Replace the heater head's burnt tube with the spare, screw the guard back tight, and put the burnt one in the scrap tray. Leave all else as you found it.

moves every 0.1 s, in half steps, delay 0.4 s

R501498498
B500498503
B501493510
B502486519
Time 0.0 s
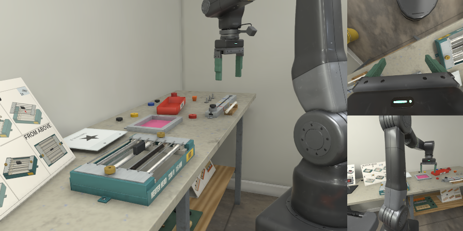C513 R543530504500600500430500428110e568443419

B503479529
B503472539
B504466548
B506460556
B507455563
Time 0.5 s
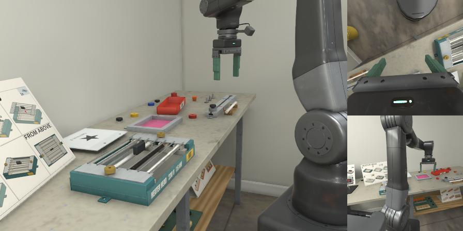C513 R540529505500600500434500425110e570443422

B508451569
B508448574
R500500500 B509445578
B510443581
B510442582
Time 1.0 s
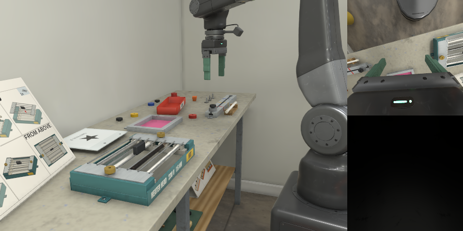C513 R528529510500600500452500413110e575443436

B510442582
B510443582
B510444580
B509447576
B508450571
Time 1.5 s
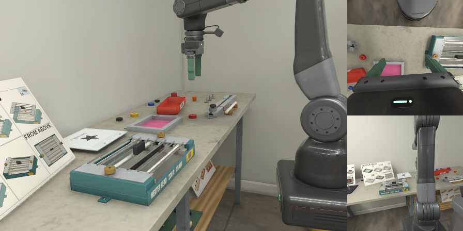C513 R510530513500600500479500402110e577443455

B507454565
B506458558
B505464551
B504470542
B503477533
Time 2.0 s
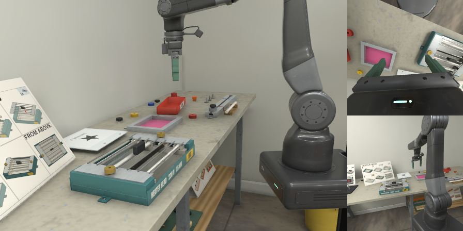C513 R493530511500600500507500400110e573443473

B502484524
B501491514
hold
hold
hold
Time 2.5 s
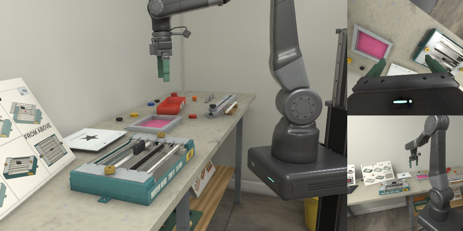C513 R485530507500600500521500402110e569443482

hold
R501500484500504500460
R500498462500508500460
R499498434500514500460
R497500415500518500500
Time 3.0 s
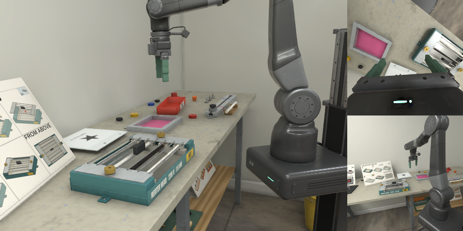C513 R484530507500600500522500402110e569443482

R498510402500524500460
R497524404499528502467
R499552423499528502500
R499576447498528499500
R499588472498526499500
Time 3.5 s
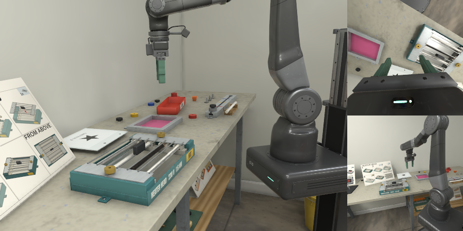C513 R484530489500600501508501400069e571442479

R501586492498522499500
R502574501499518502500
R502558501499514502500
R503540499500508500500
R502524501500504500500
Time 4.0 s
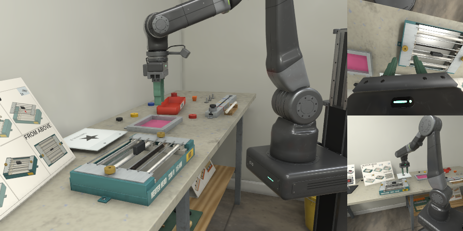C513 R483549477501600500484500401045e563444475

R502510501
R502502501
hold
hold
R502500501500502500500
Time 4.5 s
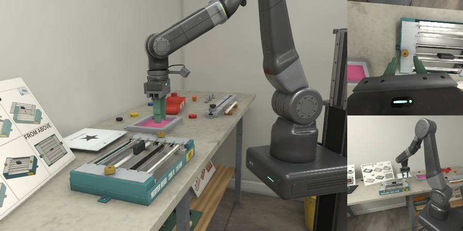C513 R483559477500600500476500403045e558446474

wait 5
R504496499
hold
hold
R500500500
hold
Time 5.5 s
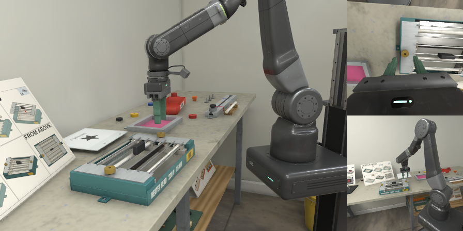C513 R483559477500600500476500403045e558446474

R502502501500500500493
R502516501
R502534501
R502548501
R502548501499500502500
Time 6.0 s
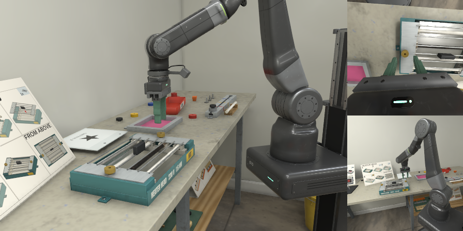C513 R483559477500600500476500403045e558446474

R502540501
R502526501
R502514501
hold
hold
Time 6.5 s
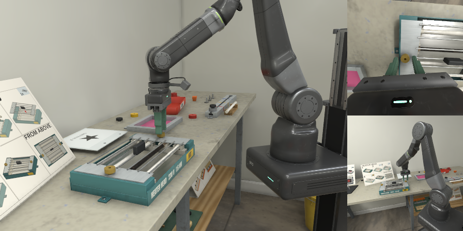C513 R483570477500600500476500403038e551449473

R503498499500498500462
hold
R502498501500500500500
hold
hold
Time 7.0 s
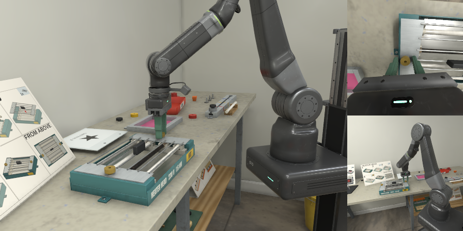C513 R483572477500600500476500403038e550449472

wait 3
R502498501500454500500
R502498501500408500500
R502498501500388500500
R500498500500386500500
R500498500500386500500
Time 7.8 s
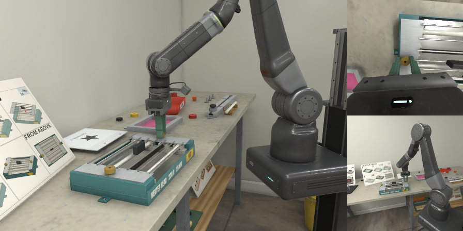C513 R483572477500600500479500402026e550449472

R500498500500386500500
R501498498500386500500
R503498499500386500500
R503498499500386500500
R503498499500388500500
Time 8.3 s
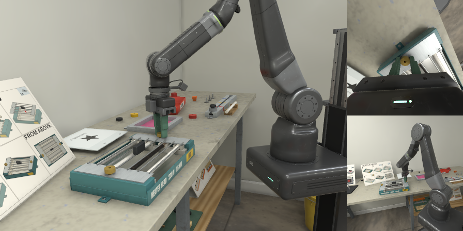C513 R483572477500600500573500432026e550449472

R503498499500388500500
R503498499500386500500
R503498499500386500500
R504498499500386500500
R504498499500386500500
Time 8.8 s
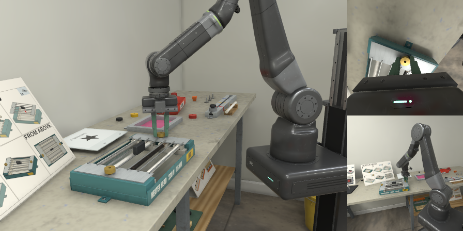C513 R483572477500600500596500529026e550449472

R504498499500394500510
R504498499500432500508
hold
hold
R504498499500508500500
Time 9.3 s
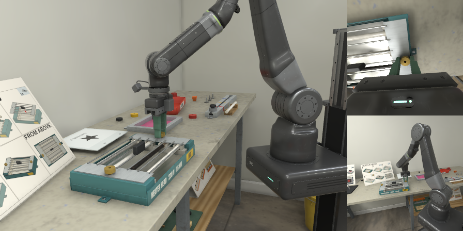C513 R483572477500600500523500597026e550449472

R502500501500546500500
R502498501500588500500
R502498501500610500500
R503498499500614500500
R503500499500614500500
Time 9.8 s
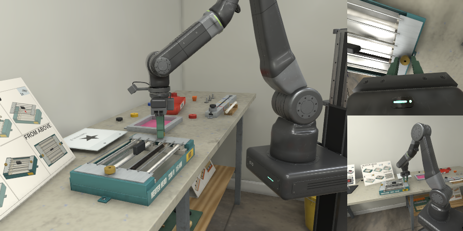C513 R483572477500600500509500600034e550449472

R502500501500614500500
R502500501500614500500
R500498500500614500500
R500498500500614500500
R502498501500612500500
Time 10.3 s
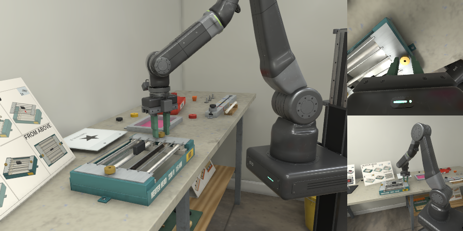C513 R483572477500600500589500546034e550449472

R504500501500612500500
R503498499500614500500
R503498499500614500500
R502498501500614500500
R502500501500614500500
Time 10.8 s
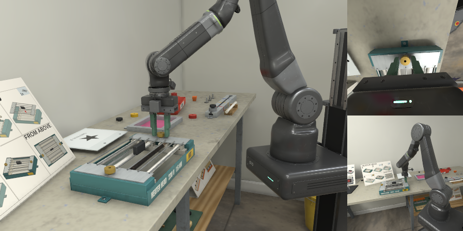C513 R483572477500600500584500446034e550449472

R500500500500614500500
R502498501500612500500
R502498501500612500500
R503498499499614502500
R503500499499614502500
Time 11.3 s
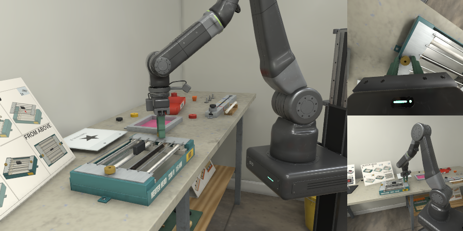C513 R483572477500600500495500400034e550449472

R502498501500614500500
R502498501500614500500
R502500501500614500500
R502500501500612500500
R502498501500612500500
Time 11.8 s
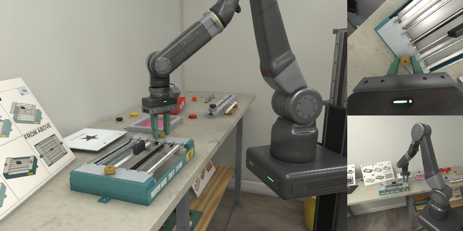C513 R483572477500600500411500454034e550449472

R503498499500614500500
R503498499500614500500
R502500501500606500500
R502500501500568500500
hold
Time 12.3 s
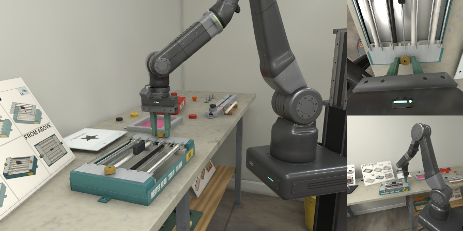C513 R483572477500600500416500554034e550449472

hold
R502498501502500501466
hold
hold
hold
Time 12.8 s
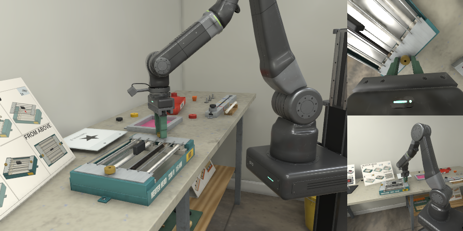C513 R483572477501600500462500593034e550449472

hold
hold
R503498499499492502500
R503498499497452501500
R503498499500410500500
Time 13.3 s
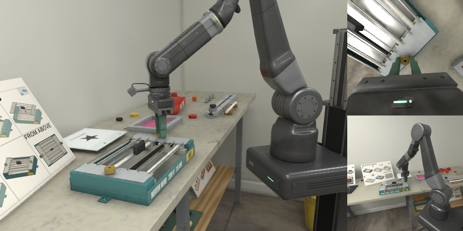C513 R483572477500600501463499593025e550449472

R503498499500390500500
R503498499500388500500
R503498499500386500500
R503498499500386500500
R503498499500386500500
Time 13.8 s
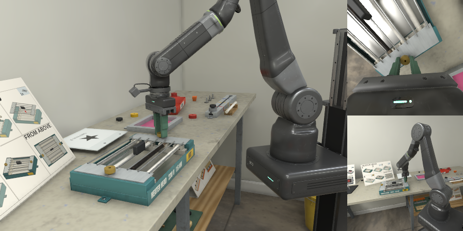C513 R483572477500600501427500568025e550449472

R503498497500386500500
R505498498500386500500
R505498498500386500500
R505498498501386498500
R505498498501386498500
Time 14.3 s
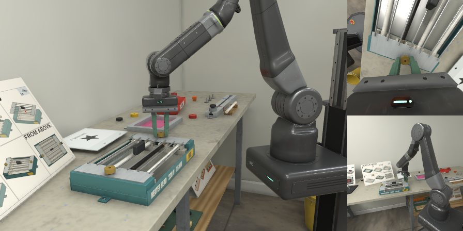C513 R483572477499600500404500471025e550449472

R504498499501386498500
R504498499501386498500
R504498499501386498500
R506498500500386500500
R506498500500386500500
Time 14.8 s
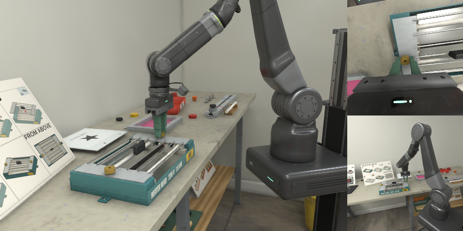C513 R483572477499600500477500403025e550449472

R506498500501386498500
R506498500501386498500
R504498501500386500500
R504498501500386500500
R504498501500386500500
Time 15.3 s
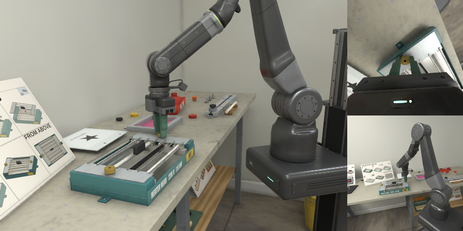C513 R483572477499600499573500432025e550449472

R504498501502386501500
R504498501502386501500
R504498501500386500500
R504498501500386500500
R502498501500388500500
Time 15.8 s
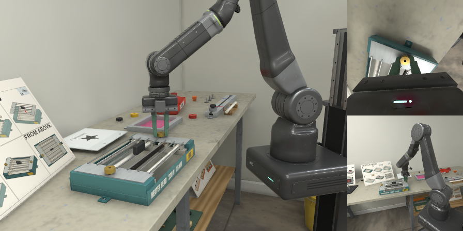C513 R483572477500600499596500529025e550449472

R502498501500394500500
R502498501500432500500
hold
hold
hold
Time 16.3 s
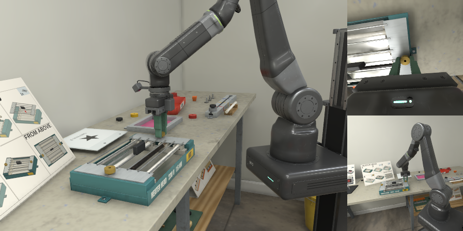C513 R483572477500600500523500597025e550449472

R502498501500500500510
R502498501500500500509
hold
hold
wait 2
R503500499500524500500
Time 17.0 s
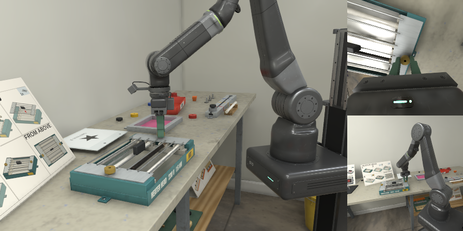C513 R483572477500600500503500600033e550449472

R503500499500570500500
R502500501500602500500
R502498501500612500500
R502498501500614500500
R502498501500614500500
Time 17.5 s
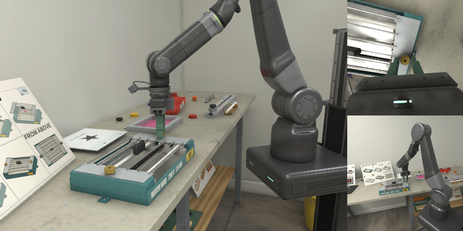C513 R483572477500600500526500597034e550449472

R502500501500614500500
R500500500500612500500
R501498498500612500500
R503498499500614500500
R502498501500614500500
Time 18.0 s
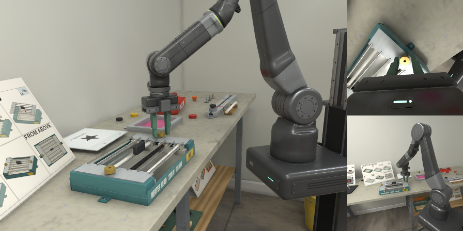C513 R483572477500600500597500526034e550449472

R502498501500614500500
R502500501500614500500
R502500501500614500500
R500498500500612500500
R500498500500612500500
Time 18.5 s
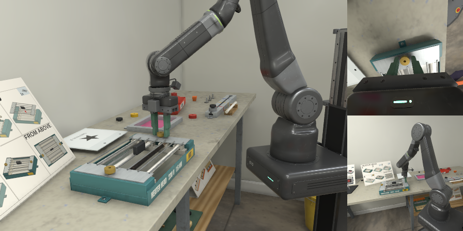C513 R483572477500600500571500430034e550449472

R502500501500614500500
R502500501500614500500
R503498499500614500500
R503498499499614502500
R502498501499614502500
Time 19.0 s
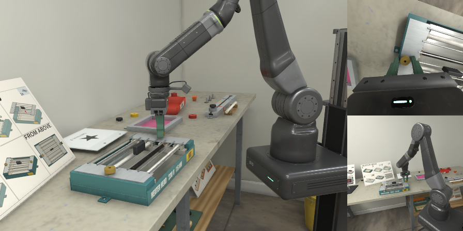C513 R483572477500600500475500403034e550449472

R502498501500612500500
R500498500500612500500
R502500501500614500500
R502500501500614500500
R502498501499614502500
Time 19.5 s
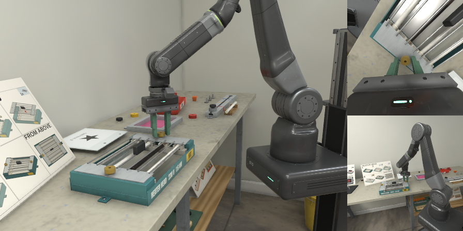C513 R483572477500600500404500473034e550449472

R502498501499614502500
R503498499500614500500
R503500499500588500500
R502500501500544500500
hold
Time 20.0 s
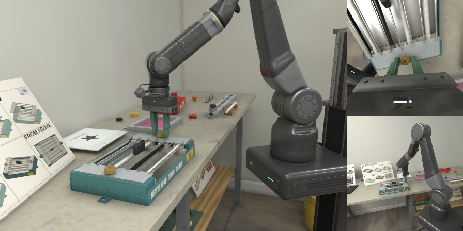C513 R483572477500600500429500570034e550449472

hold
R503498499500498500466
hold
hold
hold
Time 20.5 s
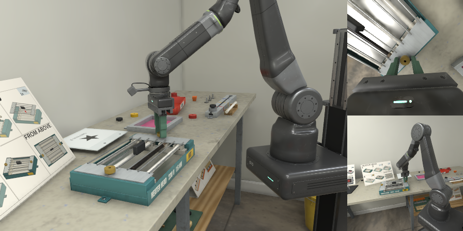C513 R483572477500600500463500593034e550449472

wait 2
R502500501500476500500
R502500501500432500500
R500498500500398500500
R500500500500388500500
R502500501500386500500
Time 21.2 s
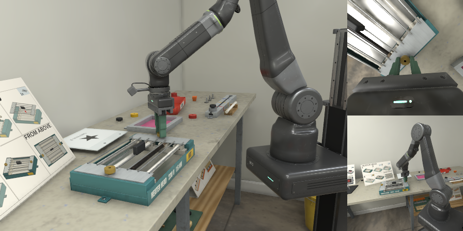C513 R483572477500600500460500592025e550449472

R503500499500386500500
R503498499500386500500
R503498499500386500500
R503498499500386500500
R503500499500388500500
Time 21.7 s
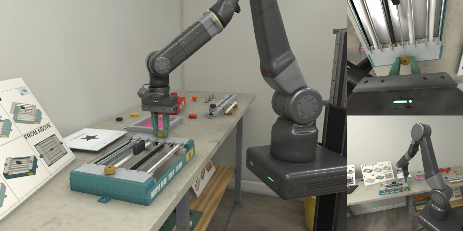C513 R483572477500600500403500522025e550449472

R503500499500388500500
R503500499500386500500
R503498499500386500500
R503498499500386500500
R503498499500386500500
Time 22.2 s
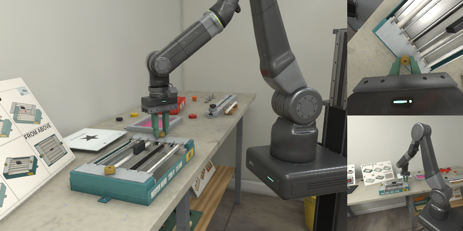C513 R483572477500600500432500427025e550449472

R502500501500386500500
R502500501500386500500
R502500501500386500500
R502498501500386500500
R502498501500388500500
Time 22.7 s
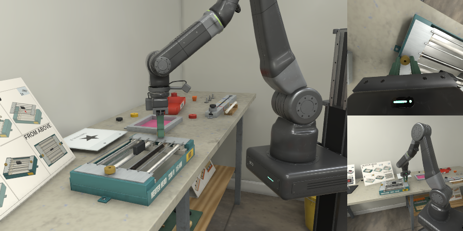C513 R483572477500600500529500404025e550449472

R502498501500388500500
R502500501500386500500
R502500501500386500500
R502500501500386500500
R502498501500386500500
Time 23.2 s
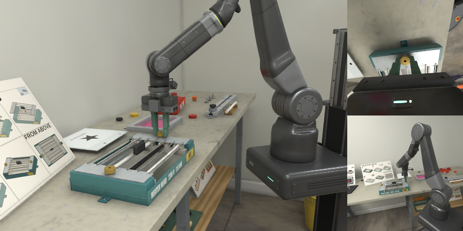C513 R483572477500600500597500477025e550449472

R502498501500386500500
R502498501500386500500
R502500501500386500500
R502500501500412500500
R502500501500456500500
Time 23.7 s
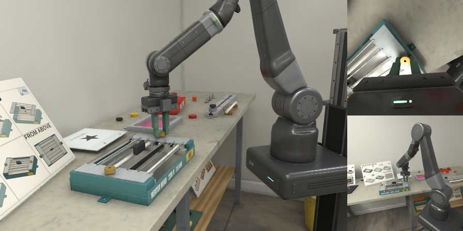C513 R483572477500600500568500573025e550449472

hold
hold
R502500501500500500510
R502500501500500500509
hold
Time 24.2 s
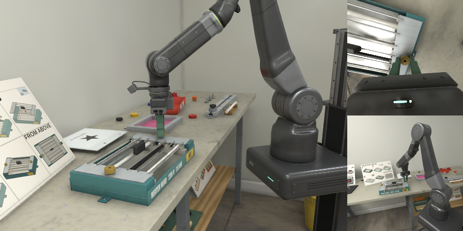C513 R483572477501600500503500600025e550449472

hold
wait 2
R500498500500508500500
R500498500500546500500
R502498501500588500500
R503498499502610501500
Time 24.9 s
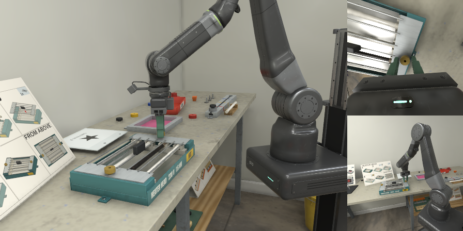C513 R483572477501600500503500600034e550449472

R503498499502614501500
R503500499500614500500
R502500501500614500500
R502498501500614500500
R502498501500612500500
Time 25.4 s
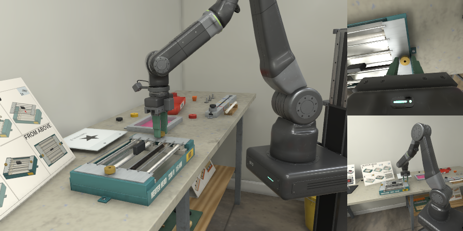C513 R483572477501600500563499578034e550449472

R502498501500612500500
R502500501500614500500
R502500501500614500500
R502498501500614500500
R500498500500614500500
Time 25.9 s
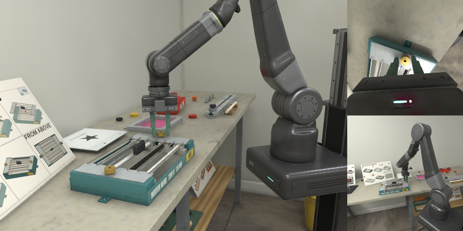C513 R483572477500600500599500485034e550449472

R503498499500612500500
R503500499500612500500
R502500501500614500500
R502500501500614500500
R502498501500614500500
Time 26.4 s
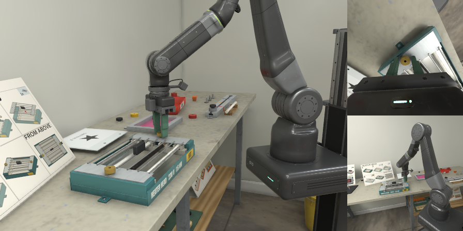C513 R483572477500600500536500407034e550449472

R502498501500614500500
R500498500500614500500
R500498500500614500500
R503498499500612500500
R503500499500612500500
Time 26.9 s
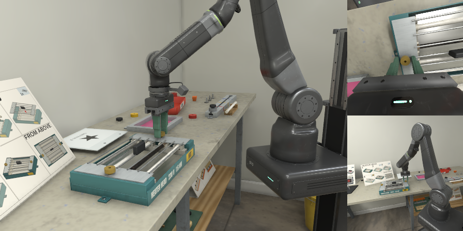C513 R483572477500600500437500422034e550449472

R502500501500614500500
R502500501500614500500
R502498501500614500500
R502498501500614500500
R502498501502606501500
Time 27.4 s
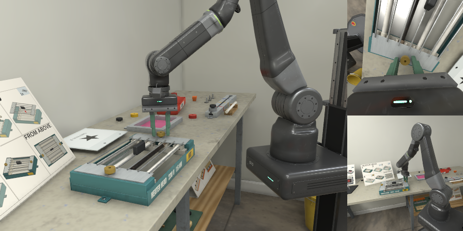C513 R483572477500600500401500515034e550449472

R502498501502566501500
R503500499499524502500
hold
R502498501500500500466
hold
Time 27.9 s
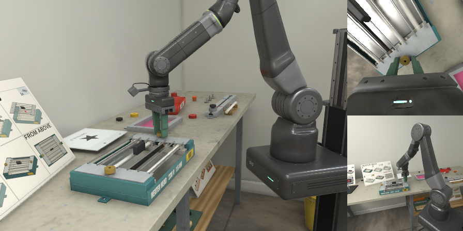C513 R483572477501600500458500591034e550449472

hold
hold
hold
hold
R502500501500492500500
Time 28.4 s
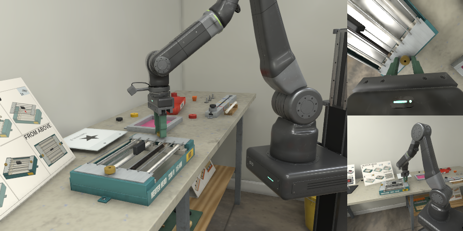C513 R483572477500600500462500593034e550449472

R502500501500454500500
R502500501500412500500
R502500501500390500500
R502500501500386500500
R502500501500386500500
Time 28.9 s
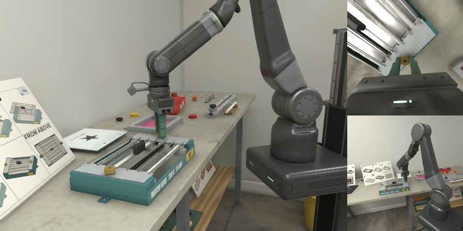C513 R483572477500600500450500587025e550449472

R502500501500388500500
R502500501500388500500
R502500501500386500500
R502500501500386500500
R502500501500386500500
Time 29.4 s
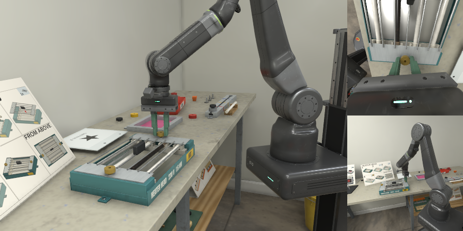C513 R483572477500600500400500502025e550449472

R502500501500386500500
R502500501500386500500
R502500501500386500500
R502500501500386500500
R502500501500386500500
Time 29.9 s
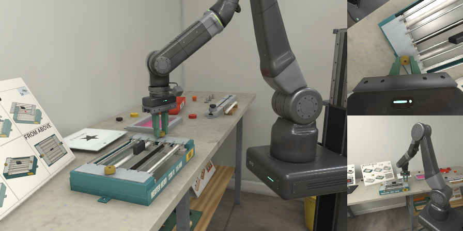C513 R483571477500600500449500414025e550449472

R502500501500386500500
R502500501500388500500
R502500501500388500500
R502500501500386500500
R502500501500386500500
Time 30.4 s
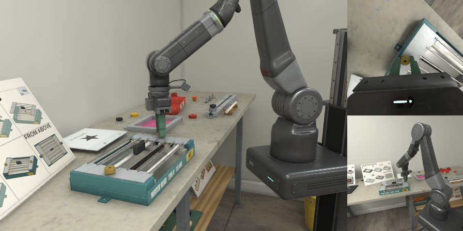C513 R483571477500600500549500413025e550449472

R502500501500386500500
R502500501500386500500
R502500501500386500500
R502500501500386500500
R502500501500386500500
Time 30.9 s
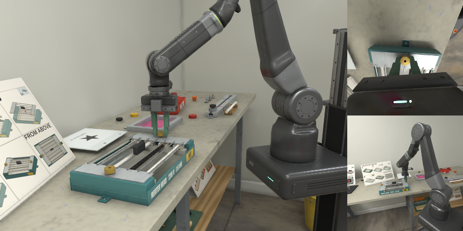C513 R483571477500600500600500498025e550449472

R502500501500386500500
R502500501500386500500
R502500501500394500500
R502500501500434500500
R502500501500476500500
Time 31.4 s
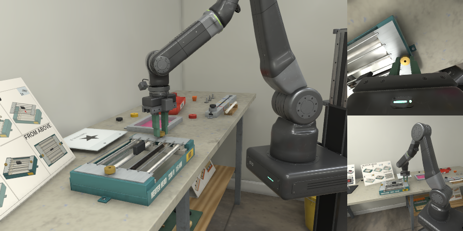C513 R483571477500600500551500586025e550449472

hold
hold
R502500501500500500510
R502500501500500500509
hold
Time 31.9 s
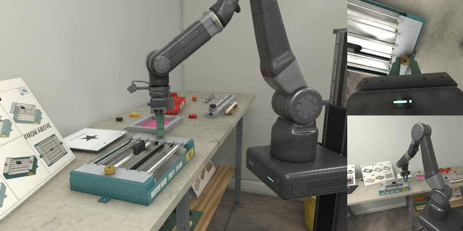C513 R483571477500600500503500600025e550449472

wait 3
R503498499500508500500
R503498499500546500500
R502498501500588500500
R502498501500608500500
R500498500500612500500
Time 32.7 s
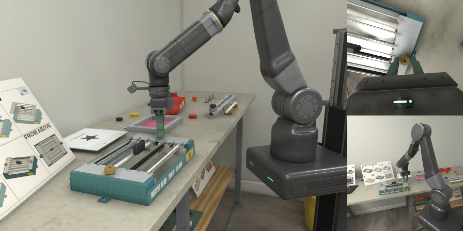C513 R483572477501600500504500600034e550449472

R500500500502614501500
R502500501502614501500
R503498499500614500500
R503498499500614500500
R502500501500614500500
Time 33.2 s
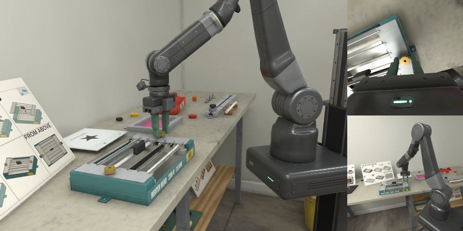C513 R483571477500600500577500564034e550449472

R502500501500614500500
R502498501500614500500
R502498501500612500500
R502498501500612500500
R502500501500614500500
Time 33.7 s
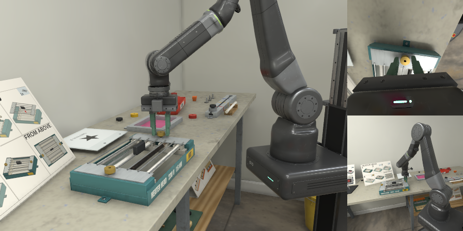C513 R483571477500600500594500465034e550449472

R502500501500614500500
R503500499500614500500
R503498499500614500500
R502498501500614500500
R502498501500612500500
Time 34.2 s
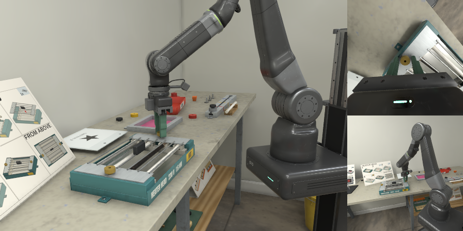C513 R483571477500600500516500401034e550449472

R500498500500612500500
R500498500500614500500
R502500501500614500500
R502500501499614502500
R503500499501614503500
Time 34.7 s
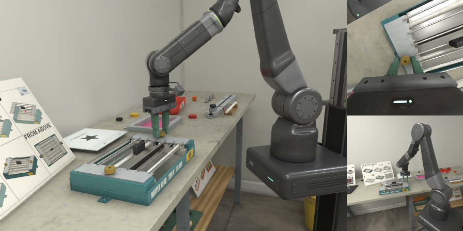C513 R483571477500600500423500436034e550449472

R503498499500614500500
R502498501500612500500
R502498501500612500500
R502500501500606500500
R502498501500568500500
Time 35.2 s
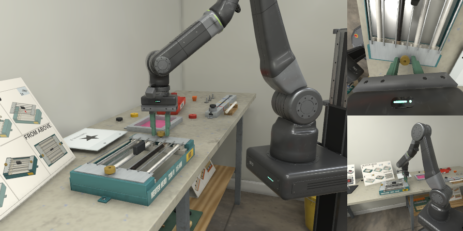C513 R483572477500600500407500535034e550449472

R502498501500526500500
hold
R503500499500500500466
hold
hold
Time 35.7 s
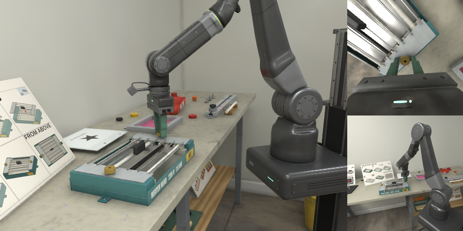C513 R483571477500600500462500593034e550449472

hold
hold
hold
R502498501500492500500
R502498501500452500500
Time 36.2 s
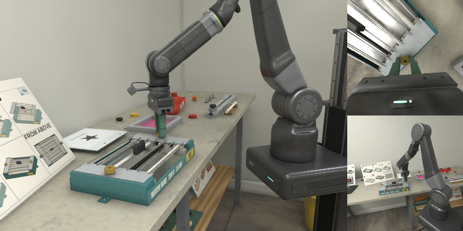C513 R483571477500600500463500593025e550449472

R502498501500410500500
R502498501500390500500
R502498501500388500500
R502498501500388500500
R503498499500386500500
R503498499500386500500
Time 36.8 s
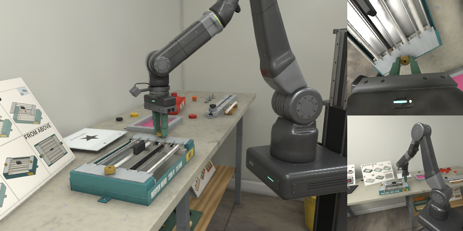C513 R483571477500600500420500560025e550449472

R503498499500386500500
R503498499500386500500
R503498499500386500500
R502498501500386500500
R502498501500386500500
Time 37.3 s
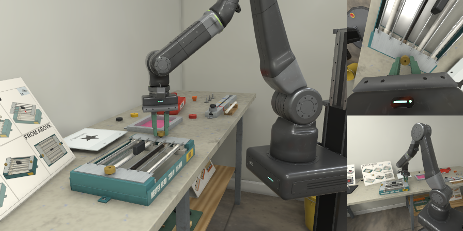C513 R483571477500600501408500461025e550449472

R503498499500388500500
R503498499500388500500
R503498499500386500500
R502498501500386500500
R502496501500386500500
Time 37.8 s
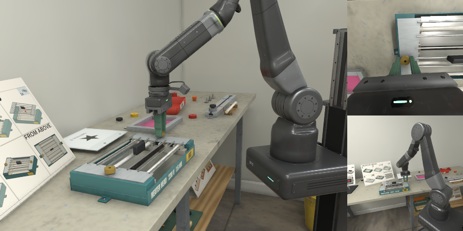C513 R483571477500600500488500401025e551449472

R502496501500386500500
R502496501500386500500
R502496501500386500500
R502496501500386500500
R502494501500386500500
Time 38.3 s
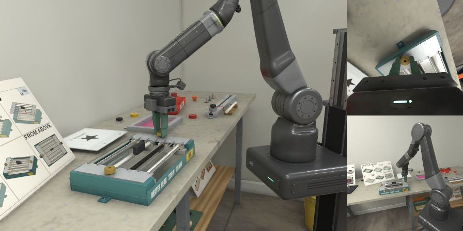C513 R483571477500600500580500440025e551449472

R502496501500388500500
R502498501500388500500
R502498501500386500500
R503498499500386500500
R503496499499386502500
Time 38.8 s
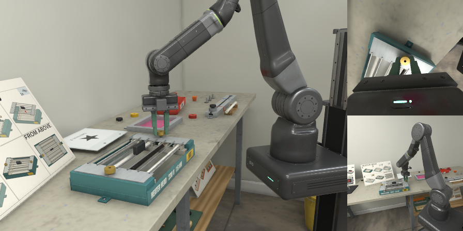C513 R483571477500600500592500539025e551449473

R502496501499394502500
R502498501500434500500
R502500501500476500500
hold
hold
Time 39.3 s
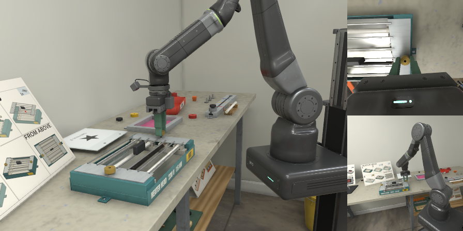C513 R483570477500600500514500599025e551449473

R502482501500506500500
R501468503500516500500
R495470515500530500500
R485482533500544500500
R473492554500560500500
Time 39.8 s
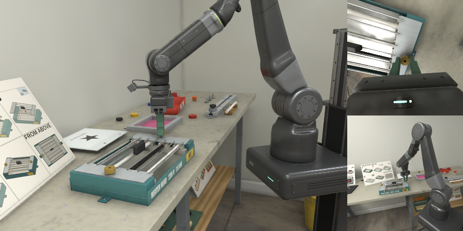C513 R483569477500600500505500600025e552449473

R463496570500572500500
R460500579500580500500
R460500581502582501500
R461500582502582501500
R463500578502580501500
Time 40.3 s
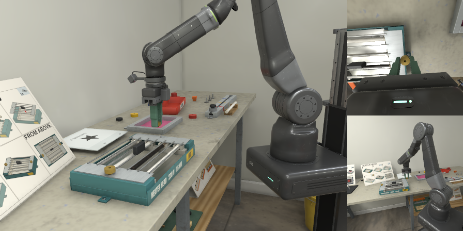C513 R478565488500600499549500587025e550449477

R467512567500582500500
R474528552500582500500
R485548533502576501500
R494558517502570501500
R501558504500560500500
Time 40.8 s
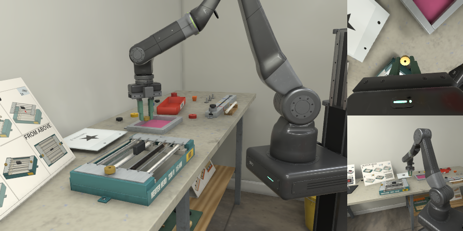C513 R467566508500600499595500530025e539455485

R502548501500548500500
R503536499500532500500
R503528499500518500500
R503522499500508500500
R503516499
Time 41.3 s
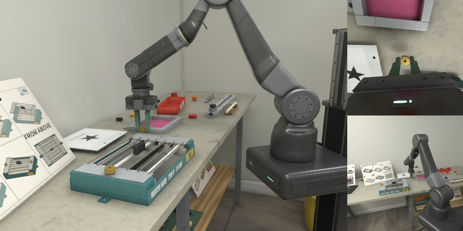C513 R464580513500600500596499470025e530461488

R503508499
hold
hold
R503500499500500500515
hold
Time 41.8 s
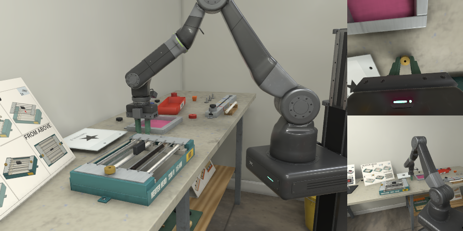C513 R464586513501600500593499462025e527463489

hold
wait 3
R501488498500502500500
R501472498500506500500
R503448499502512501500
R503426499502518501500
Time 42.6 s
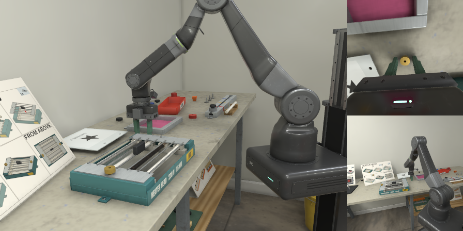C513 R465586513500600500593499462040e527463489

R501410485500524500500
R497408465500528500500
R495422439500530500505
R496448414500530500500
R494474399500528500500
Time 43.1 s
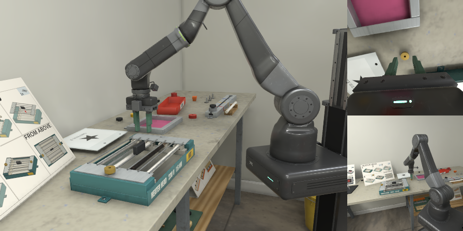C513 R465574513500600500588500453040e535458487

R494490394498526499500
R494496394498524499500
R494498392500524500500
R493500392499524502500
R493500392497524501500
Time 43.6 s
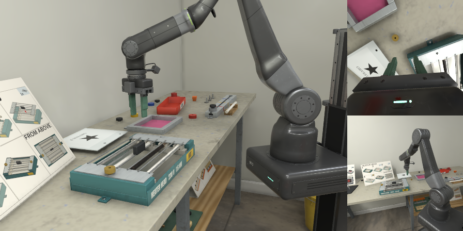C513 R463559493500600500572500431045e541453477

R492498394498524499500
R492498394500524500500
R494500392500524500500
R494498392497524501500
R492498394497524501500
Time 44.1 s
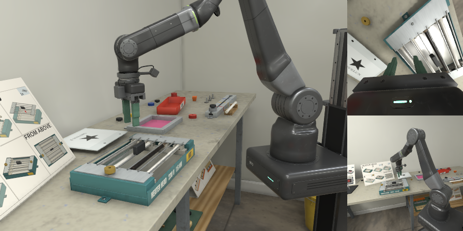C513 R460559464500600500555500417045e540455466

R492500394500524500500
R494500399500524500500
R494498405497522501500
R495498420497518501500
R495498435498514499500
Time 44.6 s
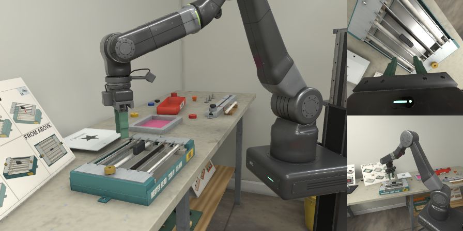C513 R458559435500600500535500406045e538459453

R497500453500510500500
R498498468500508500500
R501498484
hold
R502498501
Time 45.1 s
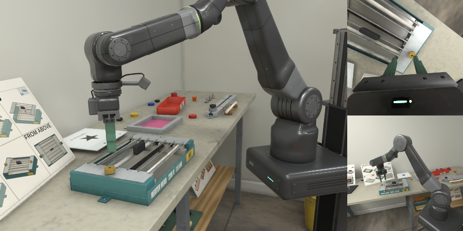C513 R456559413500600500518500402045e536464443

hold
hold
hold
hold
hold
R501498503
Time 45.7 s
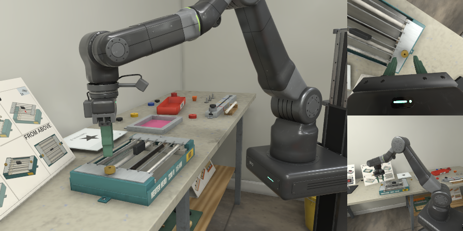C513 R456559410500600500516500401045e535465442

hold
R501498504
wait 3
R501516503500500500493
R501536504
R499548504
R501548503
R501540503
R501526503499502502500
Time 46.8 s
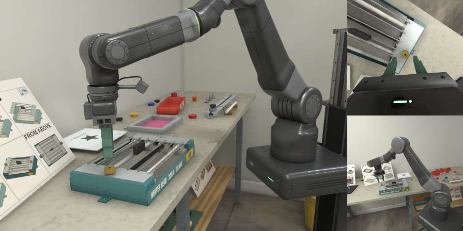C513 R456563410500600500516500401039e534466442

R501512503
hold
hold
R502498501500500500462
hold
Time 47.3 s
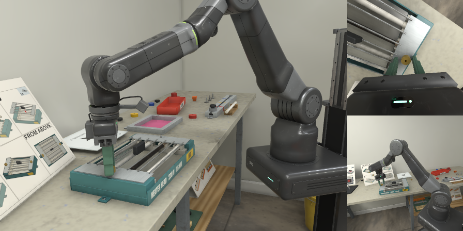C513 R455572411500600500515500401038e531469440

hold
hold
hold
hold
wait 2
R501498504500454500500
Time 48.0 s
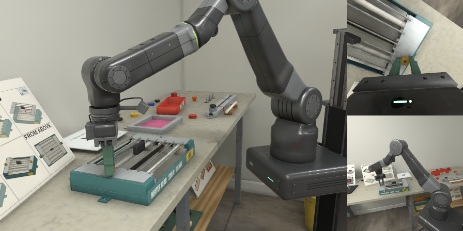C513 R455572410500600500515500401025e531469440

R501498504500406500500
R500498506500386500500
R500498506500386500500
R500498506500386500500
R500498506500386500500
R500498506500384500500
R500498506502384501500
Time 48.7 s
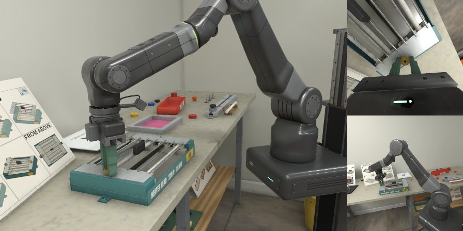C513 R455572410500600500571500430025e531469440

R500498506502386501500
R501498504500386500500
R501498504500384500500
R501498504500384500500
R501498504500386500500
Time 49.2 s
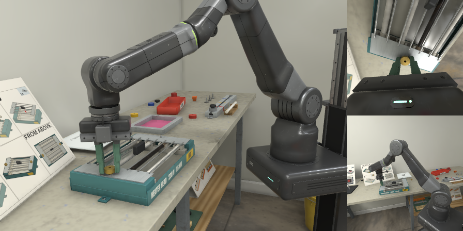C513 R455572410500600500596500526025e531469440

R501498504500386500500
R502498505500386500500
R502498505500392500510
R502498505500430500500
hold
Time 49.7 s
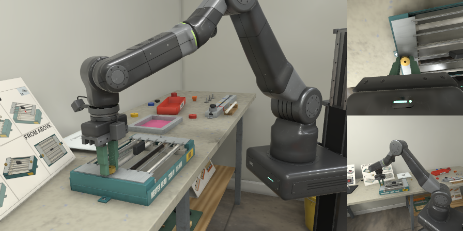C513 R455572410501600500526500597024e531469440

hold
R501498503500508500500
R500498500500546500500
R502498501499588502500
R502498501499610502500
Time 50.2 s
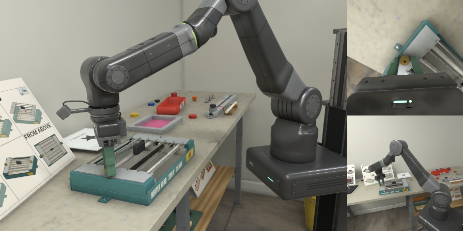C513 R455572410500600500465500594034e531469440

R502498501500612500500
R501500503500612500500
R501500503500614500500
R502498501500614500500
R502498501500614500500
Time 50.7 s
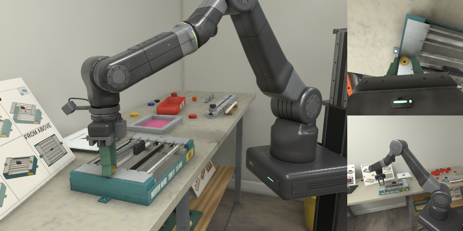C513 R455572410500600500528500596034e531469440

R502498501500614500500
R501498503500614500500
R501498503500614500500
R502498501500614500500
R502498501500612500500
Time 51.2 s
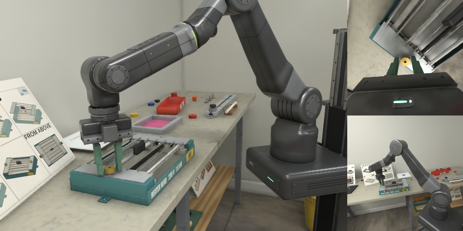C513 R455572410500600500597500524034e531469440

R502498501500612500500
R501498503500614500500
R501498503499614502500
R502498501499614502500
R502498501500614500500
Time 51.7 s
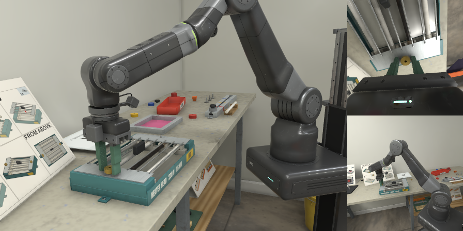C513 R455572410500600500569500428034e531469440

R501498503498614499500
R501500503500612500500
R502498501500612500500
R502498501500614500500
R501498503500614500500
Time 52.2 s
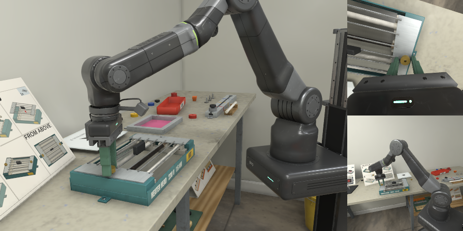C513 R455572410500600500472500404034e531469440

R501498503500614500500
R502498501499614502500
R502498501499614502500
R502498501500612500500
R502500501500606500500
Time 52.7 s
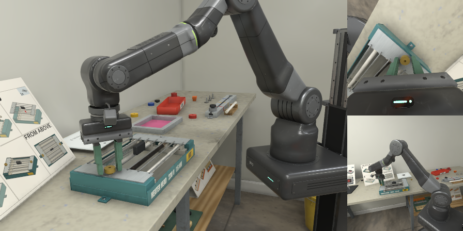C513 R455572410500600501403500476034e531469440

R501498503500568500500
hold
R501498503
R502500501499500502466
hold
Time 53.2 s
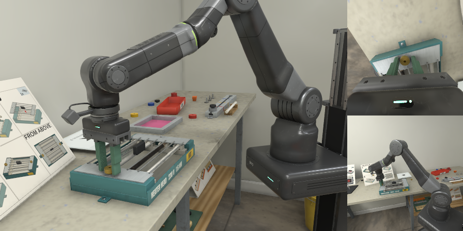C513 R455572410500600501427500568034e531469440

R502498501500500500500
hold
R501498503500492500500
R501498503500452500500
R501498503500412500500
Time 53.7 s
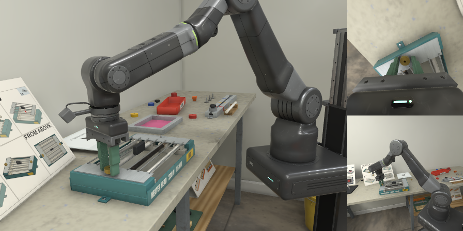C513 R455572410500600500430500571026e531469440

R501498503500392500500
R501498503500386500500
R501498503500386500500
R501498503500386500500
R501498503500386500500
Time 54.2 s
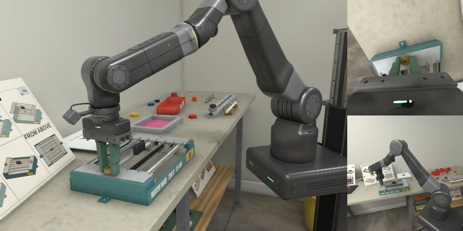C513 R455572410500600500406500535026e531469440

R501498503500386500500
R501498503500386500500
R501498503500386500500
R501498503500388500500
R501498503500388500500
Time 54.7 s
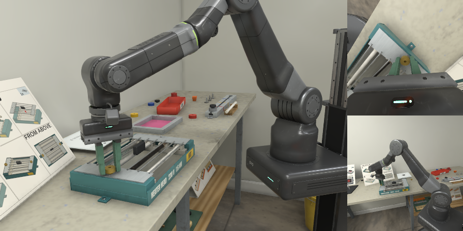C513 R455572410500600500423500436026e531469440

R501498503500386500500
R501498503500386500500
R501498503500386500500
R501498503500386500500
R501498503500386500500
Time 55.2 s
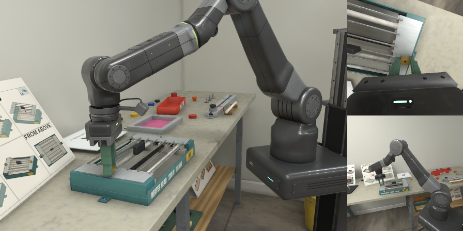C513 R455572410500600500516500401026e531469440

R501498503500386500500
R501498503500386500500
R501498503500386500500
R501498503500386500500
R501498503500388500500
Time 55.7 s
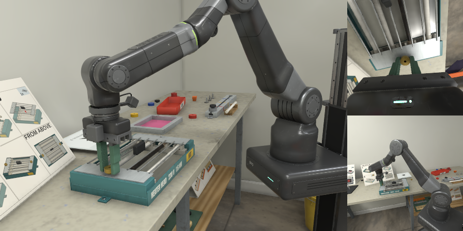C513 R455572410500600500594500465026e531469440

R501498503500388500500
R501498503500386500500
R501498503500386500500
R501498503500386500500
R501498503500386500500
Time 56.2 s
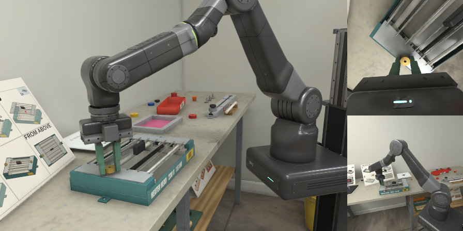C513 R455572410500600500577500563026e531469440

R501498503500394500500
R501498503500432500500
hold
hold
hold
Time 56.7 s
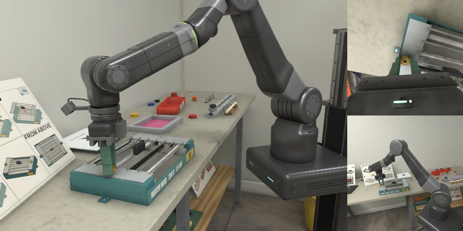C513 R455572410500600500484500599026e531469440

R501498503500500500510
R501498503500500500508
hold
hold
R502498501500526500500
R502498501500570500500
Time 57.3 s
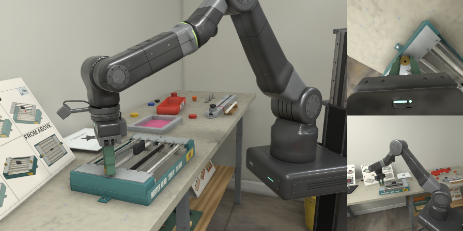C513 R455572410500600500465500593034e531469440

R502498501500600500500
R501498503500612500500
R501498503500614500500
R501498503500614500500
R502498501500614500500
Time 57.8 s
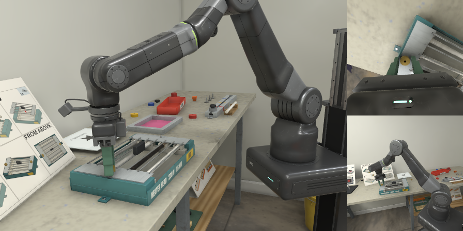C513 R455572410500600500507500600034e531469440

R502498501500614500500
R502498501500612500500
R501498503500612500500
R501498503500614500500
R501498503500614500500
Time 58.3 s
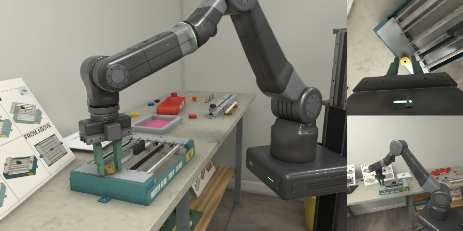C513 R455572410501600500590500543034e531469440

R502498501500614500500
R502500501500614500500
R502500501500614500500
R501498503500612500500
R501498503500612500500
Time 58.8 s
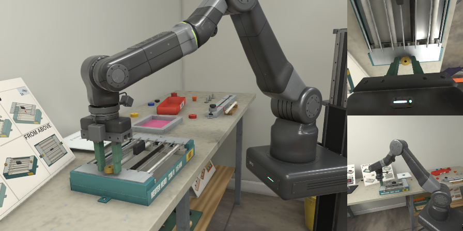C513 R455572410500600500583500444034e531469440

R503498503500614500500
R502498501500614500500
R502498501500614500500
R501500503500614500500
R501498503500614500500
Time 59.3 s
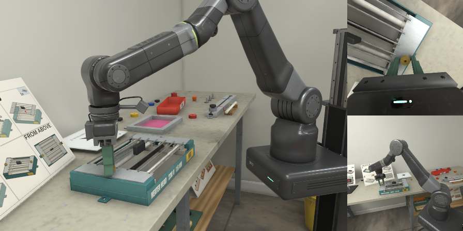C513 R455572410500600500493500400034e531469440

R501498503500614500500
R502498501499612502500
R502498501499612502500
R502498501500614500500
R501498503500614500500
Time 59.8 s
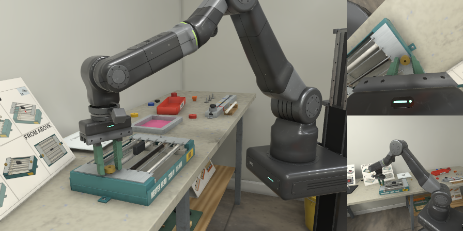C513 R455572410500600500410500457034e531469440

R501498503500614500500
R501498503500588500500
R502498501500544500500
hold
hold
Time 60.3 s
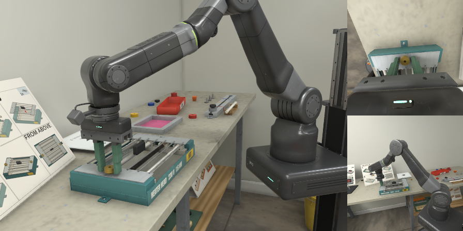C513 R455572410500600501417500556034e531469440

R501498503499500502466
hold
hold
hold
R501500503
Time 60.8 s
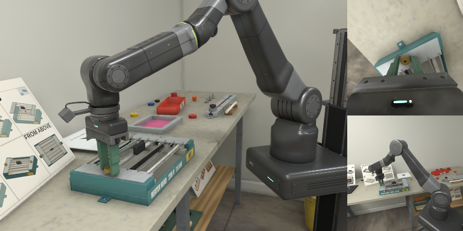C513 R455572410500600500430500571034e531469440

hold
R501500503500474500500
R501500503500430500500
R501500503500398500500
R501500503500388500500
R501500503500386500500
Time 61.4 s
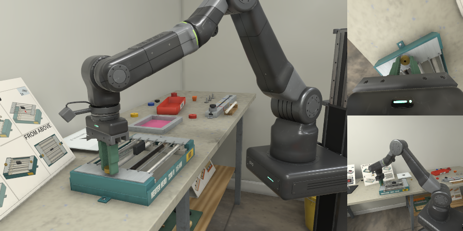C513 R455572410500600500425500566025e532469440

R501500503500386500500
R501500503500386500500
R501500503500386500500
R501500503500386500500
R501500503500388500500
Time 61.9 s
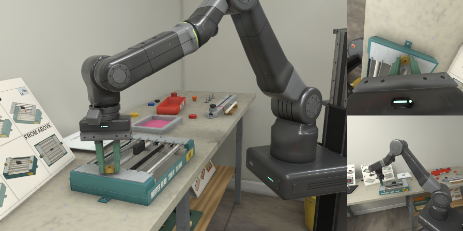C513 R455572410500600500404500473025e532469440

R501500503500388500500
R501500503500386500500
R501500503500386500500
R501500503500386500500
R501500503500386500500
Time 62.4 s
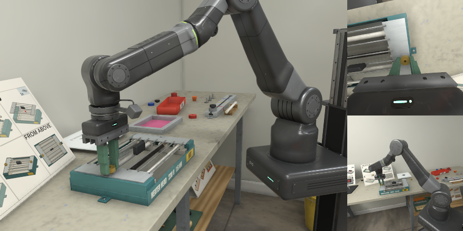C513 R455572410500600500475500403025e531469440

R501500503500386500500
R501500503499386502500
R501500503499386502500
R501500503500386500500
R501500503500386500500
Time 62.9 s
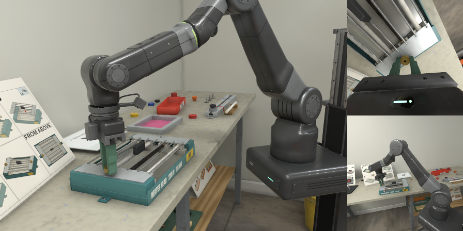C513 R455572410500600500571500430025e531469440

R501500503500388500500
R501500503500388500500
R501500503499386502500
R501500503499386502500
R501500503500386500500
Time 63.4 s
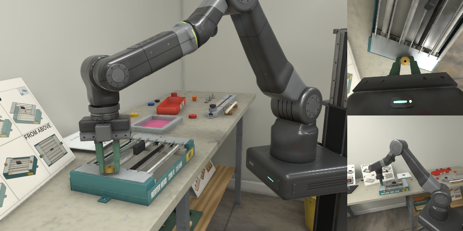C513 R455572410501600500596499527024e531469440

R501500503500386500500
R501500503499386502500
R501500503500386500500
R501500503500412500500
R501500503500456500500
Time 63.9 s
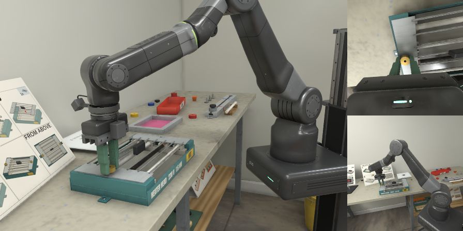C513 R455572410501600500525500597024e531469440

hold
hold
R501500503500500500510
hold
hold
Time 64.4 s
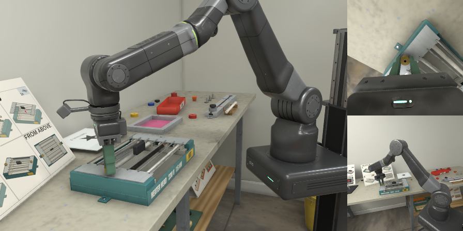C513 R455572410500600500464500593024e531469440

hold
R502498501499510502500
R502496501499548502500
R502496501500588500500
R501498503500608500500
R501500503500614500500
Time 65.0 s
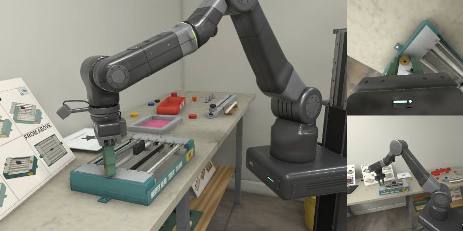C513 R455572410500600501465500594034e531469440

R501498503500614500500
R502498501500614500500
R502498501500614500500
R502498501500614500500
R501498503500612500500
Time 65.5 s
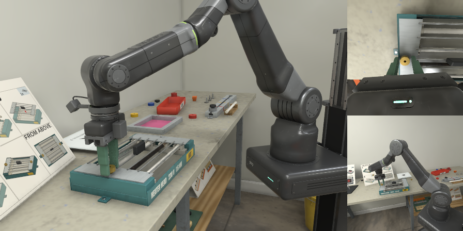C513 R455572410500600500547500588034e531469440

R501498503500612500500
R501498503499614502500
R502498501499614502500
R502498501500614500500
R502500501500614500500
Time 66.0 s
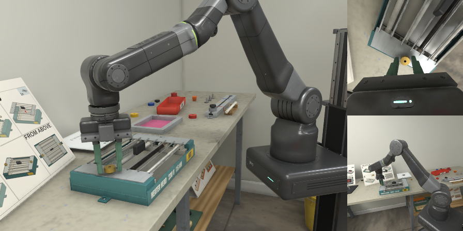C513 R455572410501600500600499504034e531469440

R501500503500614500500
R501498503498612499500
R501498503498612499500
R502498501500614500500
R502498501500614500500
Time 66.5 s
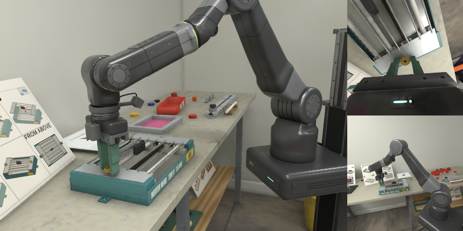C513 R455572410500600500553500415034e532469440

R501498503500614500500
R501498503500614500500
R502498501500614500500
R502500501500612500500
R501500503500612500500
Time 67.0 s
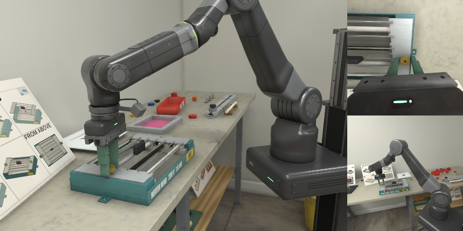C513 R455572410500600500453500412034e532469440

R501498503499614502500
R501496503499614502500
R502498501500614500500
R502500501500606500500
R502500501500566500500
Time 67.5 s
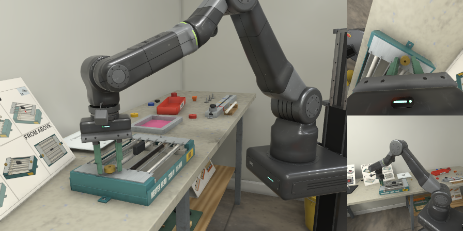C513 R455572410500600500400500497034e531469440

R501496503500524500500
R501498503
R501498503500500500466
hold
hold
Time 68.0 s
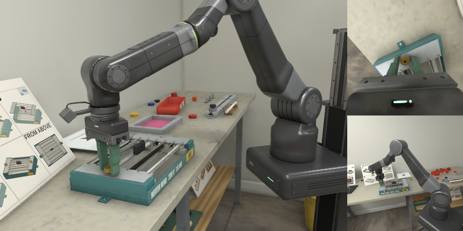C513 R455572410500600500429500571034e531469440

hold
R501498503499492502500
R501498503499454502500
R501498503500412500500
R501498503500390500500
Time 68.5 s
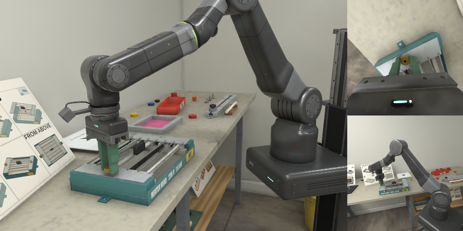C513 R455572410500600500430500571026e531469440

R501498503500386500500
R501498503500386500500
R501498503500388500500
R501498503500388500500
R501498503500386500500
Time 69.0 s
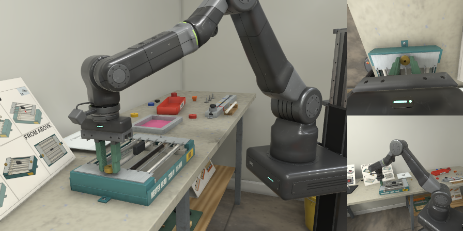C513 R455572410500600500401500515026e532469440

R501498503500386500500
R501498503500386500500
R501498503500386500500
R501498503500386500500
R501498503500386500500
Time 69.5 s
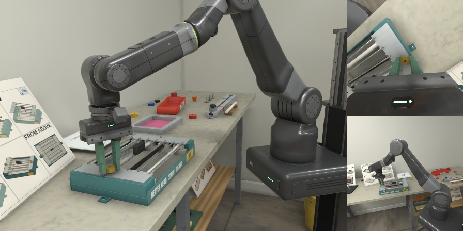C513 R455572410500600500438500422026e532469440

R501498503500386500500
R503498503500386500500
R503498503500386500500
R503498503500388500500
R503498503500388500500
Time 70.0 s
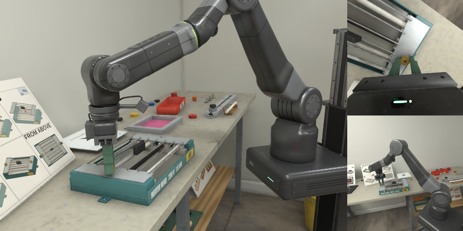C513 R455572410500600500537500407026e531469440

R501498503500386500500
R501498503500386500500
R501498503500386500500
R501498503500386500500
R501498503500386500500
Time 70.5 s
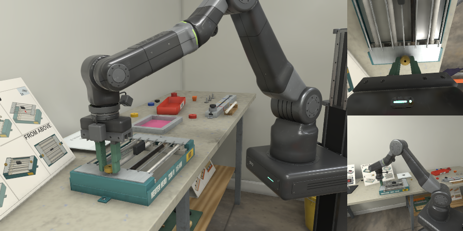C513 R455572410500600500599500485026e532469440

R501498503500386500500
R501498503500386500500
R501498503500386500500
R501498503500386500500
R501498503500394500500
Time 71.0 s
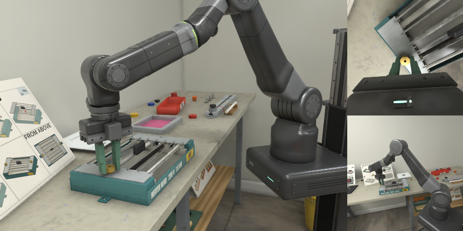C513 R455572410500600500562500578026e531469440

R501498503500434500500
R501498503500476500500
hold
hold
R501498503500500500510
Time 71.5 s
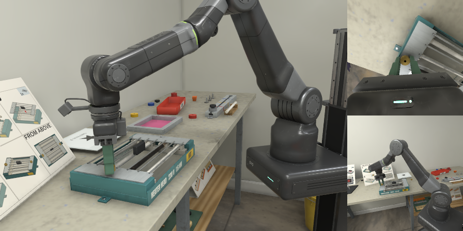C513 R456572410500600500469500595026e532469440

R501498503500500500508
hold
hold
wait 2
R502498501500508500500
R502498501500546500500
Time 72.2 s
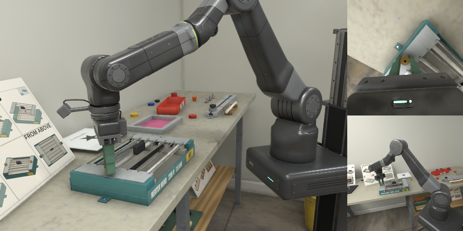C513 R455571410500600500465500594034e532469440

R502500501500588500500
R501500503500608500500
R501498503500614500500
R501498503500614500500
R502498501500614500500
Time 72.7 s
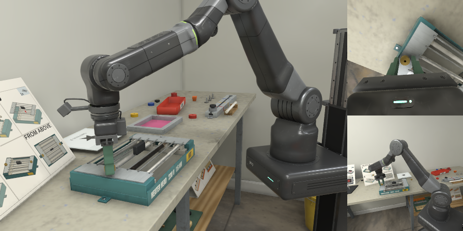C513 R455572410500600500497500600034e531469440

R502498501500614500500
R502498501500614500500
R501498503500612500500
R501498503500612500500
R501498503500614500500
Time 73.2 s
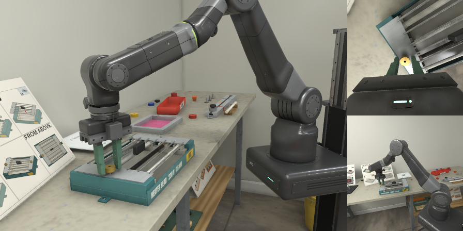C513 R455572410501600500585500552034e531469440

R502498501500614500500
R502498501500614500500
R502498501500614500500
R501498503500614500500
R501500503500612500500
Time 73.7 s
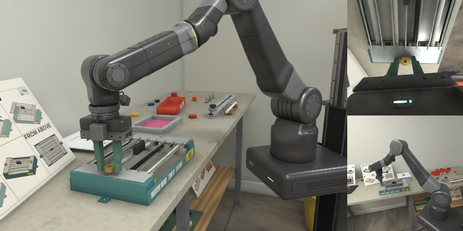C513 R455571410500600500588500453034e532469440

R501500503500612500500
R502498501500614500500
R502498501500614500500
R501498503500614500500
R501498503500614500500
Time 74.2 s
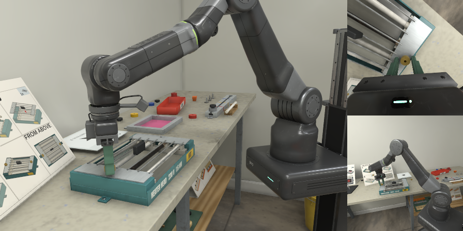C513 R455572410500600500504500400034e532469440

R501498503499614502500
R502498501499612502500
R502498501500612500500
R501498503500614500500
R501498503500614500500
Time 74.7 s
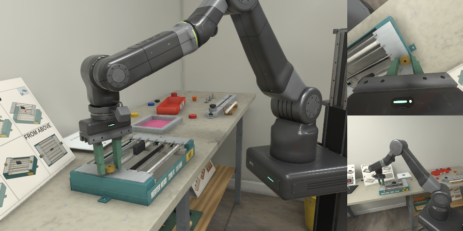C513 R455572410500600500415500448034e532469440

R503498503499614502500
R502498501499606502500
R502498501500566500500
R502500501500524500500
R501500503
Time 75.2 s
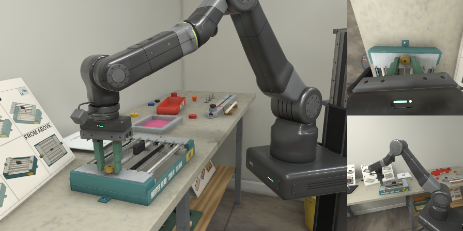C513 R455572410500600501412500547034e532469440

R501498503500500500466
hold
hold
hold
hold
hold
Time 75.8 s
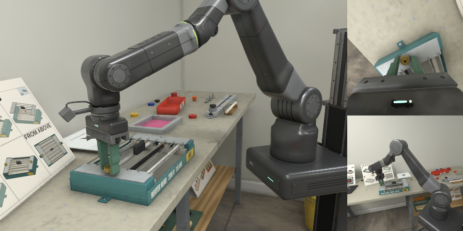C513 R455572410500600501430500571034e531469440

R501498503500492500500
R501498503500454500500
R501498503500412500500
R501498503500390500500
R501498503498386499500
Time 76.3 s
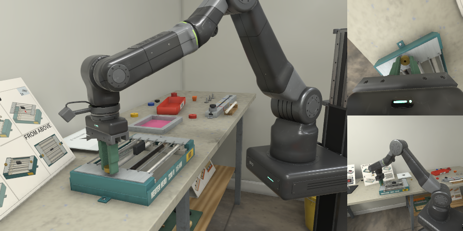C513 R456572410500600501429500571024e531469440

R501498503498386499500
R501498503500388500500
R502498501500388500500
R502498501500386500500
R501498503500386500500
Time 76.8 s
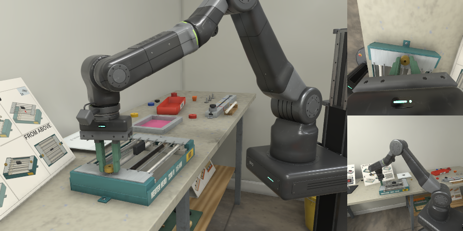C513 R455572410500600500400500494024e532469440

R501498503500386500500
R501498503500386500500
R503498503500386500500
R503498503500386500500
R503498503500386500500
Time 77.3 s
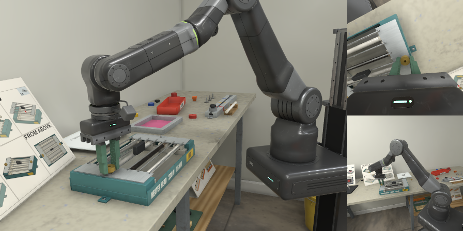C513 R455572410500600500455500411024e532469440

R503498503500386500500
R503496503500388500500
R503496503500388500500
R503496503500386500500
R503496503500386500500
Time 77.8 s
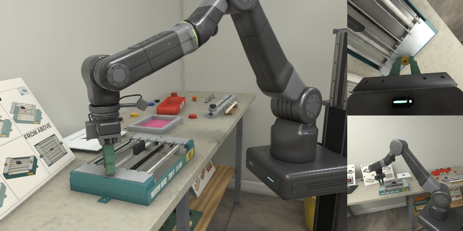C513 R455571410500600500555500417024e532469440

R503494503500386500500
R501494503500386500500
R501496503500386500500
R501498503500386500500
R501498503499386502500
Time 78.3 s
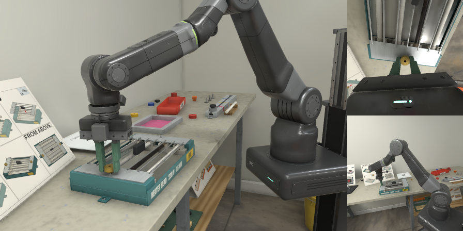C513 R455571410500600500600500506024e532469440

R501496503501386503500
R501496503500388500500
R501496503500388500500
R501498503500394500500
R502498501500432500500
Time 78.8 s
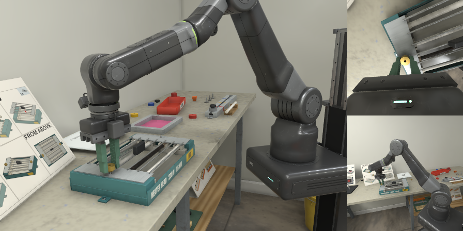C513 R455571410500600500544500590024e532469440

R502498501
R502498501500496500500
hold
hold
R501484503500510500500
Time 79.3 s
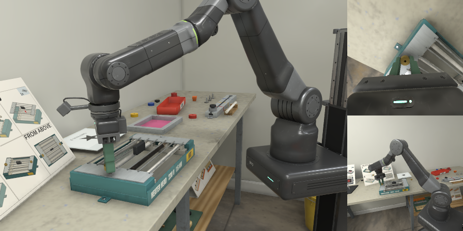C513 R455571410500600501465500594024e532469440

R502470501500520500500
R504470489499540502500
R506480475499558502500
R507488460500570500500
R509494450500576500500
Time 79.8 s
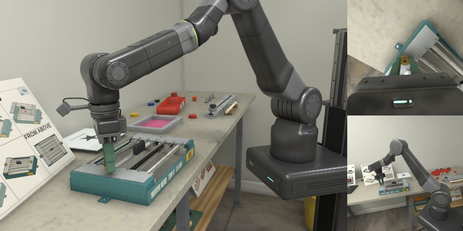C513 R455569410501600501469499595024e533468441

R510498446500578500500
R512500447498580499500
R512500447498580499500
R509500448500580500500
R509508456500578500500
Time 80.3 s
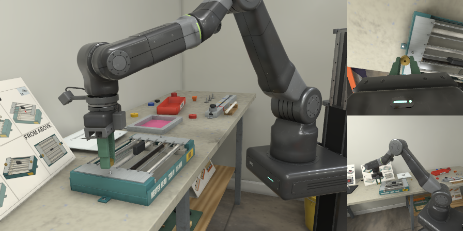C513 R457565400500600501527499596024e534470436

R508518465500578500500
R506528477499580502500
R505538487499580502500
R504544495498576499500
R501546498498574499500
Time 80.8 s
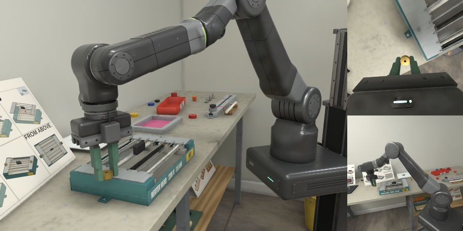C513 R459567387501600500584499554024e534474429

R499544502500564500500
R501536503500552500500
R503528503500536500500
R503524503500524500500
R501518503
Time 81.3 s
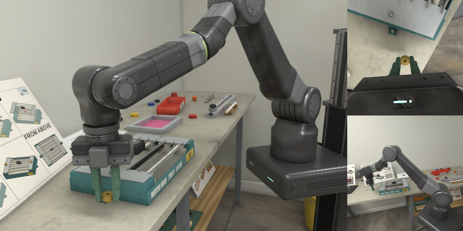C513 R459578384500600500599500486024e531479425

R501514503499504502500
R501508503
hold
hold
R501500503500500500516
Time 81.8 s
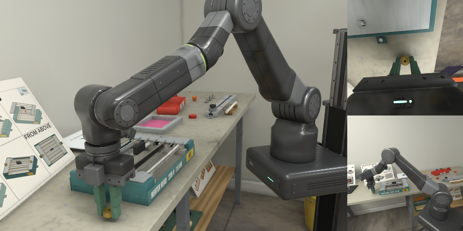C513 R460585384500600500593500463024e530481424

hold
hold
hold
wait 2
R502488501
R502472501
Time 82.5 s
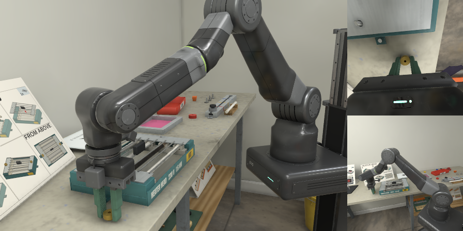C513 R460586384500600500593500462040e530481424

R501448503
R502424507
R504412520
R507410541
R510426563501500498496
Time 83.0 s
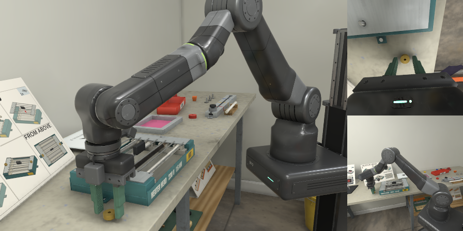C513 R460581384500600500593500462040e531479425

R515452585
R517476599
R517490605
R519496606500500500500
R519498606
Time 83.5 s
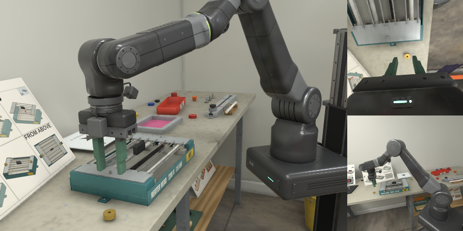C513 R462562396500600500593500462040e537467436

R518498603
R518500601
R517498592
R515498581
R511506561
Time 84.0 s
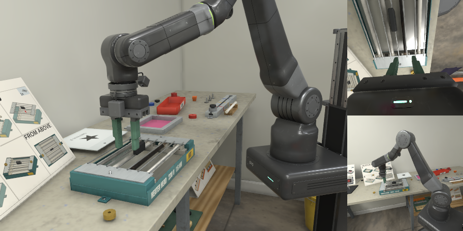C513 R466561424500600499593500462036e543457451

R507518541
R504530520
R503538510
R501536503
R502528501
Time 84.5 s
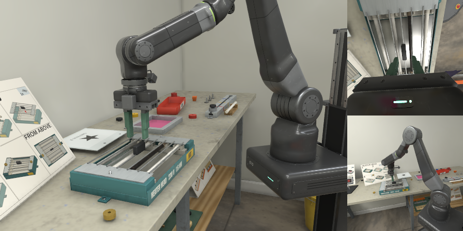C513 R469563443500600499593500462036e545454459

R504516499
hold
R502500501
hold
R500498500500500500464
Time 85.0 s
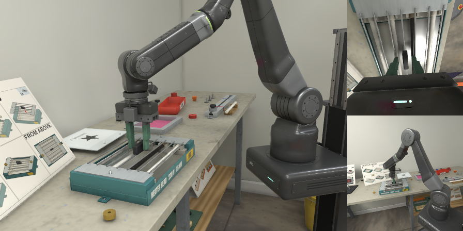C513 R469571444500600500593500462036e542456458

hold
hold
hold
hold
hold
hold
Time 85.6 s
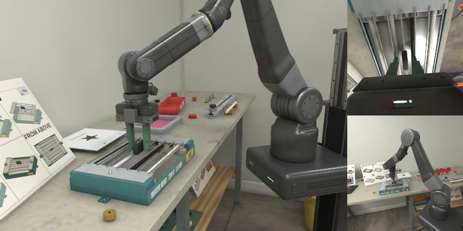C513 R469571444500600500593500462036e542456457

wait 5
R502500501
hold
hold
R502490501
R502478501
R502464501
R503458503
R510458514
R519464532
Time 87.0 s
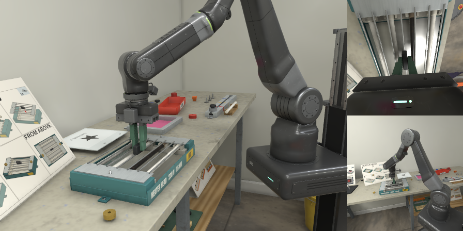C513 R469570443501600500593500462014e542455458

R531478557
R543492578
R549496591
R552496594
R554496596
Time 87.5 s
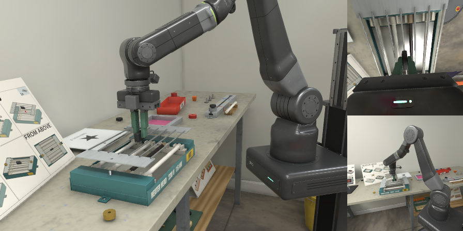C513 R472561448500600500593500462014e549451463

R554498596
R554498596
R554498595
R554496595
R552496596
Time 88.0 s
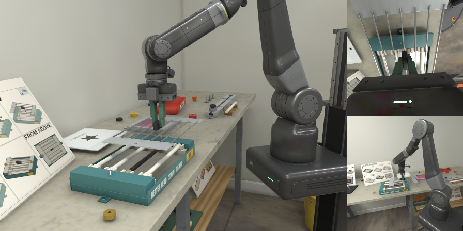C513 R485561472500600499593500462014e560446473

R552496596
R554498596
R552498596
R552500594
R547512586
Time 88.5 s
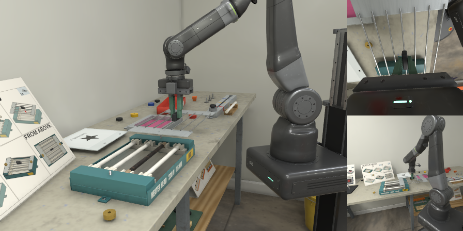C513 R499561498500600499593500462014e569443481

R539528570
R524552546
R513570523
R506570508
R502558501
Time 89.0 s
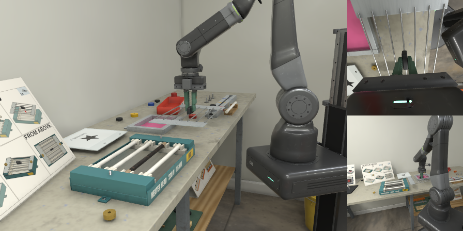C513 R512563522500600499593500462014e571443487

R501542498
R501528498
R501518498
R503514499
R503508499
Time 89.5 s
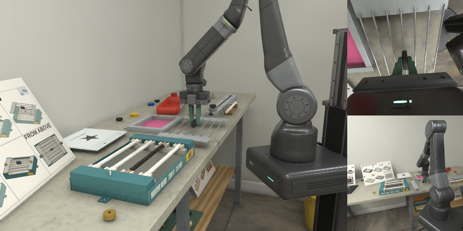C513 R515579526500600500593499462014e558447493

hold
hold
R501498498
hold
hold
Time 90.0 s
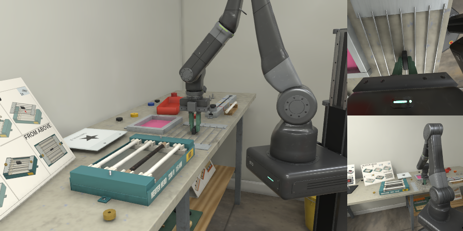C513 R515584526500600500593500462014e555448494

hold
R502500501500500500522
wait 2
R501498498
R501492498
R501478498
R500456500
R501430498
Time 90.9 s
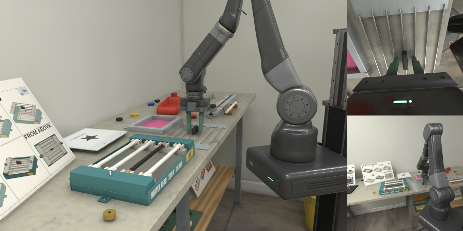C513 R515584526500600500593500462036e554448494

R500416494
R493416483
R484434465
R473462438
R461484415
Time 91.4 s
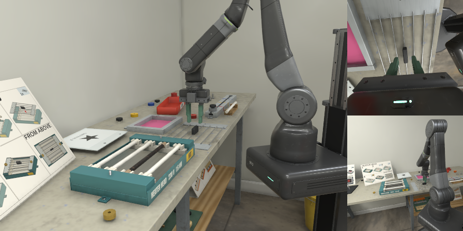C513 R514570526500600500593500462036e566444490

R454494404
R455498402
R455500402
R455502402
R453502402
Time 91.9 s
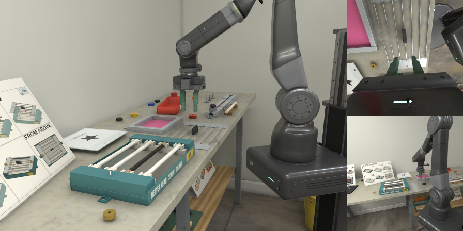C513 R506560509500600500593500462036e572442483

R455500402
R455500402
R455500402
R457502409
R463506422
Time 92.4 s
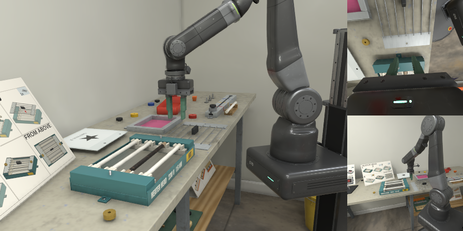C513 R494561483501600501593500462036e565444476

R474518440
R484528461
R491526482
R498520495
hold
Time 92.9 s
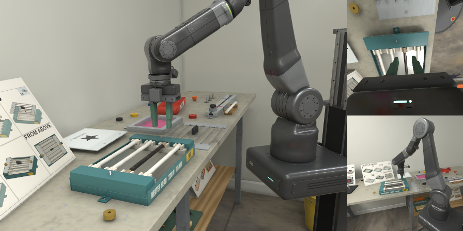C513 R484562461501600501593500462036e557447468

hold
hold
hold
hold
hold
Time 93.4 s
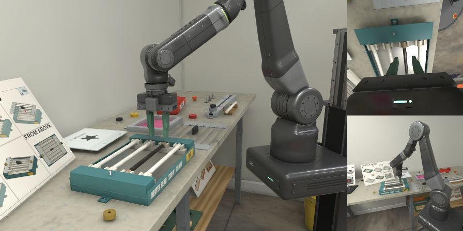C513 R482567459500600500593500462036e553449466

hold
R497506490499500502496
R493514478
R488522468500500500500
R486528466
R490532473
R495532484
R500526494
R503518499
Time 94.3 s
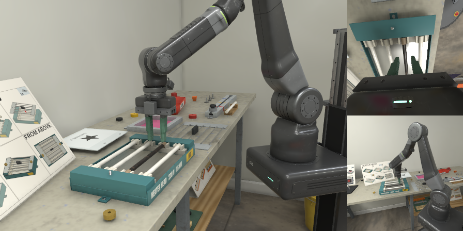C513 R480570454500600500593500462032e549451463

R502508501
hold
hold
R502498501500500500476
hold
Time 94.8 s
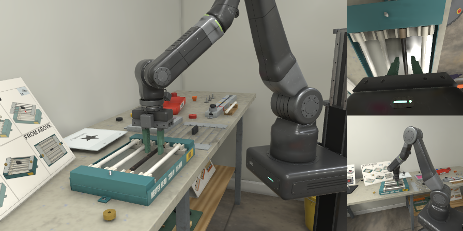C513 R479577451500600500593500462032e544454460

hold
hold
hold
hold
hold
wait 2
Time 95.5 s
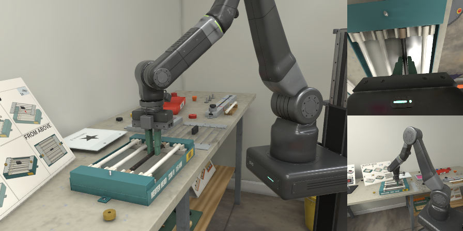C513 R479577451500600500593500462011e544454460

hold
R501486503
R501472503
R502458501
R501454503
R490454509
R476460519
R454474535
R436490552
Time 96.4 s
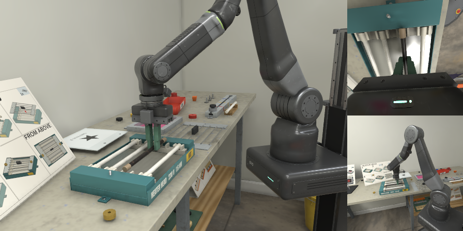C513 R479571451500600500593500462011e549451462

R422500562
R417500565
R417498565
R419500565
R427510560
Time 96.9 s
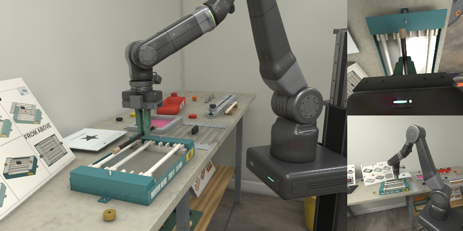C513 R468564460501600500593499462011e542454466

R436526550
R457548532
R480566516
R494566504
R499556502
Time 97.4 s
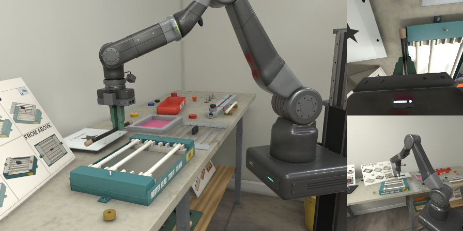C513 R446566476501600500593499462011e526464471

R502542501
R504528499
R503520499
R503514499
R502508501
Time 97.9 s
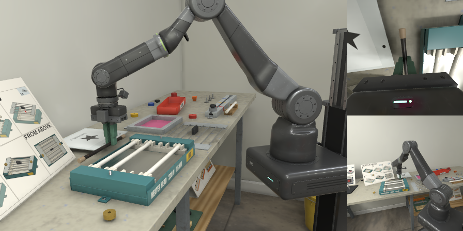C513 R441582480500600500593500462011e517472472

hold
hold
hold
R501500498500500500519
hold
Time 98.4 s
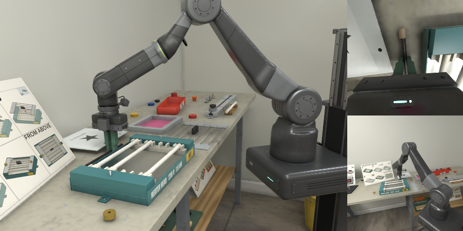C513 R441586480500600500593500462011e516473472

hold
hold
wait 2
R502488501
R502470501
R502444501
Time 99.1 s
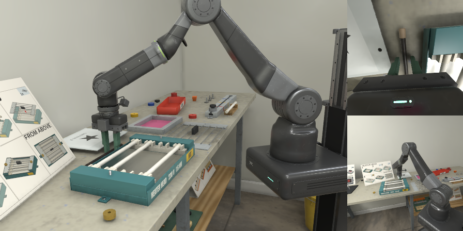C513 R441587479500600500593500462030e516473471

R502418501
R507406504
R516410516
R533430534500500500506
R552458558
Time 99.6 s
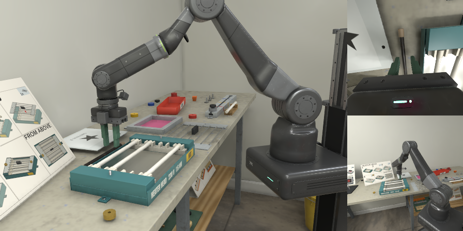C513 R441576480500600500593500462030e520469472

R565482575
R571494583
R573498584
R575498583
R575500583
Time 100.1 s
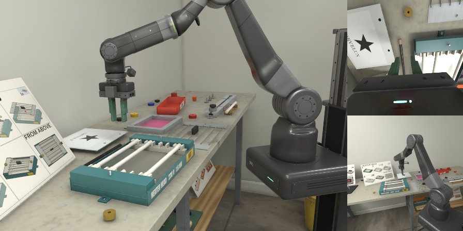C513 R451561491500600500593500462036e532459478

R575498585
R573498584
R573498584
R573498582
R573498582
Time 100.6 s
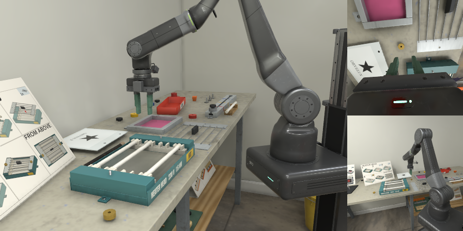C513 R471561514500600499593500462036e544452487

R575500583
R575498585
R573498584
R573500584
R573498584
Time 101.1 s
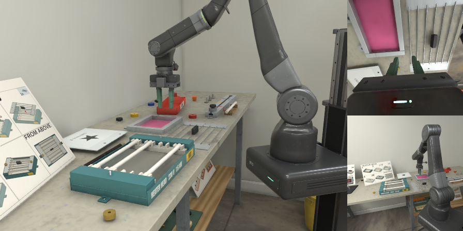C513 R490561536500600499593500462036e554449495

R573498582
R573498582
R573498582
R573498584
R573498584
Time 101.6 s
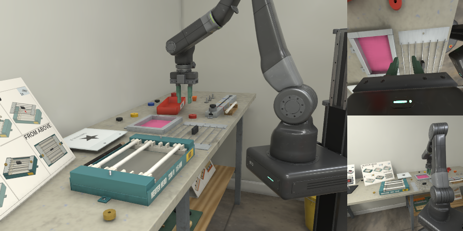C513 R509561559500600499593500462036e560448504

R573500582
R573500582
R573498582
R573498582
R572498581
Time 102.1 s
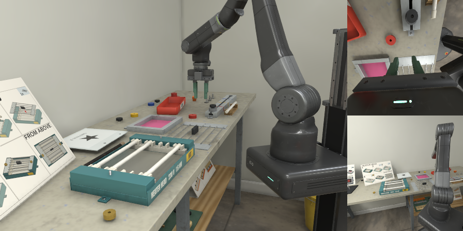C513 R529561582500600499593500462036e565450514

R571500583
R571500583
R573500582
R573498582
R572498581
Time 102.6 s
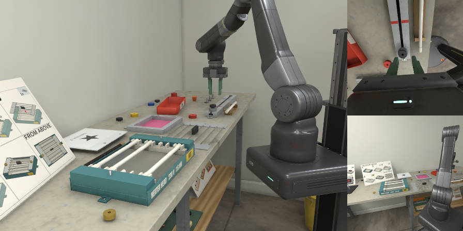C513 R548561604500600499593500462036e569454528

R568504578
R564512573
R552524558
R534538537
R515542518
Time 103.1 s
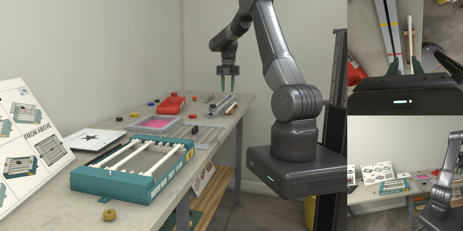C513 R567561626500600499593500462036e575462543

R504532506
R500520500
hold
R499500497
hold
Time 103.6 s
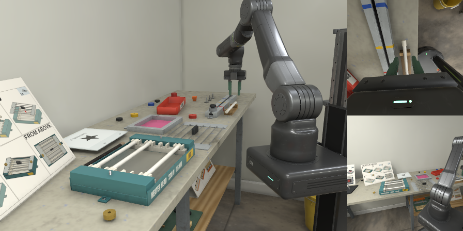C513 R575570636500600499593500462036e577470553

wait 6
R497498497
hold
R498498495
hold
hold
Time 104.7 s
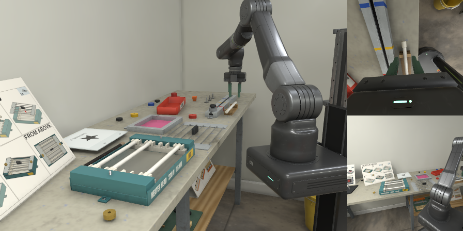C513 R575571636500600500593500462036e577470553

R496506488500500500496
R491514476
R486522466
R486528466
R490532473
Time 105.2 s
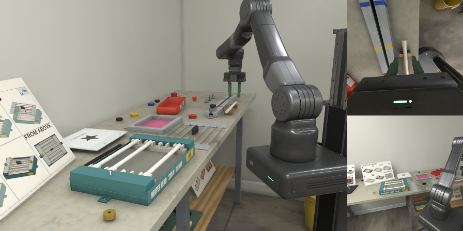C513 R575571635500600500593500462036e577470553

R493532483
R497526490
R498518495
R499508497
hold
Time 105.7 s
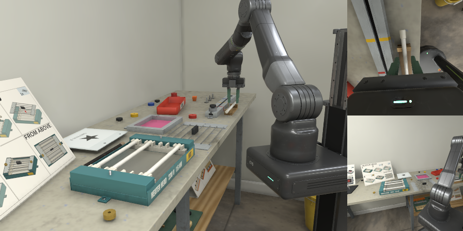C513 R572579628500600500593500462032e575469551

hold
R501498498500500500476
hold
hold
hold
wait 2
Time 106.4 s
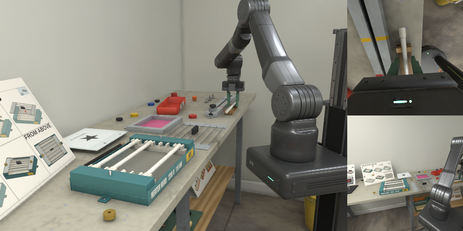C513 R572582628500600499593500462032e575469552

R499500497502500501497
R499500497502500501497
R501500498500500500504
hold
hold
hold
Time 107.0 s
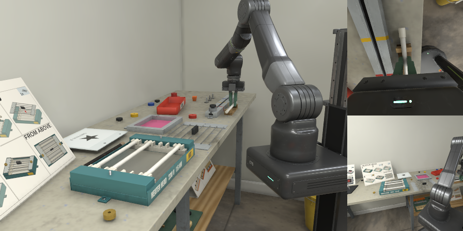C513 R572582628500600500593500462011e575469552

hold
R499482497
R499462497
R499440497
R498430495
R489436477
R477452456
R463472428
R454490411
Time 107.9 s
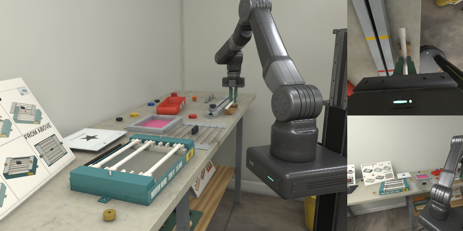C513 R572573628500600500593500462011e576465547

R449498402
R448500400
R448498398
R448498398
R448498400
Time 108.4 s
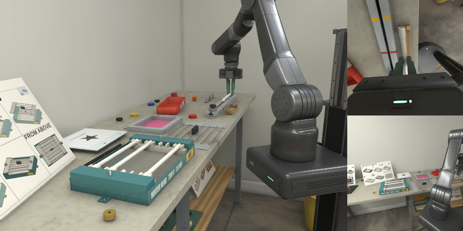C513 R564565611500600500593500462011e574455532

R448500400
R448498400
R449498400
R449498400
R448500400
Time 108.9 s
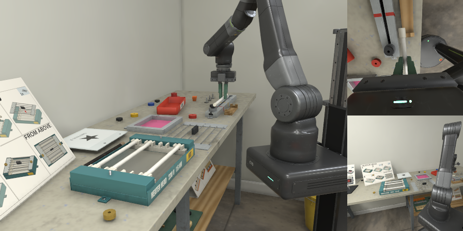C513 R549564585500600500593500462011e572448514

R448500400
R448498400
R448498400
R448498400
R449498400
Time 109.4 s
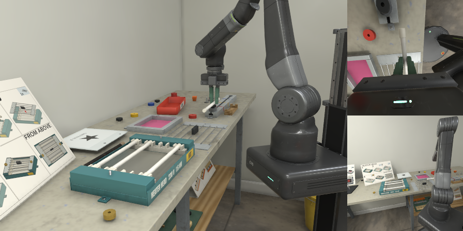C513 R536565559500600500593500462011e573444499

R449500400
R448500400
R448498400
R448498400
R446498399
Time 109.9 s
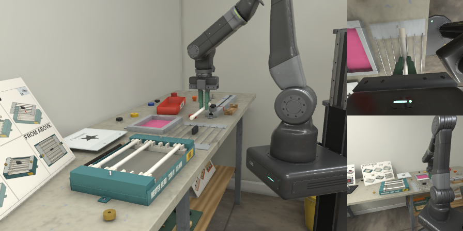C513 R522564532500600501593500462011e574442489

R446500399
R448500400
R447498402
R447498402
R446498399
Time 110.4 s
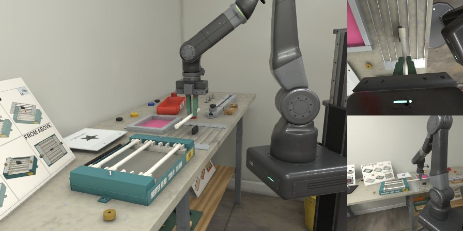C513 R508564506500600501593500462011e571442482

R446500399
R447500402
R447500402
R451498407
R456500417
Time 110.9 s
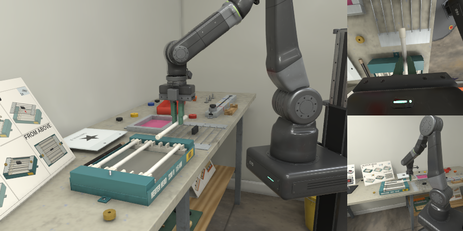C513 R494564479500600501593500462011e562445474

R463504435
R473510450
R486522472
R495532490
R500530500
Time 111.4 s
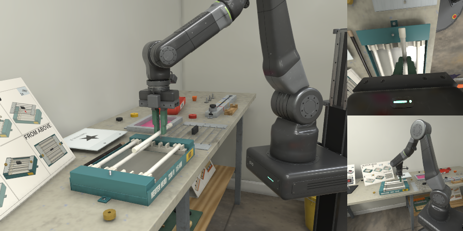C513 R482565455500600500593500462011e553449464

R501522503
R502512501500502500500
hold
hold
hold
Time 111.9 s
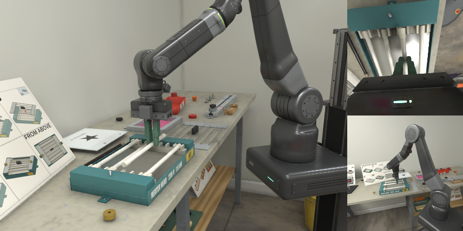C513 R479571450500600500593500462011e547452461

hold
R503498503
R505498504
R505498504
hold
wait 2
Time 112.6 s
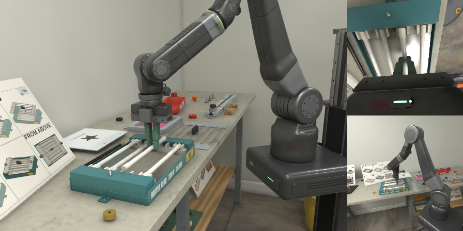C513 R479573450500600500592500461011e547452461

R502500501
R502504501
R502508501
R502510501
R502510501
R500510500
R502510501
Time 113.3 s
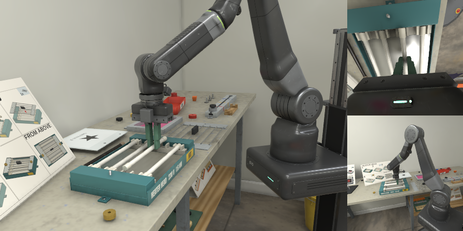C513 R479573450500600500592500461011e547452461

R502510501
R502508501
R502508501
R502508501
R502498501500500500500
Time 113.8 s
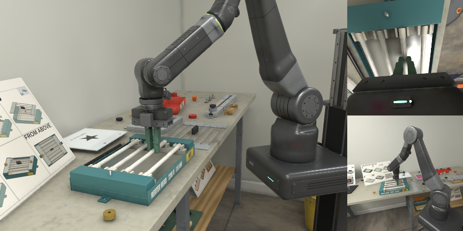C513 R479576450500600500592500461011e545454460

hold
hold
hold
hold
hold
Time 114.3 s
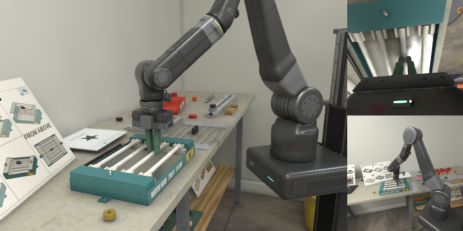C513 R479577450500600500592500462011e545454460

R502498501500500500519
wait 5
R501496503
R501482503
R502464501
R504442501
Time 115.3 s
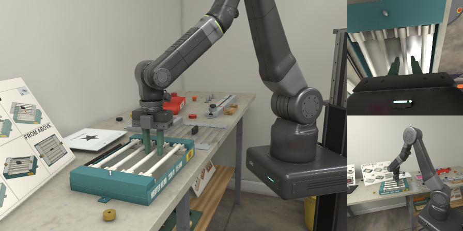C513 R479577450500600500592500462030e544454460

R505430504500498500510
R512438521
R520458541500500500500
R531480565
R541492586
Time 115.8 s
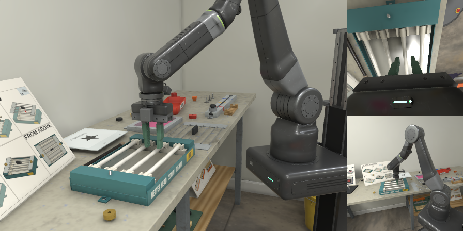C513 R479568451500600500592500462030e551450463

R546498596
R547498596
R547500596
R547500598
R547500598
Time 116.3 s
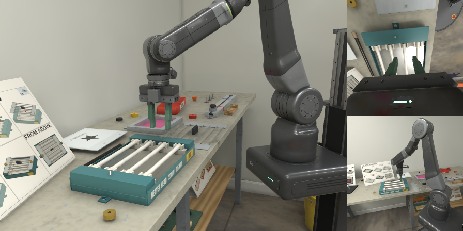C513 R486561466500600499593500462040e561445472

R547498598
R547500598
R547500598
R547500596
R546502596
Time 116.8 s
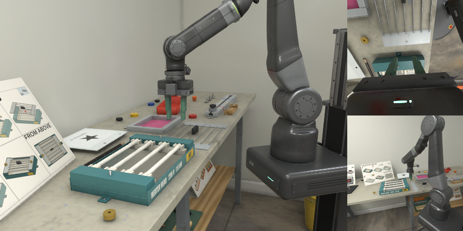C513 R498561492500600499593500462040e569443480

R541518586
R533536570
R522546548
R511548525
R505540510
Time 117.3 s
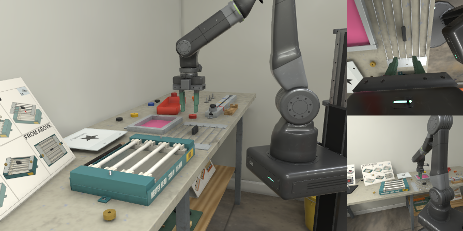C513 R511561518500600499592500462040e572442486

R501526503
R501512498
hold
hold
hold
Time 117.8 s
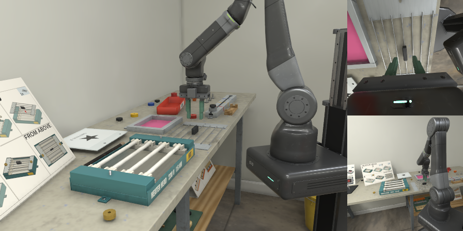C513 R515572527500600499593500462040e564445491

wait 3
R502500501
R502502501500500500496
R501514498
R501528498
R501538498
R500538500
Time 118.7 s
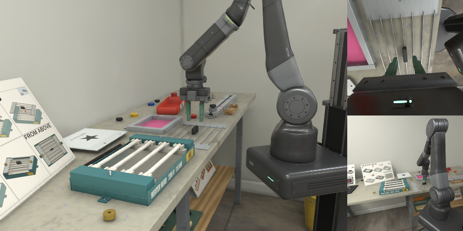C513 R515574527500600500593500462040e563445491

R503532499
R503522499
R503512499
hold
hold
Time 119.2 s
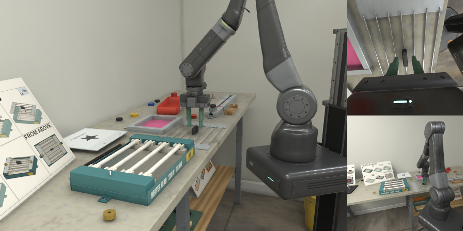C513 R515582527500600500593500462036e556448494

R500498500502500501464
hold
R501498498500500500500
hold
hold
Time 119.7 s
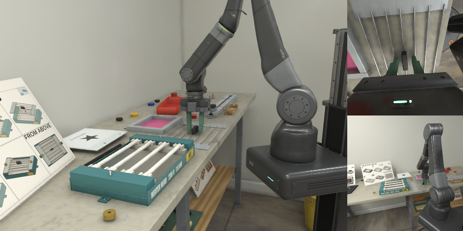C513 R515584527500600500593500462036e555448494

hold
hold
hold
hold
hold
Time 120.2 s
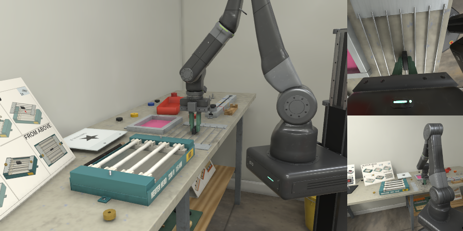C513 R515584527500600500593500462014e555448494

R501500498
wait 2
R501482498
R501458498
R501428498
R499408496
R492410480
R480428459
R464456433
R453480414
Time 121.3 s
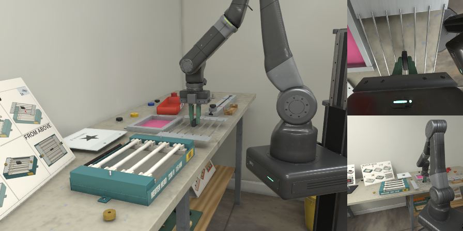C513 R514571526500600500592500462014e566444490

R446494404
R446498399
R446500397
R448500400
R448498400
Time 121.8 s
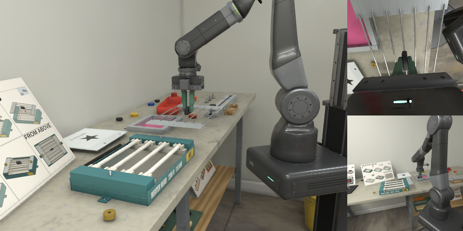C513 R505561508500600501592500462014e571442483

R446498399
R446498399
R445500401
R445500401
R447498402
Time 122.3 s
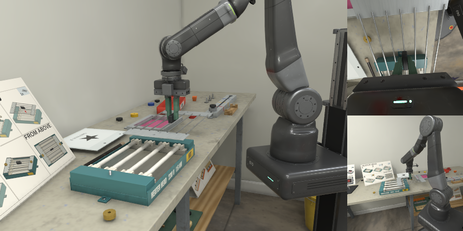C513 R490561482500600501592500462014e562445475

R451498407
R455498415
R463500430
R471504448
R485516470
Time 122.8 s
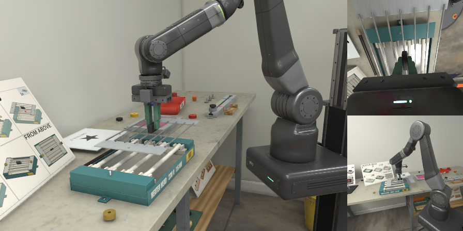C513 R476561455500600501592500462014e552450465

R496528488
R501528498
R499520502
R501508503
hold
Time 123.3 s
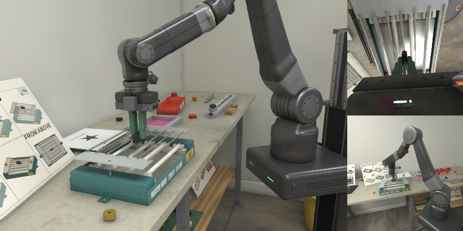C513 R469565443500600500593500462014e545454459

hold
R502498501
hold
hold
hold
hold
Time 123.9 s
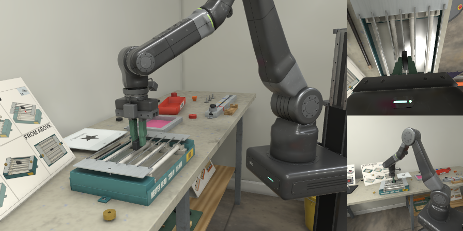C513 R469568443500600500593500462014e543455458

R503500503
R503504503
R501506503
R502506501
R502506501
R502506501
R502506501
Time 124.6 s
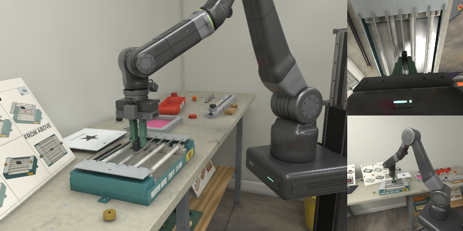C513 R469569444500600500592500462014e543455458

R502508501
R502506501
R502496501
hold
hold
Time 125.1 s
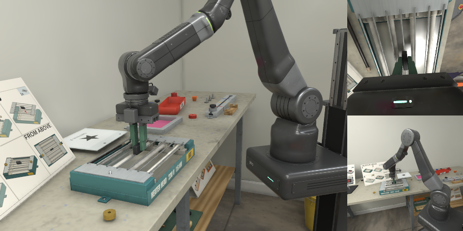C513 R469571444500600500593500462014e542456457

hold
hold
hold
R502498501500500500522
hold
hold
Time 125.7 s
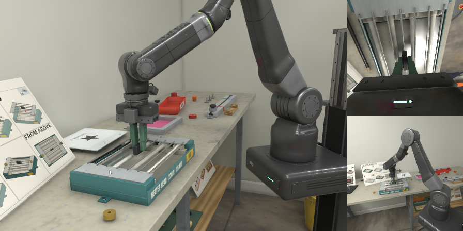C513 R469571444500600500592500462014e542456458

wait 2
R502500501
R502494501
R502476501
R502464501500498500500
R501464496500494500500
R499472485500486500510
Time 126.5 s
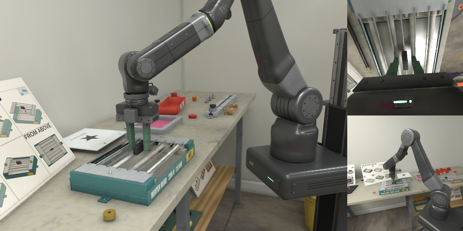C513 R469571444500600500592500462036e542456458

R495484465500474500500
R491494440500464500500
R489500416500452500500
R485500400500442500500
R486500394500438500500
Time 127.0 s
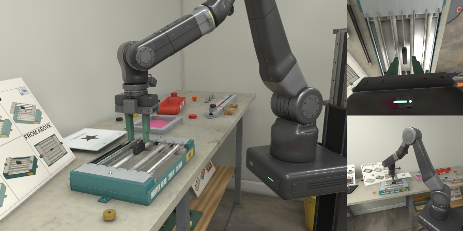C513 R469563441500600500595500469036e545454457

R484498391497438501500
R484498391497438501500
R486500394500436500500
R485506396500434500500
R485518406498436499500
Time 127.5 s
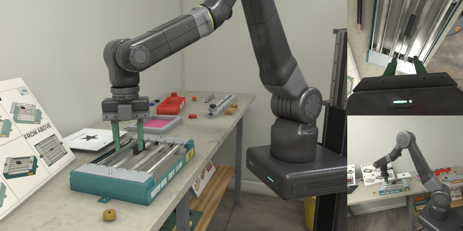C513 R465563417500600501598499518046e540461445

R488534428498438499500
R493546453497444501500
R498548476497454501500
R499542489497466501500
R501530496500478500500
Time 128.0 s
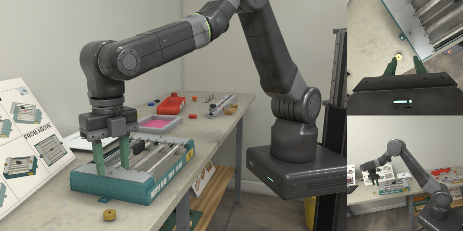C513 R461566389501600501572499570046e534473430

R502518501500488500500
R501506503
hold
hold
hold
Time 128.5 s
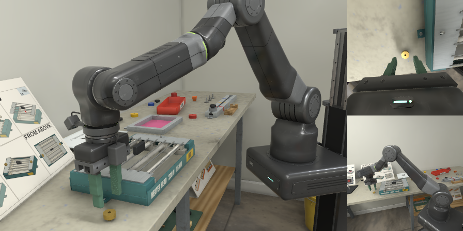C513 R460577384501600500544499590046e532478426

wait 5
R501496503
hold
hold
hold
R501510503
R503522503
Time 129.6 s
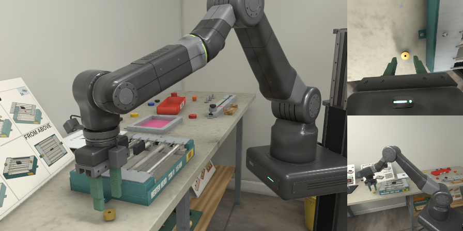C513 R460577384500600500544500590046e532478426

R501532503
R501530503
R501524503
R501516503
R501508503
hold
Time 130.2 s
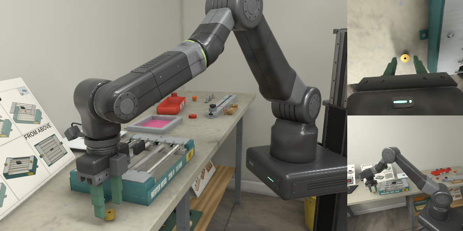C513 R460584384501600500544499590046e530480425

hold
R501498503499500502460
R501498503499500502460
R501498503500500500460
hold
hold
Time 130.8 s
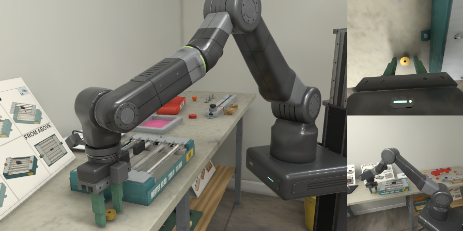C513 R460586384500600500544500590046e530481424

R502498501500500500475
hold
hold
hold
hold
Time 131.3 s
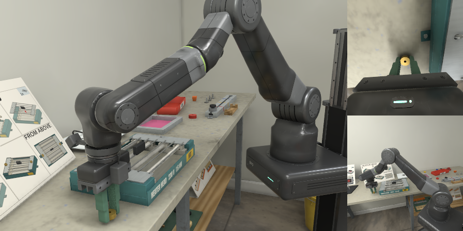C513 R460586384500600500544500590024e530481424

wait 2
R501480503500492500500
R501460503500482500500
R502434505498470499500
R501416511498460499500
R495418534500450500500
R491432558500444500500
R487460580500446500500
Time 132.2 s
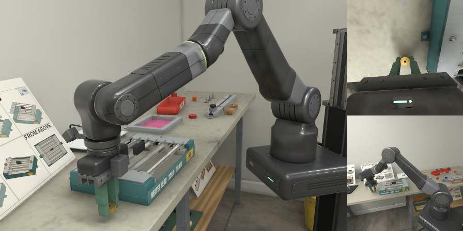C513 R460579384500600500532500595024e531478426

R487482588500452500500
R489496581500462500500
R491500564500470500500
R493510544502476501500
R497518527502480501500
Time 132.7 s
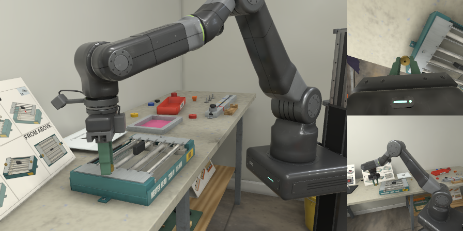C513 R457565400500600500485500599024e534469436

R501520511500488500500
R502518505
R502510501
R502502501499500502500
hold
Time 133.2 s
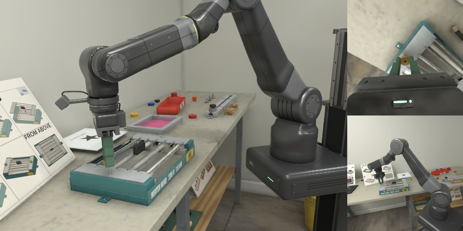C513 R455568410501600500465500594024e532468441

hold
hold
R499502502
R501506503
R502506501
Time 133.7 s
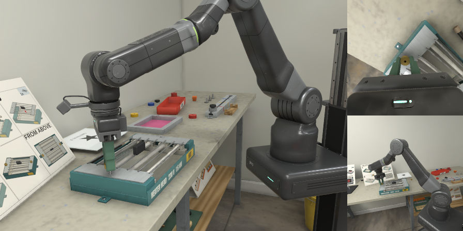C513 R455570410500600500465500594024e532468440

R502506501
R502506501
R501506503
R501506503
R501498503
hold
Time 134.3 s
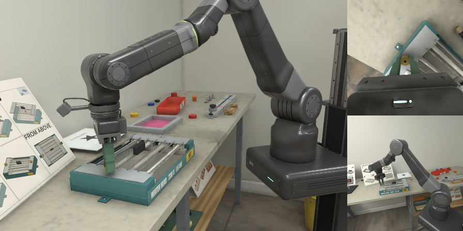C513 R455571410500600500465500594024e532469440

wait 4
R501500503500514500500
R501500503500536500500
R501500503500568500500
R501500503500594500500
R501500503500608500500
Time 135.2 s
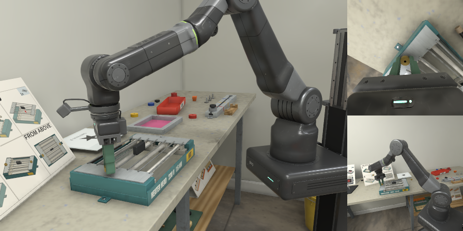C513 R455571410500600500466500594024e532469440

R501500503500610500500
R501500503500610500500
R501500503500610500500
R501500503500612500500
R501500503500612500500
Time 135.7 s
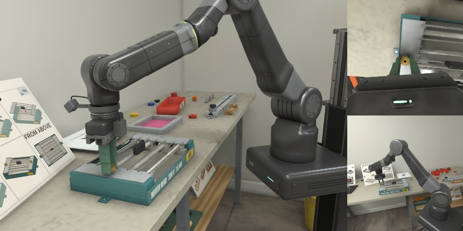C513 R455571410500600500540500592024e532469440

R501500503500610500500
R501500503500610500500
R501500503500612500500
R501500503500612500500
R501500503500610500500
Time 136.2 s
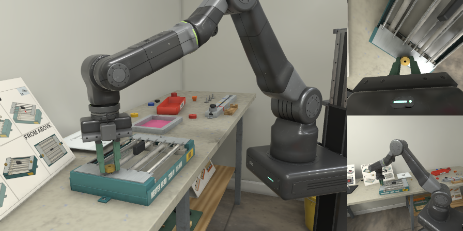C513 R455571410500600500599500514024e532469440

R501500503500610500500
R501500503500612500500
R501500503500612500500
R501500503500610500500
R501500503500610500500
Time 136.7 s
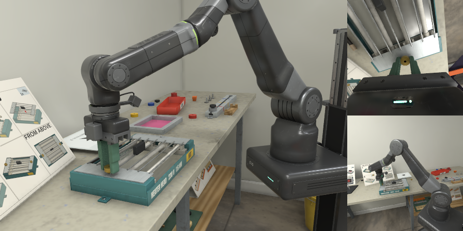C513 R456571410500600500564500423024e532469440

R501500503500612500500
R501500503500612500500
R501500503500610500500
R501500503500610500500
R501500503500612500500
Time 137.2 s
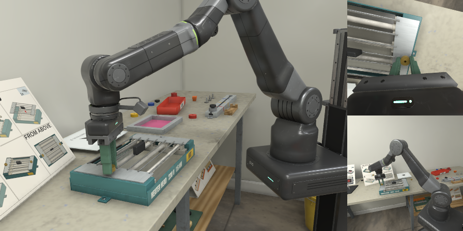C513 R456571410500600500468500405024e532469440

R501500503500612500500
R501500503500610500500
R501500503500610500500
R501500503500610500500
R501500503500604500500
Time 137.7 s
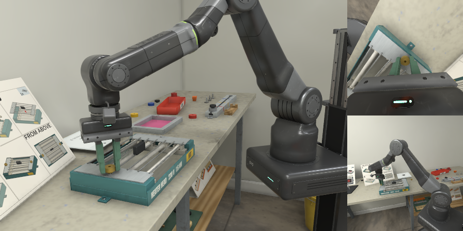C513 R455572410500600500402500479024e531469440

R501500503500566500500
R501500503500524500500
R501500503500504500500
hold
R501500503500500500510
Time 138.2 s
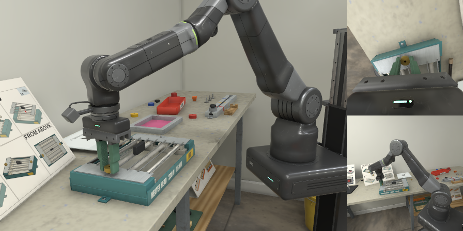C513 R455572410500600500427500568024e531469440

hold
hold
hold
R502498501500490500500
R502498501500452500500
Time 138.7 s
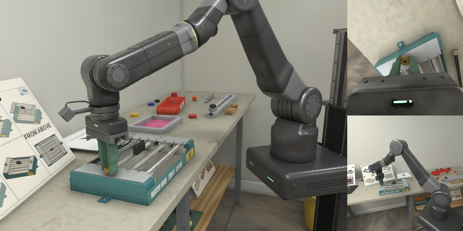C513 R455572410500600500430500571030e531469440

R502498501500412500500
R501498503500392500500
R501498503500386500500
R501498503500386500500
R502498501500386500500
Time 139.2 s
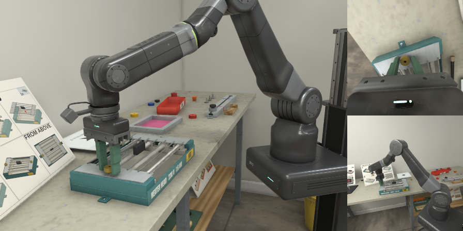C513 R455572410500600500410500544034e531469440

R502498501498386499500
R502498501498386499500
R501498503500388500500
R501498503500388500500
R501498503500386500500
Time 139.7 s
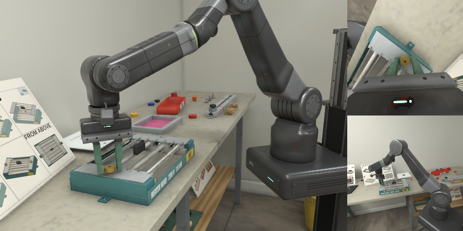C513 R455572410500600500417500444034e531469440

R501498503500386500500
R502498501500386500500
R502498501500386500500
R502498501500386500500
R501498503500386500500
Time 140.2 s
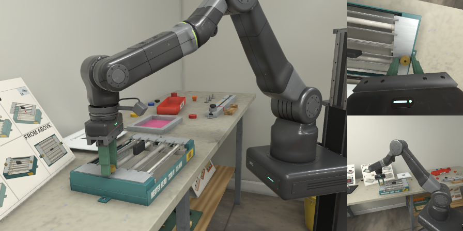C513 R455572410500600500506500400034e531469440

R501498503500388500500
R501498503500388500500
R502498501500386500500
R502498501500386500500
R501498503500386500500
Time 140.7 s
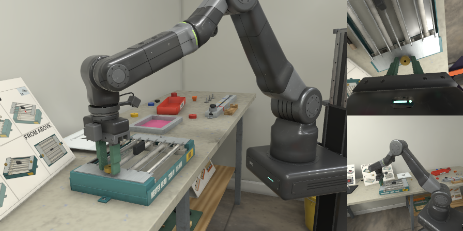C513 R455572410500600500590500456034e531469440

R501498503500386500500
R501498503498386499500
R502498501498388499500
R501498503499388502500
R504498501499386502500
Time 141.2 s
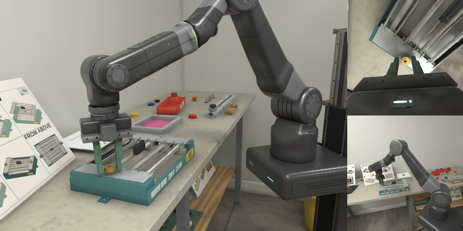C513 R455572410500600500583500556034e531469440

R504498501500386500500
R501498503500394500500
R501500503500434500500
R501498503500476500500
R502498501500496500500
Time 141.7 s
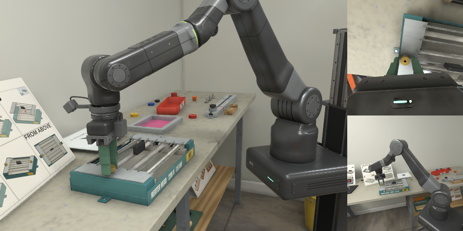C513 R456571410500600500494500600034e532469440

R502498501500500500466
hold
hold
hold
hold
hold
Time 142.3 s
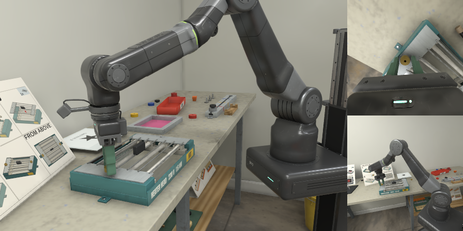C513 R456572410500600500464500593034e532469440

R501498503500508500500
R501498503500546500500
R501498503499588502500
R501498503499610502500
R501498503500614500500
R501498503500614500500
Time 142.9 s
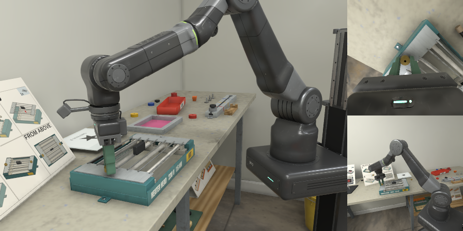C513 R456572410500600500470500595026e531469440

R501498503500612500500
R501498503500612500500
R501498503500614500500
R501498503500614500500
R501498503500614500500
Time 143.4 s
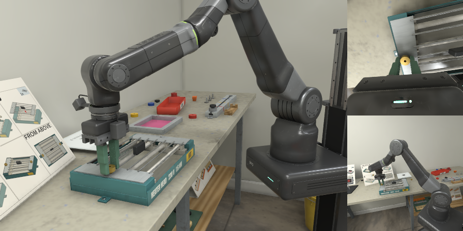C513 R456572410500600500564500576026e532469440

R501498503500614500500
R501498503500614500500
R501498503500614500500
R501498503500614500500
R501498503500614500500
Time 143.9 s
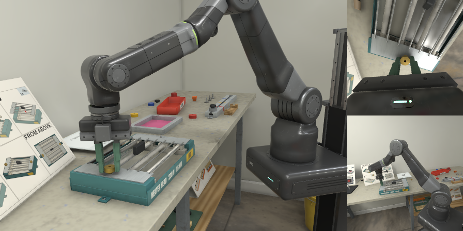C513 R455572410500600500598500483026e532469440

R503498503500614500500
R503498503500612500500
R503498503500612500500
R503498503500614500500
R503498503500614500500
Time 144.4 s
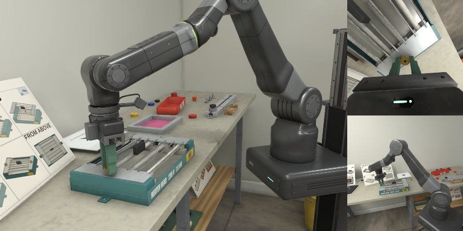C513 R455572410500600500534500406026e532469440

R501498503500614500500
R501498503500614500500
R501498503500614500500
R502498501500614500500
R502498501500614500500
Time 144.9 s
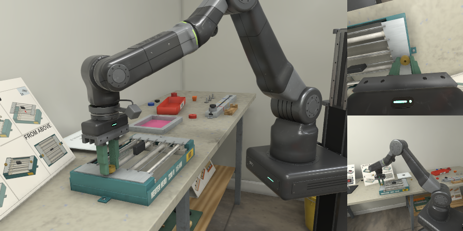C513 R455572410500600500436500423026e532469440

R502498501500614500500
R501498503500612500500
R501498503500606500500
R501498503500568500500
hold
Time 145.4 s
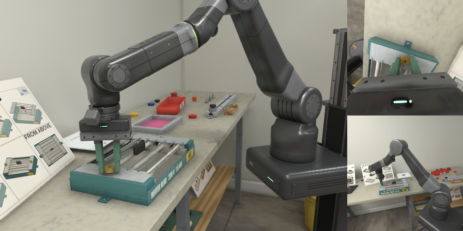C513 R455572410500600500402500518026e532469440

R501498503500504500500
hold
hold
R501498503500500500510
R501498503500500500508
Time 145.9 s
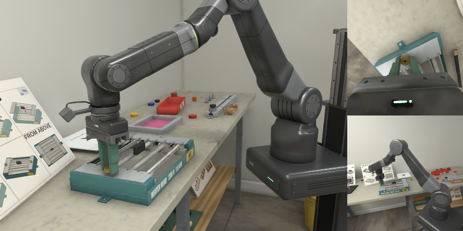C513 R456572410500600500429500571026e532469440

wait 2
R502498501500492500500
R502498501500452500500
R502498501500412500500
R501500503500392500500
R501500503500386500500
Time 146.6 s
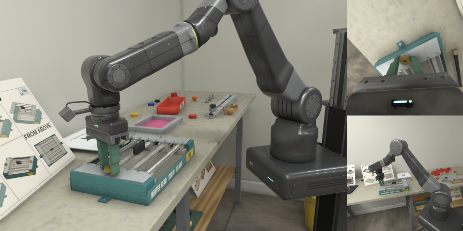C513 R455572410500600500429500571034e531469440

R502498501500386500500
R502498501500386500500
R502498501500386500500
R501498503500386500500
R501498503500388500500
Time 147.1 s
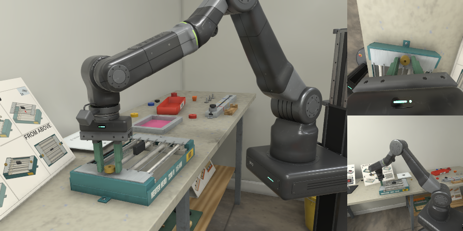C513 R455572410500600500400500494034e532469440

R501498503500388500500
R501498503500386500500
R501498503500386500500
R502498501500386500500
R502498501500386500500
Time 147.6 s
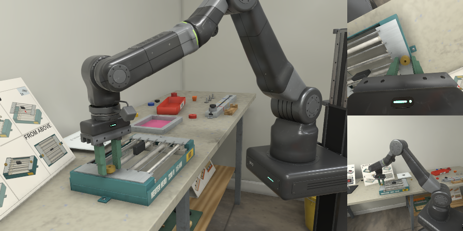C513 R455572410500600500455500411034e532469440

R502498501500386500500
R501498503500388500500
R501500503500388500500
R501500503500386500500
R502498501500386500500
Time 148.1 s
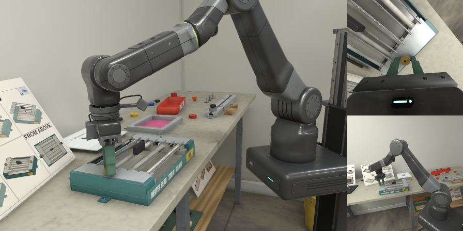C513 R455572410500600500556500417034e532469440

R502498501500386500500
R502498501499386502500
R501498503499386502500
R501498503500386500500
R501498503500388500500
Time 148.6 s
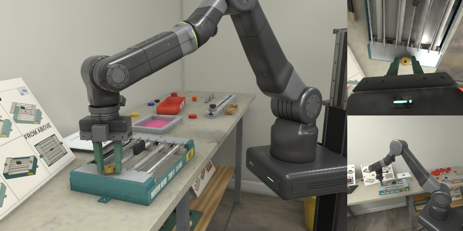C513 R455572410500600500600500506034e531469440

R502498501500388500500
R502498501499386502500
R502498501499386502500
R501498503500394500500
R501498503500434500500
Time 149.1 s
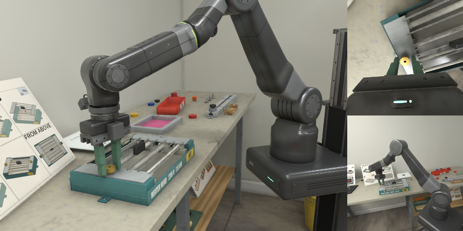C513 R455572410500600500545500589034e531469440

R501500503500476500500
hold
R502498501500500500466
hold
hold
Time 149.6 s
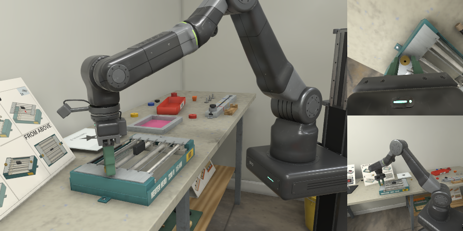C513 R455572410500600500465500594034e531469440

hold
hold
hold
hold
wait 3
R501498503500508500500
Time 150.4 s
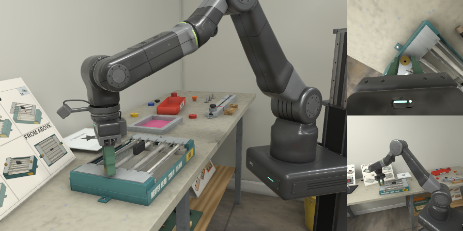C513 R455572410500600500465500594025e531469440

R501498503500546500500
R501498503500588500500
R501498503500610500500
R501498503500614500500
R501498503500612500500
R501498503500612500500
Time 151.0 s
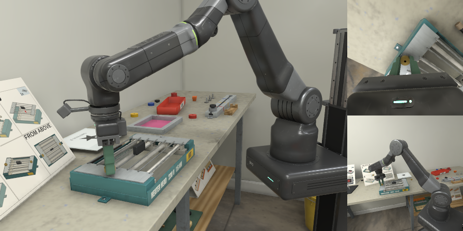C513 R455572410500600500487500599024e531469440

R501498503500614500500
R501498503500614500500
R501498503500614500500
R501498503500614500500
R501498503500614500500
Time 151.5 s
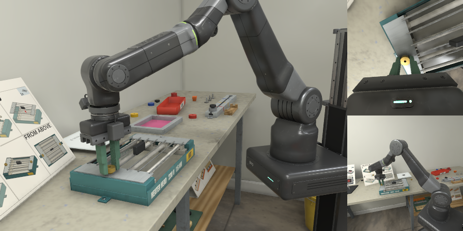C513 R455572410500600500579500562024e531469440

R501498503500614500500
R501498503500614500500
R501498503500614500500
R501498503500614500500
R501498503500612500500
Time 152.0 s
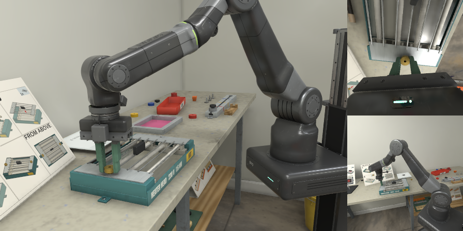C513 R455572410500600500593500462024e531469440

R501498503500612500500
R501498503500614500500
R501498503500614500500
R501498503500614500500
R501498503500614500500
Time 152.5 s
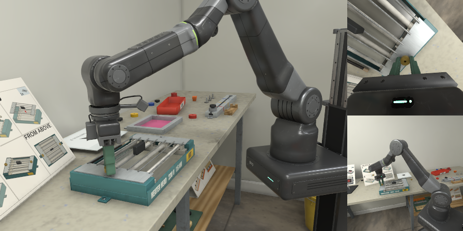C513 R455572410500600500514500401024e532469440

R501498503500614500500
R501498503500614500500
R501498503500614500500
R501498503500614500500
R501498503500614500500
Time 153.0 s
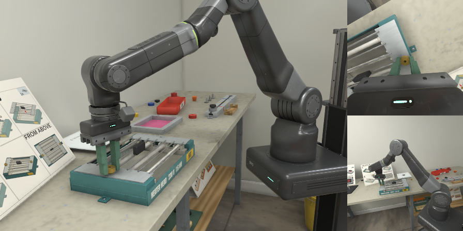C513 R455572410500600500421500438024e531469440

R501498503500612500500
R501498503500606500500
R501498503500568500500
hold
R501498503500504500500
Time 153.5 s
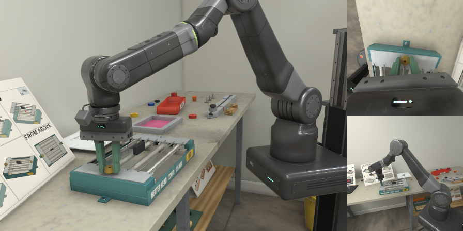C513 R455572410500600500407500538024e531469440

hold
hold
R501498503500500500510
hold
hold
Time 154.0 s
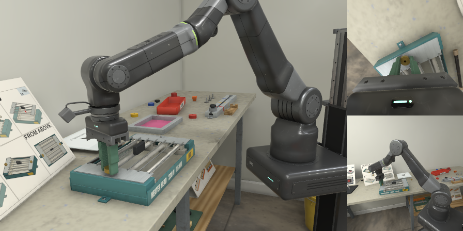C513 R455572410500600500430500571024e531469440

hold
R502498501500492500500
R502498501500454500500
R502498501500412500500
R501498503500390500500
R501498503498386499500
R501498503498386499500
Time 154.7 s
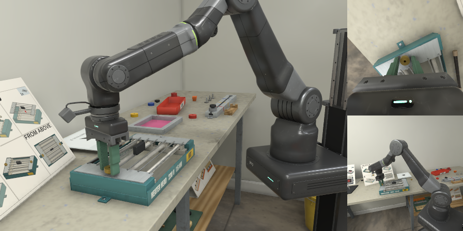C513 R455572410500600500421500561034e531469440

R501498503500386500500
R502498501500386500500
R504500501500386500500
R502500501500388500500
R501498503500388500500
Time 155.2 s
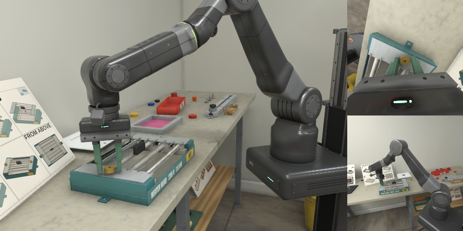C513 R455572410500600500407500463034e531469440

R501498503500386500500
R501498503500386500500
R502498501500386500500
R502498501500386500500
R502498501500386500500
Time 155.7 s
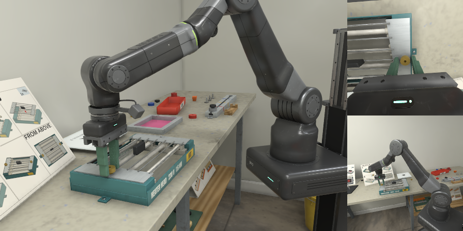C513 R455572410500600500485500401034e531469440

R501498503500388500500
R501498503500388500500
R501498503500386500500
R502498501500386500500
R502498501500386500500
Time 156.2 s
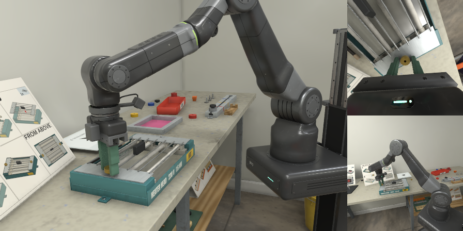C513 R455572410500600500578500438034e531469440

R502498501500386500500
R501498503500386500500
R501500503500388500500
R501500503500388500500
R502498501498386499500
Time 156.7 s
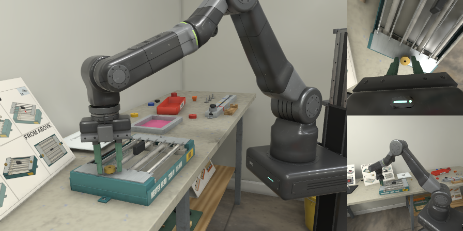C513 R455572410500600500593500537034e531469440

R502498501498386499500
R501498503499386502500
R501498503499394502500
R502498501500434500500
R501498503500476500500
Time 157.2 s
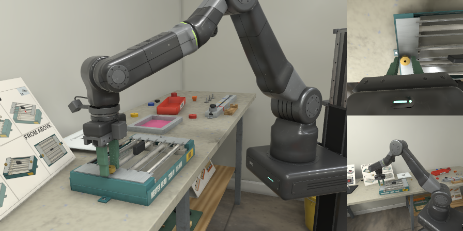C513 R455572410501600500515500599034e531469440

R501498503500496500500
R501498503500500500466
hold
hold
hold
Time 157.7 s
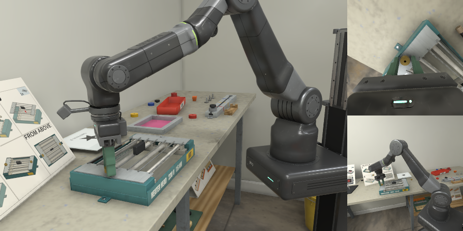C513 R455572410500600500464500593034e531469440

hold
hold
R501498503500508500500
R501498503500546500500
R501498503500588500500
R501498503500610500500
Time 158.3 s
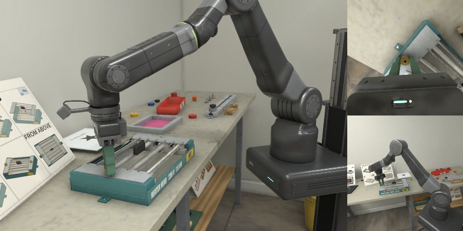C513 R455572410500600500464500593026e531469440

R501498503500614500500
R501498503500614500500
R501498503500612500500
R501498503500612500500
R501498503500614500500
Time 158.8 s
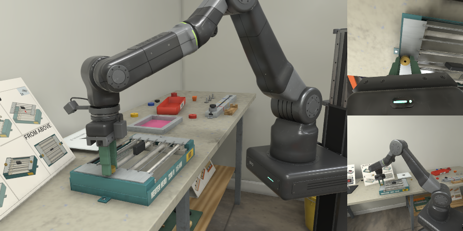C513 R455572410500600500538500593026e531469440

R501498503500614500500
R501498503500614500500
R501498503500614500500
R501498503500614500500
R501498503500614500500
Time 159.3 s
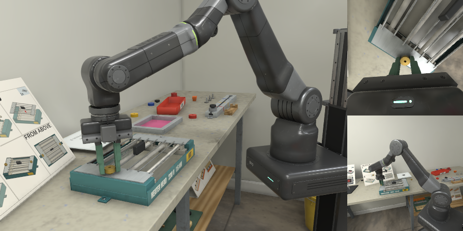C513 R455572410500600500599500514026e531469440

R501498503500614500500
R501498503500614500500
R501498503500614500500
R501498503500614500500
R501498503500612500500
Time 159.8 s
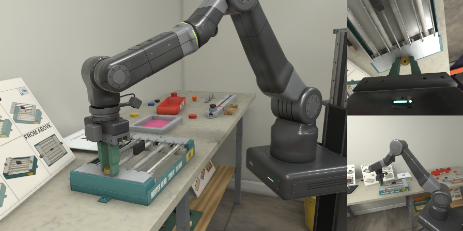C513 R455572410500600500561500421026e531469440

R501498503500612500500
R501498503500614500500
R501498503500614500500
R501498503500614500500
R501498503500614500500
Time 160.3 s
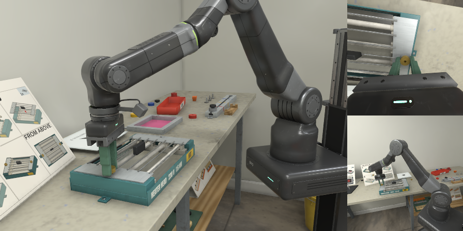C513 R455572410500600500463500407026e531469440

R501498503500614500500
R501498503500614500500
R501498503500614500500
R501498503500614500500
R501498503500606500500
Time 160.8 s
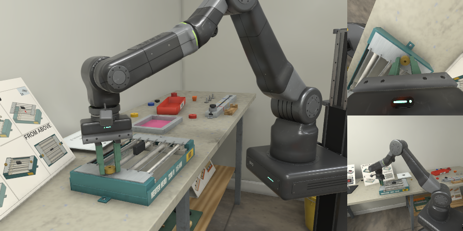C513 R455572410500600500401500486026e531469440

R501498503500566500500
R501498503500524500500
hold
hold
R501498503500500500510
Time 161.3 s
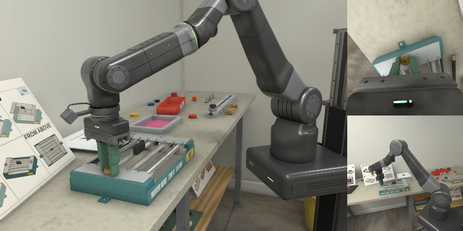C513 R455572410500600500428500570026e531469440

R501498503500500500508
hold
hold
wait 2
R502498501500494500500
R502498501500456500500
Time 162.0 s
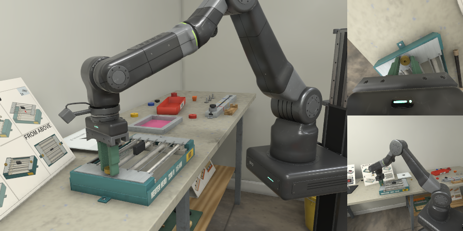C513 R455572410500600500429500571034e531469440

R502498501500416500500
R501498503500396500500
R501498503498392499500
R501498503498392499500
R502498501500392500500
R502498501500392500500
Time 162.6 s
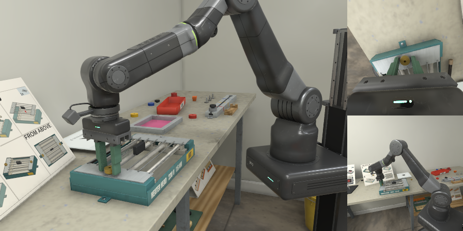C513 R455572410500600500407500537034e531469440

R502498501500392500500
R501498503500392500500
R503498503500392500500
R501498503500392500500
R501498503500394500500
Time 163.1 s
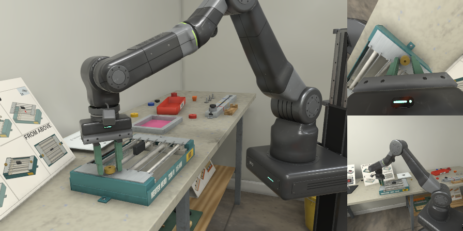C513 R455572410500600500419501442034e531469440

R502500501500394500500
R502500501500392500500
R502498501500392500500
R501498503500392500500
R501498503500392500500
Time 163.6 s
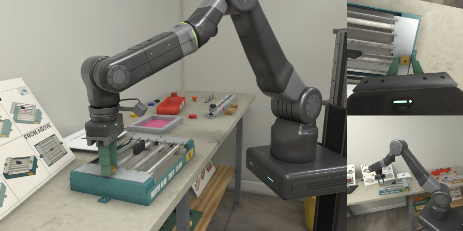C513 R455572410500600501504501400034e531469440

R501498503500392500500
R501498503500392500500
R502498501500400500500
R502498501500436500500
hold
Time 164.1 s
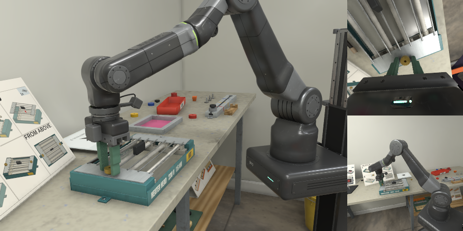C513 R455572410500600500586500449034e531469440

hold
R501498503500500500466
hold
hold
hold
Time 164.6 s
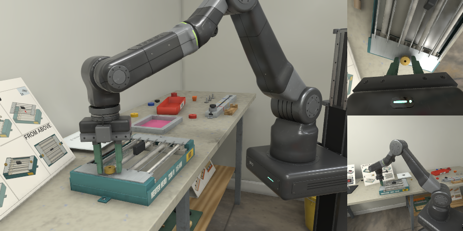C513 R455572410500600500600500505034e531469440

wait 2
R502498501500508500500
R502500501500540500500
R502500501500574500500
R501500503500592500500
R501500503499594502500
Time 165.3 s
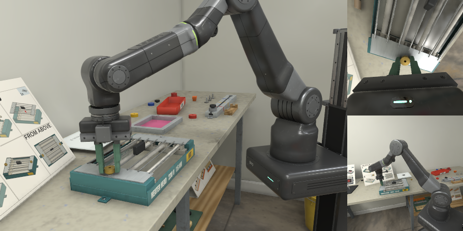C513 R455572410500600500600500505026e531469440

R501500503499594502500
R501500503500596500500
R501500503500596500500
R501500503500596500500
R501500503500596500500
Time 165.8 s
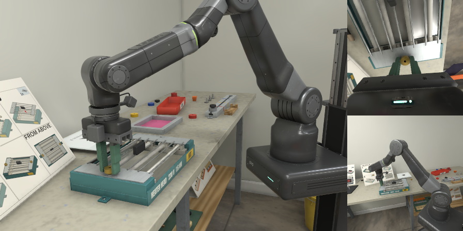C513 R456572410500600500579500438026e531469440

R501500503500594500500
R501500503500594500500
R501500503500592500500
R501498503500578500500
R501498503500564500500
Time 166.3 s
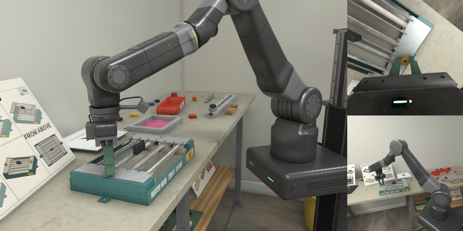C513 R456572410500600500502500400026e531469440

R501498503500556500500
R501498503500550500500
R501498503500532500500
hold
hold
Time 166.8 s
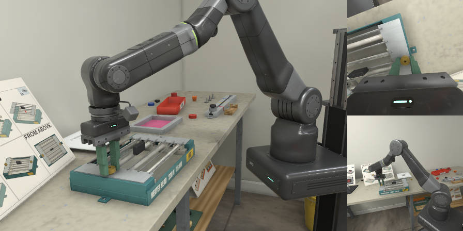C513 R455572410500600500436500423026e531469440

hold
R501498503500524500500
R501498503500544500500
R502498501500536500500
hold
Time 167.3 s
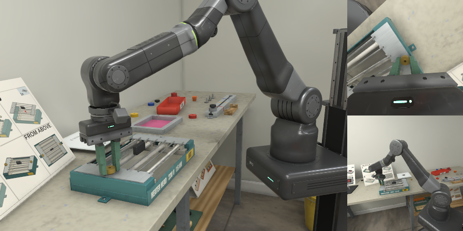C513 R455572410500600500424500436024e531469440

hold
hold
hold
R502498501500526500500
R502498501500546500500
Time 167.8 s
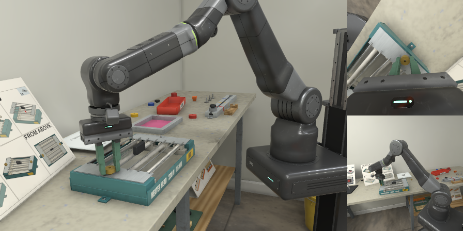C513 R455572410500600500412500452024e531469440

R502498501500536500500
hold
R501498503
hold
R501498503500504500515
hold
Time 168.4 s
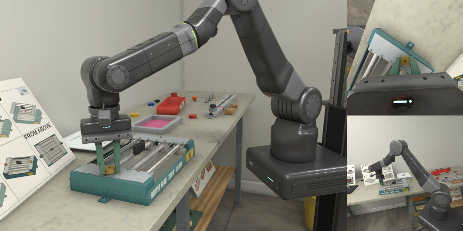C513 R455572410501600500404501471025e531469440

hold
hold
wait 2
R501496503
R503484503499490502500
R504470508499478502500
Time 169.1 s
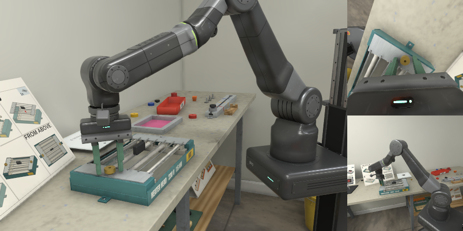C513 R455572410501600500404501472040e531469440

R504460525500460500500
R505458548500444500506
R508470577500434500500
R511486599500430500500
R509496609500428500500
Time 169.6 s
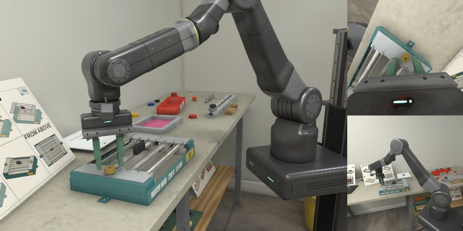C513 R456567412500600500410500457040e533467442

R511498611500428500500
R511498609500428500500
R511498609503430499500
R511498609502430501500
R511498609502428501500
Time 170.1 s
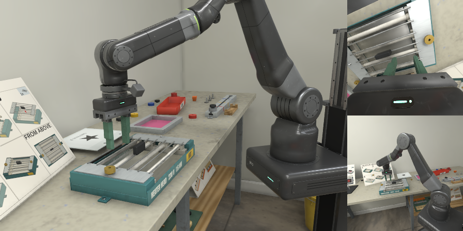C513 R458563437500600499453499412046e537459455

R511498609502428501500
R511500609500428500500
R511498609500430500500
R511498609502430501500
R511498609502428501500
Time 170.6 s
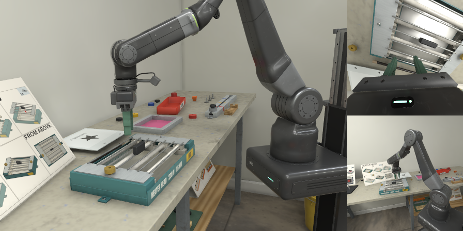C513 R460563466500600500517500401046e539455468

R512500608502428501500
R511506603502428501500
R510516594502426501500
R506532574502430501500
R506544551502436501500
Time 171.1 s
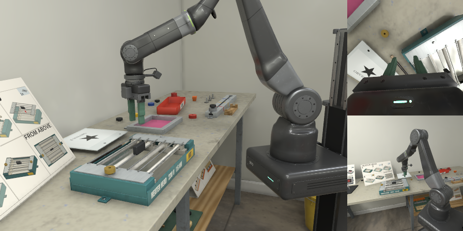C513 R463563495500600499574500432046e540454480

R505546529503448499500
R504542514502460501500
R503532503500474500500
R504522499500484500500
hold
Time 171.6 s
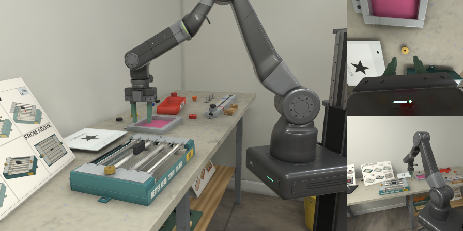C513 R464572513500600500599500486046e534458488

hold
hold
hold
hold
hold
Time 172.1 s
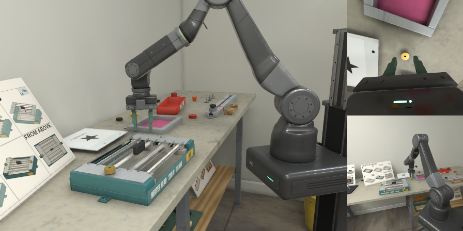C513 R464578514500600500600500499046e531460488

hold
hold
hold
R501500496
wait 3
R503510499
R503522499
R503530499
R502530501
R503526499
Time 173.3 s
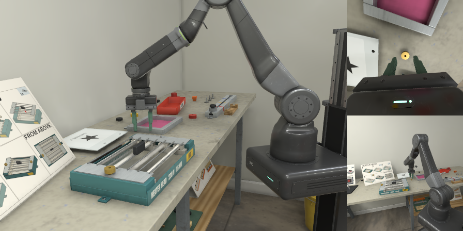C513 R464578513500600500600500499046e531460488

R503518499
R503508499
hold
hold
R501498498500500500460
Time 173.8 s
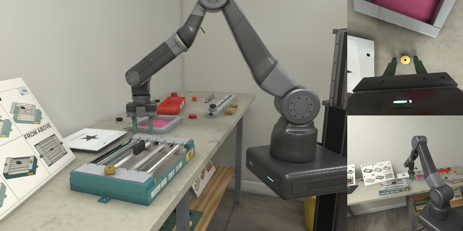C513 R464586513500600500600500499046e527463489

R501498498500500500460
R503498499500500500460
R502498501500500500460
R502498501500500500474
hold
hold
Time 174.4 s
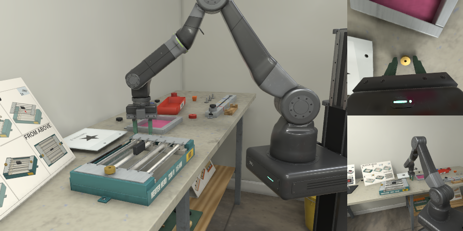C513 R464586513500600500600500499026e527463489

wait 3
R503484499499490502500
R503468499499480502500
R503448497500466500500
R504434493500452500500
R512424479502436501500
R522426461502424501500
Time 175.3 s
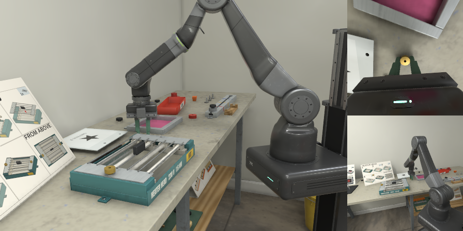C513 R464583513500600499600500506025e529462489

R533446440500420500500
R543470424498420499500
R546488414500424500500
R547494412500432500500
R545498418500440500500
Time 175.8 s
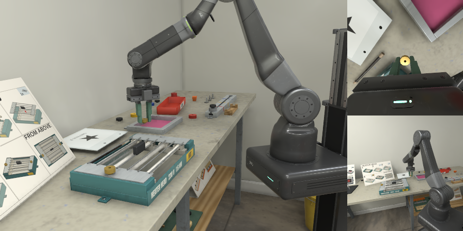C513 R468566505499600500579500562025e541454484

R539498429498446499500
R533498441498454499500
R526502454500464500500
R516510472500472500500
R509520486498478499500
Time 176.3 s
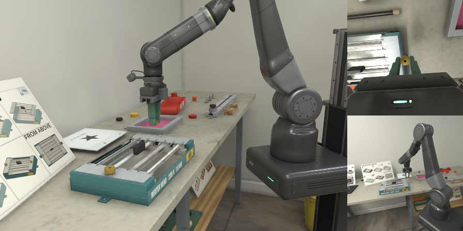C513 R480565484500600500529500596025e552448475

R504522495498486499500
R503518499500494500500
R502510501
hold
hold
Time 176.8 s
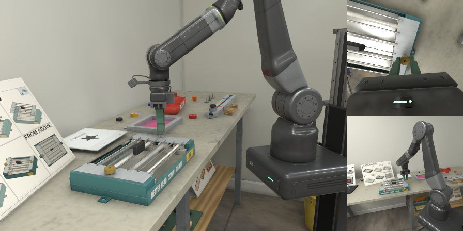C513 R483568477500600499504501600025e553448473

hold
R502500501
R502504501
R502506501
R502506501
R502506501
R502508501
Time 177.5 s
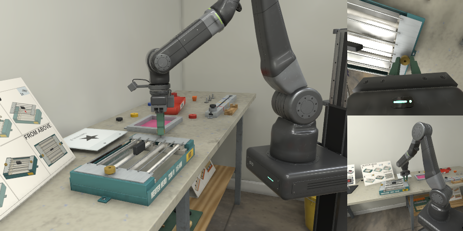C513 R483570477500600500504500600025e551449473

hold
R502498501
hold
hold
hold
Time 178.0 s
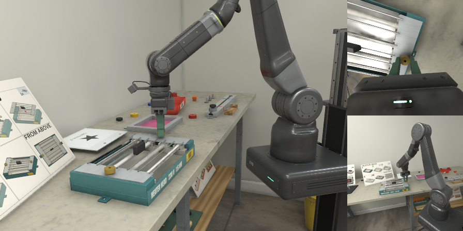C513 R483572477500600500504500600025e550449472

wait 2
R503500499500514500500
R503500499500536500500
R503500499500568500500
R503500499500594500500
R503500499500606500500
R503500499500610500500
R502500501500612500500
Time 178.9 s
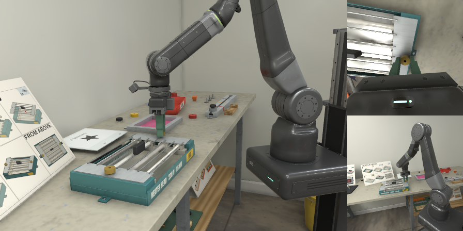C513 R483572477500600500530500595025e550449472

R502500501500612500500
R502500501500610500500
R502500501500610500500
R502500501500612500500
R502500501500612500500
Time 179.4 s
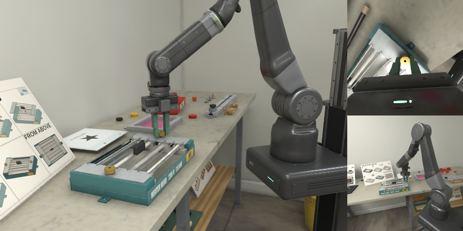C513 R483572477500600500597500525025e550449472

R502500501500610500500
R502500501500610500500
R502500501500612500500
R502500501500612500500
R502500501500610500500
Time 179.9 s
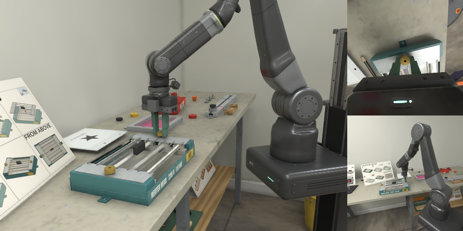C513 R483572477500600500572500431025e550449472

R502500501500610500500
R502500501500612500500
R502500501500612500500
R502500501500610500500
R502500501500610500500
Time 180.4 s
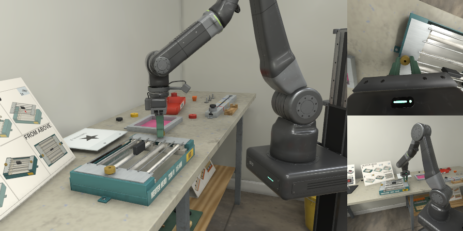C513 R483572477500600500479500402025e550449472

R503500499500610500500
R503500499500612500500
R503500499500612500500
R503500499500610500500
R503500499500610500500
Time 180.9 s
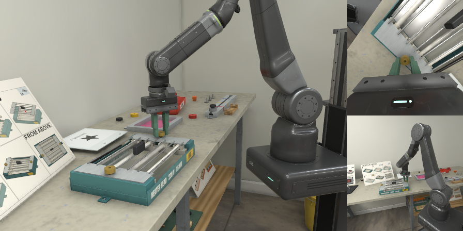C513 R483572477500600500406500467025e550449472

R503500499500612500500
R503500499500612500500
R503500499500602500500
R503500499500564500500
R503500499500524500500
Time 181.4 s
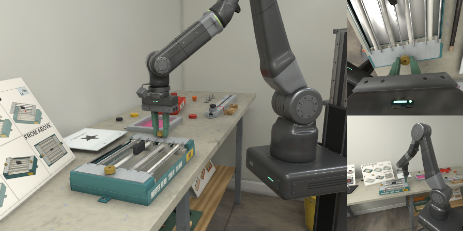C513 R483572477500600500423500564025e550449472

hold
hold
R502500501500500500510
R502500501500500500509
hold
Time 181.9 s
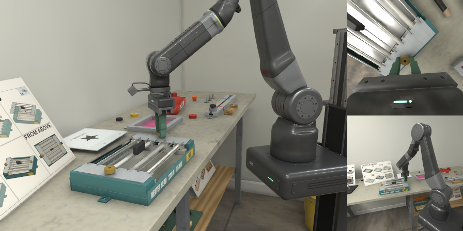C513 R483572477500600500462500593025e550449472

hold
R502500501500492500500
R503498499500454500500
R501498498500412500500
R500498500500392500500
R502500501500388500500
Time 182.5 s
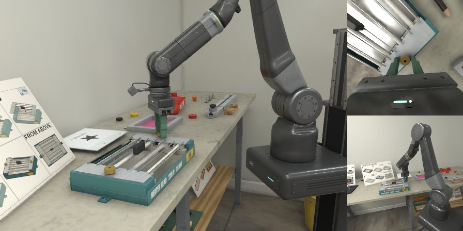C513 R483572477500600500460500592034e550449472

R502500501500386500500
R502498501500386500500
R502498501498386499500
R502498501498386499500
R500498500500386500500
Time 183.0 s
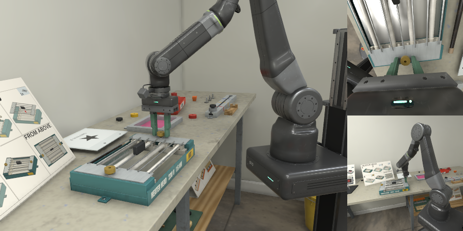C513 R483572477500600500403500523034e550449472

R502498501500386500500
R503500499500388500500
R502500501500388500500
R502498501500386500500
R502498501500386500500
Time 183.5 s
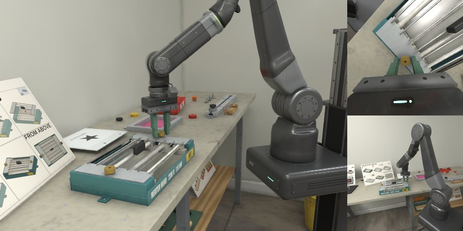C513 R483572477500600500432500427034e550449472

R503498499500386500500
R503500499500386500500
R502500501500386500500
R500498500500388500500
R500498500500388500500
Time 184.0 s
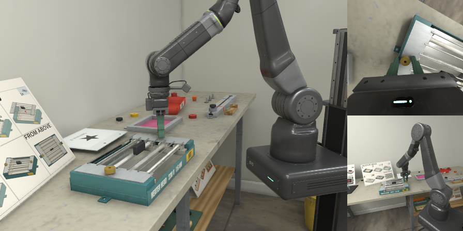C513 R483572477500600500529500404034e550449472

R502498501499386502500
R502500501499386502500
R502498501500386500500
R503498499500386500500
R503498499500386500500
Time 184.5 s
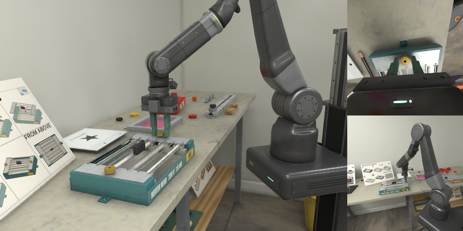C513 R483572477500600500597500477034e550449472

R502500501500388500500
R500500500500388500500
R500498500499386502500
R502498501499394502500
R504498501500434500500
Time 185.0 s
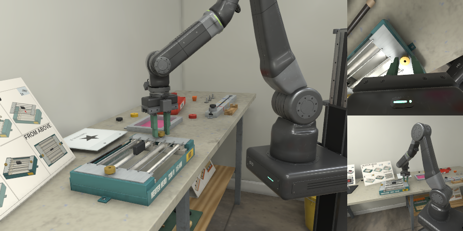C513 R483572477500600500568500573034e550449472

R502498501500474500500
hold
R502500501500500500466
hold
hold
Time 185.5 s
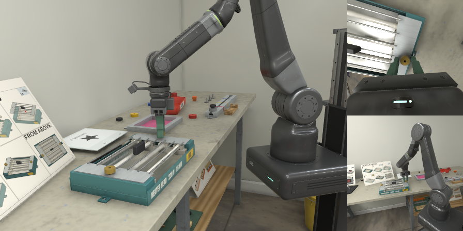C513 R483572477500600500503500600034e550449472

hold
hold
hold
R503498499500508500500
R503498499500548500500
R503498499500588500500
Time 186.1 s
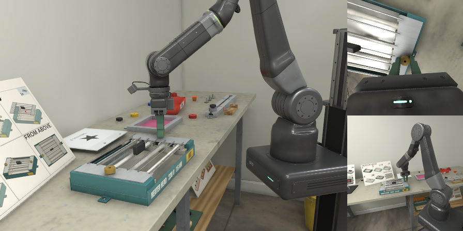C513 R483572477500600500503500600026e550449472

R502498501500610500500
R502498501500614500500
R502498501500614500500
R502498501500612500500
R502498501500614500500
R502498501500614500500
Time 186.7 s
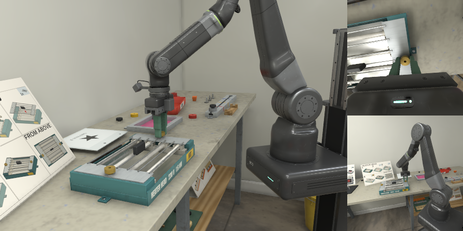C513 R483572477500600500563500578026e550449472

R502498501500614500500
R502498501500614500500
R502498501500614500500
R502498501500612500500
R503498499500612500500
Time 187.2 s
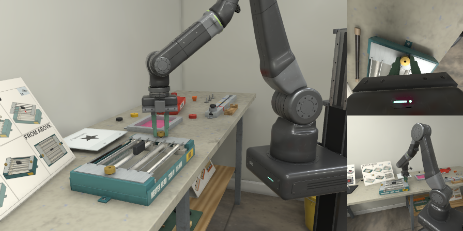C513 R483572477500600500599500485026e550449472

R503498499500614500500
R503498499500614500500
R502498501500614500500
R503498499500614500500
R503498499500614500500
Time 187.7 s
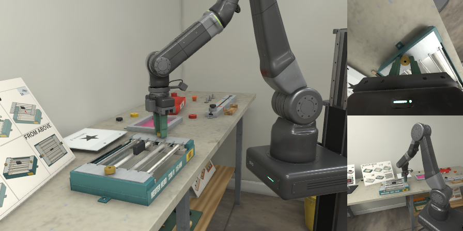C513 R483572477500600500537500407026e550449472

R503498499500614500500
R503498499500614500500
R503498499500614500500
R503498499500614500500
R503498499500614500500
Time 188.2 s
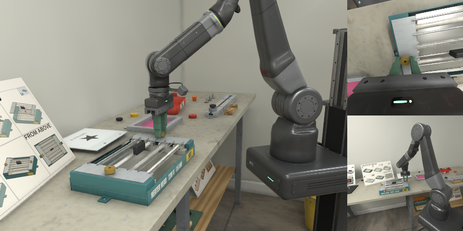C513 R483572477500600500437500422026e550449472

R503498499500612500500
R503498499500612500500
R503498499500614500500
R503498499500614500500
R503498499500606500500
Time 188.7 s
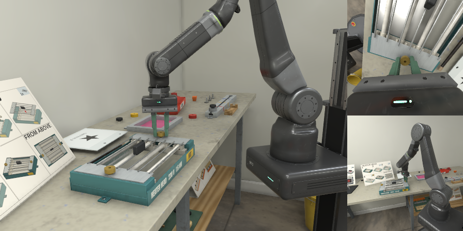C513 R483572477500600500401500515026e550449472

R503498499500568500500
hold
R503498499500504500500
hold
hold
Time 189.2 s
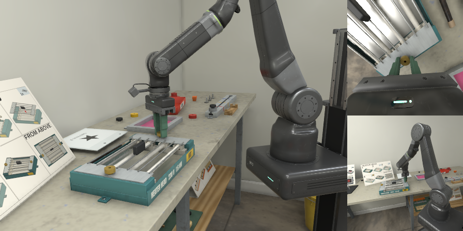C513 R483572477500600500458500591026e550449472

R503498499500500500510
R503498499500500500508
hold
hold
R502498501500492500500
R502498501500452500500
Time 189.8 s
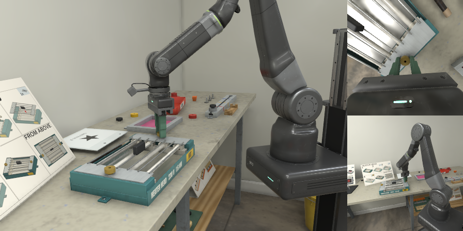C513 R483572477500600500463500593027e550449472

R502500501500410500500
R502500501500392500500
R502500501500388500500
R502498501500386500500
R502498501500386500500
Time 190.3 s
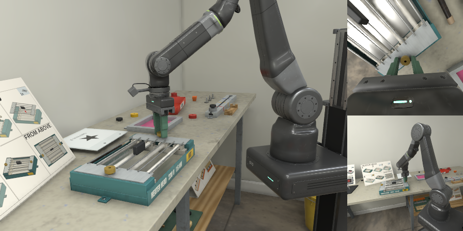C513 R483572477500600500434500575034e550449472

R500498500498386499500
R500498500498386499500
R502500501500386500500
R504500501500388500500
R503498499500388500500
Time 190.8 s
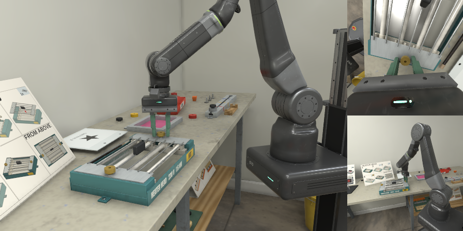C513 R483572477500600500402500481034e550449472

R500498500500386500500
R502498501500386500500
R502500501500386500500
R503500499500386500500
R503498499500386500500
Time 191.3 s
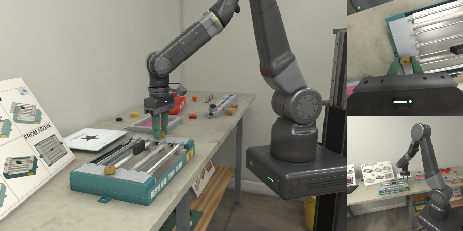C513 R483572477500600500467500405034e550449472

R502498501500388500500
R502498501500388500500
R502500501500386500500
R502498501500386500500
R502498501500386500500
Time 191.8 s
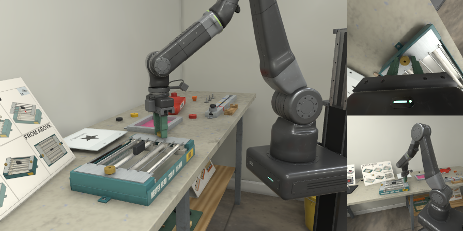C513 R483572477500600500565500424034e550449472

R502498501499386502500
R502500501499386502500
R502500501500388500500
R500498500500388500500
R501498498500386500500
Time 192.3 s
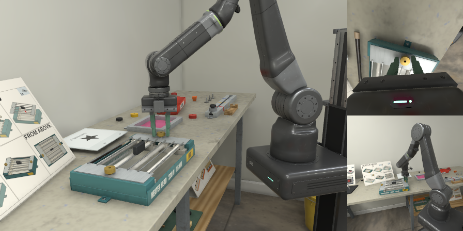C513 R483572477500600500598500519034e550449472

R503498499500386500500
R502500501500394500500
R502500501500432500500
hold
hold
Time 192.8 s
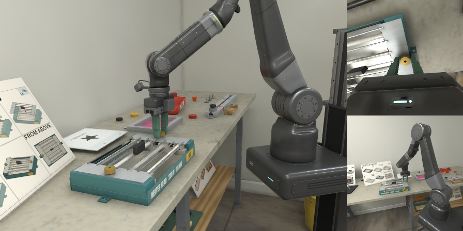C513 R483572477500600500533500595034e550449472

R502498501499500502466
hold
hold
hold
hold
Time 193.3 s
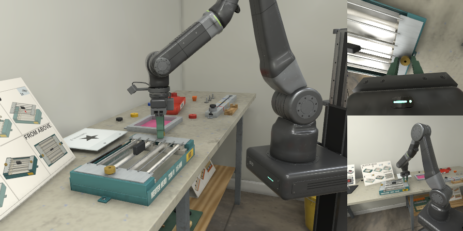C513 R483572477500600500503500600034e550449472

hold
R502498501500508500500
R502498501500548500500
R502498501500590500500
R502498501500608500500
R502498501500612500500
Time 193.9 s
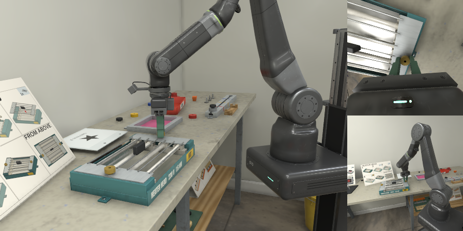C513 R483572477500600500503500600025e550449472

R502498501500614500500
R502498501500614500500
R502498501500614500500
R502498501500614500500
R502498501500614500500
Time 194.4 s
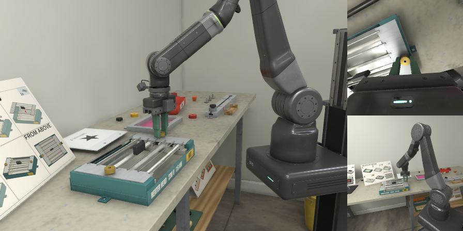C513 R483572477500600500577500563025e550449472

R502498501500614500500
R502498501500614500500
R502498501500612500500
R502498501500612500500
R502498501500614500500
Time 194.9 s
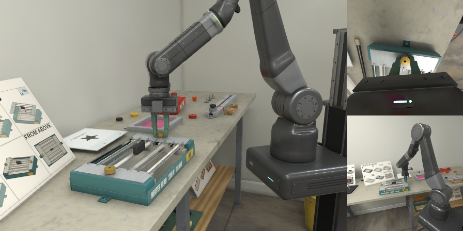C513 R483572477500600500593500464025e550449472

R503498499500614500500
R503498499500614500500
R503498499500614500500
R503498499500614500500
R503498499500614500500
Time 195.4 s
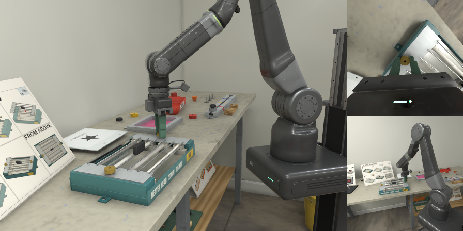C513 R483572477500600500516500401025e550449472

R503498499500614500500
R503498499500614500500
R502498501500614500500
R502498501500612500500
R502498501500612500500
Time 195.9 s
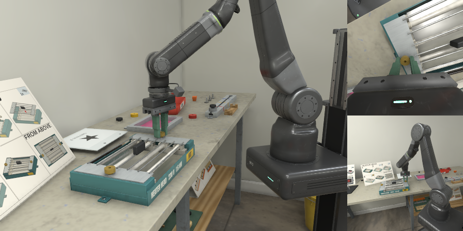C513 R483572477501600500422500437025e550449472

R502498501500614500500
R503498499500614500500
R503498499500614500500
R503498499500606500500
R503498499500568500500
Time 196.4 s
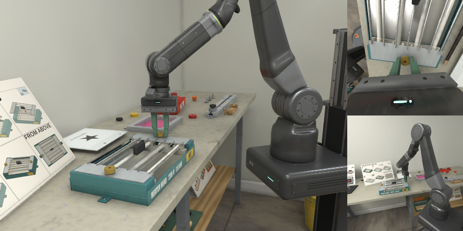C513 R483572477500600500406500535024e550449472

hold
hold
R503498499500500500500
hold
R502498501500500500510
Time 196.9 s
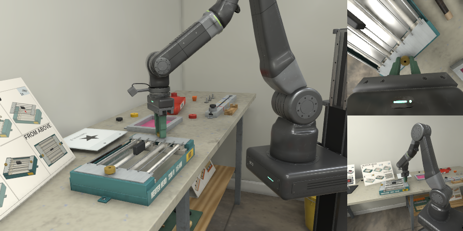C513 R483572477500600500462500593024e550449472

hold
hold
hold
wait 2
R503500499500492500500
R503500499500454500500
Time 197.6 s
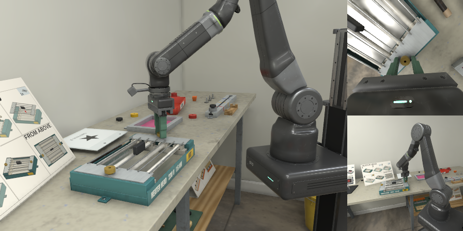C513 R483572477500600500463500593034e550449472

R502500501500412500500
R502498501500390500500
R502498501500386500500
R502498501500386500500
R502498501500386500500
R502500501500386500500
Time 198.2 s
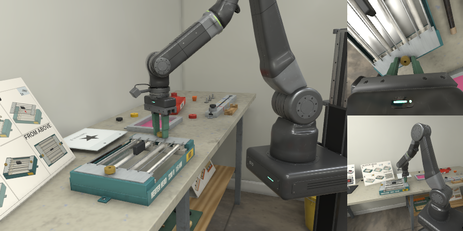C513 R483572477500600500420500560034e550449472

R503500499500388500500
R503500499500388500500
R502498501500386500500
R502498501500386500500
R502498501500386500500
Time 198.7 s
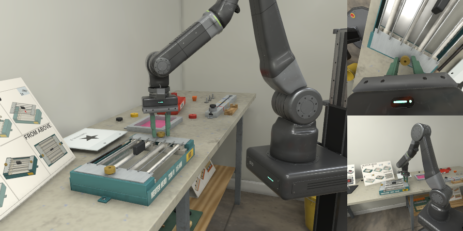C513 R483572477500600500408500461034e550450472

R502498501500386500500
R502498501500386500500
R500500500500388500500
R501500498500388500500
R503498499500386500500
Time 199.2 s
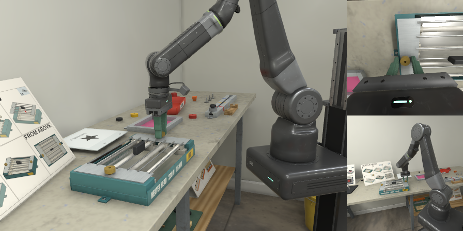C513 R483572477500600500488500401034e550449472

R502498501500386500500
R502498501500386500500
R502500501500386500500
R502500501500386500500
R502498501500388500500
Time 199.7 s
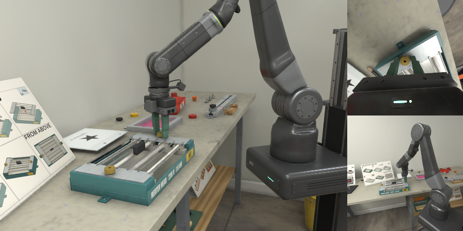C513 R483572477500600500580500440034e550449472

R502498501500388500500
R502498501500386500500
R502500501500386500500
R503500499499386502500
R503498499499386502500
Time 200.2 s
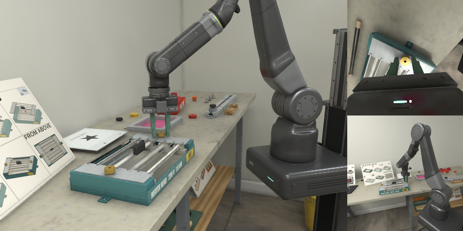C513 R483572477500600500592500539034e550449472

R502498501500394500500
R500498500500434500500
R500500500500476500500
hold
R502498501500500500466
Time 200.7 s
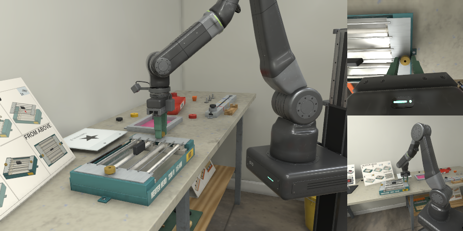C513 R483572477500600500514500599034e550449472

hold
hold
hold
hold
hold
R503500499500508500500
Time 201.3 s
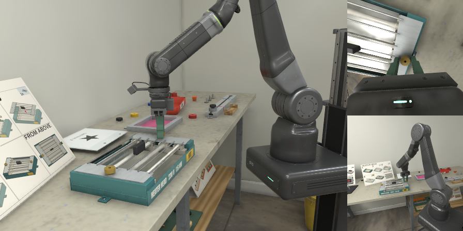C513 R483572477500600500503500600031e550449472

R503500499500546500500
R503500499500588500500
R503500499500610500500
R503500499500614500500
R503500499500614500500
R503500499500614500500
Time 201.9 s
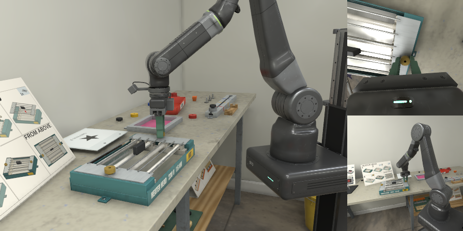C513 R483572477500600500526500597026e550449472

R503500499500614500500
R503500499500612500500
R503500499500612500500
R503500499500614500500
R503500499500614500500
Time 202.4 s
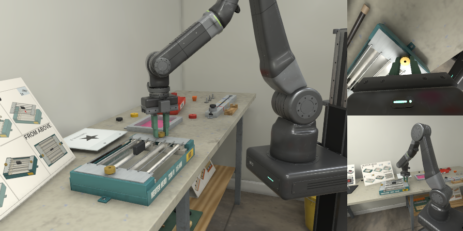C513 R483572477500600500597500526026e550449472

R503500499500614500500
R503500499500614500500
R503500499500614500500
R503500499500614500500
R503500499500614500500
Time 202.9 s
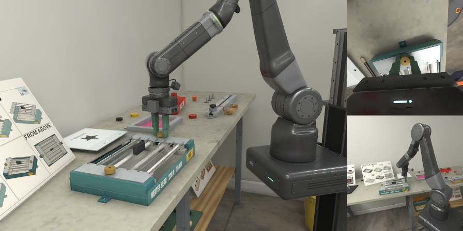C513 R483572477500600500571500430026e550449472

R503500499500614500500
R503500499500614500500
R502500501500614500500
R502500501500612500500
R502500501500612500500
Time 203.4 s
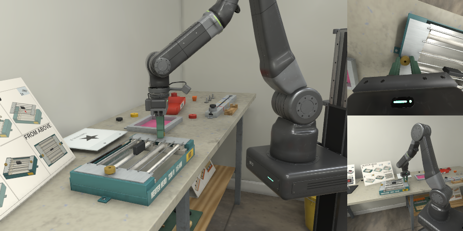C513 R483572477500600500474500403026e550449472

R503500499500614500500
R503500499500614500500
R503500499500614500500
R502500501500614500500
R502500501500614500500
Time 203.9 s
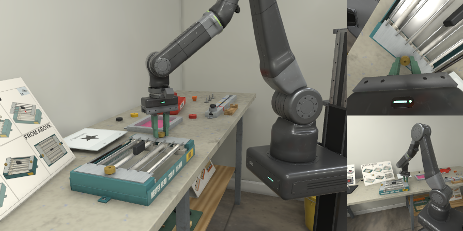C513 R483572477500600500404500473026e550449472

R502500501500614500500
R503500499500606500500
R503500499500566500500
R503500499500524500500
hold
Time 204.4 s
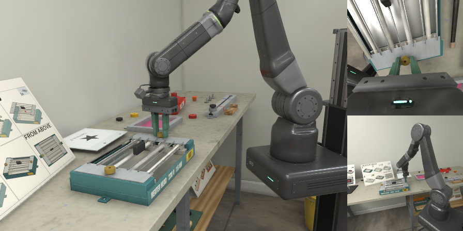C513 R483572477500600500429500570026e550449472

hold
R503500499500500500510
R503500499500500500508
hold
hold
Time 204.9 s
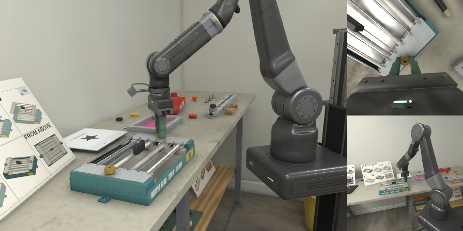C513 R483572477500600500462500593026e550449472

hold
R502498501
R502498501500492500500
R502498501500456500500
R500498500500416500500
R500498500500396500500
R502500501500394500500
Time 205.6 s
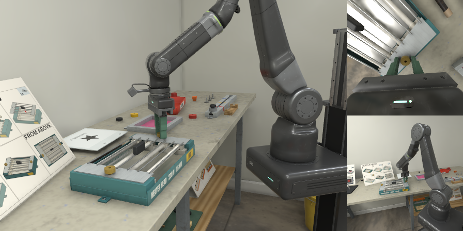C513 R483573477500600500460500592034e550449472

R502500501500392500500
R502498501500392500500
R502498501500392500500
R502498501500392500500
R502500501500392500500
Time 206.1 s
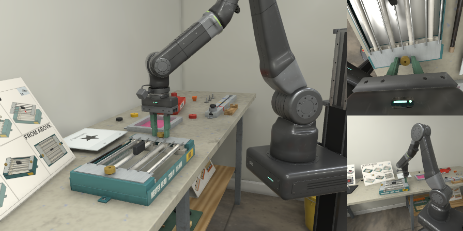C513 R483573477500600500404500527034e550450472

R502498501500392500500
R502498501500392500500
R503498499500392500500
R503500499500394500500
R502500501500394500500
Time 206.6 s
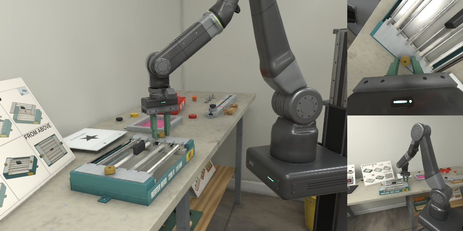C513 R483573477500600500425500434034e550449472

R502498501500392500500
R500498500500392500500
R500498500500392500500
R502500501500392500500
R502500501500392500500
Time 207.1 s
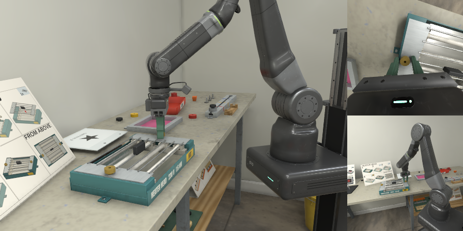C513 R483572477500600500514500401034e550449472

R502500501500400500500
R502498501500436500500
hold
hold
R503500499502500501466
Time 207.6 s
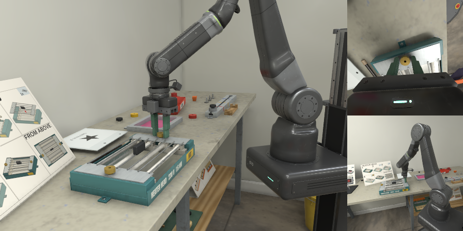C513 R483573477500600500590500456034e549450472

hold
hold
R502498501
hold
hold
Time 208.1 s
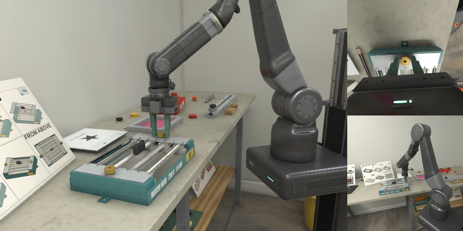C513 R483573477500600501594500466034e550450472

R502498501498506499500
R502498501500540500500
R502498501500576500500
R502498501500592500500
R502498501500594500500
R502498501500594500500
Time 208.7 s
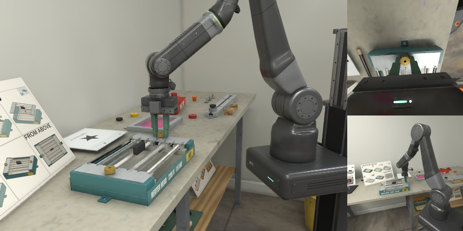C513 R483573477500600500589500455026e550450472

R504498501500596500500
R504498499500596500500
R504498499500596500500
R504498499500594500500
R503498499500594500500
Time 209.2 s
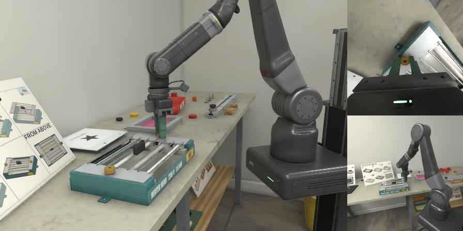C513 R483573477500600500524500403026e549450472

R503498499500596500500
R503498499500594500500
R503498499500578500500
R503498499500562500500
R503498499500554500500
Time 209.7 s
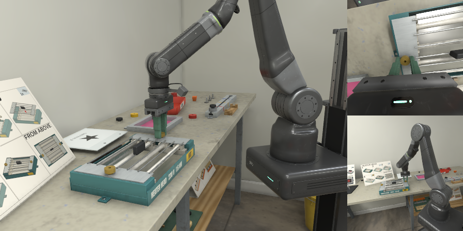C513 R483573477500600500441500420026e549450472

R503498499500550500500
R503498499500532500500
R502498501
hold
hold
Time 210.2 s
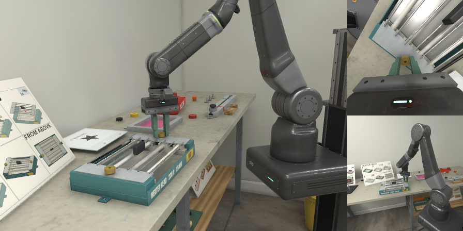C513 R483573477500600500406500465026e549450472

R502498501500524500500
R502498501500544500500
R502498501500534500500
hold
hold
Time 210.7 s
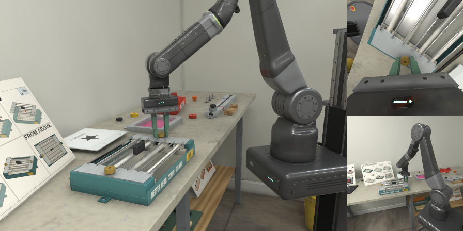C513 R483573477501600500403500476025e549450472

R502498501500526500500
R502498501500544500500
R502498501500534500500
hold
R503498499502506501500
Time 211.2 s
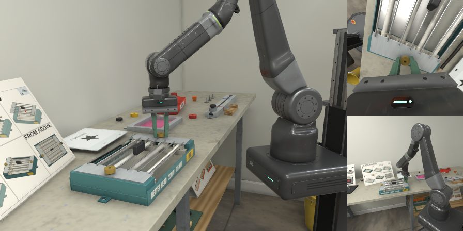C513 R483573477500600500400500497024e549450472

hold
hold
R502498501499522502500
R502498501499538502500
R502498501500532500500
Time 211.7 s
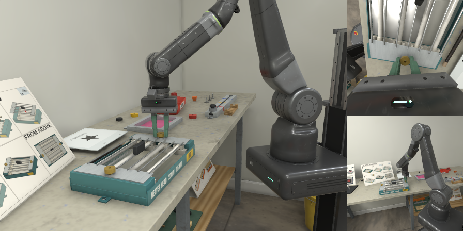C513 R483573477500600500401500511024e549450472

hold
hold
R503498499500504500516
hold
hold
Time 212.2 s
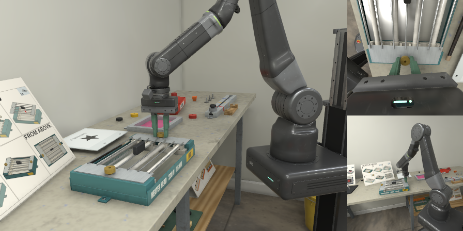C513 R483573477500600500404500527024e550450472

hold
hold
hold
R502496501
R500482500
R496466499500502500500
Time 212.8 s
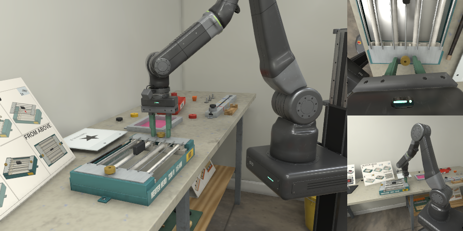C513 R483573477500600500404500529040e550450472

R480450491
R460446480500504500496
R437462468
R418482461500504500500
R407494458
R405498455499504502500
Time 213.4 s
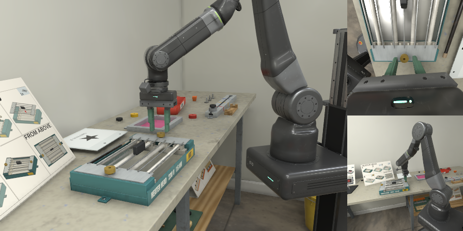C513 R480565475500600500405500530040e552448472

R406498453
R407500456499504502500
R409504458
R410510459500504500500
R424528463
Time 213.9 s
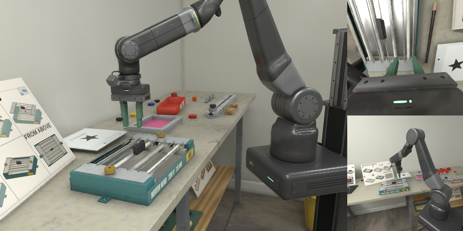C513 R457561465500600500406500534036e536458466

R442546472499504502500
R465552484
R484548492499502502500
R495536496
R500524500
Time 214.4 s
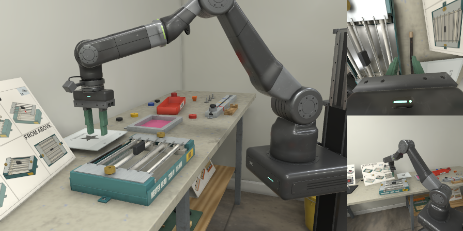C513 R434565454501600500407501536036e518473460

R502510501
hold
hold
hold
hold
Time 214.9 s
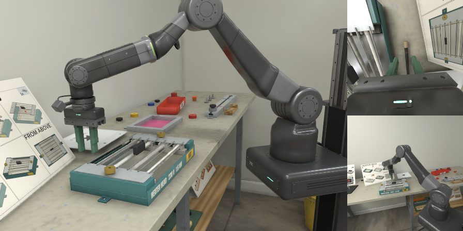C513 R430576452500600500407500538036e514478458

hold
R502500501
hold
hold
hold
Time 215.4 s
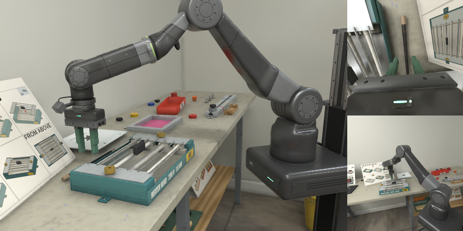C513 R430576452500600500407500538036e514478458

R497504490500500500496
R492514480
R488524473
R486530472
R490530480
R496530488
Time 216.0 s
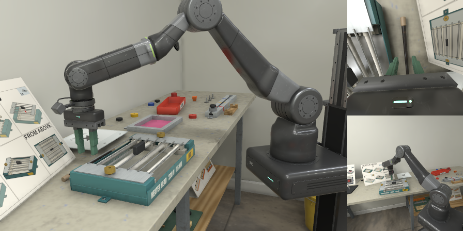C513 R429577450500600500407500538036e513479457

R499524496
R501518498
hold
R502500501
R502498501499502502475
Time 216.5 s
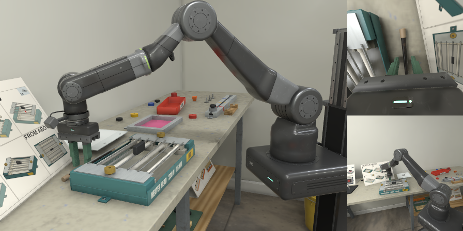C513 R427585445500600500407500538032e509485454

hold
R502498501500500500500
hold
hold
hold
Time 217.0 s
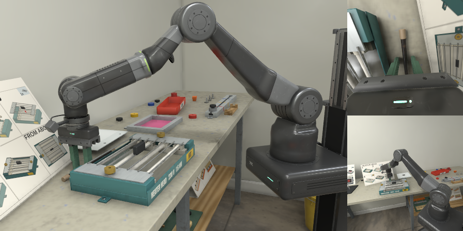C513 R427586445500600500408500538032e509485454

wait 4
R501498503
hold
hold
hold
R502480501
R502456501
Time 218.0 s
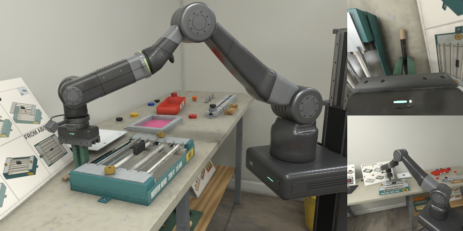C513 R427587445500600500408500538011e509486454

R502426501
R503410503
R507406517
R515418537500498500500
R524446565
R533474589500496500500
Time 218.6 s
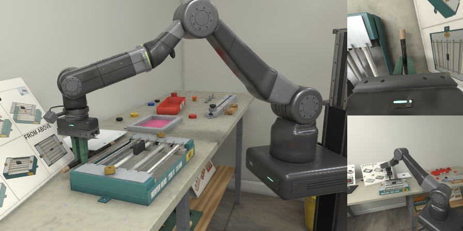C513 R427576446500600500408500538011e513480455

R537492603501496498500
R540496607501496498500
R540498607
R540498607500496500500
R538498606
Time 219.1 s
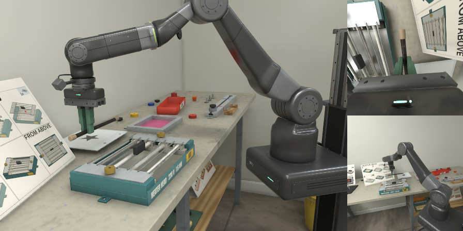C513 R432561461500600500407500536011e520470465

R538498606502496501500
R540498607502496501500
R540498605
R540498605500496500500
R539498604
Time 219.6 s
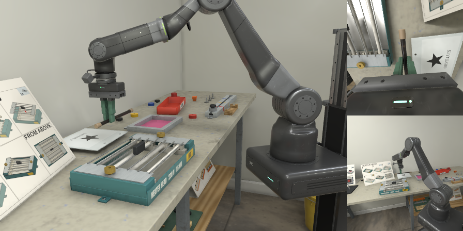C513 R442561490500600499406500533011e526463478

R538498606503496499500
R538498606503496499500
R540498605500496500500
R540498605500496500500
R540498605
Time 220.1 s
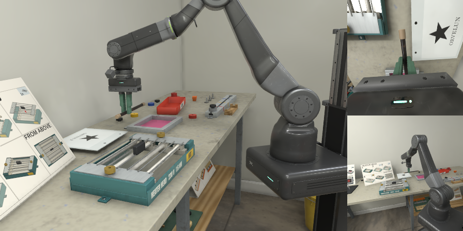C513 R452561518500600499405500530011e530461491

R539498604502496501500
R539498604
R539498604502496501500
R539498604501496498500
R540498605501496498500
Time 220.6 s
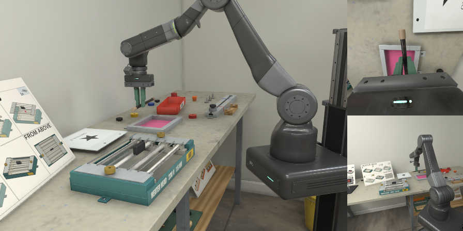C513 R462561546500600499404500526011e533462504

R540498607
R540498605502496501500
R539498604
R539498602502496501500
R538498600
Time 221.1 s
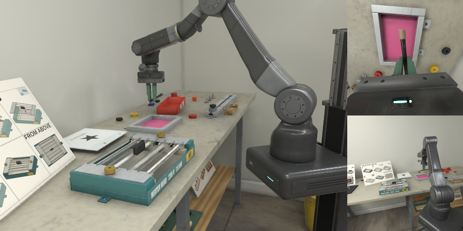C513 R472561575501600499403501523011e534466519

R534496592500498500500
R529498575500498500500
R524498559
R517498542502498501500
R512498527
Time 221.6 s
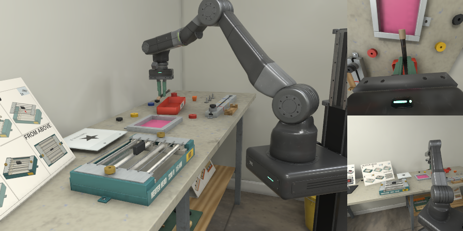C513 R482561603500600500402500520011e535474534

hold
hold
hold
R503498499
hold
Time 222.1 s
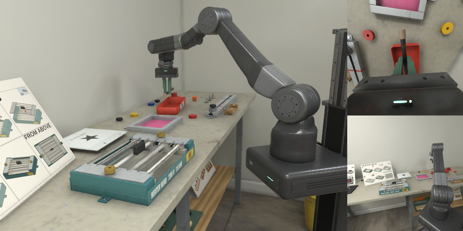C513 R486561615500600500402500518011e536479540

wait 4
R501498496
hold
hold
hold
R502506511
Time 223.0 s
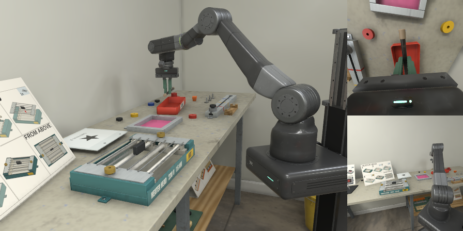C513 R486561615500600500402500518011e536479540

R506514525
R510526544
R510532556
R512538563
R512540563
R511544548
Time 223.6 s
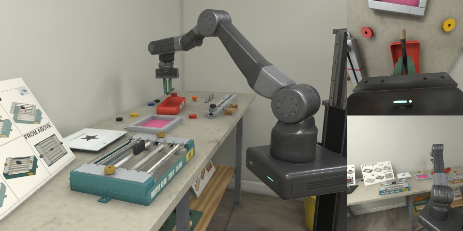C513 R487563619500600500402500518011e535483544

R508548532
R504546514
R502540505
R503532499
R501524498
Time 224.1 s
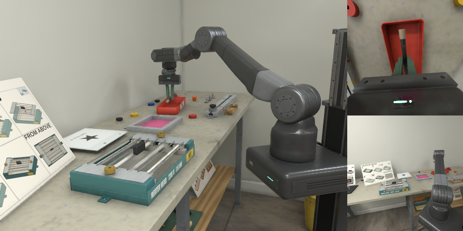C513 R489575634500600499402500518011e533499555

R501518498
R501514498
hold
hold
hold
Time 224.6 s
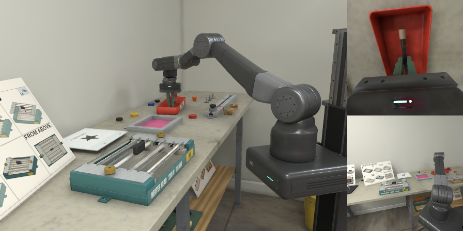C513 R489584636500600500402500518011e532502556

R503498497500500500521
hold
hold
hold
hold
hold
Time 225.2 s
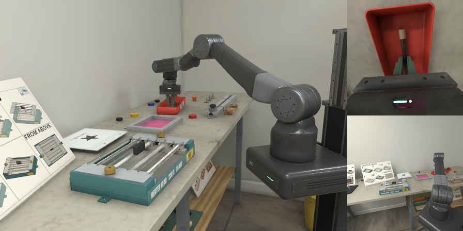C513 R489586636500600500402500518011e532502556

R501496498
R501480498
R503460499
R503432499
R506410496500500500538
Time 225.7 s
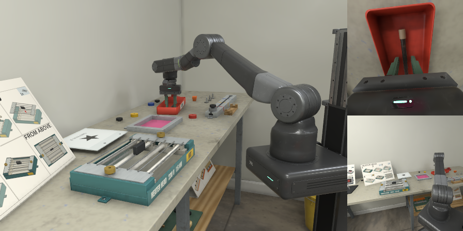C513 R489585636500600500402500518032e532502556

R515398482
R527404465
R538416452
R544432445
R540448450
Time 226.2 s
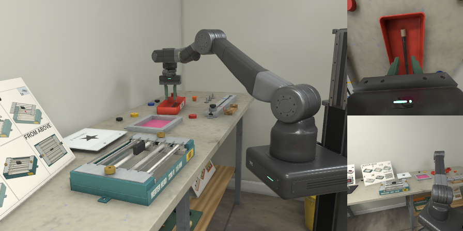C513 R491567634500600500402500518032e535494553

R533458460
R522472472
R515480482
R508490490
hold
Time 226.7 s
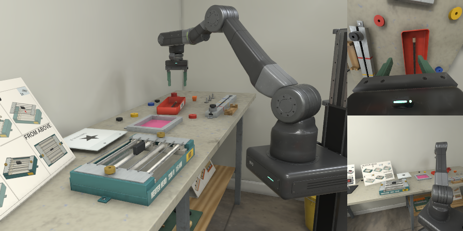C513 R500550622500600500402500518070e544474542

hold
hold
hold
hold
hold
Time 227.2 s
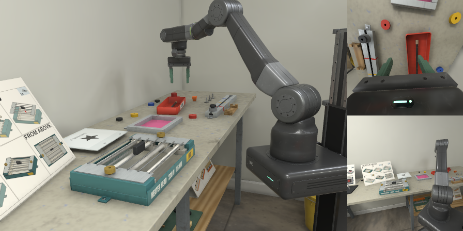C513 R502548620500600500402500518070e545472540

hold
hold
hold
hold
hold
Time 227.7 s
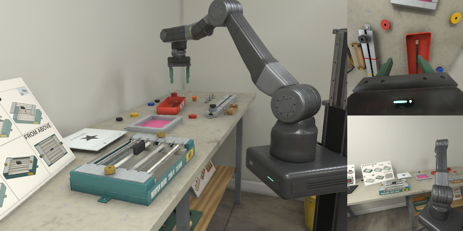C513 R502548620500600500402500518070e545472540

hold
hold
hold
hold
hold
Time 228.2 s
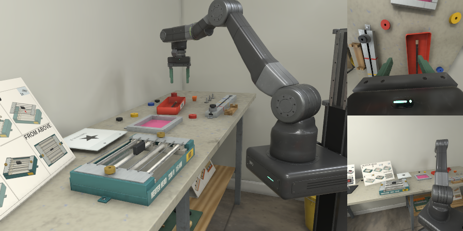C513 R502548620500600500402500518070e545472540

done
